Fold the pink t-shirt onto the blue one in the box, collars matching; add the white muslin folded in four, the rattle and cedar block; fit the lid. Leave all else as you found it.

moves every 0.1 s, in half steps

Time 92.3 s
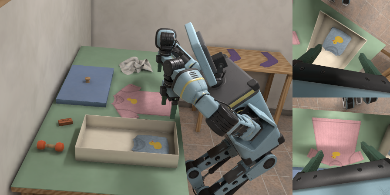C529 R538706691500600500529500404110e544682762 L540699589499600500528500404110e586671533

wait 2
R500502500 L500502500
Re501494503 Le501494498
Re503490503 Le502490496
Re504488506 Le502488496
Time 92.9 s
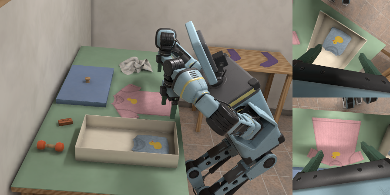C529 R538706691500600500529500404110e545680762 L540699589499600500528500404110e586669533

Re504488506 Le502488496
Re504484506 L500502500e502484495
Re506482507 Le502482495
R500502500e506480507 Le502480495
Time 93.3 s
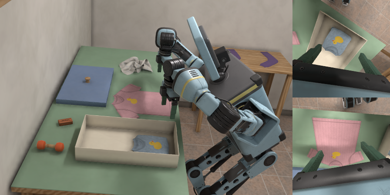C529 R538706691500600500529500404110e546677764 L540699589499600500528500404110e587666532

Re506478507 Le502478495
Re506476507 Le502476495
Re506476507 Le502478495
Re504476506 Le502478495
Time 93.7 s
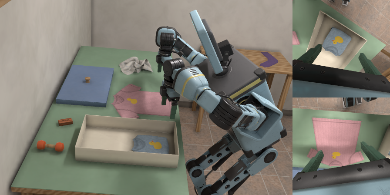C529 R538706691500600500529500404110e547672765 L540699589499600500528500404110e588661531

Re504474506 Le502476495
R503500499e504472506 Le502474495
Re506472507 L502502501e503474497
Re505476504 Le503476497
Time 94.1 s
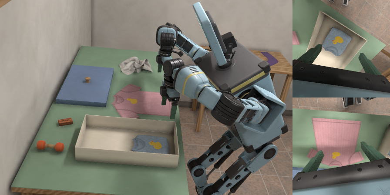C529 R538706691500600500529500404110e548666766 L540699589499600500528500404110e588656530

Re505476504 Le502478496
Re505472504 Le503474499
Re505472504 Le503474499
R500498500e505470504 Le503474499
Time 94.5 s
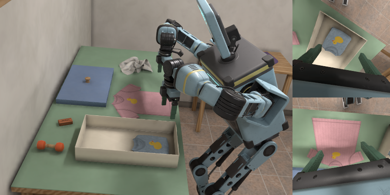C529 R538706691500600500529500404110e548661767 L540699589499600500528500404110e589651529

Re505472502 L500498500e504474500
Re505478502 Le502480501
R502500501e504486502 Le502486501
Re504486502 L500496500e502486501
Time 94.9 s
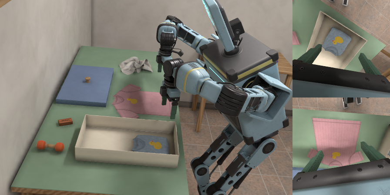C529 R538706691500600500529500404110e549656768 L540699589499600500528500404110e589646530

Le502490501
R500496500 L500496500
hold
hold
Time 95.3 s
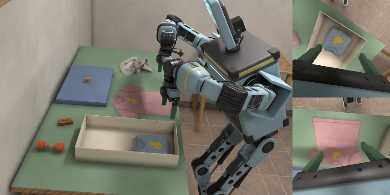C529 R538706691500600500529500404110e549655768 L540699589499600500528500404110e589645530

hold
hold
hold
B500500496
B501501487
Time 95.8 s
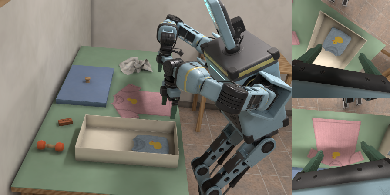C529 R538706691500600500528500404110e550655768 L540699590499600500528500404110e589645530

B503502475
B504502464
R498500499 B505502454
B506503445
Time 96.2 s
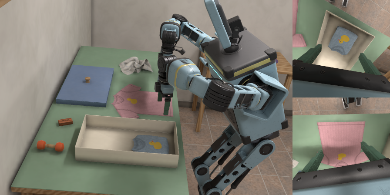C529 R541706700500600500519500402110e561655775 L533699599499600500518500402110e576645534

B507503437
B507503431
B508504427
B508504423
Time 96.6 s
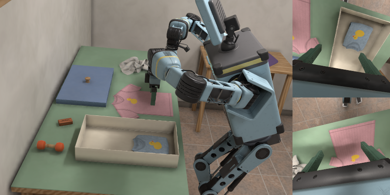C529 R550706717500600500498500400110e584655786 L522699619499600500498500400110e550645547

B508504420
B509504420
B509504422
B508504426
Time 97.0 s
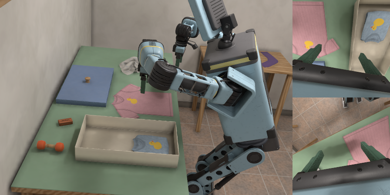C529 R564706733499600500475500403110e614655793 L514699645499600500474500403110e525645569

B507504431
B506503436
B506502445
B505502453
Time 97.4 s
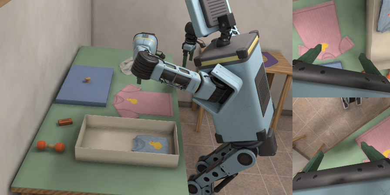C529 R579706744499600500457500410110e639655793 L512699667499600500456500410110e508645590

B504502463
B503502474
B502501485
hold
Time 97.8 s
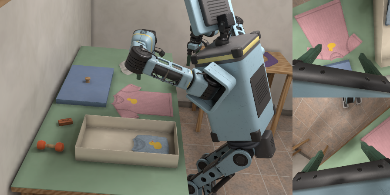C529 R585706748499600500449500414110e650655792 L513699677499600500449500414110e502645601

hold
hold
hold
hold
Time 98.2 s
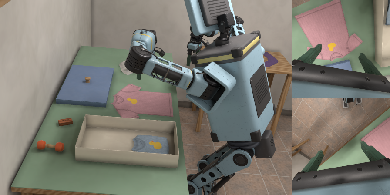C529 R585706748500600500449500414110e649655792 L513699677499600500449500414110e502645600

hold
R497500497500502500500 L497500501500496500500
R495500491500506500500 L496500500500492500500
R492500483500512500500 L491500500500484500500
R489500475500518500496 L487500501500476500496
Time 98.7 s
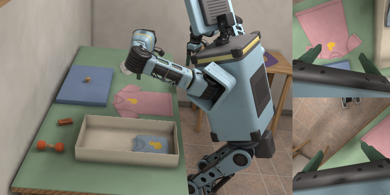C529 R584706746500600500445500416110e647654792 L512699677499600500454500411110e502645601

R486500472500522500500 L481502503500468500500
R485502469500524500500 L479502502500464500500
R484502467500526500500 L479502502500464500500
R484500467500526500496 L479502502500464500496
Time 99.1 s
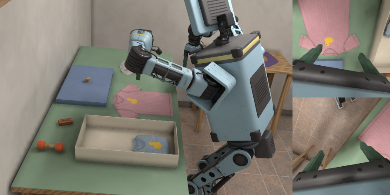C529 R581706739500600500431500427106e639651791 L507699678499600500478500402106e502645601

R484500467500526500500 L479504502500464500500
R483502469500524500500e463482490 L481504503500464500500e502492501
R483504469498524499500e464480488 L481504503500464500500
R485502469498526499495 L482504501500464500495
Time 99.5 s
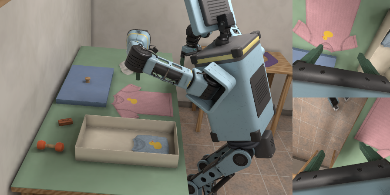C529 R578706732500600500419500442102e631647789 L503700678500600500505500400102e502644601

R485502469499526502500 L482506501500464500500
R485502469499526502500 L481506503500464500500
R487504470500526500500 L483506503500464500500
R486504472500524500496 L484506502500464500496
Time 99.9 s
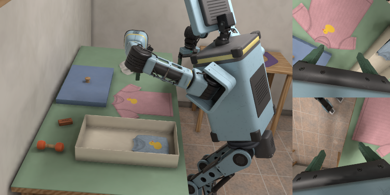C529 R575707726500600500409500459097e623645786 L499701679500600500532500405097e502644601

R484504471500524500500 L484508502500464500500
R486504472500526500500 L484508502500464500500
R486506472500526500500 L484508502499464502500
R486506472500526500495 L484508502499464502495e502494505
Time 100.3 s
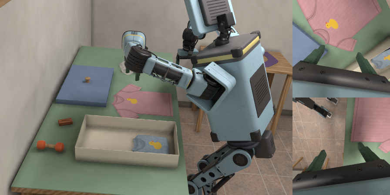C529 R572708720500600500403500477093e616643783 L496703679500600500557500418093e502645602

R487506475500524500500e471486481 L484508502500464500500e501494503
R487506475500524500500 L485508500500464500500
R488506473500526500500 L487508501500464500500
R487506475500526500495 L487510501500464500495
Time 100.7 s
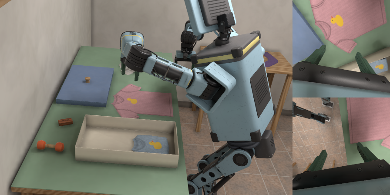C529 R569709714500600500400500496088e609641779 L493705679500600500577500436088e502644603

R487506475499526502500 L487512501500464500500
R489506475499524502500 L487512501500464500500
R488506477500524500500 L486510502500464500500
R488506477500526500495 L488510501500464500495
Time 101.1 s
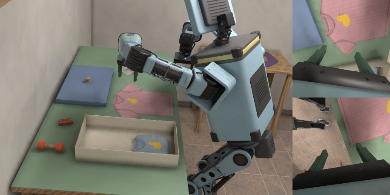C529 R566711708500600500401500515083e603640775 L490707679500600500591500459083e502645604

R488508477500526500500e477490479 L488512501499466502500
R489508475500524500497e477490479 L488512501499466502497
R490508478500524500500e478492480 L488512501500464500500
R490508478500526500500 L489512500500464500500
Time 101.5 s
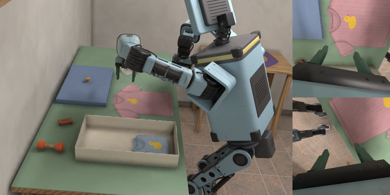C529 R564713703500600500406500533075e598638770 L487710680500600500599500485075e502646605

R490508478500526500500 L489512500500464500500e502496501
R490510478500524500495 L489512500500464500495
R489510480500526500500 L490512502500464500500
R489510480500526500497 L491514500500464500497
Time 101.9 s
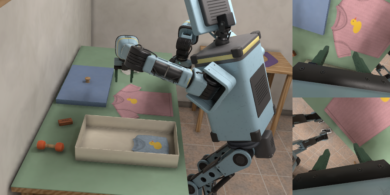C529 R562714699500600500414500551070e593638766 L485712680500600500599500512070e502646606

R491510481500524500500 L491514500499464502500
R491510481499524502500 L491514500499464502500
R491510481499526502500 L491514500502464501500
R491510481500526500495 L491516500502464501495
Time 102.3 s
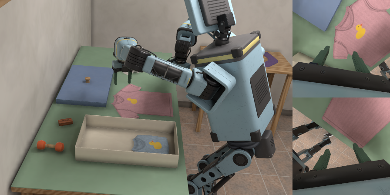C529 R560717695500600500425500567067e590638762 L483715680500600500592500538067e502647606

R491510481500526500500 L492516499500464500500
R492510483500526500497e486494478 L494516499498464499497
R492510483500524500500 L496514500500464500500
R492512483500524500497 L495516502500464500497
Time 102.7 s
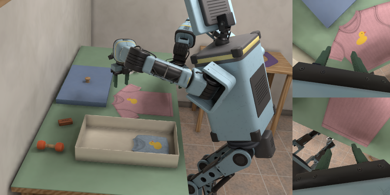C529 R558719691500600500439500580059e586637757 L482719680500600500578500562059e501648607

R494516484500526500500 L494518499500464500500e501498507
R494518484500526500497 L494522499500464500497
R494522484500526500500 L494522499499464502500
R493526486500526500497 L494526499500464500497
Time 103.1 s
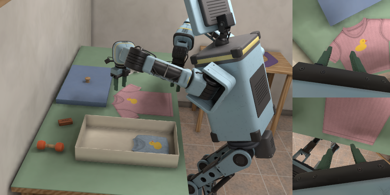C529 R556723687500600500456500590053e583638754 L480723680500600500559500581053e501648609

R493530486500524500500 L496530500500464500500
R493532486500524500497e483506479 L496532500500464500497
R495534487500526500500 L496532500500464500500
R495534487499526502496 L496534498500464500496
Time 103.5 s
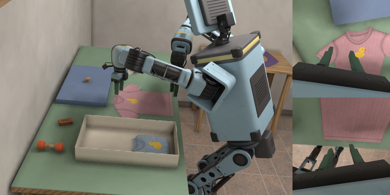C529 R555730684500600500474500596047e579640749 L479730680500600500535500594047e501651610

R495538487500524500500 L496538498499464502500
R494536489500524500500 L497536501499464502500
R495534491500522500500 L497532501500468500500
R497528492500520500497 L498528499500472500497
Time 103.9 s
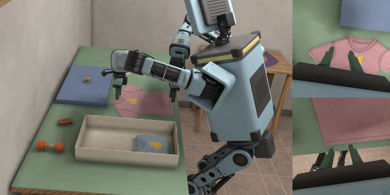C529 R554738682500600500491500600043e575644746 L479738680500600500509500600043e500654612

R496520494500514500500 L498520499500480500500
R498512495500508500500 L500512500500488500500
L500504500
hold
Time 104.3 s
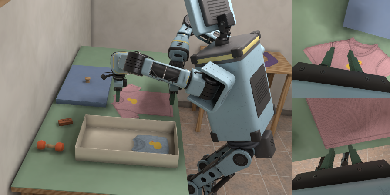C529 R553741681501600500498500600040e574646744 L478741680500600500499500600040e500655612

L500500500
R500500500
hold
R500506500 L499506502
R500512500 L499512502
R502524501499502502500 L498524504
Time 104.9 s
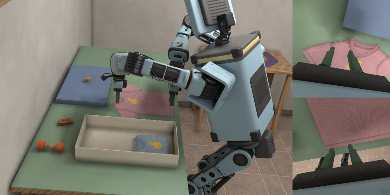C529 R553742681500600500499500600040e574647744 L478742680500600500499500600040e500656613

R502534501 L498534505
R503540499 L499540506502500501500
R502538501 L498536505
R502528501e493510490 L498528504
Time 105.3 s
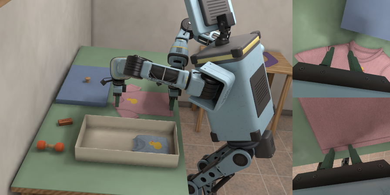C529 R554750681500600500499500600040e572652743 L478750681500600500499500600040e500661615

R500516500e496504494 L500518504
hold
R500502500 L500502500
hold
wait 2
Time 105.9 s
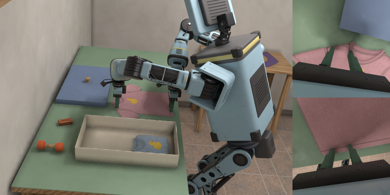C529 R554752681500600500499500600040e571652742 L478752682500600500499500600040e500662616

R500502500 L500502500
R500504500 L500506500
R500506500 L500508500
R500506500 L500506500
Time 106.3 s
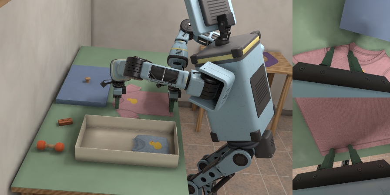C529 R554753681500600500499500600040e571653742 L478753682500600501499499600040e500663616

R500506500 L500506500
R500506500 L500508500
R500506500
R500506500
hold
L501506498
hold
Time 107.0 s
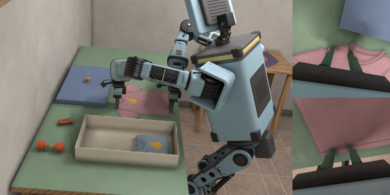C529 R554754681500600500499500600040e571653742 L478753682500600501499499600040e500663616

R500506500500500500494 L500506500498500499494
R500504500
L501508498
L501508498500500500500
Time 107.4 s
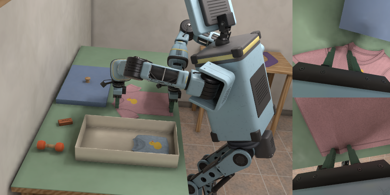C529 R554753681499600500499500600034e571653742 L478753682500600501499499600034e500663617

R500506500500500500497 L501506498500500500497
R500506500500500500497
R499504502500500500494 L499508497498500499495
hold
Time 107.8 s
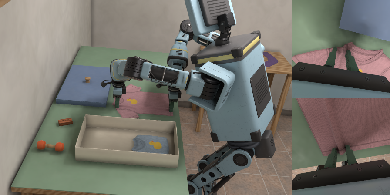C529 R554753681499600500499500600026e571653742 L478753682500600501499499600027e500663616

R500506500500500500497 L501506498500500500496
hold
R500506500500500500495 L499508497498500499496
hold
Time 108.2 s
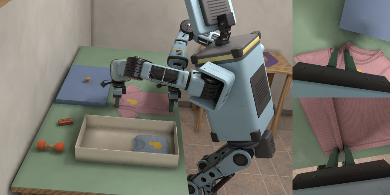C529 R554754680499600500499500600018e571653742 L478753682500600501499499600019e500663616

R501504503500500500496 L501508498498500499495
hold
R500506500501500498496 L501506498500500500496
hold
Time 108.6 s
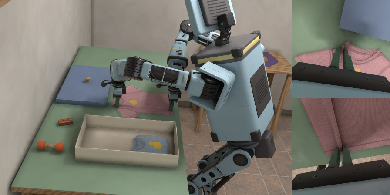C529 R554754681500600500499500600011e571653742 L478753682500600501499499600011e500663616

R500506500500500500497 L499508497500500500497
hold
R499504502500500500497 L501508498498500499497
hold
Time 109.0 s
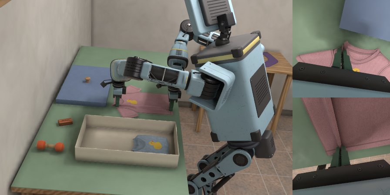C529 R554753680499600500499500600004e571653742 L478753682500600501499499600004e500663616

R499506502
hold
hold
R499506502500500500490
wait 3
R501504503
hold
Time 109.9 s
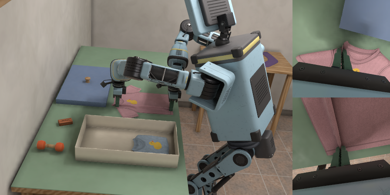C529 R554753681499600500499500600003e571653742 L478753682500600501499499600004e500663616

R499506502 L499506497
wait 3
R501500503 L500502500
R500492504 L499494502
R499478506 L500480504
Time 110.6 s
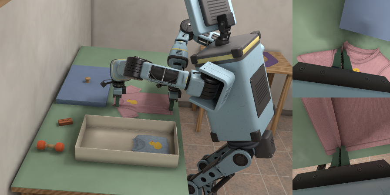C529 R554753681499600500499500600003e571653742 L478752682500600500499500600004e500663616

R499464506 L501464507
R501454507 L501454507
R500450509501498498500 L499450506
R499446508 L498446505
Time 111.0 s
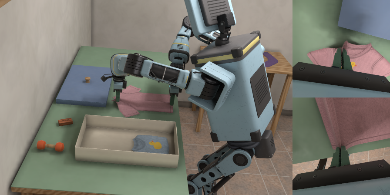C529 R554744683500600500499500600003e574647745 L478743683500600500499500600004e500658616

R500446504 L500446504498500499500
R500446504 L500446504
R501448503 L500446504
R499446502 L499446502
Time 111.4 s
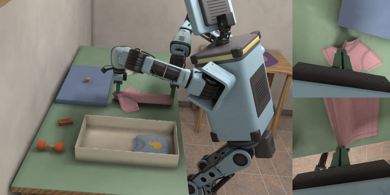C529 R554732684500600500499500600003e578641748 L478731684500600500499500600004e501653615

R499446502e518468504 L499446502
R500446500 L500446500
R500446500 L501446498
R499446497 L501446498e508470497
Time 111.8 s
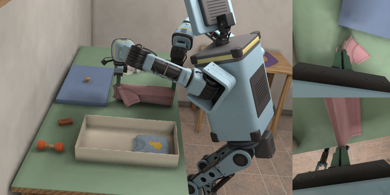C529 R554720684500600500499500600003e582634749 L478719684500600500499500600004e502647613

R498446495 L500446496e510468493
R499448493 L499446493
R501448492 L500448491
R500446491 L500446491
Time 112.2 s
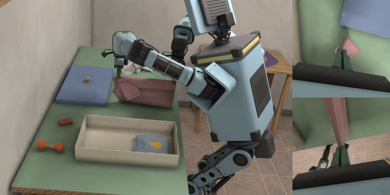C529 R554708682500600500499500600003e585629749 L478708683500600500499500600004e504641611

R499448488 L500448489
R499448487 L499448488
R500448485 L499448487
R500448485 L500448485
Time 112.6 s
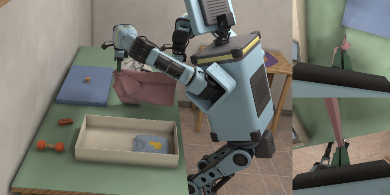C529 R554697680500600500499500600003e587625748 L478696680500600500499500600004e506637609

R501450483 L501448483
R499450482 L499448482
R500450480 L499450482
R499454482e509476480 L501456483
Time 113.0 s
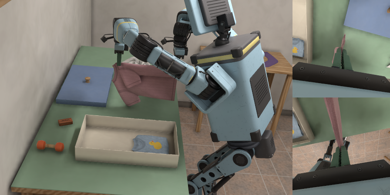C529 R554685676500600500499500600003e589621745 L478685676500600500499500600004e507632605

R498464484e506480481 L500462485
R499474488e499494488 L499472488
R501484494e495504498 L499484493
R499492497e496506500 L499494497
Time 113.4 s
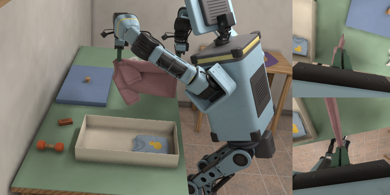C529 R554679673500600500499500600003e589619742 L478679674500600500499500600004e508630603

Re498502499
hold
hold
hold
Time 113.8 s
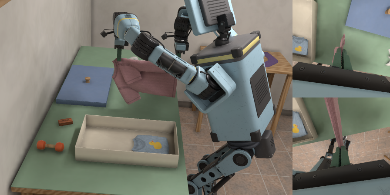C529 R554679673500600500499500600003e589619742 L478679674500600500499500600004e509630603

hold
hold
hold
hold
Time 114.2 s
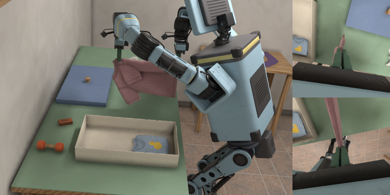C529 R554679673500600500499500600003e589619742 L478679674500600500499500600004e509630603

hold
hold
R500504500 L500504500
R502510501502500501500 L500508500
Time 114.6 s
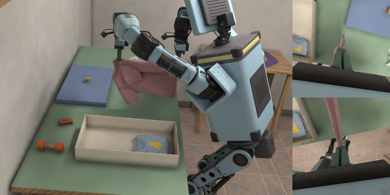C529 R554680673500600500499500600003e589619742 L478679674500600500499500600004e508630603

R501518503 L499518502
R501526503 L500526504
R499532506 L499532506502500501500
R500536509 L499534506e498504499
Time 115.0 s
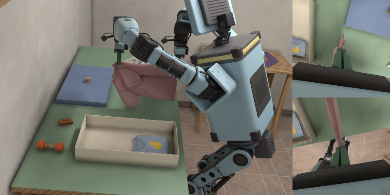C529 R554686674500600501499499600003e588621743 L478685675500600500499500600004e507632603

R501536512 L500536511e497506507
R500536515499500502500 L502534516
R499532522 L502532521
R500530524 L500530524
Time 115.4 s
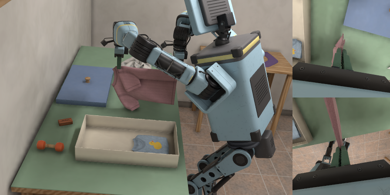C529 R554693678499600500499500600003e587624746 L478692678500600500499500600004e506634606

R501528527 L499528526
R501526527 L499526528
R500524529 L498524530
R500524530 L500524530
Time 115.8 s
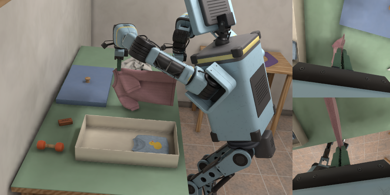C529 R554699684499600500499500600003e588627751 L478698684500600500499500600004e506637612

R500524530 L500524530
R500524530 L500524530
R500524530 L500524530
R500524529 L500526530
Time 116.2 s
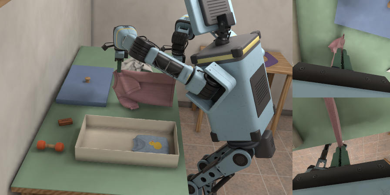C529 R554704690499600500499500600003e590630756 L478703691500600500499500600004e505640618

R500526529 L500526529
R500526529 L499526528
R500526529 L499526528
R499526526 L499526528
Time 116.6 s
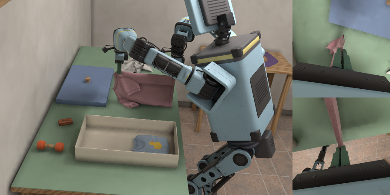C529 R554710697499600501499499600003e591633761 L478709697500600500499500600004e506644625

R501526527 L500526529
R500526529 L500526529
R500526529 L499526528
R499526528 L499526528
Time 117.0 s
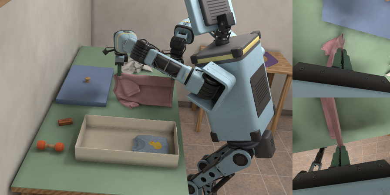C529 R554715703499600501499499600003e593637765 L478715703500600500499500600004e507649632

R499526528 L499526528
R500526529 L501526527
R502524525 L499524526
R501520522 L499520522
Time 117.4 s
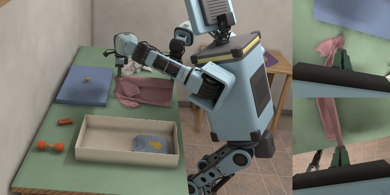C529 R554721708499600501499499600003e595640769 L478720709500600500499500600004e509654639

R500514515 L500514515
R499508508 L499510508
L498504504
hold
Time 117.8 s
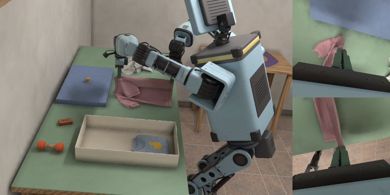C529 R553722710499600501499499600003e596642770 L477722711500600500499500600004e510656641

R502500501
Re501496498
hold
hold
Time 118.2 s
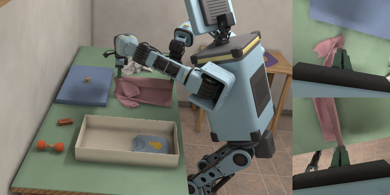C529 R554722710499600501499499600003e596641770 L477722711500600500499500600004e510656641

hold
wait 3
Re499514506
Re500534515
Re499554522
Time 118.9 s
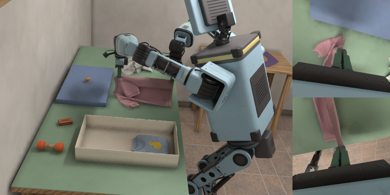C529 R554722710499600501499499600003e596645771 L477722711500600500499500600004e510656641

Re497562521 Le500500500
R497500501e497564516
Re498564514
Re498562510
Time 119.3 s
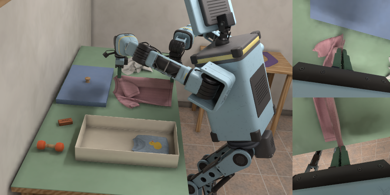C529 R553722710499600500499500600003e595658775 L477722711500600500499500600004e510656641

Re499564508
Re498554504 L500498500
R500498496 L502496496
R500494489503500499500 L502494490502500501500
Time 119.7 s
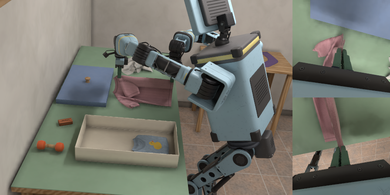C529 R553722710499600500499500600003e595668776 L478721711500600500499500600004e509655641

R500490480 L500492480
R501490474505500498500 L501490474504500500500
R500492470507500499500 L500492470509500500500
R500496465509500500500 L502496466511500500500
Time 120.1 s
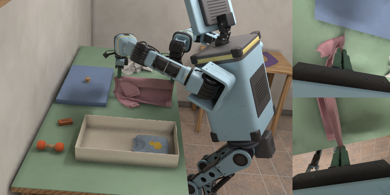C529 R554720705500600504499496600003e590666771 L478719706499600504499496600004e506652633

R500504465512500499500 L501504463512500499500
R499510467515500500500 L500510465513500499500
R499514469517500501500 L500516470516500498500
R500516470515498500500 L502518470518500499500e485498439
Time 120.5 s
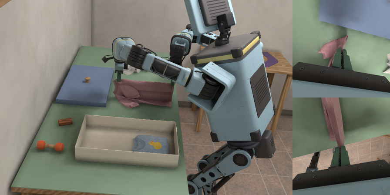C529 R554722697500599514499486599003e581665762 L478721698500599514499486599004e502651619

R501518472515498500500 L502518470517500501500
R501520472515500500500 L502518470515500500500
R500520471515500500500 L500520470513500499500
R500520470515500500500 L500522470513500499500
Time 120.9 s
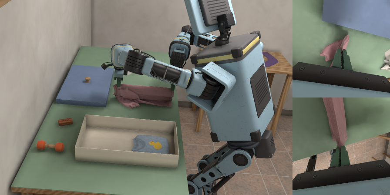C529 R554726691500597526499474597003e574665752 L478725692499597526499474597004e500652607

R500520470515500500500e472490448 L500522471515500500500
R501522472513500499500e476490450 L501522472513500499500
R501524474513500501500 L501524474513500499500
R501526474511500500500 L501526474513500499500
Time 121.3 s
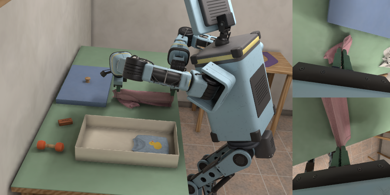C529 R554731685500594535499465594003e569664740 L478730686499594535499465594004e500655596

R500526476511500500500 L501526474511500500500
R500526476509500500500 L500526476509500500500
R500528476508500501500 L500528476509500500500
R501530478506500501500 L499530478506500501500
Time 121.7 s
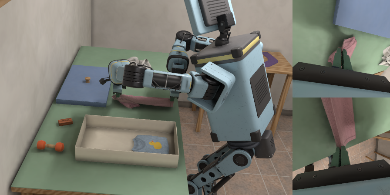C529 R554737680500591542499458591003e565667731 L478736681499591542499458591004e500660588

R501530478504500500500 L501532478504500500500
R500530480504500500500 L501532478504500500500
R500532480504500500500e495538472 L500532480506500501500
R500534480504498500500e498554479 L501532483
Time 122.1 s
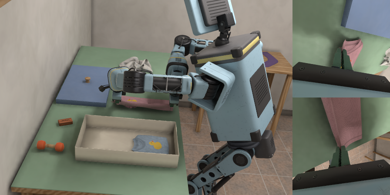C529 R554744675500589545499455589003e564673725 L478743676499589546499454589004e500664583

R500530485e502558486 L500530485
R500524489502500501500e504546491 L500524489502500501500
R501516494e503526493 L501516494
R502510496 L502510496
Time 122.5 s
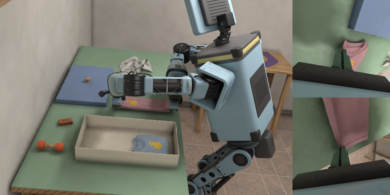C529 R554749673500589546499454589003e564682722 L478748674499588547499453588004e501666582

R501504498
hold
hold
R498504499e501510498 L499504497
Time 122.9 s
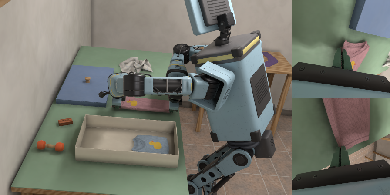C529 R554749672500589546499454589003e564683722 L478749673499588547499453588004e501666582

R498508499502500501513e503518499 L500508496501500498512
R501508498 L500510496
R500504496500500500511 L499502497500500500521
R500490489e502512496 L500488489498500499500
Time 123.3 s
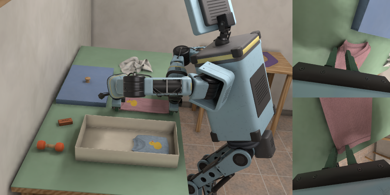C529 R554751672500588547499453588025e565685721 L478750672500588547499453588025e501667581

R499474482497500501500e502518495 L500474480496500498500
R501464478495500502500e502510496 L501464478494500499500
R500460480493500501503e500502500 L501460483491500500503
R499458488489500500500e499484508 L500456491491500500500
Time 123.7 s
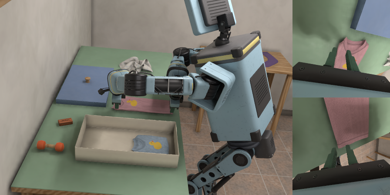C529 R554743667499590543499457590028e565688721 L478742668500591542499458591028e502663578

R499456497489500500504e495462515 L499458497489500500504
R499454502489500500500e495446522 L499456502487500499500
R501456503487500499503e498444525 L499456502486500498503
R500456504485500500500e501444531 L498454504487500501500
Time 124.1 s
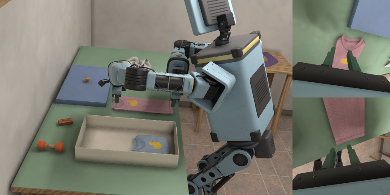C529 R554733668499594534499466594035e564678725 L478732668500594534499466594035e502657580

R499458506485500500503e504446530 L499456506485500500503
R500458509483500499500e508448536 L500458509483500499500
R500456511483500499504e512452542 L499456513482500501504
R501460513483500499500e515468546 L500460515482500501500
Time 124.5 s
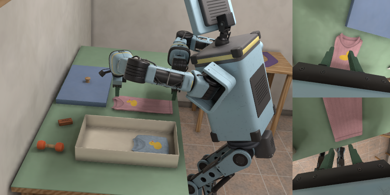C529 R554724670500597522499478597042e566666733 L478723670500598522499478598042e502651586

R500462515483500499500e517482547 L500462515482500501500
R499466517483500499500 L499466517483500499500
R500470515485500500503 L499470517485500500503
R500480511489500500500 L499480513489500500500
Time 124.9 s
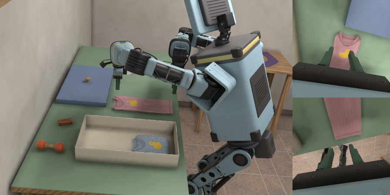C529 R554717673500599510499490599045e570664743 L478716674500599510498490599045e502646596

R499490506 L499488506494500499500
R499496502498500499500
hold
hold
hold
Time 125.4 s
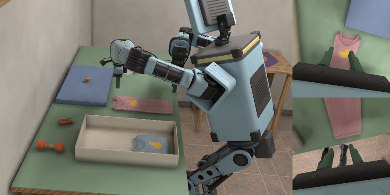C529 R554716674500600509498491600045e570664745 L478715674500600509498491600045e502645598

B499501504
B497504515
B494507530
B491511545
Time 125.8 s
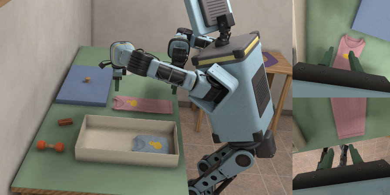C529 R553716667500600509493491599045e567664740 L477715663500600508492492599045e505645591

B488514557
B486517566
B484518571
B484518571
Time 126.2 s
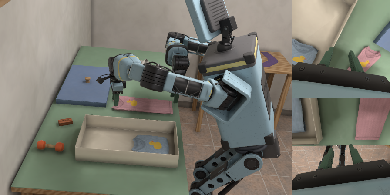C529 R553716642498600509473491596045e552664719 L479715623498600509473491596045e520645560

B485517569
B487515562
B489512553
B492509539
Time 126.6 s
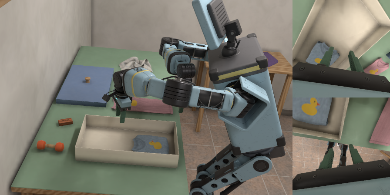C529 R557716621496600508456491590045e542664695 L488715589496600508456491590045e540645533

B495506524
R498500504 B498503510
hold
hold
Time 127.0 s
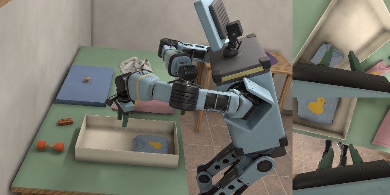C529 R558716618496600508454491588045e541664689 L490715584496600508454491588045e546645527

hold
hold
R500500500 L500500500
R498500510500502500500 L500500504500498500500
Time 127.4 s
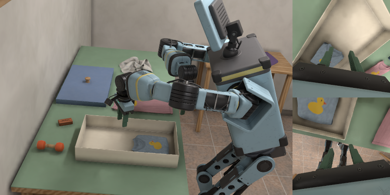C529 R558716618496600508454491588045e541664689 L489715585496600508454491588045e545645527

R496500520498506499500 L503500512500494500500
R491500540497514501500 L505500524501490498500
R488500558497520501500 L504500535501486498500
R484500572496524500500 L507502544499482497500
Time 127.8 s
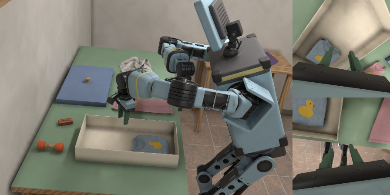C529 R555716628496600507465493593045e541664698 L490715590497600508446491584045e544644530

R480502579494526499500 L509502550499480497500
R478502584494528499500 L510502552499480497500
R480502585496530500500 L511502553502478496500
R478502584496532500500 L511502555502478496500
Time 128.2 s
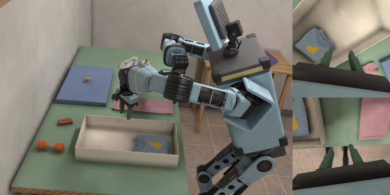C529 R551716646497600502485497599045e545666719 L493716602498600508433493574045e541643538

R478502584496534498500 L512502556499478497500
R476504584496534498500 L512504558499478497500
R477504582496534498500 L512504558501478498500
R476504579496534498500e554502576 L512504556501478498500e492492547
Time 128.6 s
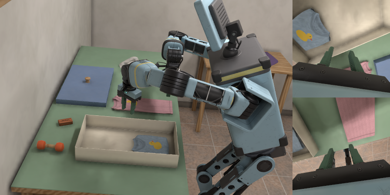C529 R545717664499600499511501599045e555669739 L495717614499600507422494562045e538643547

R476506575496534498500 L514504557501478498500e493490550
R475506572496534498500 L514506557499478497500
R475506567496536498500 L514508557499480497500
R475506561496536498500 L514508557501480498500
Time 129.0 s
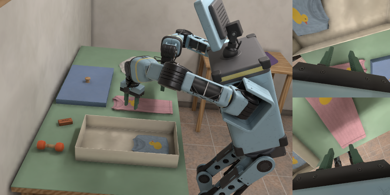C529 R540718679500600496537504593045e566670753 L498718626499600506413496549045e537641558

R476508555496534498500 L514508557501480498500
R475508552498534499500 L515508555501482498500
R475508548499536497500 L515508555501482498500
R473508541499536497500 L516508553501482498500
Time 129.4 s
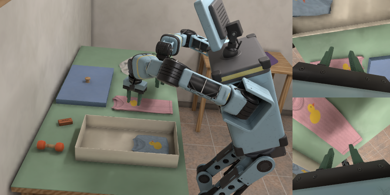C529 R534720690500600494560504580045e574671759 L502720638500600507407497536045e536642568

R474508534499536497500 L516510553501482498500
R474508530499536497500 L516510553501484498500
R474510524498534499500e508498506 L514510552500484500500
R476514520498534499500e504498502 L515514550500484500500
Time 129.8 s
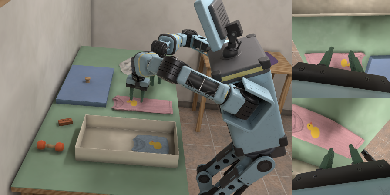C529 R529722696500600493579504562045e577672761 L505722650500600507403498524045e537644578

R476516520499536497500 L518518549500484500500
R475520517499536497500 L518520549501486498500
R473524517499534497500 L518524549501486498500
R475528513499534497500 L518528547501486498500
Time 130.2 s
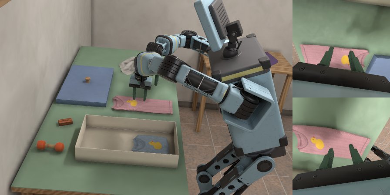C529 R523727700501600492592503539045e577674761 L509727660500600507401500513045e538647588

R477528512501532498500 L518528543502488501500
R486518507500520500500 L512518527e499520517
R497508503500508500500e502506501 L505508509500498500500e491528496
Re502496501 Le487532485
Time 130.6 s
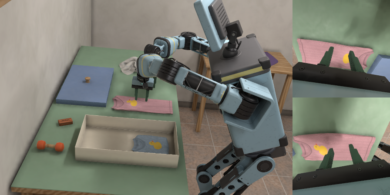C529 R521730701500600492596502526045e576676760 L511730665500600507400499508045e538652592

Le488534484
R496508500500506500500 L503508508500498500500e492536494
R485520504499520497500 L512520527500494500500
R480530506499530497500 L517530540503490499500
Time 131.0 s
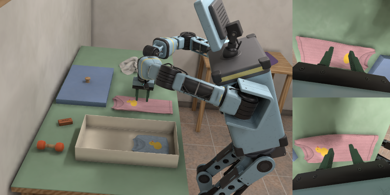C529 R519733702501600492599501517045e575676760 L513733669500600508400500505045e536659592

R478530506499530497500 L517530540503490499500
R481524503501524498500 L513524530500492500500e508528527
R488516501500516500500 L509516519500496500500e505520518
R494510499500508500500 L506510511
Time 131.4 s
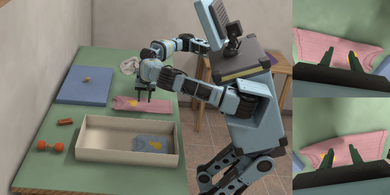C529 R515738702500600491600500501045e574678758 L515738674500600509400500500045e538664598

R497504501500504500500 L503504503500498500500
R500500500
L500500500
hold
R500502500 L500502500
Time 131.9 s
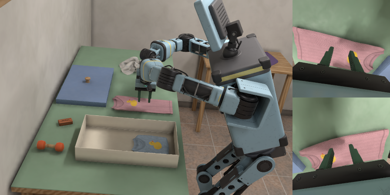C529 R515738702500600491600500500045e574678758 L515738675500600508400500499045e538664599

R500506500 L500506500
R501514498 L499514497
R501524498 L499524497
R501532498502500501500 L500532496
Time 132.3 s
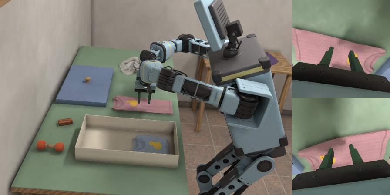C529 R515741702500600491600500500045e573679758 L515741674500600509400500499045e538666599

R501534498 L500534496499500502500
R502532496 L500532496
R502532496503498499500 L500532496498502499500
R499528497 L499528497
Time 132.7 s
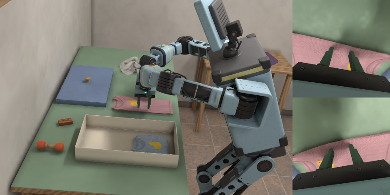C529 R516748701500600493600500501045e573682757 L515748673500600508400500500045e538670599

R498520499 L499520497
R501512498 L501512498
hold
hold
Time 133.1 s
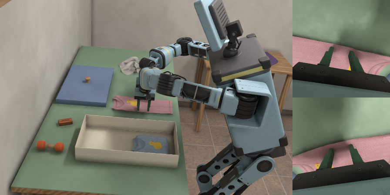C529 R515751701500600493600500501045e572684756 L515751673500600507400500500045e538672600

hold
hold
R501502503
R500504500 L500504500
R500506500 L500506500
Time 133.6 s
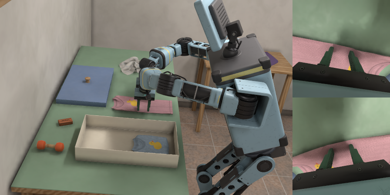C529 R515752701500600493600500501045e572684756 L515751673500600507400500500045e538672600

R500508500 L500508500
R500508500 L499508502
R500508500 L499508502
R500510500 L500508500
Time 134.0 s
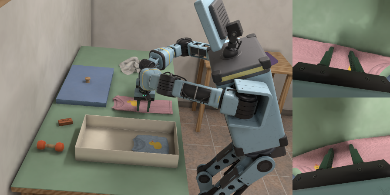C529 R516753701500600493600500501045e572685756 L515752673500600507400500500045e538673600

R500510500
R500510500
hold
R500508500 L500508500
hold
R500508500500500500493 L500508500500500500492
hold
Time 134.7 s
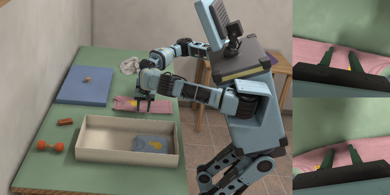C529 R515753701500600493600501501038e572685756 L515752673500600508400500500041e538673600

hold
R502506501 L500508500500500500503
R502506501500500500497 L500506500500500500497
R500508500
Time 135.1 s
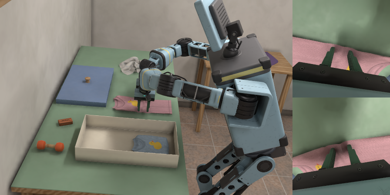C529 R515753701499600493600501501035e572685756 L515752673500600508400500500035e538673600

L500508500
hold
R500508500499500497495 L498508499500500500496
hold
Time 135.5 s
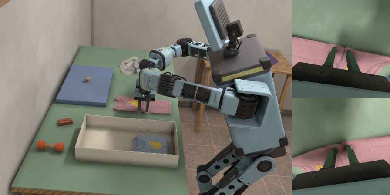C529 R515753701500600493600500501031e572685756 L515752673500600508400500500031e538673600

hold
hold
R502508501500500500496 L500508500500500500496
hold
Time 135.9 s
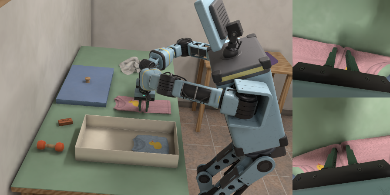C529 R515753701499600493600501501027e572685756 L515752673500600508400500500027e538673600

hold
hold
R499508502501500498495 L501506498498500499495
hold
L498508499
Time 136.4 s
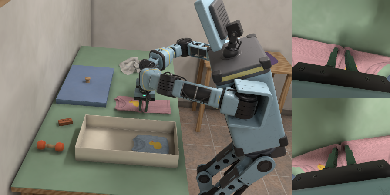C529 R515753701500600493600500501022e572685756 L515752673500600507400500500023e538673600

hold
R502508501500502500496 L500508500500500500496
hold
hold
hold
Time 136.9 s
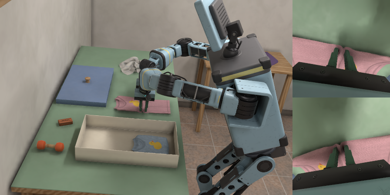C529 R515753701499600493600501500019e572685756 L515752673500600507400500500019e538673600

R500510500501500498495 L500508500500500500495
hold
R501508503
hold
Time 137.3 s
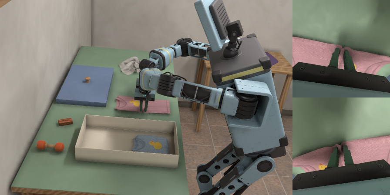C529 R515753701500600493600500500015e572685756 L515752673500600508400500500015e538673600

R500508500500500500495 L498508499500500500496
hold
hold
hold
R499508502500500500497 L500508500500500500496
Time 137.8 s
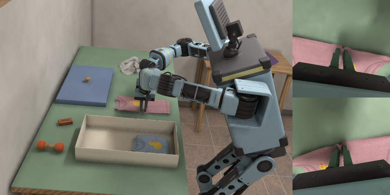C529 R515753701499600493600501500011e572685756 L515752673500600508400500500012e538673600

R501510503500500500504
R502510501501500498508
R502508501501500498490
R497502501500500500497 L497502501
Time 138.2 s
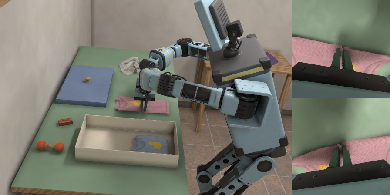C529 R515753701500600493600501501009e572685756 L515752673500600508400500500008e538673600

hold
L500502500500500500504
hold
L500502500500500500497
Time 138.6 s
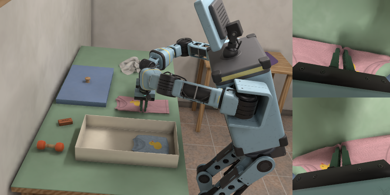C529 R515753701499600493600501501006e572685756 L515752673500600508400500500012e538672600

R500502500500500500503
hold
R502502501500500500497
hold
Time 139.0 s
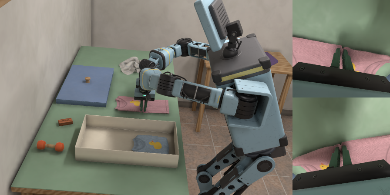C529 R515753701499600493600501501007e573685756 L515752674500600508400500500009e538673600

hold
hold
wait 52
R500496500 L500496500
R500488500 L500490500
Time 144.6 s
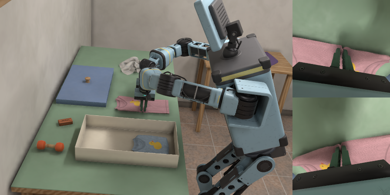C529 R515752701499600493600501501006e573685756 L515751673500600508400500500009e538672600

R497476501498500499500 L500476500
R497464501 L500462500503500499500
R498452499498500499500 L500452500
R498446499496500498500 L500448500503500499500
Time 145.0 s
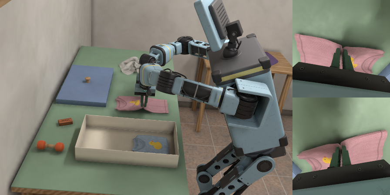C529 R515744701500600492600500501006e573682757 L515743674500600509400500500009e538668598

R499446502 L500446500
R499444502497500501500 L500446500502500501500
R499446497496500500500 L500446500502500501500
R499444497 L499444497503500499500
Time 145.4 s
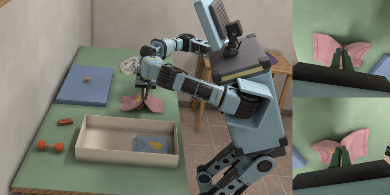C529 R515732701500599489600500501006e574678758 L515731673500599511400500500009e537661596

R498446495498500499500 L500444496504500500500
R499446493496500500500 L499446493504500500500
R498446490e496474498 L500446491
R498446490 L499448488503500499500
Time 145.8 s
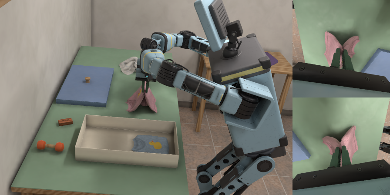C529 R515720699500599487600500501006e573674758 L515719672500599513400500500009e537654592

R498446486496500498500 L499446487
R498448484 L498448484503500499500
R498448484 L498448486
R499450482498502499500 L497448483503500499500
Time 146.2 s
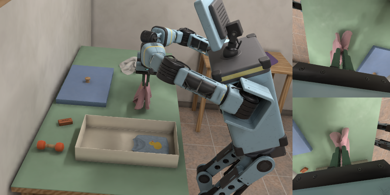C529 R514708696500599485600500501006e571669756 L515708668500599515400500500009e537648587

R498450479 L496448479
R497452477500500500500 L498452475
R495452472 L498454471
R497456468 L497456468
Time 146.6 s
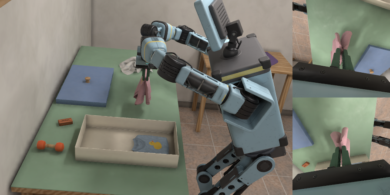C529 R514698690500599485600500500006e567665753 L514697663500599516400500500009e537643581

R497460462 L496460463
R495464461 L497464462
R496468463 L497468462
R497474468 L497474466
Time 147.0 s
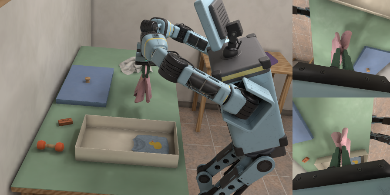C529 R513690682500599485600500500006e562661747 L513690654500599516400500500009e538639574

R498482475 L497482477
R499488487 L499488487
R500494496
hold
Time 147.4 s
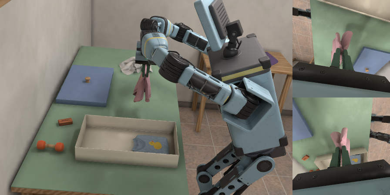C529 R513688680500599485600500500006e560659745 L513688652500599516400500500009e538637570

hold
hold
hold
hold
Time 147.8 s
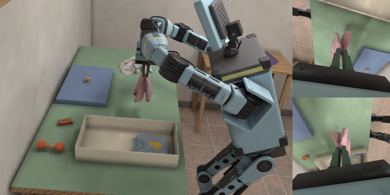C529 R513688680500599485600500500006e560659745 L513688652500599516400500500009e538637570

hold
hold
hold
hold
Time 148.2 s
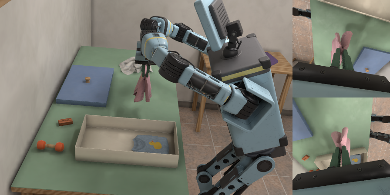C529 R513688680500599485600500500006e560659745 L513688652500599516400500500009e538637570

hold
hold
hold
hold
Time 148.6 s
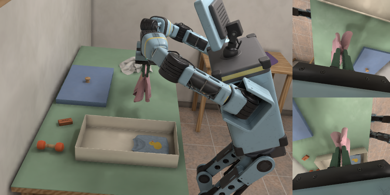C529 R513688680500599485600500500006e560659745 L513688652500599516400500500009e538637570

hold
R499500493 L499500493
R498500484499500502500 L498500484
R499500469e492490488 L499500469499498502500
R500500456499500502500 L500500456
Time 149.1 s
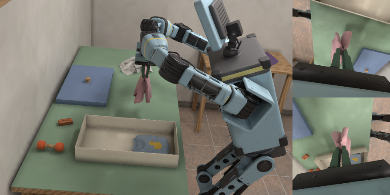C529 R513688676500599484600500500006e559658743 L513688649500599516400500499009e538637567

R497500446501500503500 L497500446501500503500
R496502439500500504500 L496500439501500503500
R495502437 L495500437500500504500
R495502437498500504500 L497500437
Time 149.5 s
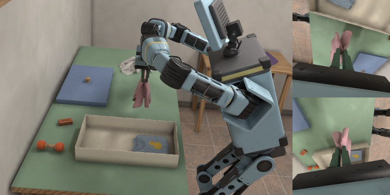C529 R512689664497599484600503500006e554657735 L512688636497599516400497499009e539637554

R494502438500500504500 L497502437498500504500
R495500437499500506500 L495502437498500504500
R495502437499500506500 L495502437500500504500
R494502438499500506500 L497502437500498504500
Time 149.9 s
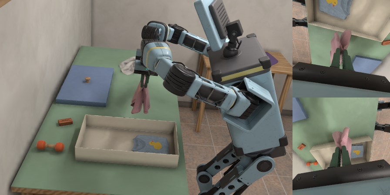C529 R511689650494599484600506500006e549655726 L511688623494599516400494499009e542637542

R495502437499502506500 L495504437499498506500
R495502437499502506500 L494504438499500506500
R494504438499500506500 L494502438499500506500
R493504438499500506500 L494502438498500505500e527502449
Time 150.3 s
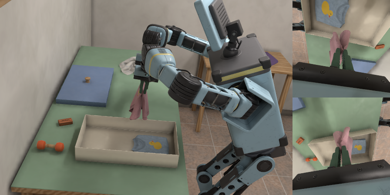C529 R510690637489598484599511499006e545654715 L510689609489598516401489498009e547639530

R493504438499500506500 L494504438498500505500e528502451
R493504438501500507500 L493506438499500506500
R492504440500500509500 L493506438499500506500
R493508438500502509500 L493508438499498506500
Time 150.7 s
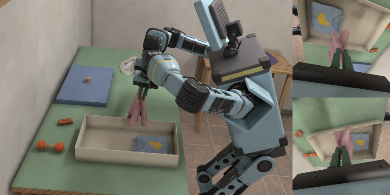C529 R509691623485598485599516500006e543653703 L509690596484598515401484498009e553641519

R492510440500502509500 L493510438499498508500
R492512440500500509500 L494512440498500510500
R495520443501500512500 L496522444497500512500
R498530451501502513500 L498532451497498512500
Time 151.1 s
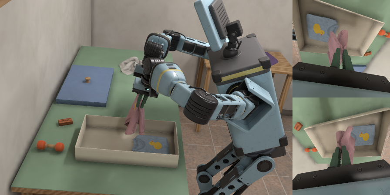C529 R507694610478596486597523499006e542653691 L507693583477596514403477498008e559645509

R499544462501502512500 L501544463498498510495
R500552476500500509500 L502552477499500508500e517522477
R502554486501500507500e494538489 L502552486499500506500e511518485
R503546493502500505500e491570490 L501546492498500505500
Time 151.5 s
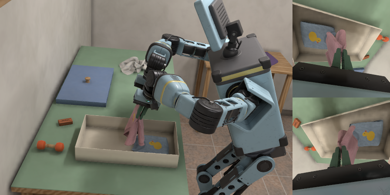C529 R507704604471595487596529498006e541659687 L508703577471595513404471498006e563650504

R502532496e494568493 L502534495
R501520498501500503500e498538495 L501520498499500502500
R500508500 L500508500
hold
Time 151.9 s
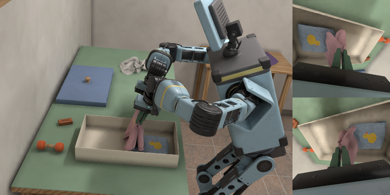C529 R508709604469594488595531499006e540668686 L508709576469594511405469498006e563652503

hold
R500500500
hold
hold
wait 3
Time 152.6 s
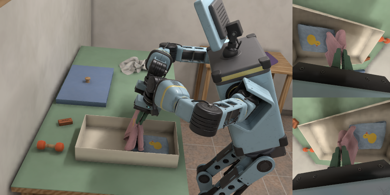C529 R508709604469594488595531499006e540668686 L508709576469594512405469498006e563652503

R496500500 L496500500
R489500500 L491500500
R480500500 L482500501501500503500
R474502499499500502500 L473500501
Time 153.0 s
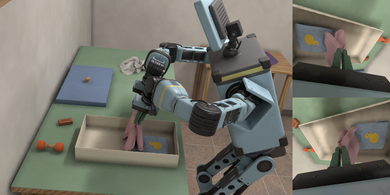C529 R504709604469594488595531499006e541668685 L505709576469594512405469498006e563652504

R471506500498500504500 L467504501501500503500
R471512500 L469510501500500504500
R488520501500502504500 L488520501499498506500
R511528500 L511526500
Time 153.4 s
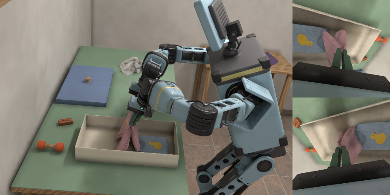C529 R501713604467593488594533498006e541669684 L501712576466593511406466497006e560653505

R529522500 L529520500501500503500
R536510498499500502500e500536504 L538510499
R539506500e504566502 L540506498
R539508500e507578494 L539506500
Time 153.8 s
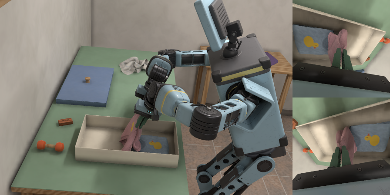C529 R508715604466593487594534498006e541678686 L509714576465593512406465497006e563655502

R539508500e511572490 L539508500
R539508500501500498500e513564486 L541510501499500497500
R539510500e515556487 L539510500500500496500
R539514500502500496500e515554485 L539514500500500496500
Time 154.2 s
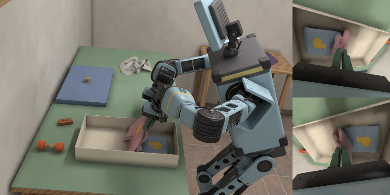C529 R517717604467594488594533498006e543692683 L517716576467594512406467497006e566656500

R538514499500500496500e517550486 L539514502500500496500
R538518499e519550487 L539516502500500496500
R537520501501500498500e519546487 L537518501
R537522501502500496500e521544487 L536522498502500496500
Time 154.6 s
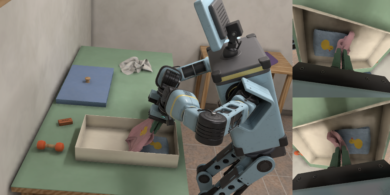C529 R525721604469594488595531498006e547702681 L525720576469594512405469497006e568658498

R533522499e521542487 L535522500500502496500
R531524499499500497500e522540490 L532524501
R529526500e520536494 L528526501499500497500e503542493
R524522500501500498500e516526494 L522520501501500498500e507562490
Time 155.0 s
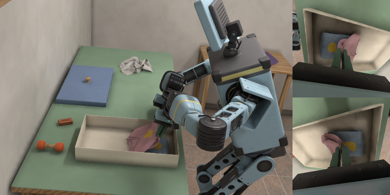C529 R531726604471595487596529498006e552711679 L532725577472595512404472497006e569662497

R516516498e511518496 L516516498e506550492
R509510500501498498500e507512499 L510510498e504528495
L504504500e503512497
hold
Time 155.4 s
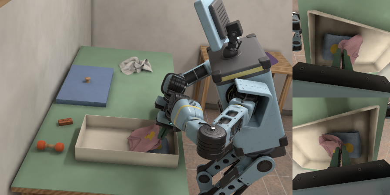C529 R533728604472595487596528499006e554714678 L533727576472595512404472498006e570670496

R500502500
R500502500
hold
hold
R503502499 L502504501501500498500
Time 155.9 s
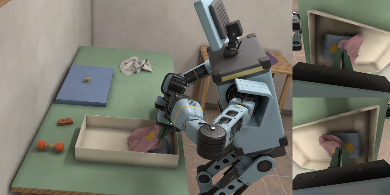C529 R533728604472595487596528499006e554714678 L533727576472595512404472498006e570670496

R506506501501500498500 L506508501499500497500
R513512501500500496500 L511514500500500496500
R517518501501500494500e512520497 L517518501501500494500
R520524500501500492500e517526497 L520524500499502493500e503518499
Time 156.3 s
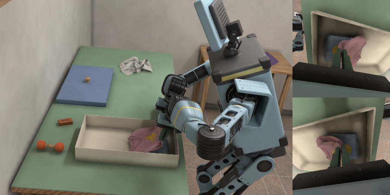C529 R536731604475596488597525499006e555716678 L536730577475596512403475497006e570671496

R521528498500500491500e517524497 L521528498499502493500e503522499
R520530500500500491500e516522503 L520530500500500491500e503520499
R519532502501500494500e515522505 L520530500500500491500
R517532501501500494500 L517530501501500494500
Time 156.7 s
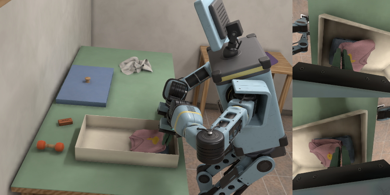C529 R540737604481597488598519499006e559721678 L540736576481597512402481498006e570675496

R516532498499500493500 L515532500501500494500
R513530499499500493500 L513528499501502494500
R511526500501500494500 L512526499501502494500
R506518501 L507518499500500496500
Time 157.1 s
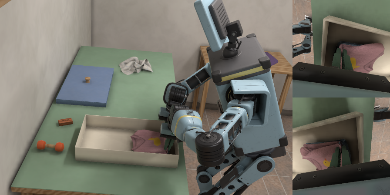C529 R543743604485598488599515499006e561725679 L543743576485598512401485499006e570678496

R504512500 L504512500
hold
hold
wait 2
L498500499
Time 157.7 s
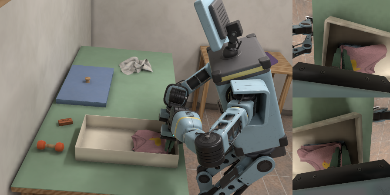C529 R543745604486598488599514499006e562725679 L543744576486598512401486499006e570678496

R498500499501498498516 L498500499500500500516
R498498499 L498498499
R500490500500498500509 L500492500500500500513
R504470502499492497500 L503472499499506497500
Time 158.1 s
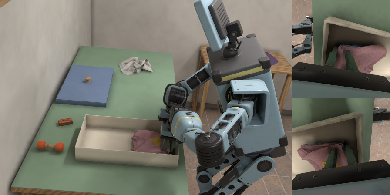C529 R543744604487598488599514500025e561725679 L543743576486598512401486499026e570678496

R504452502501486494500e479472493 L503452499499512493500
R502446501501480492500e467456494 L503446499498516490500
R499446502504478491500e462448501 L501446498500518491500
R499448506503476493500e463446505 L497448497499520493500
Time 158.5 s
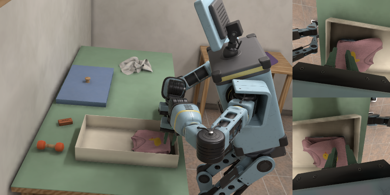C529 R543733604494599488599508513025e555716678 L544732576493599512401492510026e570673496

R498446510502476495507e465446511 L495446496498520495507
R492448518502476496500e468446519 L489448495497522497500
R486450527503478497506e468440527 L484450493496524498507
R482454536505480498500e466432537 L478456490496522498500
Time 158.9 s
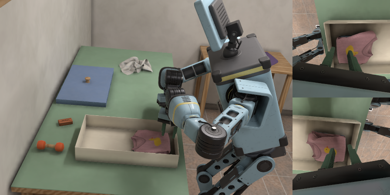C529 R542722608498599489595505531038e548704682 L542721575498599511404495526038e569669496

R480456541504480500505e468428547 L474460491496522498506
R479462543504480500500e474428550 L472464490496522500500
R478464545505482498505e480428550 L472466490494520499504
R480470541505486498500e486436546 L474472491494518499500
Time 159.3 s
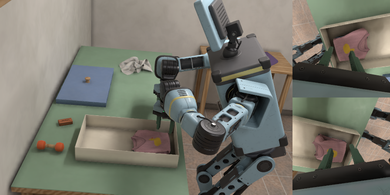C529 R538713617500600493590503544048e542689692 L536713572500600508409497541048e567666498

R482476536503488499500e493446541 L475478491496516500500
R486486527503492499500e496462529 L482486492497510501500
R490490517502494501500e498474519 L489492495499506502500
L496498498
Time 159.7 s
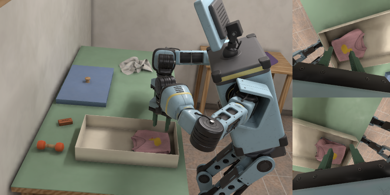C529 R534710623501600495586502550048e541680699 L532710571500600505413498549048e565664499

R499498502500500500503 L498498499500500500503
hold
hold
hold
hold
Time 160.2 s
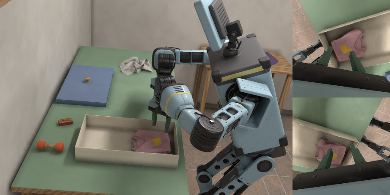C529 R534709623501600495586502550051e541680699 L532709571500600505413498549051e565664499

R497502497500500500497e499492497
R491506490500502500492e498484495
R485512480500506500500e498478490
R479520473500508500494e497478483
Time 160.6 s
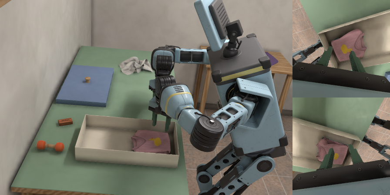C529 R532711620501600495588502548038e541677698 L532709571500600505413498549051e565664499

R473526468500510500500e498490475
R472532466500510500495
R472536466499510502500
R475544467500512500500
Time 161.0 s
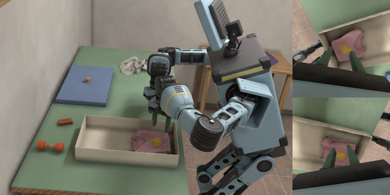C529 R526719613500600495591502541032e540677692 L532709571500600505413498549051e565664499

R479546469500512500500
R482546472500512500500
R484550477499512502500
R487552481499510502497
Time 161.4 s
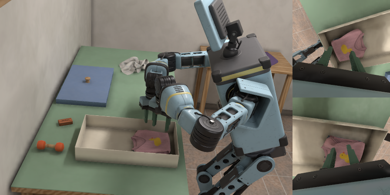C529 R522729608500600495594502533032e541682686 L532709571500600505413498549051e565664499

R491548485500508500500
R494542489500508500500
R496530494
R499520497500504500500
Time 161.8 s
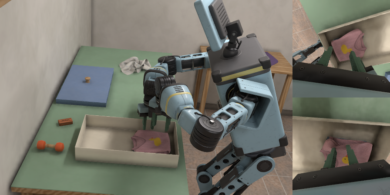C529 R521737605500600495596501528029e542686683 L532709571500600505413498549051e565664499

hold
R500502500
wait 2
R500502500
R500508500
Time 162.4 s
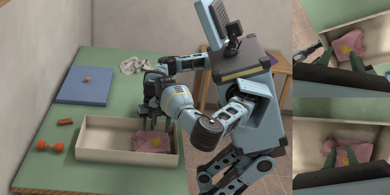C529 R521738605500600495596501528029e542687683 L532709571500600505413498549051e565664499

R500512500
R500512500
R500512500498500499500
R500512500
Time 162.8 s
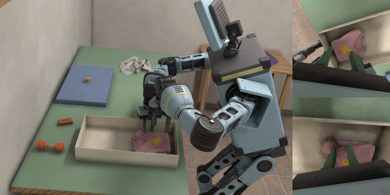C529 R521741605500600495596501528029e543688683 L532709571500600505413498549051e565664499

R500510500
R500510500
R500512500
R499512502
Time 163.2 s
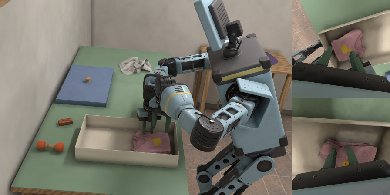C529 R521743605500600495596501528029e543689683 L532709571500600505413498549051e565664499

R499512502
R500512500
R500512500500498500500
R500512500
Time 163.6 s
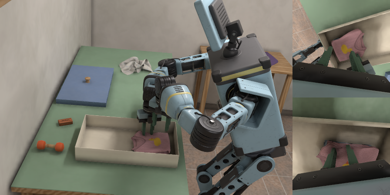C529 R521745605500600495596501528029e543690683 L532709571500600505413498549051e565664499

R500514500
R500500500
hold
hold
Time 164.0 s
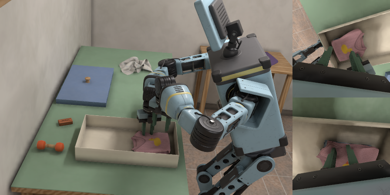C529 R521745605500600495596502528029e543690683 L532709571500600505413498549051e565664499

hold
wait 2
R500492500
R502482501
R501462503500498500500
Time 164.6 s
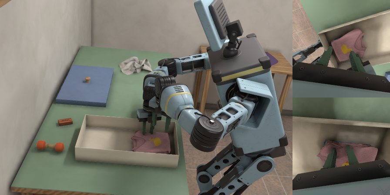C529 R521744606500600495596501528029e543690683 L532709571500600505413498549051e565664499

R499444502500494500500
R498428504499490502500
R501422507500486500503
R502420516502480501500
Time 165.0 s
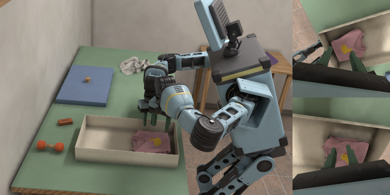C529 R521729607500600494594502535032e541682684 L532709571500600505413498549051e565664499

R502422525502474501500
R503430534502470501500
R502440540502468501505
R502450545502468501500e498468539
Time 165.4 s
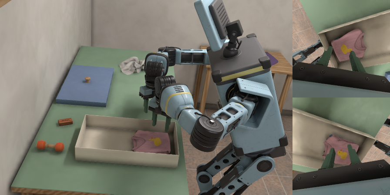C529 R521714613500600496584502554037e540674690 L532709571500600505413498549051e565664499

R501456547502468501503e500454544
R500464548504466502500e502458545
R502470549504466502503e504472541
R502478549503466499500e506474542
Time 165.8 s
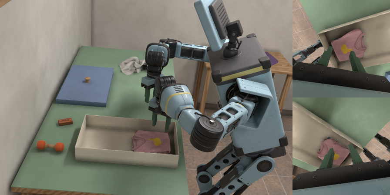C529 R522706624499600497568502573043e541667699 L532709571500600505413498549051e565664499

R502480549503468499504e508468545
R502486549503468499500e508480545
R502488549502468501500
R502492545502470501500
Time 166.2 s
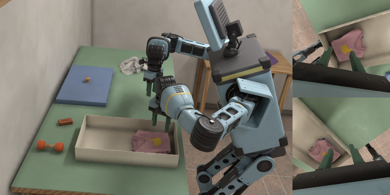C529 R522703634500600499548501588047e542662709 L532709571500600505413498549051e565664499

R500494539502474501503
R499498526503482499500
R499500517501490498500
hold
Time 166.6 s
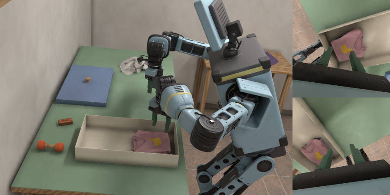C529 R522702641500600500535500594050e544662714 L532709571500600505413498549051e565664499

R501502503500498500500
hold
hold
hold
B500499500
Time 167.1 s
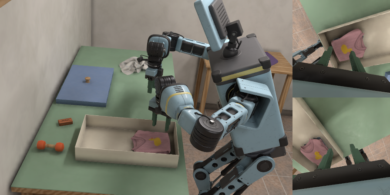C529 R522702641500600500534500594050e544663714 L532709571500600505413498549051e565664499

B500496500
B501494500
B501491500
B502489500
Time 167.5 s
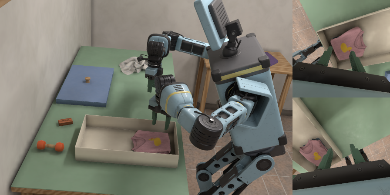C529 R522702644500600500534500594050e544662717 L532709574500600505413498549051e565664501

B502486501
B502484501
B502481501
B502479500
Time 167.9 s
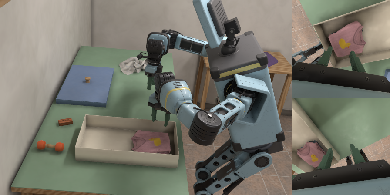C529 R522702651500600500534500594050e543662723 L532709581500600505413498549051e565664508

B503477500
B503475500
B503473501
B503471501
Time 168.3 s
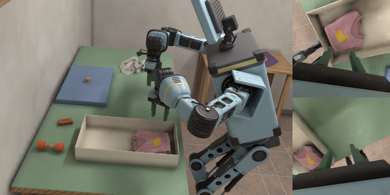C529 R521702662500600500534500594050e542662734 L531709592500600505413498549051e565664519

B504469501
B504467501
B504466501
B504465501
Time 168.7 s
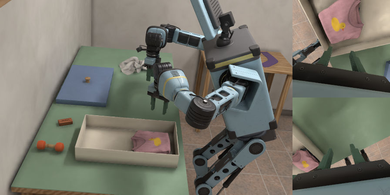C529 R520702676500600500533500594050e541662748 L531709606500600505413498549051e565664533

B504464501
B505463501
B505461501
B505461501
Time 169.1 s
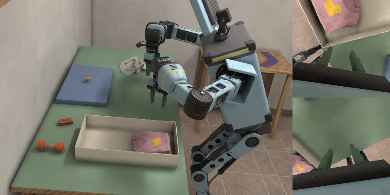C529 R519702692500600500533500594050e540662764 L530709622500600505413498548051e564664549

B504460501
B505460501
B505459501
B505459501
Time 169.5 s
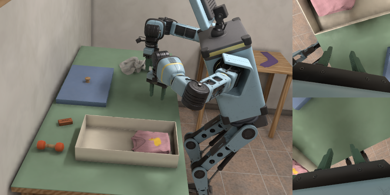C529 R518702709500600500533500594050e539662781 L529709639500600505412498548051e563664566

B505460501
B505460501
B504461501
B504461501
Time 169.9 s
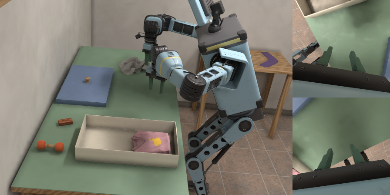C529 R517702726500600500533500595050e538662798 L528709656500600505412498548051e563664583

B505462501
B505463501
B504463501
B504464501
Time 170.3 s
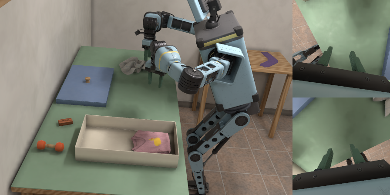C529 R516702742500600500532500595050e536662814 L527709672500600505412498548051e562664599

B504466501
B504468501
B504469500
B504471500
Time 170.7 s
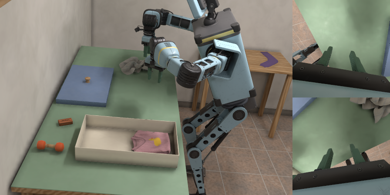C529 R515702756500600500532500595050e535662828 L526709686500600505412498547051e561664613

B503473501
B503475501
B502477501
B502479500
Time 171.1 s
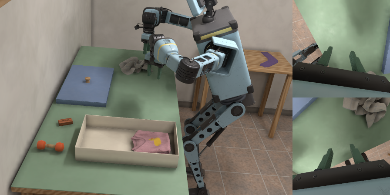C529 R515702766500600500532500595050e534662839 L526709696500600505412498547051e561664624

B502482500
B502484500
B502486501
B502488501
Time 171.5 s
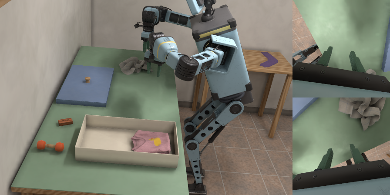C529 R514702773500600500532500595050e534663846 L526709703500600505412498547051e561664631

B501491500
B501494500
B500497500
hold
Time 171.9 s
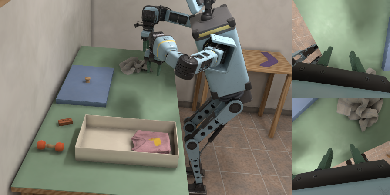C529 R514702775500600500532500595050e534662849 L525709705500600505412498547051e560664634

hold
hold
hold
R495500507500498500503 L496500509
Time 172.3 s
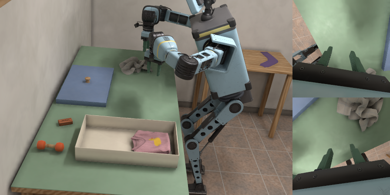C529 R514702775500600500532500595050e534662849 L525709705500600505412498547051e561664634

R491498516500496500508 L494498519500498500508
R483496529500494500500 L490496537
R475496541500492500517e510490531 L485496554498496499508
R468496552500490500500e512490536 L478496569497496501500
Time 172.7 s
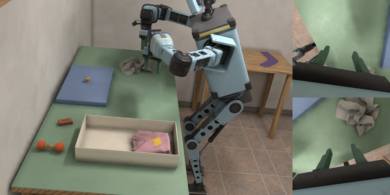C529 R510701782500600500527500596063e535662853 L523709715500600505411498545067e554663640

R463492558500490500520e512496536 L474494578497494501509
R462494562500488500500e514500537 L475494581498494499500
R462492562500488500508 L475492581498494499508
R462492562500488500500 L475494581497494501500
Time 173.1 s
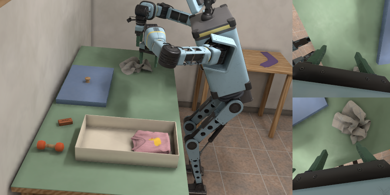C529 R501700795500600500518500598084e538661861 L517707732501600503409499541084e541660655

R463494560500488500509 L475496581497494501509
R463494560500488500500 L473492580
R462494562502486501509 L473492580499496502509
R462494562502488501500 L476494579499494502500
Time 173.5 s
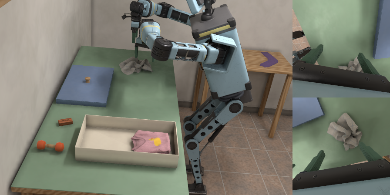C529 R493698809500600500508500600102e540661867 L512706749500600501407500538102e531659672

R463492560500488500506 L476494579497494501506e477482582
R466492553500490500500 L477494571497494501500e482486575
R471494546500490500500 L479494563e488492562
R479498532 L486498542500498500500
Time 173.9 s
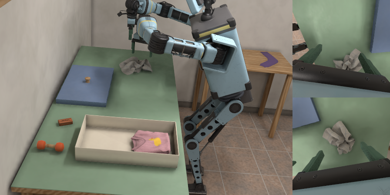C529 R486697820501600500501500600108e542661869 L507705764500600500406500535108e527657688

R487494520501496503500 L491496526
R494498508 L497500512
hold
hold
hold
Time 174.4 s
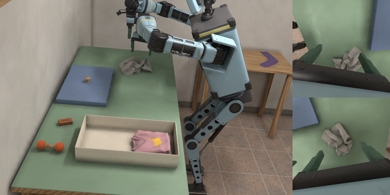C529 R485697821500600500499500600108e542661870 L506704766500600500406500534108e527656692

R508502497 L496502505
R519504497500500500490 L491508509500502500490
R535506496 L483516519500506500500
R548510491500500500484 L475522526500508500478
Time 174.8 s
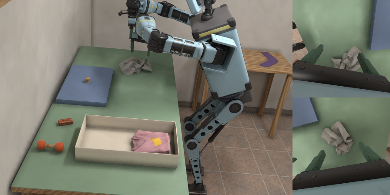C529 R489697821500600500499500600098e544662872 L504706768500600500407500536098e526657695

R560516487 L470528533500512500500
R567520486498500499488 L466534537501514503487
R569526487 L465538539501514503500
R566530485501500498488 L466540537500512500488
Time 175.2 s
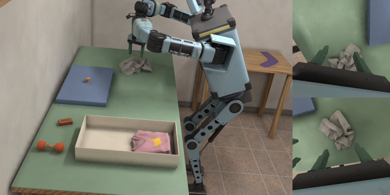C529 R502702818499600500499500600074e548664879 L498713776500600500411500545073e525661704

R565536483501500498500e512510516 L467542536500512500500
R558540482498500499488 L469544535501514503489
R555546480498500499500 L470548533501514503500
R548552480501500498490 L473552532499514502491
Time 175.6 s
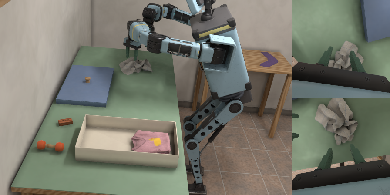C529 R515710814500600500500500600050e550668882 L491723783500600500415500553050e526667715

R540560478 L476552529500514500500
R531564479500500500493 L481550524500512500493
R524566480 L485548520501510503500
R520568480498500499496 L487546519501510503497
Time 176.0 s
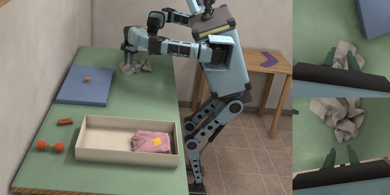C529 R523724809500600500500500600034e550675882 L486734789500600500421500561034e527673724

R514562484 L490540513500508500500
R507554488 L494532508500506500500
R504538491e498514495 L498522505
R501524494 L497512503
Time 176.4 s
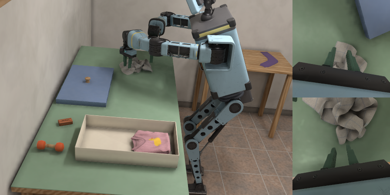C529 R525736807500600500500500600030e550680880 L485741791500600500424500565031e529678728

R499510497 L499506502
L502504501500502500500
R500500500 L500500500
hold
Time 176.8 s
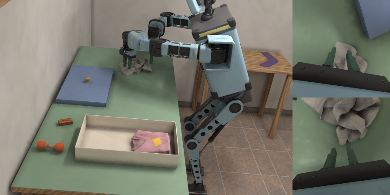C529 R524737806500600500500500600030e549681880 L485742791500600500424500565031e529678729

hold
R500506500 L500504500
R500512500 L500508500
R502524501 L502516501
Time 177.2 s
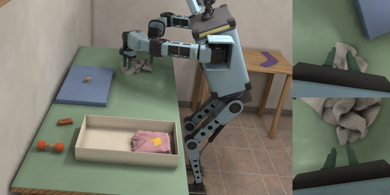C529 R525738806500600500500500600030e549682880 L485743791500600500424500565031e529678729

R502534501500500500497 L500522500
R502540501 L500526500
R499540502 L499526502
R499538502 L500526500
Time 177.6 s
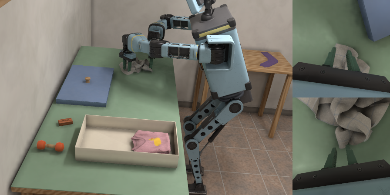C529 R525746806500600500500500600027e550686880 L485748791500600500424500565031e530681730

R502536501 L500524500
R501528498 L498518499
R500518500 L500512500
R500508500
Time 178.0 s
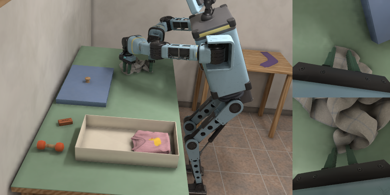C529 R525752806500600500500500600027e551689879 L485752791500600500424500565031e531684731

hold
L500500500
hold
R500500500500500500503 L500500500500500500497
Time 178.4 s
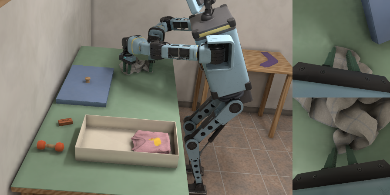C529 R525753806500600500500500600028e551689879 L485752791500600500424500565031e531684731

R500502500 L500502500
R500504500 L500506500
R500506500 L500508500
R500506500 L500506500
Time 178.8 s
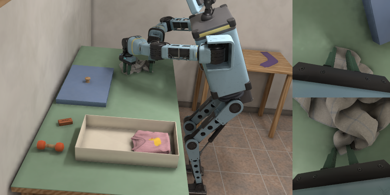C529 R525753806500600500500500600030e551689879 L485753791500600500424500565028e531684731

R500506500 L500506500
R500506500500500500497 L500506500
R500508500 L500508500
hold
hold
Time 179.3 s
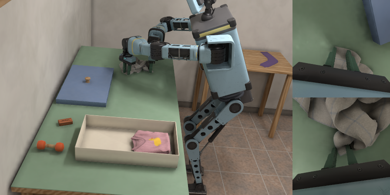C529 R525754806500600500500500600027e551690879 L485753791500600500424500565028e531684731

R500506500500500500497 L500506500500500500495
hold
hold
hold
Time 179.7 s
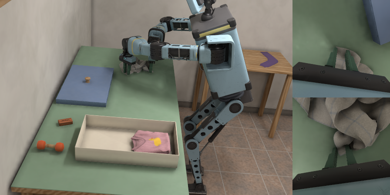C529 R525754807499600501500499600024e551690879 L485753791500600500424500565024e531684731

R500504500498500499495 L500506500500500500496
hold
R500506500498500499496 L500506500500500500495
hold
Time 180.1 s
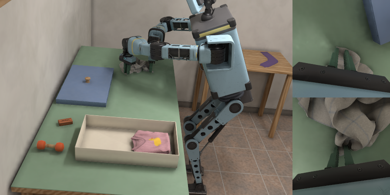C529 R525754807499600500500500600016e551690879 L485753791500600500424500565016e531684731

R500506500500500500495 L498506499500500500495
hold
R500506500499498497494 L499506502500500500494
R500506500499500497494 L500506500500500500494
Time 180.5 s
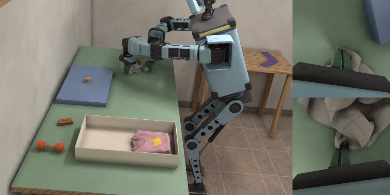C529 R525754807500600500499500600003e551690879 L485753791500600500424500565002e531684731

R500506500500500500500 L500506500500500500495
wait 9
L498508499
hold
L500506500
hold
hold
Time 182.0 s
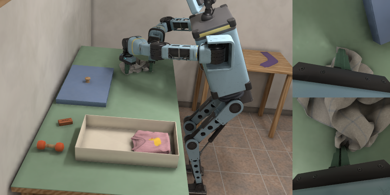C529 R525754807499600500499500600003e551690879 L485753791499600500424499565000e531684731

hold
hold
hold
hold
hold
L498508499
hold
L500506500
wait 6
L498508499
hold
L500506500
hold
hold
hold
hold
hold
L500508500
hold
hold
R500508500 L500506500
hold
R500506500
hold
L498508499
hold
L500506500
hold
hold
hold
hold
hold
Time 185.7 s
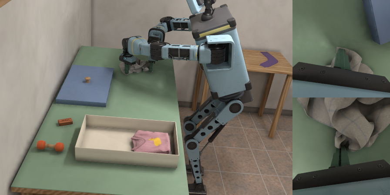C529 R525754807499600500499500600003e551690879 L485753791499600500424499565000e531684731

L500504500501500498510
L500500500499500497520
L497492501
L495486507500500500517
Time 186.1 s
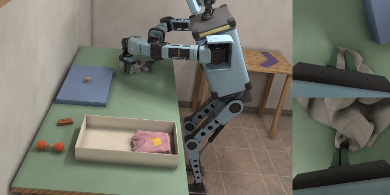C529 R525754807500600500499500600003e551690879 L485753791501600500424501565020e531684732

L491486511500502500500
L487492514500504500506
L491500511
L495508507
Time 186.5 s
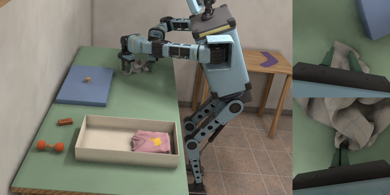C529 R525754807499600500499500600003e551690879 L483751794501600500425501566040e533683737

L497508501
L498506499
hold
hold
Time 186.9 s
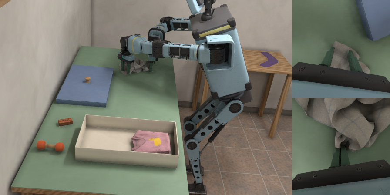C529 R525754807500600500499500600003e551690879 L483752794501600500425500566040e534684738

hold
L498500499500502500500
L498500499500506500500
L496502498500510500500
L495504498499514502500
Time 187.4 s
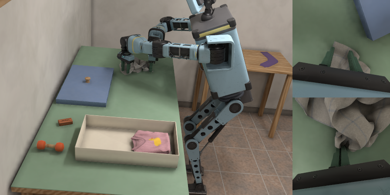C529 R525754807499600500499500600003e551690879 L482752794500600500428500570040e534684738

L496504498499512502500
L497502501500508500500e502508501
Le504508502
hold
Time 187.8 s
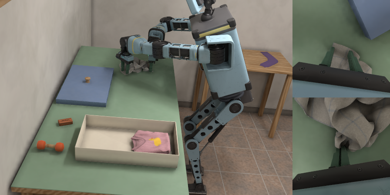C529 R525754807499600500499500600003e551690879 L482752794500600500433500574040e534685738

L500500500
hold
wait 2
L500502500
L500504500
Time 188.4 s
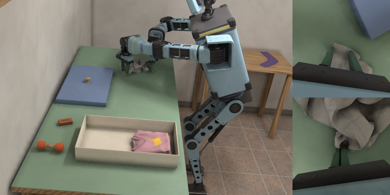C529 R525754807499600500499500600003e551690879 L482752794500600500433500574040e534685738

L500508500
L500508500
L500508500
L500508500
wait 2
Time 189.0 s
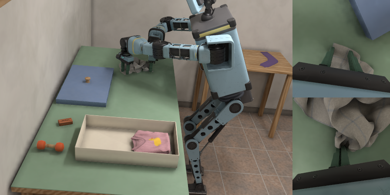C529 R525754807499600500499500600003e551690879 L482753794500600500433500574040e535686739

hold
hold
L500508500500500500493
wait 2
L498506499
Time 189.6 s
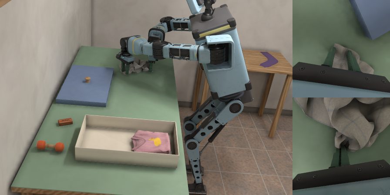C529 R525754807499600500499500600003e551690879 L482753794500600500433500574034e534686739

L498506499500500500497
hold
L500508500
hold
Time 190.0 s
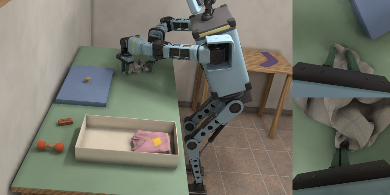C529 R525754807499600500499500600003e551690879 L482753794500600500433500574031e534686738

L500508500500500500496
hold
hold
hold
L498506499500500500495
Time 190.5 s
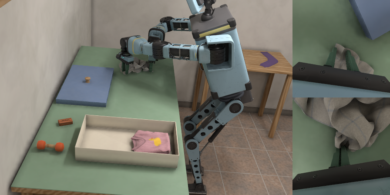C529 R525754807499600500499500600003e551690879 L482753794499600500433500574023e534686738

hold
hold
L500508500
L500508500500500500497
hold
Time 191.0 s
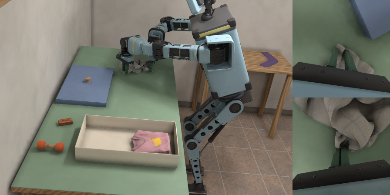C529 R525754807499600500499500600003e551690879 L482753794499600500433500574020e534686738

hold
hold
L498508499501500498494
hold
L500506500500500500500
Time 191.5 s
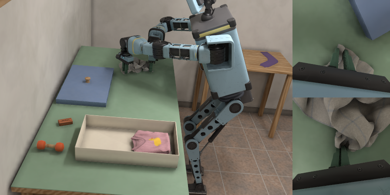C529 R525754807499600500499500600003e551690879 L482753794500600500433500574014e535686739

L500508500
L500508500500500500497
hold
hold
hold
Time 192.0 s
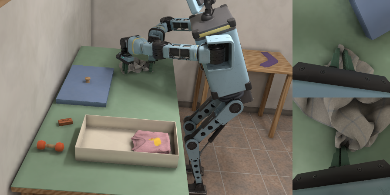C529 R525754807499600500499500600003e551690879 L482753794500600500433500574011e534686738

L500506500500500500497
hold
L498508499
hold
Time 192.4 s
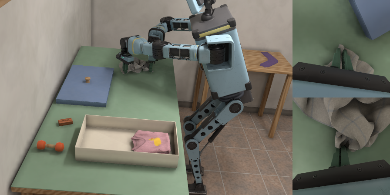C529 R525754807499600500499500600003e551690879 L482753794500600500433500574007e534686738

L500508500500500500497
hold
L500508500500500500505
hold
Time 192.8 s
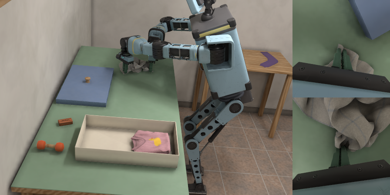C529 R525754807499600500499500600003e551690879 L482753794499600500433499574004e534686738

L500506500498500499495
hold
L500508500
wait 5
R500500500 L501502498
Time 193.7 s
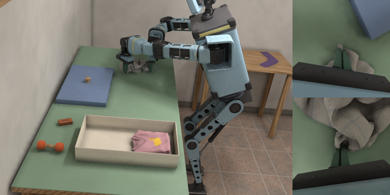C529 R525754807499600500499500600003e551690879 L482753794500600499433500574002e535686739

R501492498498498499500 L501494494
R500478496498496499500 L503478488501500498500
R501464494500494500500 L505464483
R502452490501492498500 L507454479503502499500
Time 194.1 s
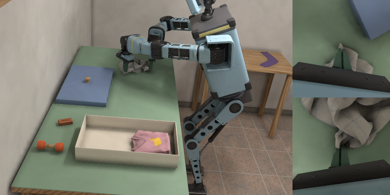C529 R525749806500600500497500600003e550688879 L482749792500600500433500574002e531684733

R505448489501490498500 L505448474503504499500
R506448487500488500500 L505448469501506498500
R505448485498488499500 L505450469499506497500
R507450484498484499500 L505450469498508499500
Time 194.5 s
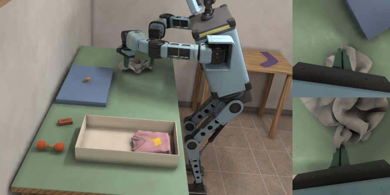C529 R526738803500600500488500599003e548683878 L484738785500600501436500577002e527678722

R508452482500482500500 L502452466500510500500
R512452479500480500500 L502454461500510500500
R511454476500480500500e484470482 L502454461501512498500
R512454477500480500500 L502454461501514498500
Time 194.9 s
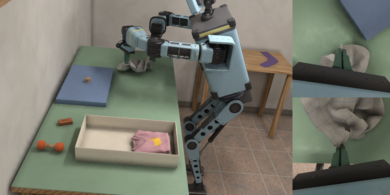C529 R528727799500600499474501597002e545677875 L484727778500600501442499582002e525672712

R513456475501478498500 L502456461500512500500
R513456475501480498500 L503456460500510500500
R511454474500480500500 L503454460500510500500
R511454474500482500500 L502454461498510499500
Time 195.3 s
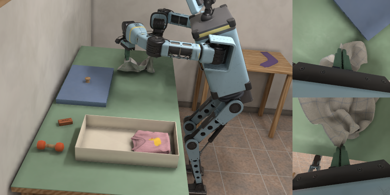C529 R531717793501600500460501592003e542672870 L484717769500600501449499586002e525667703

R511454476500486500500 L502454461
R510454478500488500500 L502454461501502498500
R510452478500490500500 L503454464
R507452479500492500500 L504454462
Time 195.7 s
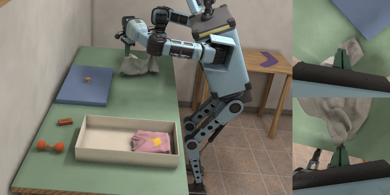C529 R534707788500600500451500587003e539666865 L485707761500600501452499588002e525662695

R507452479500492500500e495452481 L504452462
R507454479500492500500e499442482 L503452464498498499500
R507452479500494500495e499452482 L505452465498496499500
R507452479500494500500e497464477 L505452465500494500500
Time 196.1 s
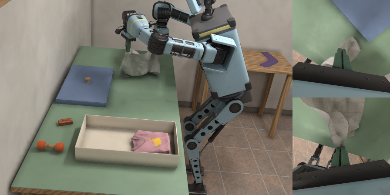C529 R535697784500600500446500584002e538656860 L486697753500600500450500587002e527657689

R507452479500494500500e498466479 L505452465500494500500
R507452479500494500500e503456479 L505452463500494500500e512466473
R506452481e507448479 L505454463500492500500e512464473
R504454482500498500500e508454482 L506452467500490500500e514460478
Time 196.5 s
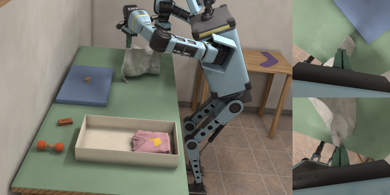C529 R537686779500600500443500582002e539647856 L487686745500600501446499584002e530650683

R505464485 L505466474499492497500e513468486
R502474490 L502474481500494500500e509476489
R501484494 L500484489500496500500e509484491
L502494496e504494495
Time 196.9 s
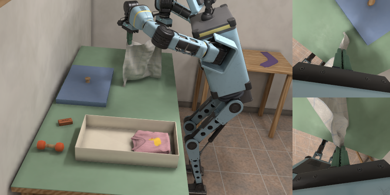C529 R537680777500600500443500582002e539642853 L488680741500600501442500581002e532645680

R500498500500498500500 L501498498
hold
hold
hold
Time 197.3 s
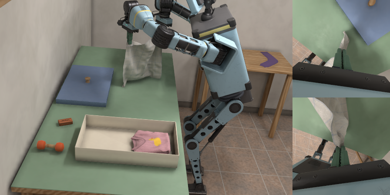C529 R537680777500600500442500582002e539642853 L488680740500600500442500581002e532645680

hold
hold
hold
hold
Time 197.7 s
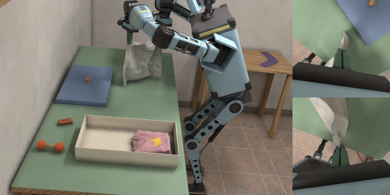C529 R537680777500600500442500582002e539642853 L488680740500600500442500581002e532645680

hold
hold
hold
R501498498 L500498500
R503496499 L498494499
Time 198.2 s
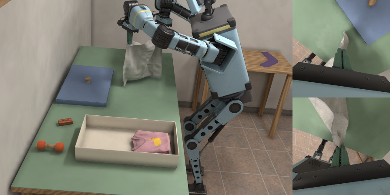C529 R537680777500600500442500582002e539642853 L488680741500600500442500581002e532645680

R504492500 L495490496
R504488500 L494486493
R505484498 L495482491
R508482497e509476500 L493480490e508482501
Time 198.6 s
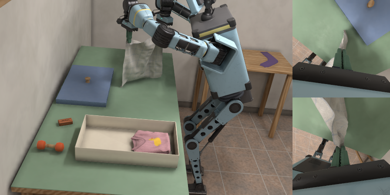C529 R538677776500600500442500582002e540641852 L487677739500600501442500581002e532644681

R510482498e514468502 L491480490e507478503
R509482500e513472501 L493480490e507478503
R507484499 L493482490499500502500
R504486500 L494486493
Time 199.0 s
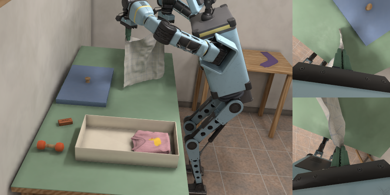C529 R540673776500600500442500582002e542635852 L485673737500600500442500582002e534639681

R503490499 L496490494
R501494498 L497492497
hold
hold
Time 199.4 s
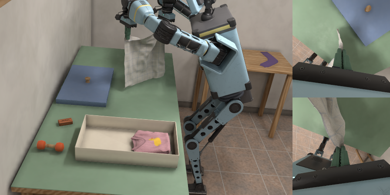C529 R541672776500600500442500582002e543634852 L485671736500600500442500581002e534639681

hold
hold
hold
hold
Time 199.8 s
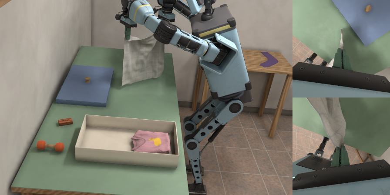C529 R541672776500600500442500582002e543634852 L485671736500600500442500581002e534639681

hold
hold
hold
hold
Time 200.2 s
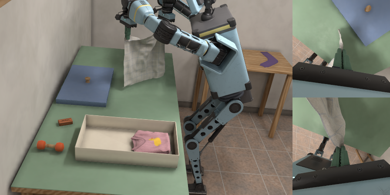C529 R541672776500600500442500582002e543634852 L485671736500600500442500582002e534639681

hold
hold
hold
hold
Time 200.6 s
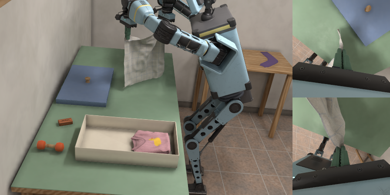C529 R541672776500600500442500582002e543634852 L485671736500600500442500581002e534639681

hold
hold
hold
hold
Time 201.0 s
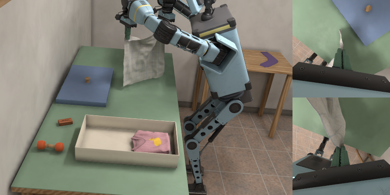C529 R541672776500600500442500582002e543634852 L485671736500600500442500581002e534639681

hold
hold
hold
hold
hold
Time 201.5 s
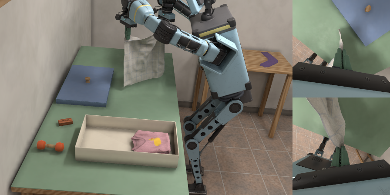C529 R541672776500600500442500582002e543634852 L485671736500600500442500581002e534639681

hold
hold
hold
hold
R502498501 L500498500
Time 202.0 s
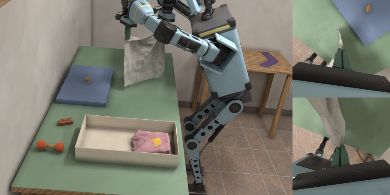C529 R541672776500600500442500582002e543634852 L485671736500600500442500581002e534639681

R502496501 L498496499
R504494502 L497494497
R505492502 L495492496
R505490502 L494490493
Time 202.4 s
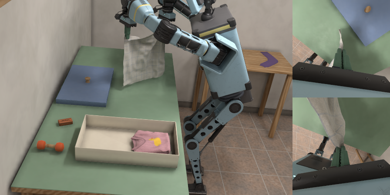C529 R541671776500600500442500582002e543634852 L484670736500600500442500582002e534638681

R506488501502502501500 L494490493e505486504
R506488501 L494490493e507482503
R508488501 L494488493e507482505
R505488502 L494488493e503490503
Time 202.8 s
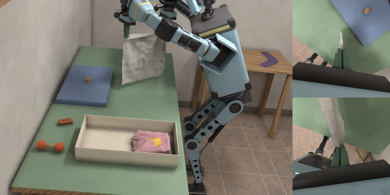C529 R543668776500600501443500582002e544632852 L483668734500600500442500582002e535635682

R505492502 L494492493
R504494502 L495494496
L497496497
R502498501
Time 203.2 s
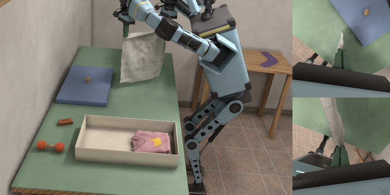C529 R544667777500600500443500582002e544631852 L482666733500600500442500582002e535635683

hold
hold
hold
hold
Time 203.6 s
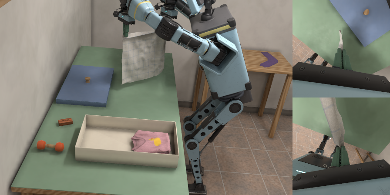C529 R544667777500600500443500582002e544631852 L482666733500600500442500582002e535635682

hold
hold
hold
hold
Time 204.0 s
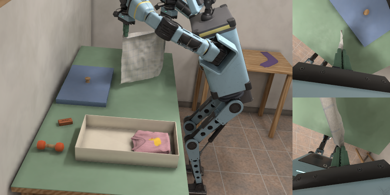C529 R544667777500600500443500582002e544631852 L482666733500600500442500582002e535635682

hold
hold
hold
hold
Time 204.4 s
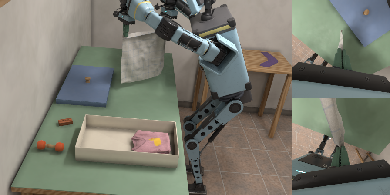C529 R544667777500600500443500582002e544631852 L482666733500600500442500582002e535635682

hold
hold
hold
hold
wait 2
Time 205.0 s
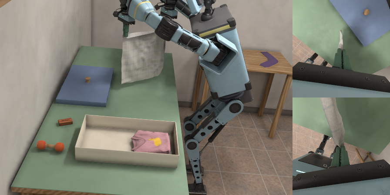C529 R544667777500600500443500582002e544631852 L482666733500600500442500582002e535635682

hold
hold
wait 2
R501500498500498500500 L502500496
R503500497500496500500 L506500492500498500500
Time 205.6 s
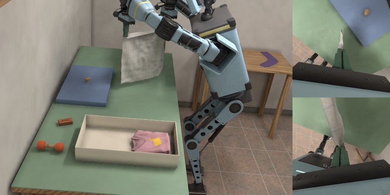C529 R544667777500600500442500582002e544631852 L482666733500600500442500582002e536635682

R505500493500494500500 L512500483500496500500
R509500489500494500500 L519500476500494500500
R511500485500492500500 L525500469500492500500
R514500484500490500500 L528500466500490500500
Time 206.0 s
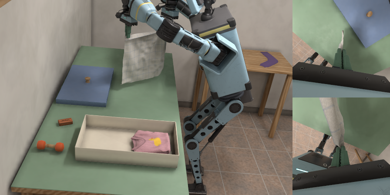C529 R545667775500600500439500579002e544631850 L486666728500600500439500579002e538635676

R514502484500490500500 L531502465498490499500
R514502484500490500500 L531502465498490499500
R516502483500490500500 L531504465500490500500
R516504483498490499500 L531504465500492500500
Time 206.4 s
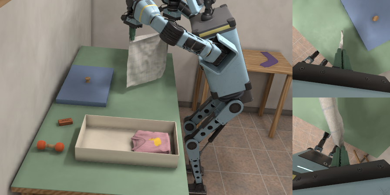C529 R548667771500600500433500574002e543631846 L492667721499600500433500574002e542635666

R517504481500492500500 L531506465501494498500
R518506479500494500500 L529508465501494498500
R520508478500496500500 L528512466
R521512477500496500500 L529514469498496499500
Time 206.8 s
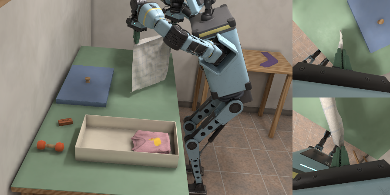C529 R552669767500600500430500571002e542630842 L499669714500600500430500571002e546637657

R520522480 L524524476
R515532487 L516534483
R503536499 L501538498
R491534511 L488534512
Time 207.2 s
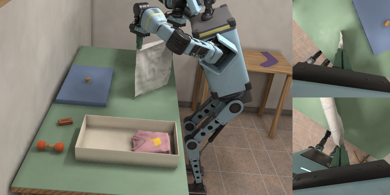C529 R555675764500600500429499570002e541632839 L502675710500600499429500570002e549641652

R479528523 L477526523
R472522529 L473520527e483498523
R469518530 L470518528
R472516529 L470518528
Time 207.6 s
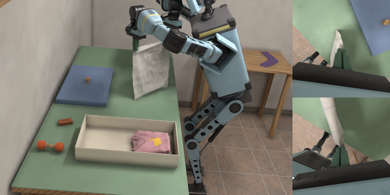C529 R550680769500600500429500570002e540637845 L497680716500600499429501571002e544641658

R472516529 L470518528
R471516531e504512535 L469516530
R471514531 L469514530
R469514530 L469514530
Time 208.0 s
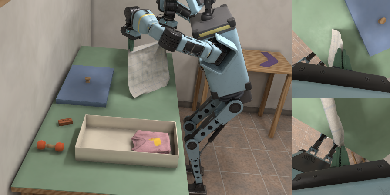C529 R543683776500600500429500570002e540640852 L490683722501600499429501570002e539642665

R469516530 L470516528
R472518529 L470518528
R472520529 L473522527
R474524528 L473524527
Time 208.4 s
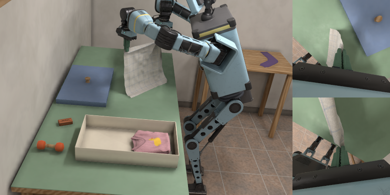C529 R537687782500600500429500570002e541644859 L484687728501600499429501570002e535644672

R475526526 L473526525
R476528524 L474530524
R477532523 L477532523
R480532522 L478532521
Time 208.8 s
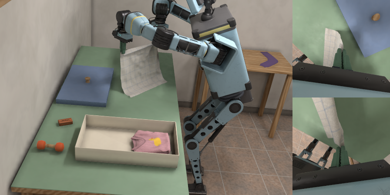C529 R531693787500600500429500570002e541649864 L479694734501600500429501571002e532647679

R483530519 L481530518
R485526515 L485526515
R491518511 L490520509
R495512507 L493512506
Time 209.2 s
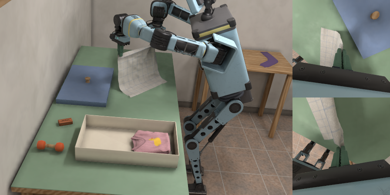C529 R528699790499600500429500570002e542653867 L475699737501600500429501571002e530650683

hold
hold
R500500500
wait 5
R498502504 L497504501
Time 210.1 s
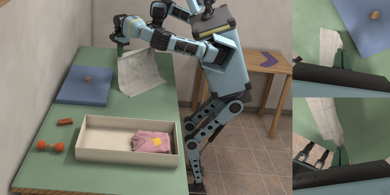C529 R528700791499600500429500570002e542654867 L475700738500600500429501570002e529650684

R495506507 L494508504
R491516511 L489516510499500502500
R486522516499500497500 L485522515
R483528519 L482528516
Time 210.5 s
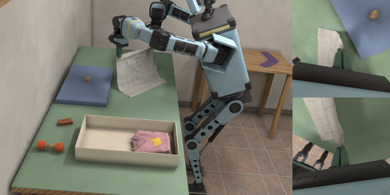C529 R526703793500600500429500570002e542656869 L473703740500600500429500570002e528652686

R480532520 L481532518
R483534519 L481536518
R483536519 L481534518
R484536517 L482536516
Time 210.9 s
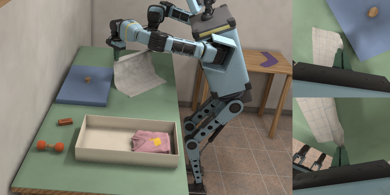C529 R522710797500600500429501570002e543660872 L469710743500600500429500570002e527656693

R486538518e506512511 L482538516
R486538516e506510511 L483538514
R488536512e503518508 L488536512
R500532500 L501530498
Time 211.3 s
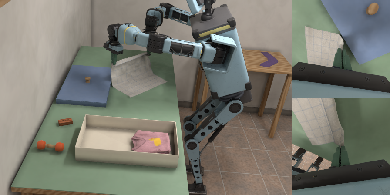C529 R519718800500600500429501570002e544664874 L466718747500600500429501570002e525661698

R515522487 L513522486
R526512476 L525512474502500501500
R531506470 L530506467
R532506468 L530504467
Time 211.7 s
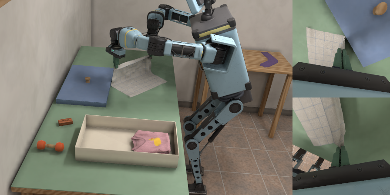C529 R523721796500600500429500570002e543666871 L470722742499600500429499571002e526662689

R531508470 L532508468
R530512472 L531512470
R530516472 L529516469e513494456
R527520473 L528520471
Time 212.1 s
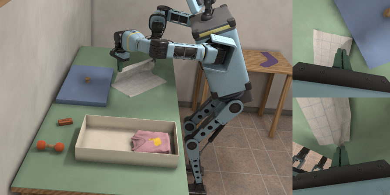C529 R529724789500600500429500570002e540667867 L476724736499600500429499571002e529661679

R527522475 L528522471
R528524475 L527524473
R526526476 L527526475
R524528476 L524528476
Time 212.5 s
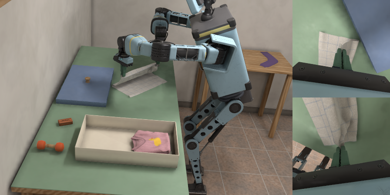C529 R535729784500600500429500570002e538670862 L482729730499600500429499571002e531662672

R523530477e490510478 L524530476
R522532479 L521532477
R519532482 L520534480
R518536484 L518536484
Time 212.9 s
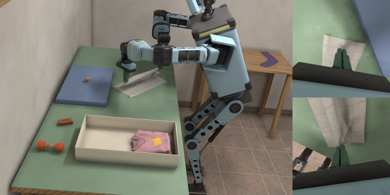C529 R540736779500600500429500570002e536673857 L487736726499600500429499571002e533665666

R515538485 L515538485
R515540487 L513538486
R511538490 L510536487
R510536493 L509536489
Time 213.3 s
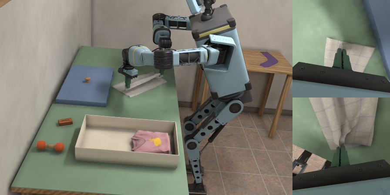C529 R543744776500600500429500570002e535679853 L489745723499600500429499571002e535669663

R507532494 L508530492
R504524495 L504522495
R503514499 L501512498
R502506501
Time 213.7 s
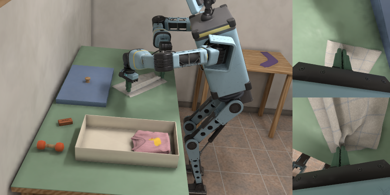C529 R544749775500600500429500570002e535682852 L491749722499600500429499570002e535672663

hold
hold
hold
hold
R500504500 L500502500
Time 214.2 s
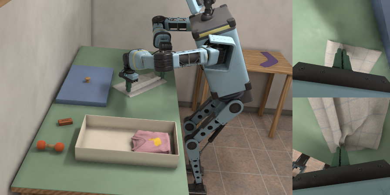C529 R544750775500600500429500570002e535682852 L491750722499600500429499570002e535672663

R500506500500500500510 L501506498500500500510
R503508497500500500506 L504508495499500497506
R505508493500500500520 L508508492499500497523
R510504487 L513504490
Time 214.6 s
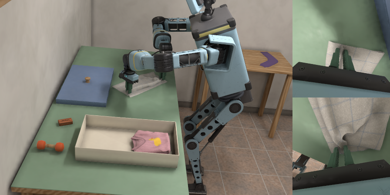C529 R545751774500600500429500570023e535683851 L492751721501600500429501571019e535672662

R514498484500500500522 L515500487500500500526
R511490490 L511490490
R506484496 L507482494
R501478498 L501476498e505482493
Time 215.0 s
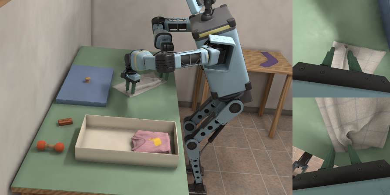C529 R547749772500600500429501570038e534683849 L494749719500600500429500571038e537671659

R500476500 L500476500e500482500
R500474500 L500476500
R500476500502500501503 L500478500500500500503
R500476500 L497474501
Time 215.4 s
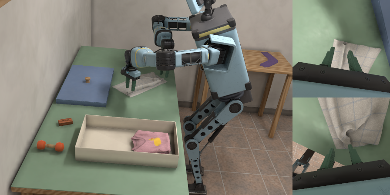C529 R547743772500600500429500570041e534680848 L494743719500600500429500571041e537668659

R500482500 L500480500
R500488500 L500486500
R500492500 L500492500
hold
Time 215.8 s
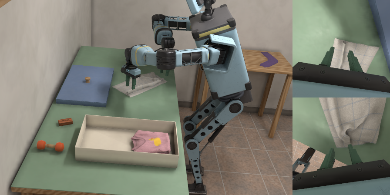C529 R547741772500600500429500570041e533678848 L494741719500600500429500570041e537667658

hold
hold
R497500501 L499502502
R496500505498498499495e501492507 L497502501500500500494
R491502511498494499500 L493506501
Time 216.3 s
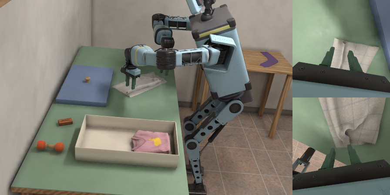C529 R546741773500600500428500570036e533677849 L493741719500600500429500571035e537667659

R486504518500490500495 L490510502500500500491
R483506519500488500500 L488514501
R481510518500486500497 L488518501
R485516515500484500500 L493526501
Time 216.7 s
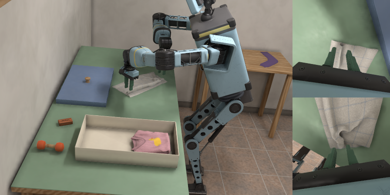C529 R542743777500600500422500562029e535677853 L491744719500600500429500570031e536668660

R488522512500484500500 L496530500
R492522508500486500500 L498528499
R497520503500490500500 L500522500
R497516501500494500500 L500516500
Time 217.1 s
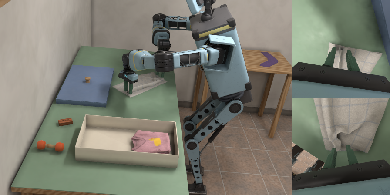C529 R541747778500600500416500555029e535679855 L491750719500600500429500571031e536671661

R500510500 L500510500
hold
hold
hold
L500500500500500500469
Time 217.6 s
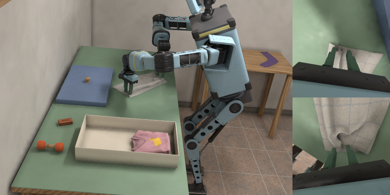C529 R541748778500600500416500554029e535680855 L491751719500600500429500571031e535672661

hold
hold
hold
hold
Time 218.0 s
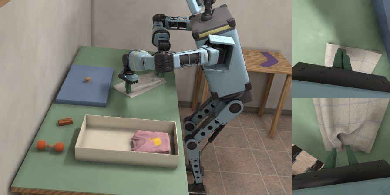C529 R541748778500600500416500554029e535680855 L491751720500600500429500571002e535672661

hold
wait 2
L501500498499500497500
L501498498496500494500
R497500501 L501496498490500489500
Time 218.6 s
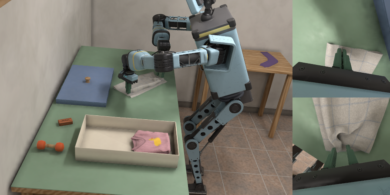C529 R541748778500600500416500554029e535680855 L491750719503600498429504570002e535672662

L501492498484500486500
R498500504 L503490499481500483500
L502490496478500480500
R499502502 L502490495477500477500
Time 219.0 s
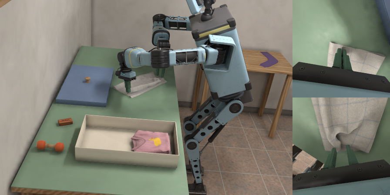C529 R541748779500600500416500554029e536680855 L491749718517597484431524568002e531671671

R497502501500498500497 L502490496477500477500
R499502502 L503492499477500479500
R499502502 L503494499478500480500
R499506502 L498502499483500484500
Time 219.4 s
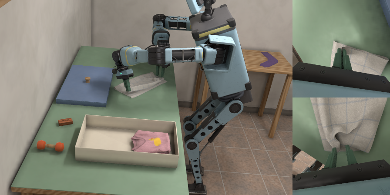C529 R540749779500600500416500554026e536680856 L492747718532590469436545563002e527673683

R500510500 L497510503490500489500
R500510500 L495514507
R500508500 L492516508499500502500
L494514504503500503500
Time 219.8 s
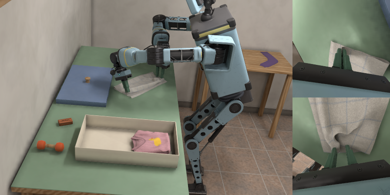C529 R540751779500600500416500554026e536681856 L491750719534588466437548561002e526676689

R501502498 L497510503
R501502498
hold
hold
hold
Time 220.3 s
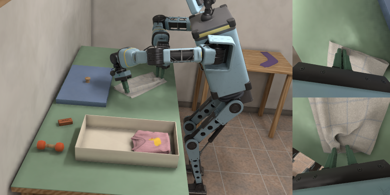C529 R540751779500600500416500554026e536682855 L490751720534588467437547562002e526676689

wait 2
R500502500
R502504501
R502506501499500502500
hold
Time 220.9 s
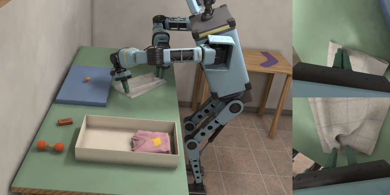C529 R540752779500600500416500554026e536682856 L490751720534588467437547562002e526676689

R500504500
R500502500
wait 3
R500502500
R500504500
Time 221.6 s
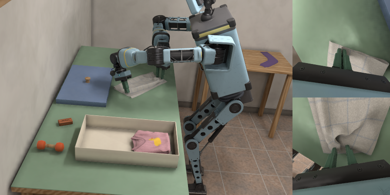C529 R540752779499600500416500554026e536682856 L490751719534588467437547562002e526676689

R500504500
R500502500
R500502500
R500504500
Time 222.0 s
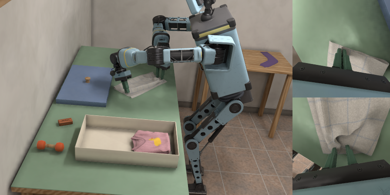C529 R540753779500600500416500554026e536683856 L490751719534588467437547562002e526676689

R500504500
R500504500
hold
R501504498500502500506
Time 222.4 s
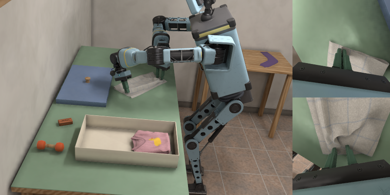C529 R540753779500600500416500554026e536683856 L490751719534588467437547562002e526676689

R503504497
R505502498500500500509
R506502496
R506504496500500500506
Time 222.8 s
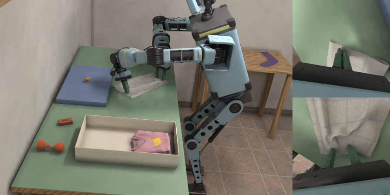C529 R541754779499600499416500554037e536684855 L490751720534588467437547562002e526676689

R506504496
R505502498500500500505
R505502498
R506504496502500501506
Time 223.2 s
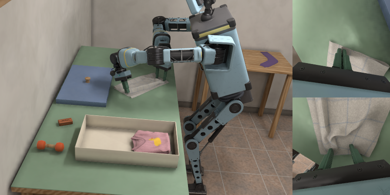C529 R542754778499600499416500554047e536684854 L490751720534588467437547562002e526676689

R506504496
R506502496501500498506
R505502498
R505502498500500500505
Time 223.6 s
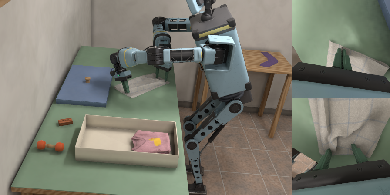C529 R543754777500600500416500554059e535684853 L490751720534588467437547562002e526676689

R506502496
R505504498
hold
hold
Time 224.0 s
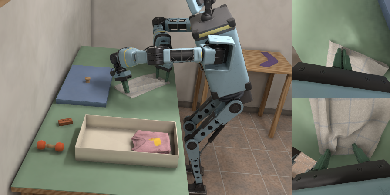C529 R544754777499600500416500554064e535684853 L490751720534588467437547562002e526676689

L500500500498500499500
L500498500496500498500
L500496500492502494500
L501494498489502491510
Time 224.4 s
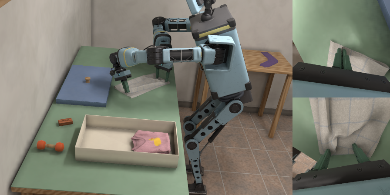C529 R544754777499600500416500554064e535684853 L490750720536586464439551560002e526677691

L503490497491500491507
L507488494493500495512
L508488492
L508490492500500500506
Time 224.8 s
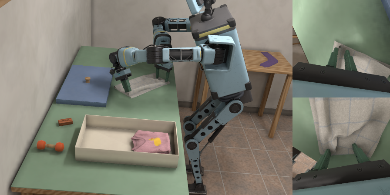C529 R544754777499600500416500554064e535684853 L492748718539583460441556558024e525676693

hold
L503498497
hold
L500498500
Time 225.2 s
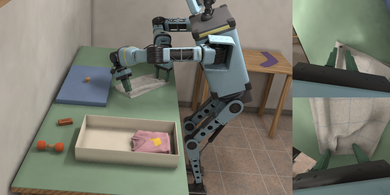C529 R544754777499600500416500554064e535684853 L492747718539583461441555558024e526675691

hold
hold
L500500500500500500503
L500500500502500501510
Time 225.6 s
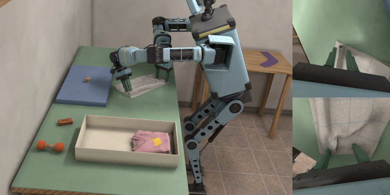C529 R544754777499600500416500554064e535684853 L492747718539583461441555559033e526675692

L499502497507500505500
L499502497508500508508
L501502498509500509500e505484474
L500502500511500509504
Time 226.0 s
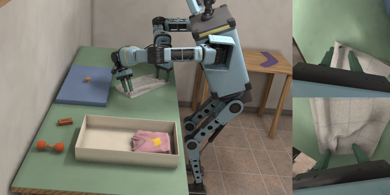C529 R544754777499600500416500554064e535684853 L492747717534588466438548562046e526674687

L500502500512500512500
L499504502512500512500
L498506504511500509500
L496510505509500509500
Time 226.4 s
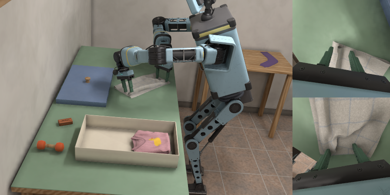C529 R544754777499600500416500554064e535684853 L492749718527593474435538566046e528672681

L495512507
L492510508503500503485
L491508509
L492506508502500501481
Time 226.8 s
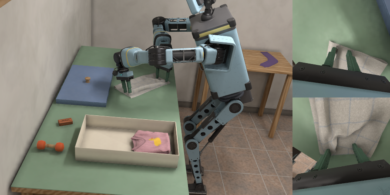C529 R544754777499600500416500554064e535684853 L490751720525594475434535566026e528673681

L493506506505500504500
L496504505509500509497
L497504503512500512500
L497504501512500512497
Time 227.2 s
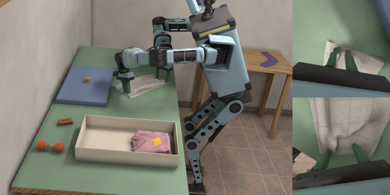C529 R544754777499600500416500554064e535684853 L489751720518597482432526568020e529673678

L497504501510500511500
L499504502510500511500
L499504502510498511500
L500502500513500510500
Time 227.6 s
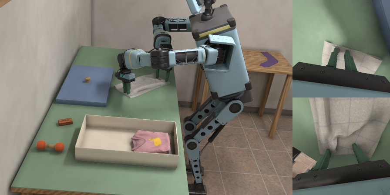C529 R544754777499600500416500554064e535684853 L489752721510599490430514570020e531672672

L500502500511500509500
L500502500509500509500
L501500503507500505500
L500500500503500503500
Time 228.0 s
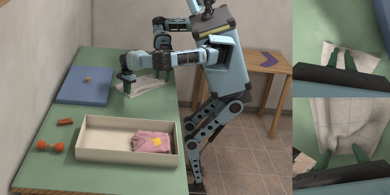C529 R544754777499600500416500554064e535684853 L489752721505600496429506570020e533672667

hold
hold
hold
L500502500502500501500
hold
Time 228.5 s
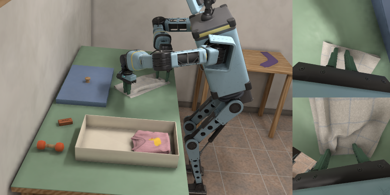C529 R544754777499600500416500554064e535684853 L489752721504600497429505570020e533672666

L500504500502500501500
L500504500
L500504500
L500506500
hold
L500504500
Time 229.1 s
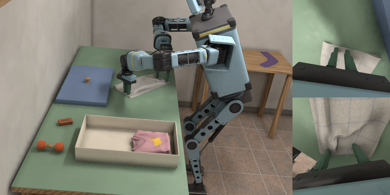C529 R544754777499600500416500554064e535684853 L489753721503600497429504571020e533673666

L501504498500500500504
R500502500 L503504497
L503504497502500501505
L504504495
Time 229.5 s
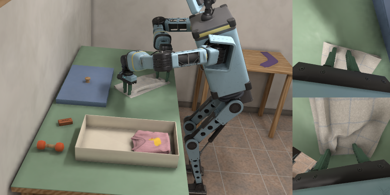C529 R544754777500600500416500554064e535684853 L490753720502600498429503571029e534673665

L504504495500500500504
L504504495500500500500
L504504495500500500504
L504504495500500500500
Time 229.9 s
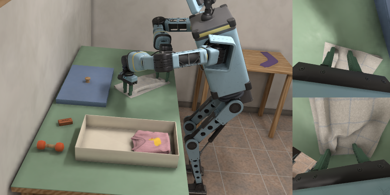C529 R544754777500600500416500554064e535684853 L490753720502600499429502571037e535673663

L504504495500500500504
L504504495502500501500
L504504495502500501504
L504504495
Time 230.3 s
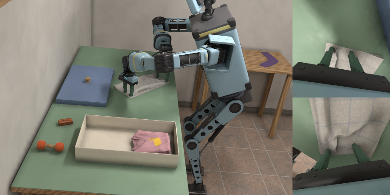C529 R544754777500600500416500554064e535684853 L491753719501600500429500571045e536673661

L504504495500498500504
L506504496
L503504497500500500500
hold
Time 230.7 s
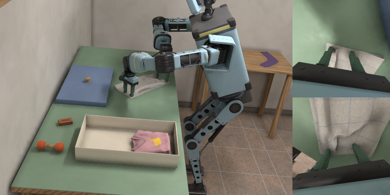C529 R544754777500600500416500554064e535684853 L492753718500600501429500570049e536673660

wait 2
R500496500 L503496499
R500486500 L503488499
R500470500 L500470500
R499456502500500500497 L500456500
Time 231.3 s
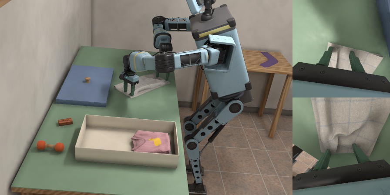C529 R544750776500600500416500554064e535683853 L492750718500600500429500570049e537671660

R494448499500504500500 L504444502500504500500
R487448499500512500500 L510440502500510500500
R475456498500522500500 L519448502500518500500
R465470500500532500495 L527464503500524500500
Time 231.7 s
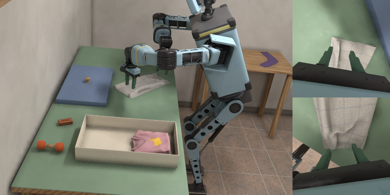C529 R542740776500600499421500562061e535677854 L494738718500600500434500575049e538666657

R461478500500536500500 L531472505500526500500
R461484498500536500500 L531478503500526500500
R461486498502536501500 L531482503500528500500
R461488498503536499495e497488492 L531484503501528498500
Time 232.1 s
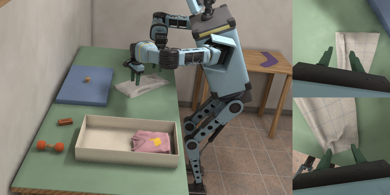C529 R533736776499600500441500580056e535675854 L501733719499600500451500587049e541663654

R462490496500536500500e498488495 L531486505499528497500e507486494
R462492496500536500500 L531488505498528499497
R463494499500534500500 L531490505500528500500
R465496500500534500496 L531492505500528500500
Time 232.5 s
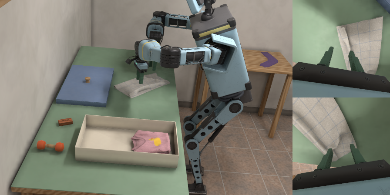C529 R525734776500600500464500593051e534674853 L507730720500600500470500595046e542661653

R464494497500536500500 L531492505500530500500
R466496498500536500500 L530494507501530498500
R467498496499536502500 L528496506501530498500
R469498497499536502500 L528498506500530500500
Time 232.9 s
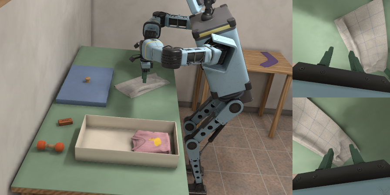C529 R518733775500600500490500600047e534674851 L514729721500600500492500600046e543661651

R469498495500534500500 L527498508500530500500
R470500493500536500500 L526500509502532501500
R472502490500536500500 L527500512502534501500e500496500
R473502488500536500500 L527500512502534501500e499494502
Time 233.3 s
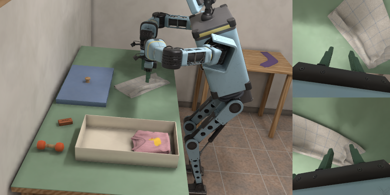C529 R511733774500600500517500599047e533674848 L520729723499600500516500599046e543661651

R473502486499536497500e495498481 L528500515502534501500e498496505
R473502486499536497500 L528500517502534501500
R474506484498534499500 L525500518502534501500
R478510481498534499500 L524502519502536501500
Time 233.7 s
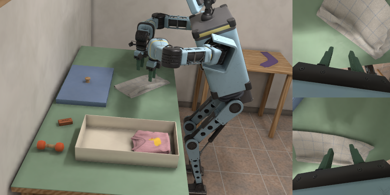C529 R506734770502600499542500591047e532675844 L525729727499600501541499591046e543660652

R478508481499534497500 L523500521501536503500
R480510480499532497500 L523500521501534503500
R481510483499530497500 L521500518501532503500
R485508485498526499500 L517500516501528503500
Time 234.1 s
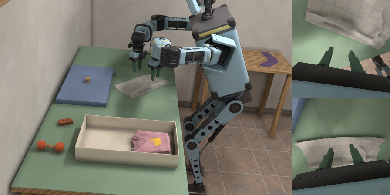C529 R502736766504600497563500578047e532676839 L530729731497600502563500578046e541661654

R488506488500518500500 L512500512502520501500
R492504492500510500500 L508500508502512501500
hold
R500500500500502500500
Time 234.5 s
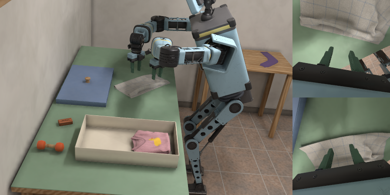C529 R500736765504600497570500572047e531677837 L532729733496600503571500571046e540661655

hold
hold
R500502500498500499500 L497502503
R499504502 L494506508e493496510
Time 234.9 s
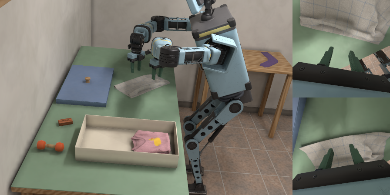C529 R500736765504600496570500571047e531677837 L532729733496600503570500571046e540661655

R500508504497500497500 L488514517
R500510504495500496500 L481520522502500501500
R501512503495500496500 L478522525
R501514503497500497500 L481526524501500503500
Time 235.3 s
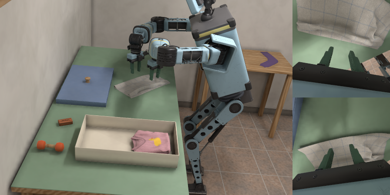C529 R500739765506600494570500571047e532679838 L528733737496600504570500571046e537662660

R501516503497500497500 L482528521501500503500
R501518503497500497500 L485530520
R502522501 L486532516
R502524501498500499500 L487534514
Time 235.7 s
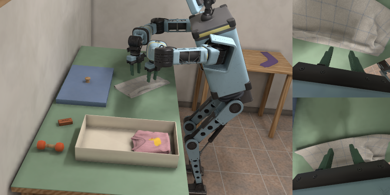C529 R500742766509599492570500571047e532682839 L525739742495600505570500571046e534666664

R502524501 L489536510
R500526500 L491536509
R500528500 L494538508e494514515
R501528498 L496536505500500500500
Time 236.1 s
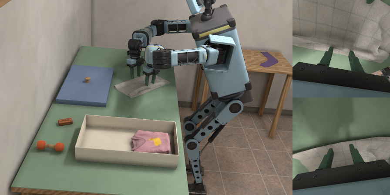C529 R500748766509599491570500571047e532685839 L523747744495600505570500571046e532670667

R500520500 L497528503
R502514501 L497518501
R500506500 L500508500
R501502498500500500497
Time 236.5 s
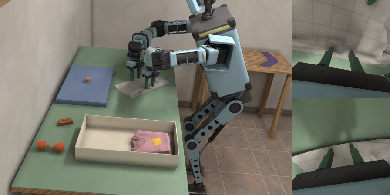C529 R500751766509599491570500571047e533686838 L522751744496600505570500571046e532673669

hold
R500500500
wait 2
R500502500 L500502500
R500504500500500500503 L500504500
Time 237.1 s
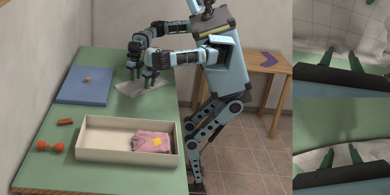C529 R500752766509599491570500571045e533686838 L523751744495600505570500571046e532673669

R501508498 L500506500
R501508498500500500497 L500506500
R500508500 L500508500
R500506500 L500508500
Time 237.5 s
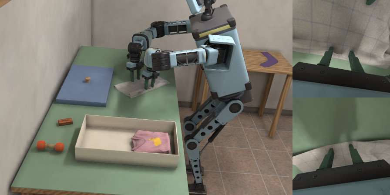C529 R500753766509599491570500571044e533687838 L522753744495600505570500571046e532674669

R501508498 L499506502
R503510499 L500508500
hold
R500508500 L500506500
R500508500501500498497 L500506500499500497495
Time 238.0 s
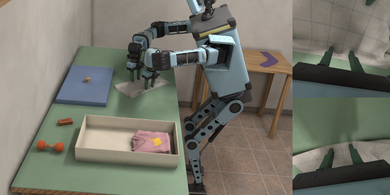C529 R501753766508599491570500571044e533687838 L522753744495600505570500571046e532674669

hold
hold
hold
R502506501500500500495 L500506500500500500496
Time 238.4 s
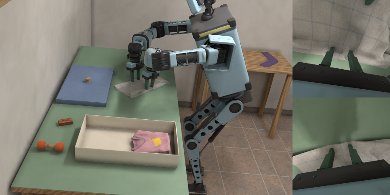C529 R500753765508599491570500571041e533687837 L522753744496600504570500571041e532674669

hold
hold
R502508501
R500508500501500498497 L500506500500500500495
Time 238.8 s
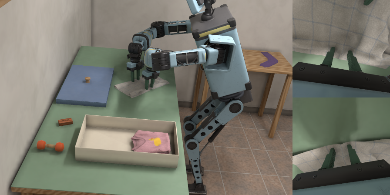C529 R501753765508599492570500571033e533687838 L522753744496600504570500571033e532674669

hold
hold
hold
R501508503498500499495 L498508499501500498497
hold
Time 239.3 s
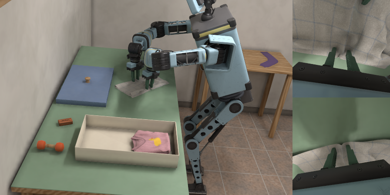C529 R501753765508599491570501571028e533687838 L522753744496600504570500571030e532674669

R501508503501500498500 L501506498500500500500
R500508500
R500508500501500498497 L500508500500500500495
hold
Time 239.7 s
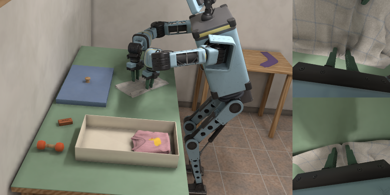C529 R501753765509599491570500571025e533687837 L522753744495600504570500571025e532674669

R501508503500500500500 L500506500
hold
R501508503501500498495 L500508500500500500496
hold
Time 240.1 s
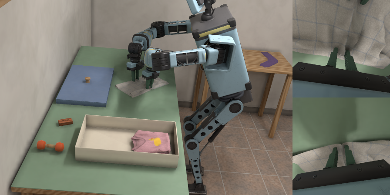C529 R501753766508599491570500571021e533687838 L522753744495600504570500571021e532674669

R500508500 L501506498
hold
R500508500500500500496 L500508500501500498495
hold
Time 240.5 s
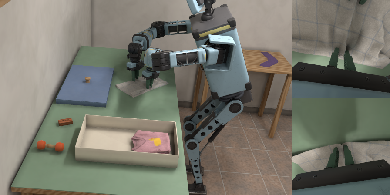C529 R501753765508599491570500571017e533687838 L522753744495600505570500571017e532674669

L501506498
hold
R502508501501500498496 L500508500498500499496
hold
hold
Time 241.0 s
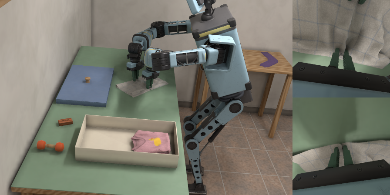C529 R501753765508599492570500571013e533687837 L522753744495600504570500571014e532674669

L501506498
R500508500500500500496 L501506498500500500496
hold
L500508500
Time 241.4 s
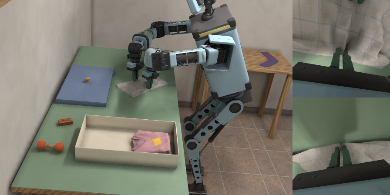C529 R501753765508599492570500571009e533687838 L522753744495600504570501571010e532674669

hold
R499508502499500497497 L501508498501500498497
hold
R500510500500500500504 L501506498500500500503
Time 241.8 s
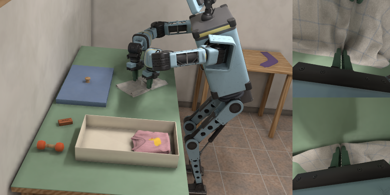C529 R501753765509599491570500571004e533688838 L522753744495600505570500571005e532674669

hold
R499508502500500500495 L500508500498500499495
hold
hold
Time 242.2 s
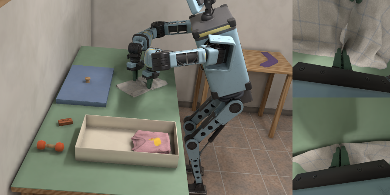C529 R501753765508599491570501571003e533687838 L522753744495600504570501571003e532674669

hold
hold
hold
L501506498
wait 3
R502502501 L501500498501500498500
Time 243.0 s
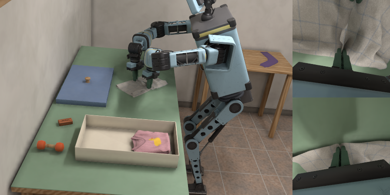C529 R501753765508599491570501571003e533688838 L522753744495600504570500571003e532674669

R502494501501500498500 L501492498
R500476500 L498476499
R500458500 L498460499
R499448502 L500448500
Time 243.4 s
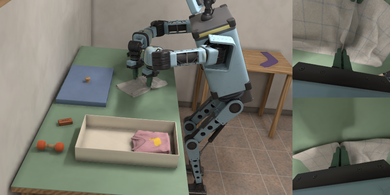C529 R501749765509599491570500571003e533685838 L522748744496600504570500571003e532671668

R500442500501502498500 L500440500
R499438502 L498438499
R500440500 L498440499502502501500
R499440502500502500500 L497440501e506464496
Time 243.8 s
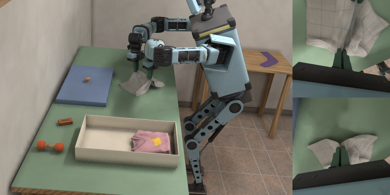C529 R501736766509599492571499571003e532679839 L522735744495600505571500571003e533665666

R497438503500504500500 L496440500500502500500e505462498
R496438505500504500500 L493440501500504500500e505466498
R495442507500506500500 L490440502501506498500
R493440506500508500500 L487440501501508498500
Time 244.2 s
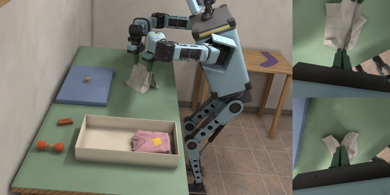C529 R500722767509599491573500568003e532672840 L521722744496600506573499569003e535657665

R494442508501510498500 L486442502498510499500
R496442509500512500500 L483442503498514499500
R497442512500516500500 L481442505500518500500
R500444515502522501500 L474444504500522500500
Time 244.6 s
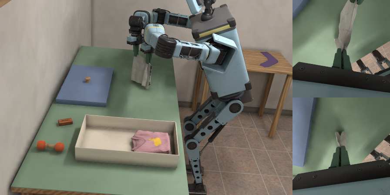C529 R499710769508599490579500561003e532665841 L517709745497600506579499561003e535652666

R499446517502528501500 L470448504500528500500
R499452517500532500500 L467452505500532500500
R498458519500534500500 L466458507500534500500e498484514
R498462519500536500500 L465462509500536500500e497484516
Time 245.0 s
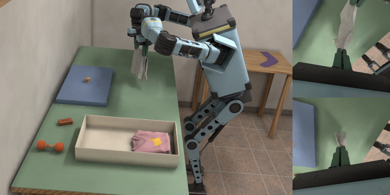C529 R499699772505599490591500542003e533659845 L511698746498600506591499541003e535649669

R500466520500536500500 L464466508502536501500
R501472518501536498500 L465472509502534501500
R499474517500536500500 L466476507500534500500
R500478515500532500500 L469480506499532502500
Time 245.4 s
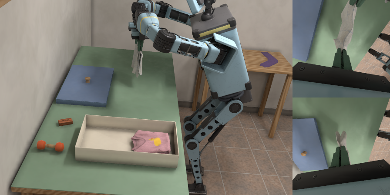C529 R499692776502599488599499516003e535655849 L503691747500600507599499516003e533648673

R500482515500526500500 L473484506499528502500
R500488511500518500500 L481488503502520501500
R499494506500512500500 L488492501502512501500
hold
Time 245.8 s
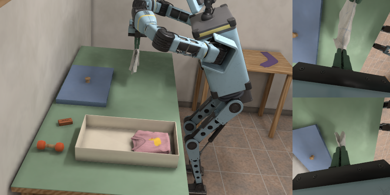C529 R499689779501599488600499501003e536653851 L499689748501600507600499501003e532648676

R500498500
hold
hold
hold
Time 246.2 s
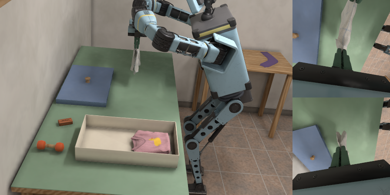C529 R499689779501599488600499500003e536653851 L499689748500600507600500500003e532648676

hold
hold
hold
hold
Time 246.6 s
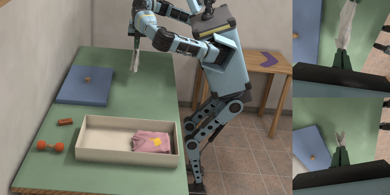C529 R499689779501599488600499500003e536653851 L499689748500600507600500501003e532648676

hold
hold
hold
hold
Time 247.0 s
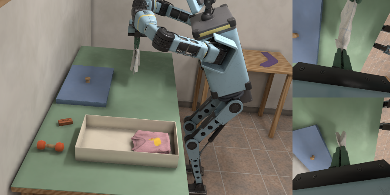C529 R499689779501599488600499500003e536653851 L499689748500600507600500501003e532648676

hold
hold
hold
hold
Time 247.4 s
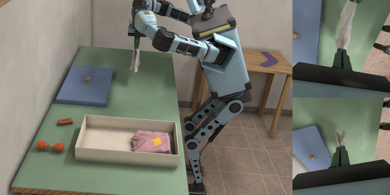C529 R499689779501599488600499500003e536653851 L499689748500600507600500501003e532648676

hold
hold
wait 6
B500501500
B501504500
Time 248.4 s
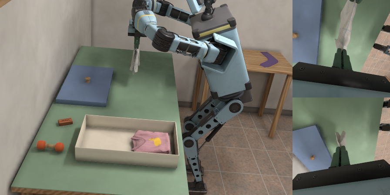C529 R499689779501599488600499500003e536653851 L499689748500600507600500501003e532648676

B502506501
B502508501
B503511501
B504514501
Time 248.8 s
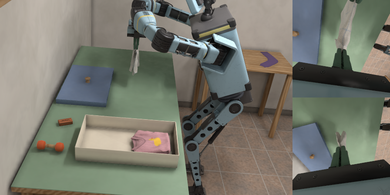C529 R498689775501599488600499501003e534653847 L498689745500600507600500501003e532648672

B504516502
B504518502
B505520502
B506522502
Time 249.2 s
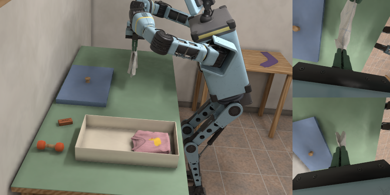C529 R495689767501599488600499501003e532653839 L496689736500600507600500501003e530648664

B507524503
B507526503
B508528503
L500500500 B508530503
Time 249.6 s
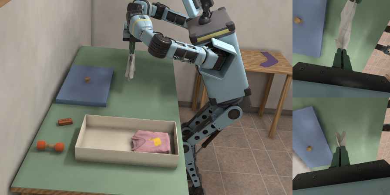C529 R492689755501599488600499502003e527653827 L492689724500600507600500502003e527648652

B508531503
B509533504
B509534504
B509535504
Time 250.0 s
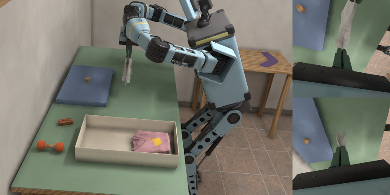C529 R487689739501599488600499503003e522653812 L488689709500600507600500503003e524648638

B510537504
B510538504
B511539504
B511539504
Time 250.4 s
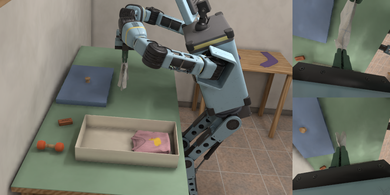C529 R483689722501599488600499504003e517653795 L484689691500600507600500505003e520648620

B511540504
B510541504
B510541504
B511541504
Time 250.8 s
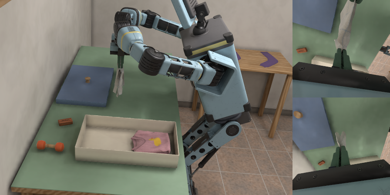C529 R478689703501599488600499505003e511653777 L479689672500600507600500506003e517648602

B511540505
B511540505
B511540504
B511540504
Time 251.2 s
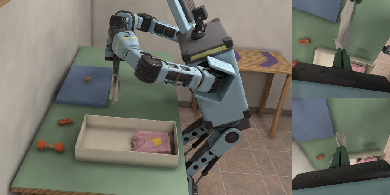C529 R473689684501599488600499507003e505653758 L475689653500600507600500507003e513648583

B510539504
B510538504
B510537504
B510536504
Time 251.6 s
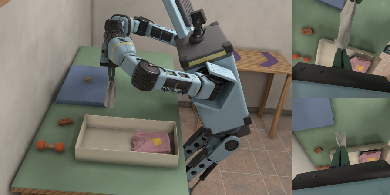C529 R469689665502599488600499508003e500653740 L471689635500600508600500508003e511648566

B509535504
B509534503
R502500501 B509533503
B508531503
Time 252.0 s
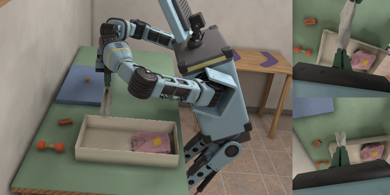C529 R466689649502599488600499509003e496653724 L468689619500600508600500509003e508648550

B508529503
B507527503
B507525503
B506523503
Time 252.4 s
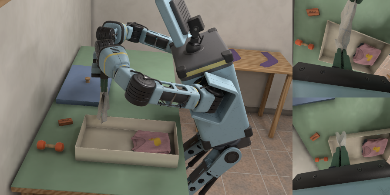C529 R463689636502599488600499510003e493653711 L466689606500600507599500510003e506648537

B506521502
B505519502
B504517502
B504514502
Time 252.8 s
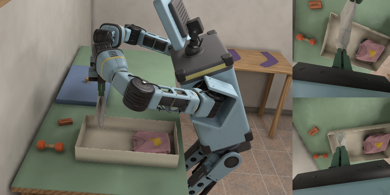C529 R461689626502599488599499511003e490653702 L464689596500600508599500511003e505648528

B503512501
B503510501
B502507501
B501505501
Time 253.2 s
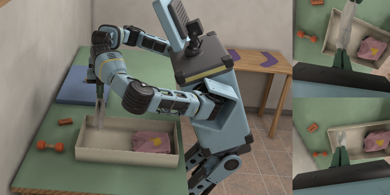C529 R460689622502599488599499511003e489653698 L463689591499600508599500511003e504648523

hold
hold
hold
hold
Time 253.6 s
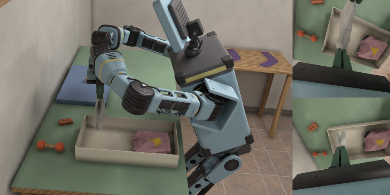C529 R460689621502599488599499511003e489653697 L463689591499600507599500511003e505648523

hold
hold
hold
hold
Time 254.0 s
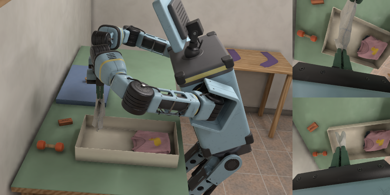C529 R460689621502599488599499511003e489653697 L463689591499600507599500511003e505648523

hold
hold
hold
hold
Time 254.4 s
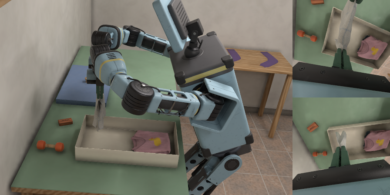C529 R460689621502599488599499511003e489653697 L463689591499600507599500511003e505648523

hold
hold
hold
hold
hold
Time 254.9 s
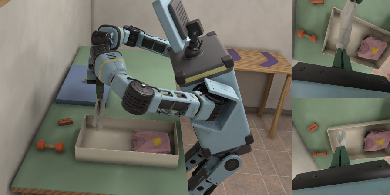C529 R460689621502599488599499511003e489653697 L463689591499600507599500511003e505648523

hold
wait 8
R500500496 L498500495
R498500490499502502500 L496500489499502502500
R494502480501506503500 L491502481499504502500
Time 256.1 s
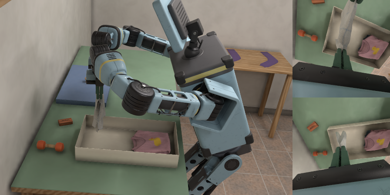C529 R460689620501599488600500510003e489653696 L463689589499600507599501510003e505648522

R492502473500508504500 L487502475500508504500
R489504465500508504500 L482506466500508504500
R488506462498508505500 L482508461500508504500
R487512461499510506500 L478512460499508506500
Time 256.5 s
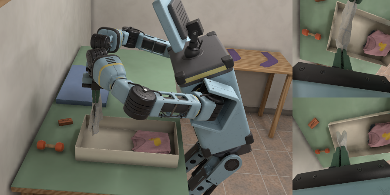C529 R458690612497599488600503504003e488653690 L459690582496600507600504505003e507649518

R485516465499508508500 L478514466499508508500
R483522475498506510500 L476522476499506508500
R480530487500504511500 L476530485498504510500
R481536494500502509500 L477536492500502511500
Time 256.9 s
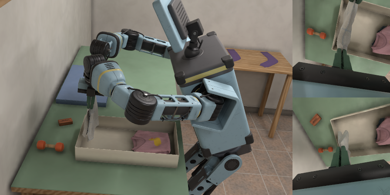C529 R454696607490599488599510500003e488654685 L454695577490599507599510501003e508652515

R484538497499502508500 L481540498500502509500
R485542500499500506500 L485544500499500506500
R487542501499500506500 L488542501499500506500
R491542500500500509500 L496542500501500507500
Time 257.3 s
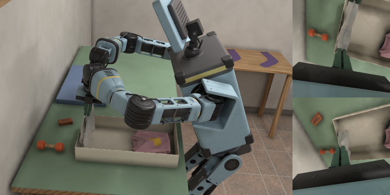C529 R451705607485598488599515499003e487658686 L451704577485599507599515500003e507657514

R497544501500500509500 L498542499500500509500
R504542500500502509500 L504544500500500509500
R511542500500502509500 L511542500500500511500e510512483
R520538500500500511500 L520536500500500511500
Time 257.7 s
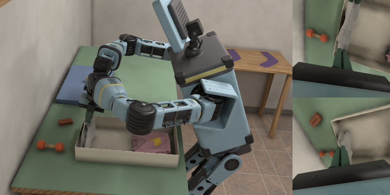C529 R452714607478597488597522499003e487662688 L452714577477597507597523501003e509661511

R527532499500500511500e498574510 L526530501500500511500
R534524497500500511500e502634501 L533526499500500509500
R535520500500502509500e510638491 L536520498500500509500
R537516501500502509500e517610486 L539516500501500507500
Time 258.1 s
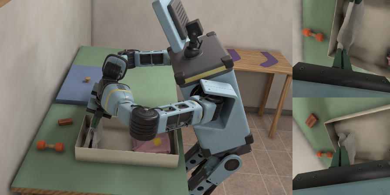C529 R459719607471595488596529499003e487684688 L459719577470595507595530501003e512663506

R539516502e522588486 L541516501500500504500
R539518502500500504500e524576486 L541518501500500504500
R537520501500502504500e524566486 L537520501
R538524499500502504500e524560486 L538524499499500502500
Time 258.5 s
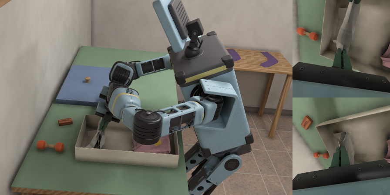C529 R467723607468594488595532498003e492701686 L467723577468594507595532501003e514664502

R538522499e524554486 L538522499
R535520500501500503500e521546487 L535520500501500503500
R529518500e517536490 L529516500
R520512500e513524495 L520512500
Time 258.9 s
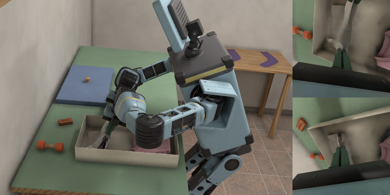C529 R474727607466593488594534498003e497711683 L474727577466594507594534501003e516667500

R512508499e508514497 L512508499
R504504500e505506498 L504504500
L502502501
hold
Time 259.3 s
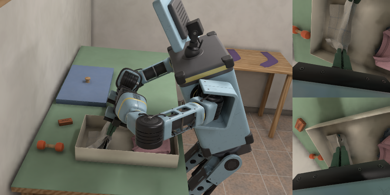C529 R475728607466593488594534498003e498713683 L475728577466594507594534501003e517667500

hold
hold
R504502500 L503502499499500502500
R509506500 L509504500
R515512500e512520499 L515510500
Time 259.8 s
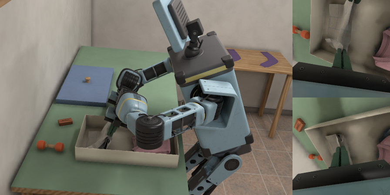C529 R476729607466593488594534498003e498713683 L476728577466594507594534501003e517667500

R522516501e517530497 L522516501
R527522499e521532496 L526524501
R529526500e523532497 L529528500500498500500
R529530500e523532502 L529530500
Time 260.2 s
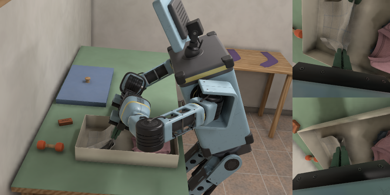C529 R481733607466593488594534498003e503720682 L481733577465594507594535502003e517670499

R526534501500498500500e524532504 L526532501
R522536501e524528506 L524534500
R522536501e521526507 L522536501
R518536499e521524507 L518538499
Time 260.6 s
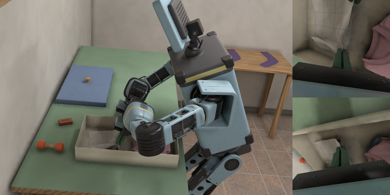C529 R487741607466593488594534499003e508726683 L486740577465594507594535502003e518674499

R515538500 L515538500
R513536501 L512534499
R509532500 L509530500
R504522500 L504522500
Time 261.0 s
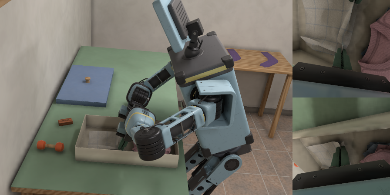C529 R489748607466593488594534499003e511730685 L489747577465594507594535502003e518679499

R502512501 L504514502
R502506501 L502506501
hold
hold
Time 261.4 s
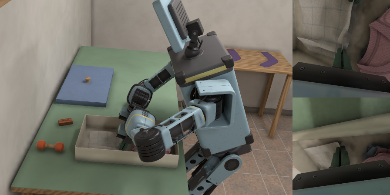C529 R490750607466593488594534499003e512730685 L490749577465594507594535502003e518680499

hold
R500500500500500500510 L498500499498500499510
R501498498500502500520 L501500498498502499520
R504492500 L504494500
R511484500500500500506e504504491 L511486500501500498500
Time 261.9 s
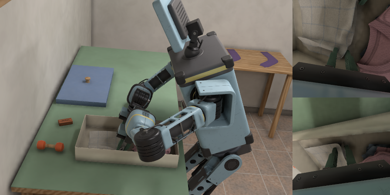C529 R490749607466593488594534498023e512730685 L490749577466594506594534501023e518680499

R514466502501492494500 L514466498501500492500
R514450504504486486503e469470491 L515448496500500485505e501458492
R508438506506480487500e445440502 L510438493500500485500
R502438510507476490505e438426507 L501436494499498487503
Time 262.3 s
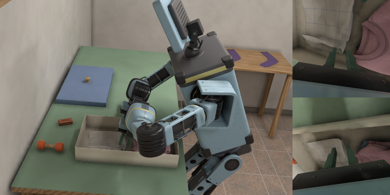C529 R493739608474596487596528508028e506724683 L493739576474596507596526501028e519673497

R495440515510474493500e444426512 L492440492500494491500
R486442518511472496504e454428515 L483442490502488495504
R477444518510472498500e458422521 L474446491503482497500
R471450520510472498505e460416531 L467452490503476497503
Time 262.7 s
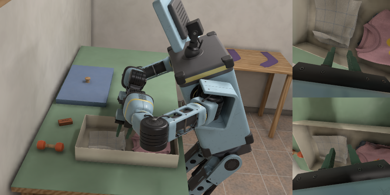C529 R490727611479597489593523529037e496708687 L490726574478597506597522510035e520666496

R463456523510472498500e465412535 L460458491503474497500
R459460523510472498505e470410537 L454460491503472497500
R457466523509472500500e479414537 L452466490503470497500
R455470522509472500504e485418533 L450470489505470498505
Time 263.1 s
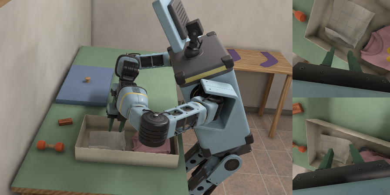C529 R482718616482598492585520549047e489689694 L480718572479598505594519530038e519662497

R455474524509474500500e492428529 L448476490505470498500
R455478524509476500503e496442524 L447480492503470499500
R455480522508478501500e499460517 L450482493503472499500
R461486518506482501500e500478509 L459486493504478500500
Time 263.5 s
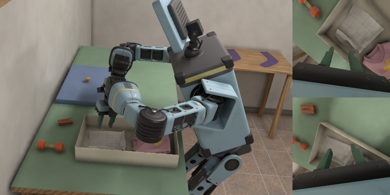C529 R472713621483598495574516565054e488677699 L470713570480598503585516550043e517660500

R473492512504486502500 L470492493502484501500
R482494505504492502500 L482496496500490500500
R492496503 L492498499
R497500501
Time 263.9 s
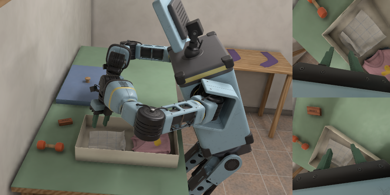C529 R468712623483598497569515570054e488675700 L465712569480598503581515557043e516660502

L500500500
hold
L500500500502498501500
R497500501500496500500 L496500500
R493500501500492500503 L491500500499494502500
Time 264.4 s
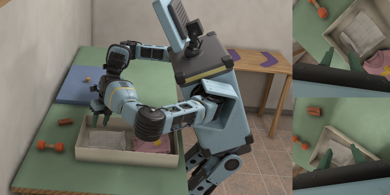C529 R468712623482598497569515571054e488675700 L465712569479598503580515558043e516660501

R486500502502484501500 L482502501501490503500
R479502504504478502500 L475502502504484502500
R470502504505472502500 L467504501504480502500
R465504504505468504500 L462504501503478503500
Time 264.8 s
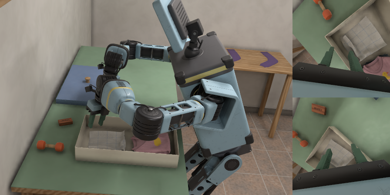C529 R463712624482598496557513581057e488674700 L460712570478597503573515567043e514660503

R463506504505466504500 L460506502503476503500
R463508505505466502503 L457508503503476503500
R460508506505466502500 L455510502505476504500
R457510507505468504500 L455510504505476504500
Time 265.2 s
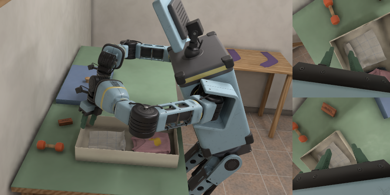C529 R455714625481598496534511593060e488674700 L451714570475597501560514579043e511662508

R456512507505468504500 L454510506505476504500
R456514507505466502500 L452514505505476502500
R454516506505466502500 L452518505507476503500
R451518507505466504500 L450518504507476505500
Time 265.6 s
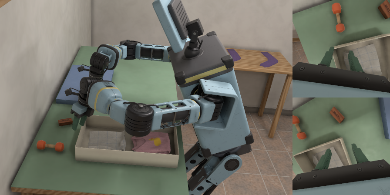C529 R445717626480598495510508599060e488674699 L440717571473596501544512589043e507664513

R449520506505466504500 L447518505507474505500e482506531
R448522508505468504500 L447520505507474503500
R447528507505468502500 L445526506507476503500
R447536507505466502500 L445534506507476503500
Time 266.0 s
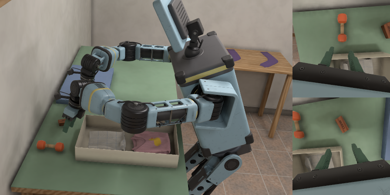C529 R434722628480598493485504599060e488675696 L429721572471596501526507596043e502667520

R445546506503468503500 L444544508507476503500
R446554509503472503500 L447554507505478504500
R453556508503476503500 L454556506505482504500
R460550506501480503500 L463550505505484502500
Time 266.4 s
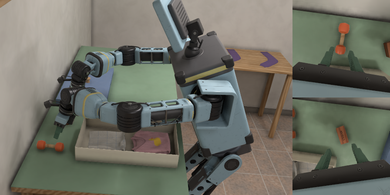C529 R423733629480598491464501593060e487680691 L418732574469595500510503599043e498673530

R472536503501486503500 L474534504504490502500
R483522503501492503500 L483522503502494501500
R493508501
R497502501
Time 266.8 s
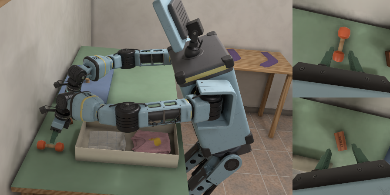C529 R418738630479597490457500590060e487682688 L414738574469595500504501600043e497677536

L500500500499500502500
hold
R500500500
hold
R498506499 L498504499
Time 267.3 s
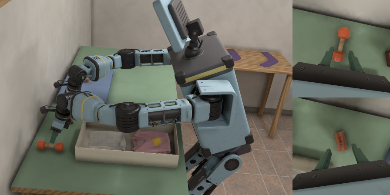C529 R418738630479597490458500591060e487682687 L414738574468595500504501600043e497677535

R496512498 L496512500
R493522497 L491522500
R489530495 L487530501500502500500
R490536493 L485534500
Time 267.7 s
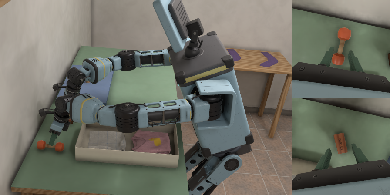C529 R417742629479597490458500591060e487684685 L412742574469595500505501600043e497679538

R489536495 L485534500503500499500
R489534495 L485532500
R489534495 L485532500500502500500
R491526496 L489526500
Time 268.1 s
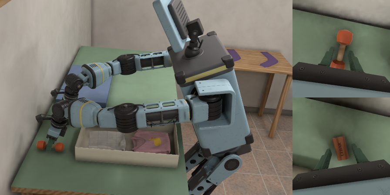C529 R415750628479597490458500591060e488687679 L409750574470595501506500600043e496684545

R495516498500500500500 L493514501
L496506500
hold
hold
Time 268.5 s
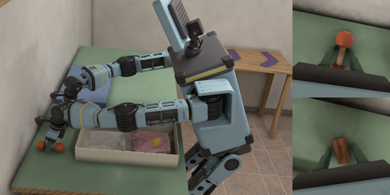C529 R414752628479597490457500590060e489688677 L408752574469595501506500600043e496685548

hold
R500500500500500500495 L501500498500500500495
hold
R500500500500500500495 L500500500500500500495
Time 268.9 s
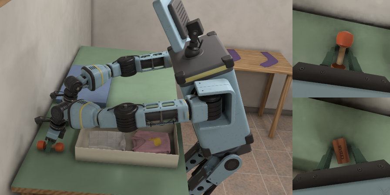C529 R414752628479597490457500590050e489688677 L408752574469595502506500600034e496685548

hold
R500500500500500500495 L500500500500500500495
hold
R500500500500500500495 L500500500500500500495
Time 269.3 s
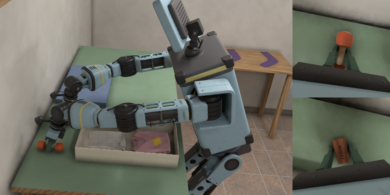C529 R414752628479597490457500590040e489688677 L408752574469595501506500600024e496685548

hold
R500500500500500500495 L500500500500500500495
hold
R500500500500500500495 L500500500500500500495
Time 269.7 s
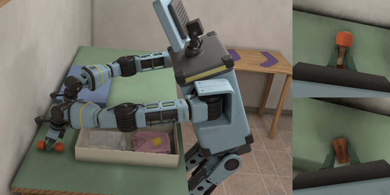C529 R414752628479597490457500590035e489688677 L408752574469595502506500600016e496685548

hold
R500500500500500500495 L500500500500500500495
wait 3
R500492500 L500492500
R500482500 L500482500
R499466502 L500464500
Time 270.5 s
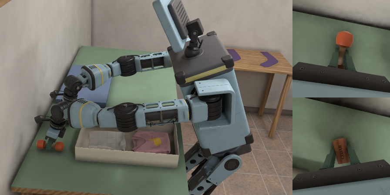C529 R414750628479597490457500591034e488687677 L408750574469595501506500600015e496684547

R502452501 L504450502
R504438502500502500500 L506434501502500501500
R507432503500504500500 L511428500
R511428505501504498500 L517426501
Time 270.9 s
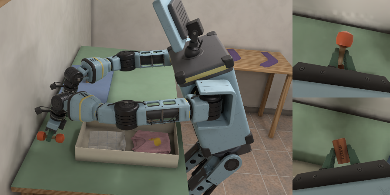C529 R415738628479597491459500591034e487682682 L409737574469595502506500600015e496677541

R516432507501506498500 L526434505501498498500
R528448510500508500500 L545450507
R540466513498508499500 L563470510500496500500
R547478517499506497500 L573482508
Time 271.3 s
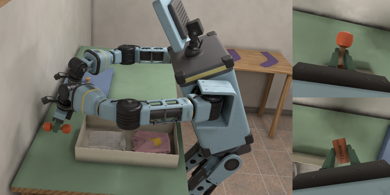C529 R420727631478597492464500593034e487677690 L418726576468595501504500600015e498671530

R548482515501506498500 L574488511499498497500e520480450
R549488513500508500500 L576490512499498497500
R549490513500508500500 L576494512
R552492512501508498500 L576496512501498498500
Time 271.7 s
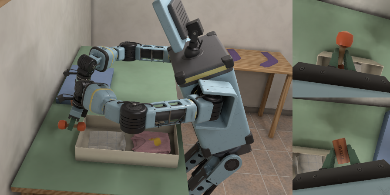C529 R431724634478597493469500595034e488676700 L434723578468595500502500600015e502667520

R551494507501508498500 L575500513
R550496505500508500500 L577506514501498498500
R550496505498508499500 L575510513
R550496505499508497500 L574514515501498498500
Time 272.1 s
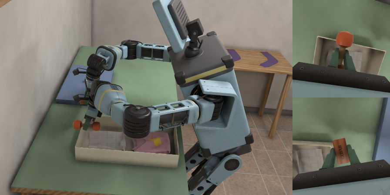C529 R442722635478597494475500597034e490677707 L450724581468595500501500600015e506667514

R551498503501508498500 L572518516e508500486
R554498502500508500500 L570524516
R556498501500508500500 L566530514
R555498500501510498500e504494515 L553546513
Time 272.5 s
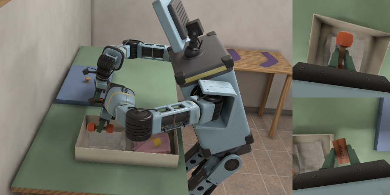C529 R453722636477597495481501598034e491677711 L465729584469595500500500600015e507669511

R549500498501508498500 L535560511
R537500495501506498500 L520564509
R524500495 L509556504
R513500495500502500500 L504540502
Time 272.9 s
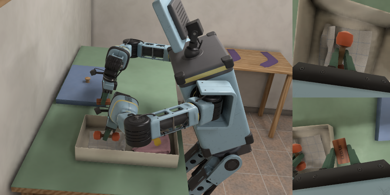C529 R462722635478597497485500599034e492676712 L470741586469595500500500600015e507676512

R508500497 L502526501e498506504
Le498500504
R500500500 L500502500
hold
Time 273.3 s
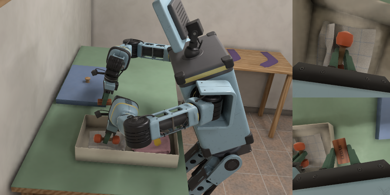C529 R463722635478597497486500599034e492676712 L470745586469595500500500600015e507677513

hold
L500500500
L500502500500498500500
L500504500
L500506500
L500506500
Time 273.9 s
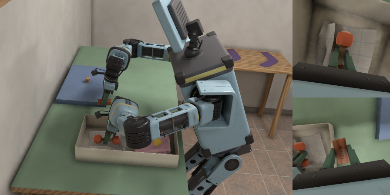C529 R463722635478597497486500599034e492677712 L470746586469595500499500600015e507678513

L500508500
L500508500
L500508500
L500508500
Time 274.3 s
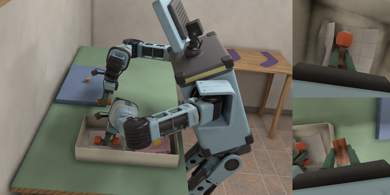C529 R463722635478597497486500599034e492676712 L470747586469595500499500600015e507679513

L500508500
L500508500
L500508500
L500508500
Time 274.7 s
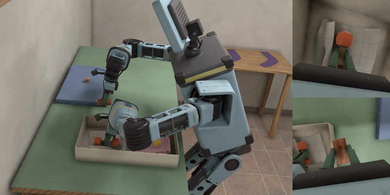C529 R463722635478597497486500599034e492676712 L470749586469595500499500600015e507680513

L500506500
L500506500
hold
L500500500
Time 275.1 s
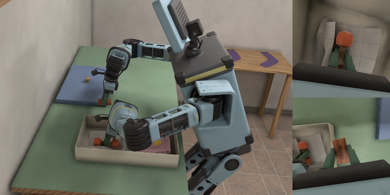C529 R463722635478597497486500599034e492676712 L470750586469595500499500600015e507681513

hold
hold
hold
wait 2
L500500500500500500517
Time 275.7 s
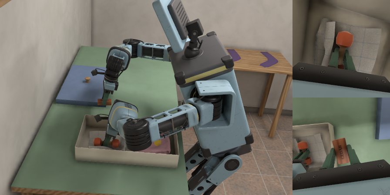C529 R463722635478597497486500599034e492677712 L470750586469595500499500600015e507681513

hold
hold
hold
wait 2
L502492501
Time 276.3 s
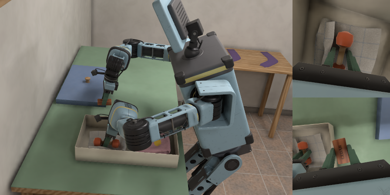C529 R463722635478597497486500599034e492676712 L470750586469595500499500600032e507681513

L504482500
R503500497 L509466500499500497500
R506500496500502500500 L513454499499500497503
R508500492 L518440499499500497500
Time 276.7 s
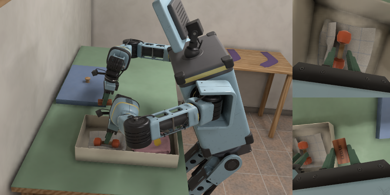C529 R463722634478597497487500599034e491677712 L473742586470595500500500600035e507677512

R507500488500504500500 L519434495500498496505
R507500479 L518432484502494495500
R508502471500504500500 L516436468504488491503e521462468
R510502463 L514446454504484491500e529466460
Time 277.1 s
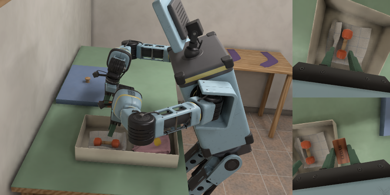C529 R465722629478597497489500599034e490677708 L476728581474597500493498600040e510670508

R507502459500504500500 L511452446505480489500e534474458
R508502458 L511458441505476489500
R508504458500502500500 L510462437505474489505
R507504459500504500500 L511466435505474489500
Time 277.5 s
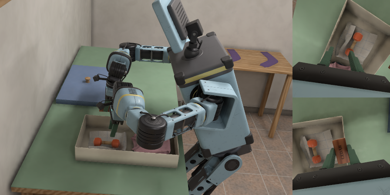C529 R467723620478597498491500600034e488677699 L479719568482598500476496597045e518666498

R509504460 L512468433503474488500
R508506462500504500500 L513474431503472488500
R506510466 L515476432503470488503
R507516468499504502500 L515478432501470487500
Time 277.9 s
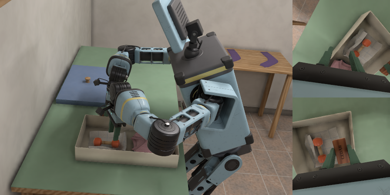C529 R468724612478597499494500600034e487678691 L482713553491600500455496589048e528664490

R509520469499504502500 L514480430501470487500e546490470
R508526471502504501500 L514484428501468487500
R508534471502504501500 L513486431500468489500
R508552477500504500500 L508490442500472491500
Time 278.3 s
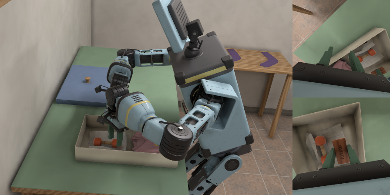C529 R470731606477597500497499600034e487681684 L485710538499600500436499577048e538663484

R507562484498504499500 L504494456500478496500
R506564492 L502498475499486497500
R503556497 L501500487500494500500
R503540499499502502500
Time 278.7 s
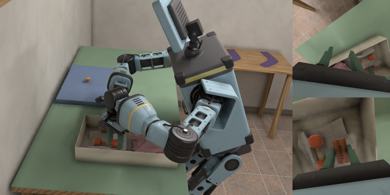C529 R471744604477597500499500600034e488688682 L486709533500600500429500571048e542664482

R502524501 L499500497500498500500
R500510500
hold
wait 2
R500502500
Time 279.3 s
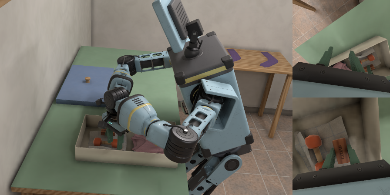C529 R471746604477597500500500600034e488690682 L485709533501600500429500570048e542664482

R500504500
R500506500
R500506500501500498500
R500508500
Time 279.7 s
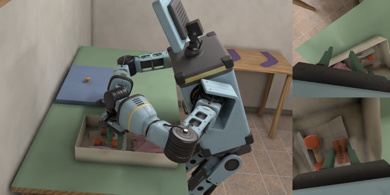C529 R471747604477597500500500600034e489690682 L485709533501600500429500570048e542664482

R500508500
R502508501
R502508501
R500508500
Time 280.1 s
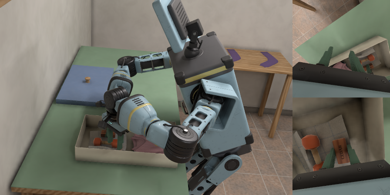C529 R472749604477597500500500600034e489691681 L485709533501600500429500570048e542664482

R500510500
R500510500
R500508500
R500506500
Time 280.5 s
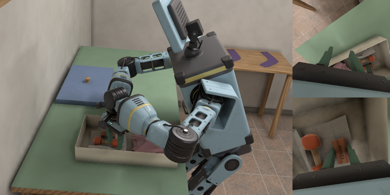C529 R472751604477597500500500600034e489692681 L485709533501600500429500570048e542664482

R500506500
R500500500
hold
hold
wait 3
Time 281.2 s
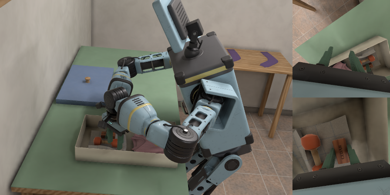C529 R472751604477597500500500600034e489692681 L485709533501600500429500570048e542664482

hold
R500500500500500500516
hold
hold
hold
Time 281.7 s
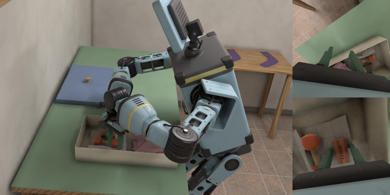C529 R472751604477597500500500600050e489692681 L485709533501600500429500570048e542664482

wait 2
R503490499
R504478500
R509458500499500497500
R511442500499500497503
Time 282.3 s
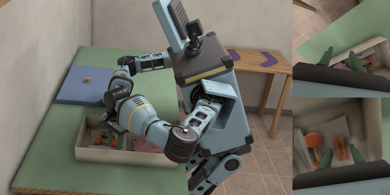C529 R473746604478598500500500600050e489690682 L485709533501600500429500570048e542664482

R507426505499500497500
R501418512500500496500
R492422529501500494500
R482430547501500494500
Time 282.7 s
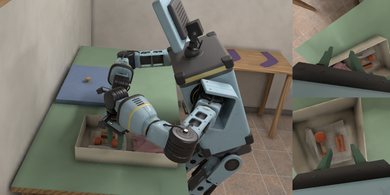C529 R473729607481598499500500600053e487682685 L485709533501600500429500570048e542664482

R474442563501500494500
R473452571501500494503
R473464576
R472474579500500496500
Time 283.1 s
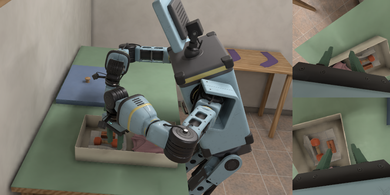C529 R467719622484599499500501600056e488677698 L485709533501600500429500570048e542664482

R473488582501500494500
R471496586501502494500
R473500586
R473500586502500496500
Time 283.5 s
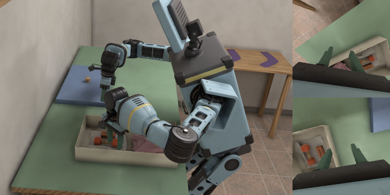C529 R461717640488599499500501600056e492677713 L485709533501600500429500570048e542664482

R475500587502500496500
R475502587500500496503
R475502585
R476502588502500496500e531492553
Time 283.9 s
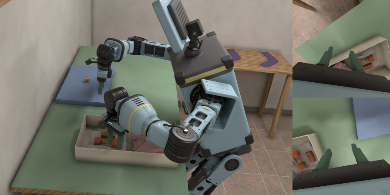C529 R456717659491600499500501600059e498677726 L485709533501600500429500570048e542664482

R476500588
R475498585501500498500
R475500587499500497500
R475502585500500496500
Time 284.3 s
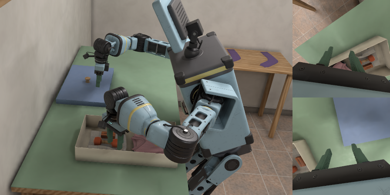C529 R450717677493600499500501600059e505676735 L485709533501600500429500570048e542664482

R473500586
R471500586501500498500
R472500584501500498500
R471500586501500498500
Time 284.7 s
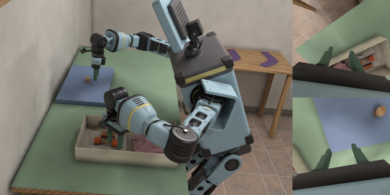C529 R444717696495600499500501600059e509675741 L485709533501600500429500570048e542664482

R469500585501500498500
R470504583502500496500
R468516582
R465526579501500498500
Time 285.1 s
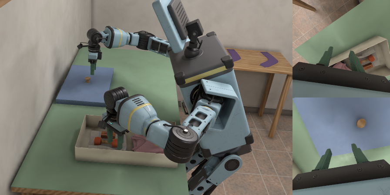C529 R437718714498600500499500600059e511675742 L485709533501600500429500570048e542664482

R465536574499500497500
R467542569501500498500
R471544561501500498500
R473538551
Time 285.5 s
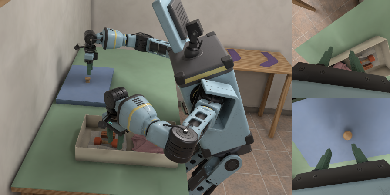C529 R431727729500600499499501600059e508677738 L485709533501600500429500570048e542664482

R480526535
R488516521502500501500
R493508510
hold
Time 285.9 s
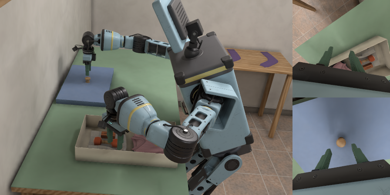C529 R428731735500600499499501600059e505678735 L485709533501600500429500570048e542664482

hold
hold
hold
R500504500
R498512499500502500497
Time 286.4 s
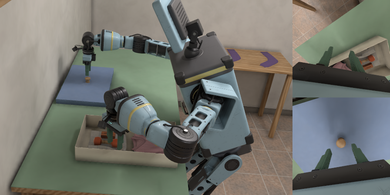C529 R427732735500600500500500600059e505678735 L485709533501600500429500570048e542664482

R496522498
R496532498
R498536499
R498538499
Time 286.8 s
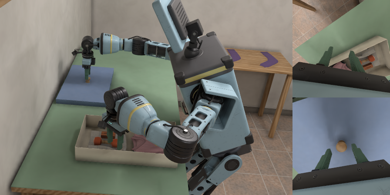C529 R427739734500600500500500600056e504681734 L485709533501600500429500570048e542664482

R499536502
R499536502500500500490
R500526500
R501516498
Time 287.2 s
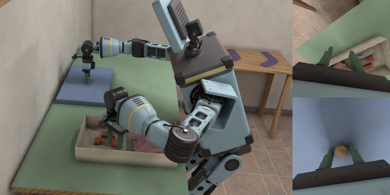C529 R427745735500600500500500600046e504684733 L485709533501600500429500570048e542664482

R500508500
hold
R500500500
hold
R500500500501500498460
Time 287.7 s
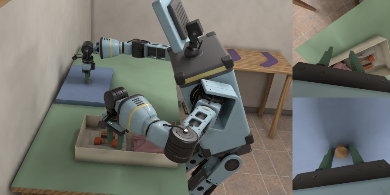C529 R427746735500600500500500600046e504684733 L485709533501600500429500570048e542664482

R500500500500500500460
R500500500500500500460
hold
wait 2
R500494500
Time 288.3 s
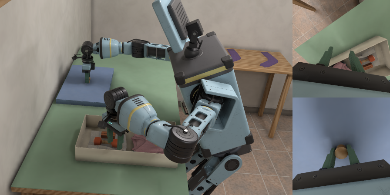C529 R427746735500600500500500600033e504684732 L485709533501600500429500570048e542664482

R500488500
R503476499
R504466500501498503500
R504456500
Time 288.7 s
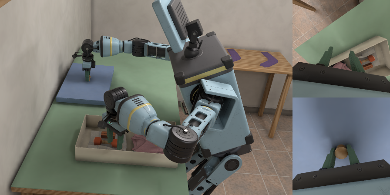C529 R427742735500600500500500600034e505683734 L485709533501600500429500570048e542664482

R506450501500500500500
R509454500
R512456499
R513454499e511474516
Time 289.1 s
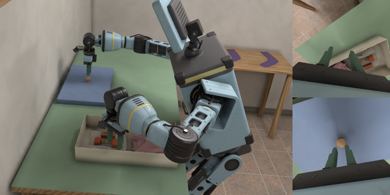C529 R429731735500600500500500600016e507679737 L485709533501600500429500570048e542664482

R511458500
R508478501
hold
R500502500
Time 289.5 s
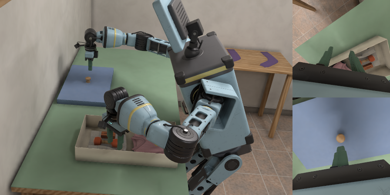C529 R431726735500600500500500600000e508676739 L485709533501600500429500570048e542664482

hold
R500500500500500500540
R498500499500500500540
R496502500500500500540
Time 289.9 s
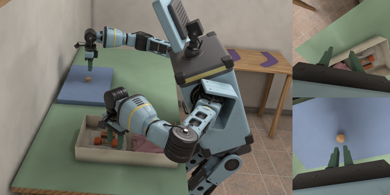C529 R431726735500600500500500600021e508676739 L485709533501600500429500570048e542664482

R493506501500500500529
R491512500
R490520502
R490528502
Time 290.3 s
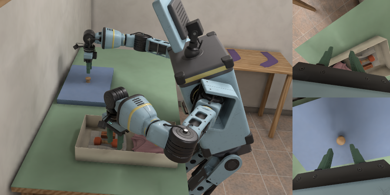C529 R429729735500600500500500600050e506676737 L485709533501600500429500570048e542664482

R491536500
R494540499
R497542501
R497542501500500500497
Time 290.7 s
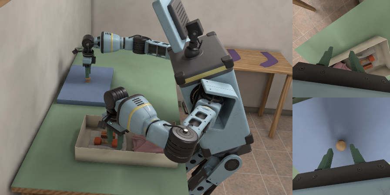C529 R427737735500600500500500600050e505680735 L485709533501600500429500570048e542664482

R500542500
R501534498
R500524500
R500514500
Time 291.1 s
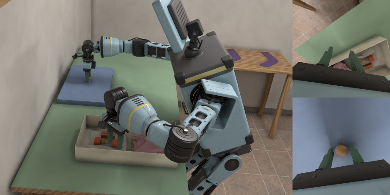C529 R427744735500600500500500600047e505683734 L485709533501600500429500570048e542664482

hold
hold
hold
hold
R499502502
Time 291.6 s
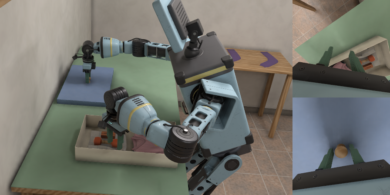C529 R427745735500600500500500600047e505683734 L485709533501600500429500570048e542664482

R499504502
R500504500
R501504498
R500504500
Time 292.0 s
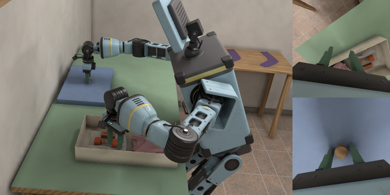C529 R427746735500600500500500600047e505684733 L485709533501600500429500570048e542664482

R500504500
R500504500
R500504500
R500504500
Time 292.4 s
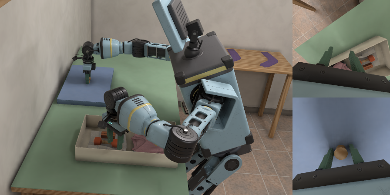C529 R427747735500600500500500600047e504684733 L485709533501600500429500570048e542664482

R500504500
R500506500
R500500500
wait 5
R500500500500500500460
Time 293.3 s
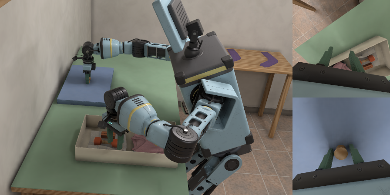C529 R427747735500600500500500600047e504684733 L485709533501600500429500570048e542664482

R500500500500500500460
R500500500500500500463
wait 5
R500498500
hold
R500494500
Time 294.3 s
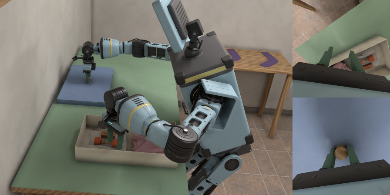C529 R427747735500600500500500600033e505684733 L485709533501600500429500570048e542664482

hold
R500492500
R500494500
hold
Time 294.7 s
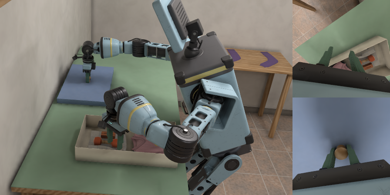C529 R427745735500600500500500600033e505683734 L485709533501600500429500570048e542664482

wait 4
R500496500
R500492500
R500488500
R503482499
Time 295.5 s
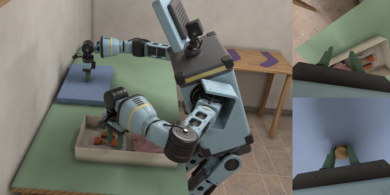C529 R427744735500600500500500600033e505683734 L485709533501600500429500570048e542664482

R503476499
R502474501
R503474499
R504474500
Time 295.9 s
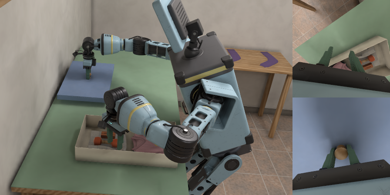C529 R428739735500600500500500600033e505681735 L485709533501600500429500570048e542664482

R504474500
R504472500497500501500
R504472500
R506474501500500500500
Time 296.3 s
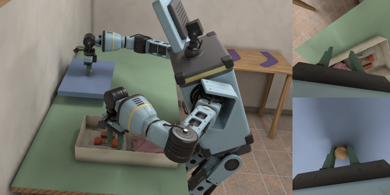C529 R429733735500600499500501600033e507679737 L485709533501600500429500570048e542664482

R505474498
R506474501
R506474501
R509474500
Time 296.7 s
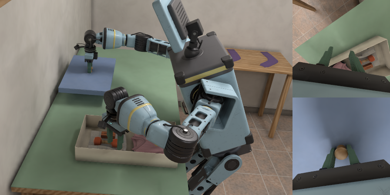C529 R430728735500600500500500600033e508677739 L485709533501600500429500570048e542664482

R509474500
R509474500
R506478501
R506484501
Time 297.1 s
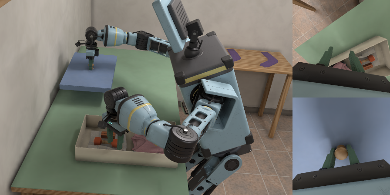C529 R432723735500600500500500600033e509675740 L485709533501600500429500570048e542664482

R504490500
R503492499
hold
hold
hold
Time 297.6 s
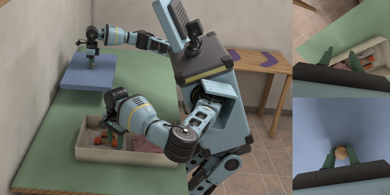C529 R433722735500600500500500600033e510674741 L485709533501600500429500570048e542664482

B496501500
B485504500
B469508500
B456511500
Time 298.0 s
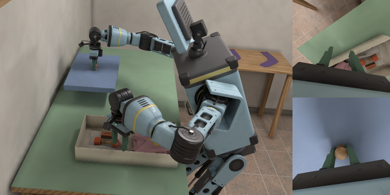C529 R440723733500600499500501600033e516674740 L493710532501600500429501570048e548664480

B448513499
B448513499
B455511500
B467508500
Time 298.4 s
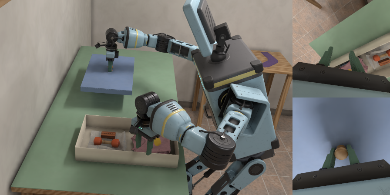C529 R463721729499600500500500600033e538674736 L516709527500600500429500570048e570664476

B483504500
hold
hold
hold
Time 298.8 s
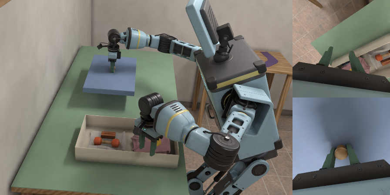C529 R464723729500600499500501600033e542674735 L517709527501600500429500570048e574664476

hold
hold
hold
hold
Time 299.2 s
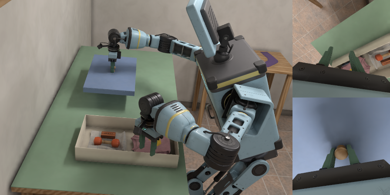C529 R465722729500600500500500600033e542674735 L518709527501600500429500570048e574664476

hold
hold
hold
R502498496500498500500
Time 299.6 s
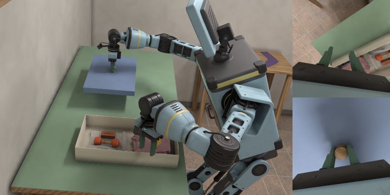C529 R465722729500600500500500600033e542674735 L518709527501600500429500570048e574664476

R502498490500496500500
R507498479500492500500
R511498470500490500500
R513496460500486500500
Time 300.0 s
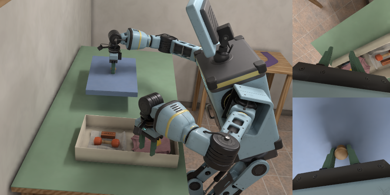C529 R467722724500600500493500600033e543675736 L518709527501600500429500570048e574664476

R515496452500482500500
R517496442500478500500
R519496436498478499500
R518496436498478499500
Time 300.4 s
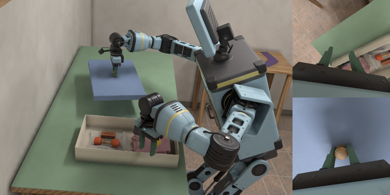C529 R470721712500600500477500597033e544675737 L518709527501600500429500570048e574664476

R518496436500478500500
R518496436500476500500
R519496436501476498500
R519498438501478498500
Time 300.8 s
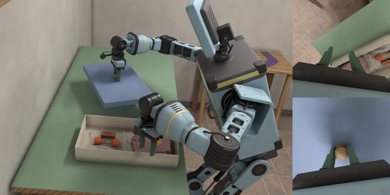C529 R474721698500600500461500592033e542676735 L518709527501600500429500570048e574664476

R518498436500478500500
R518498436498478499500
R518496436498478499500
R518498436500478500500
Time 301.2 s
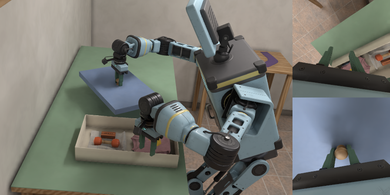C529 R478721684500600500446500584033e539677732 L518709527501600500429500570048e574664476

R516498435500478500500
R516498435500478500500e480496476
R518498436500478500500e480494476
R518498436500478500500
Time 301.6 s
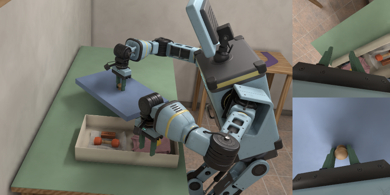C529 R482721670500600500433500574033e535677727 L518709527501600500429500570048e574664476

R516498435498480499500
R515496437498480499500
R515498437500478500500
R515500437500478500500
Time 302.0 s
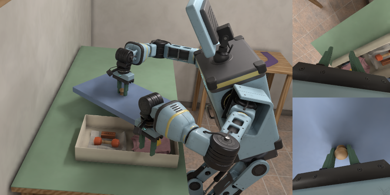C529 R485721656500600500422500562033e531677720 L518709527501600500429500570048e574664476

R514500434500478500500
R516498435500478500500
R516498435500478500500
R515498437500478500500
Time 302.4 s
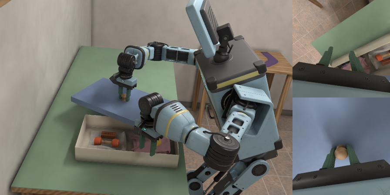C529 R488721642500600500412500548033e526678711 L518709527501600500429500570048e574664476

R513500436500480500500
R514500434500480500500
R514500434500480500500
R514498434497478501500
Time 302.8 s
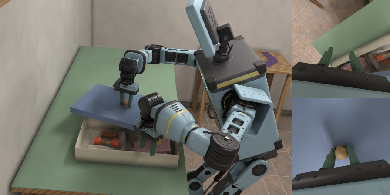C529 R492721628500600501406500534033e522678700 L518709527501600500429500570048e574664476

R513498436497480501500
R513500436500480500500
R514500434500482500500
R514500434500482500500
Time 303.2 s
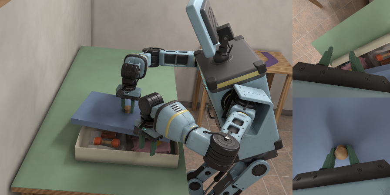C529 R495721614500600500402500520033e520678688 L518709527501600500429500570048e574664476

R513500436500482500500
R513502436500484500500
R511502435499486502500
R511508441499488502500
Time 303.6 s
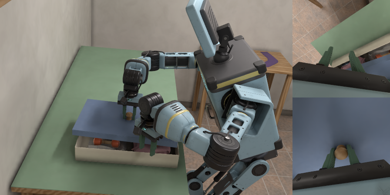C529 R497722600500600500400500508033e519677675 L518709527501600500429500570048e574664476

R508512447500488500500
R508514458500492500500
R506512467500494500500
R503508477
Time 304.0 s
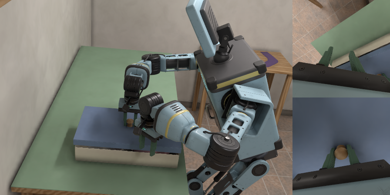C529 R499725591500600500400500502033e519678666 L518709527501600500429500570048e574664476

R502504486498498499500
hold
hold
hold
hold
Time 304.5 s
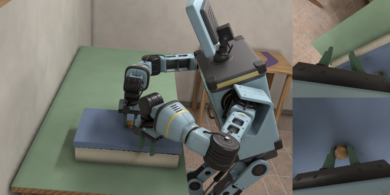C529 R499725590500600500400500502033e520678665 L518709527501600500429500570048e574664476

R499502502501498503500
R497504501
hold
R500502500
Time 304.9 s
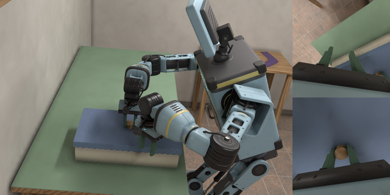C529 R498726590499600500400499501033e520679665 L518709527501600500429500570048e574664476

R502504501
R500504500
R500504500
R500504500
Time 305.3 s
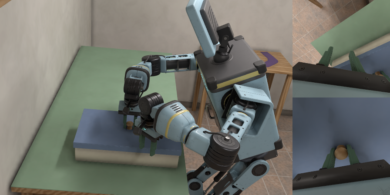C529 R499727590499600500400499501033e520679665 L518709527501600500429500570048e574664476

R500504500
R500504500
R500506500
R500510500
R500498500
hold
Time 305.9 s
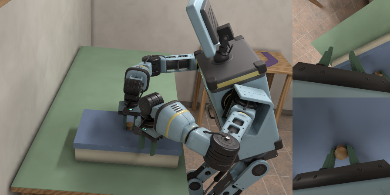C529 R499728590499600500400499501033e520679665 L518709527501600500429500570048e574664476

hold
hold
hold
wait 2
R500498500500502500500
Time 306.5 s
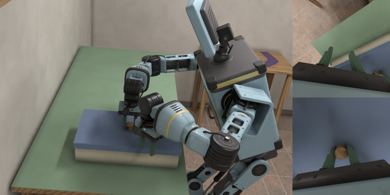C529 R498728590499600500400499501033e520679665 L518709527501600500429500570048e574664476

hold
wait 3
R500500500
hold
R500502500
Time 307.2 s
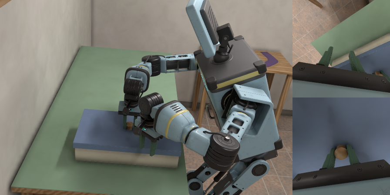C529 R498728590499600500400499502033e520679665 L518709527501600500429500570048e574664476

R500502500
R502502501
R502502501
R500504500
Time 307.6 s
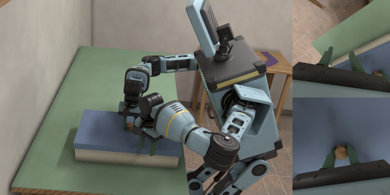C529 R499729590499600500400499502033e520680665 L518709527501600500429500570048e574664476

R500504500
R500504500
R500506500
R500508500
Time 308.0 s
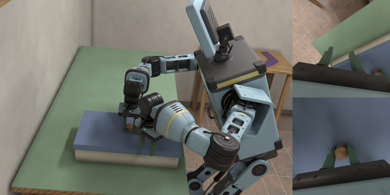C529 R499730590499600500400499502033e520681665 L518709527501600500429500570048e574664476

R500508500
R500506500
R500506500
R500508500
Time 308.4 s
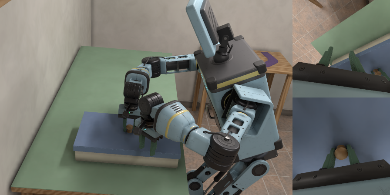C529 R499732590499600500400499502033e520681665 L518709527501600500429500570048e574664476

R500508500
R500506500
R500506500
R500506500
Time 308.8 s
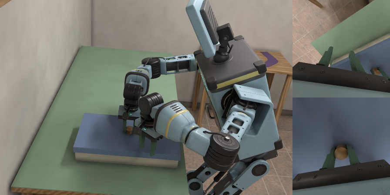C529 R498734590499600500400499502033e520682665 L518709527501600500429500570048e574664476

R500504500
R500502500
R500504500
R500506500
R500508500
R500498500
hold
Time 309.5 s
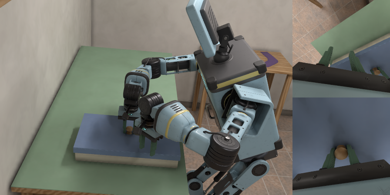C529 R499734590499600500400499502033e520683665 L518709527501600500429500570048e574664476

hold
hold
hold
hold
R500500500
R500504500
R500508500
R500510500
R500512500
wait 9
R498500499
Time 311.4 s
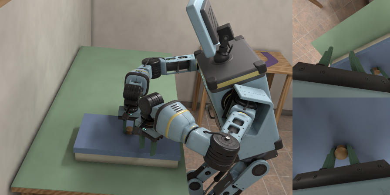C529 R499734590499600500400499502033e520683665 L518709527501600500429500570048e574664476

hold
hold
R500500500
hold
R500498500
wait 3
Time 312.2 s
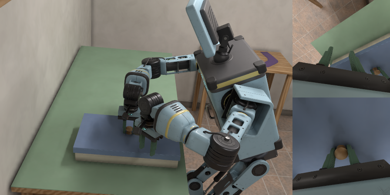C529 R498734590499600500400499502033e520683665 L518709527501600500429500570048e574664476

R500502500500500500527
R500508500
R502514501
R504514502500500500500
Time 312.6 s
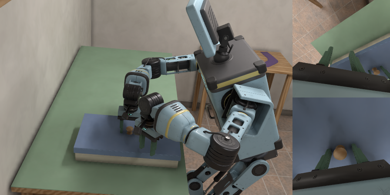C529 R498734590499600500400499502059e520683665 L518709527501600500429500570048e574664476

hold
R502512501
hold
R502510501
hold
R502508501
R502506501
R504500502
R504488502500500500504
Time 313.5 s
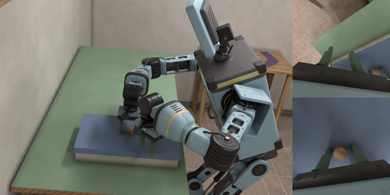C529 R498734590500600500400500502060e520683665 L518709527501600500429500570048e574664476

R502466501
R499444502500500500503
R501432507
R505430518500502500500
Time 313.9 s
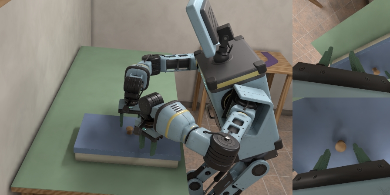C529 R499724591500600500400500502066e520677666 L518709527501600500429500570048e574664476

R509436535
R512448551500504500503
R516456562500504500500e497462566
R518462567500506500500e500462570
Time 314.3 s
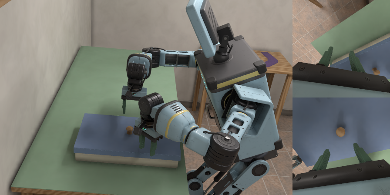C529 R501712601499600499400499504069e518671676 L518709527501600500429500570048e574664476

R519470570501506498500e503474567
R519480570501504498500e508472571
R520486574501504498500e513472576
R521488575501506498500e516484577
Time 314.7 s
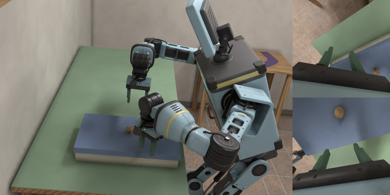C529 R505706616499600499400499508069e520664692 L518709527501600500429500570048e574664476

R521492575501506498500
R520492574500506500500
R520494574500506500500
R520494574501506498500
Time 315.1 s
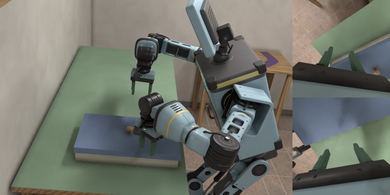C529 R510705633499600499401499513069e525664708 L518709527501600500429500570048e574664476

R521496575501504498500
R520498572501504498500
R517498565500504500500
R514498552502504501500
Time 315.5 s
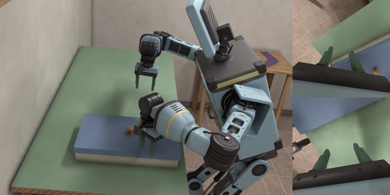C529 R514704648499600499401500516069e532665723 L518709527501600500429500570048e574664476

R511500535
R505500519501502498500
R500500509
hold
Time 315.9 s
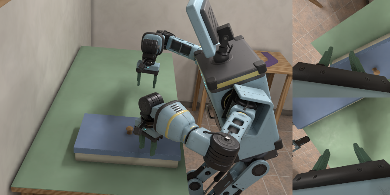C529 R515704653500600499402500517069e535665727 L518709527501600500429500570048e574664476

hold
hold
hold
hold
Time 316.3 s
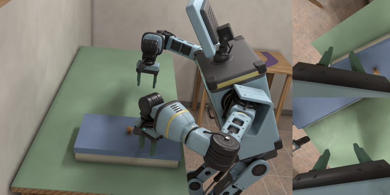C529 R515704653500600500402500517069e535666727 L518709527501600500429500570048e574664476

hold
hold
hold
hold
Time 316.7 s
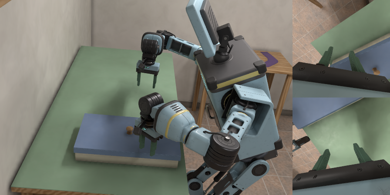C529 R515704653500600500402500517069e535666727 L518709527501600500429500570048e574664476

done
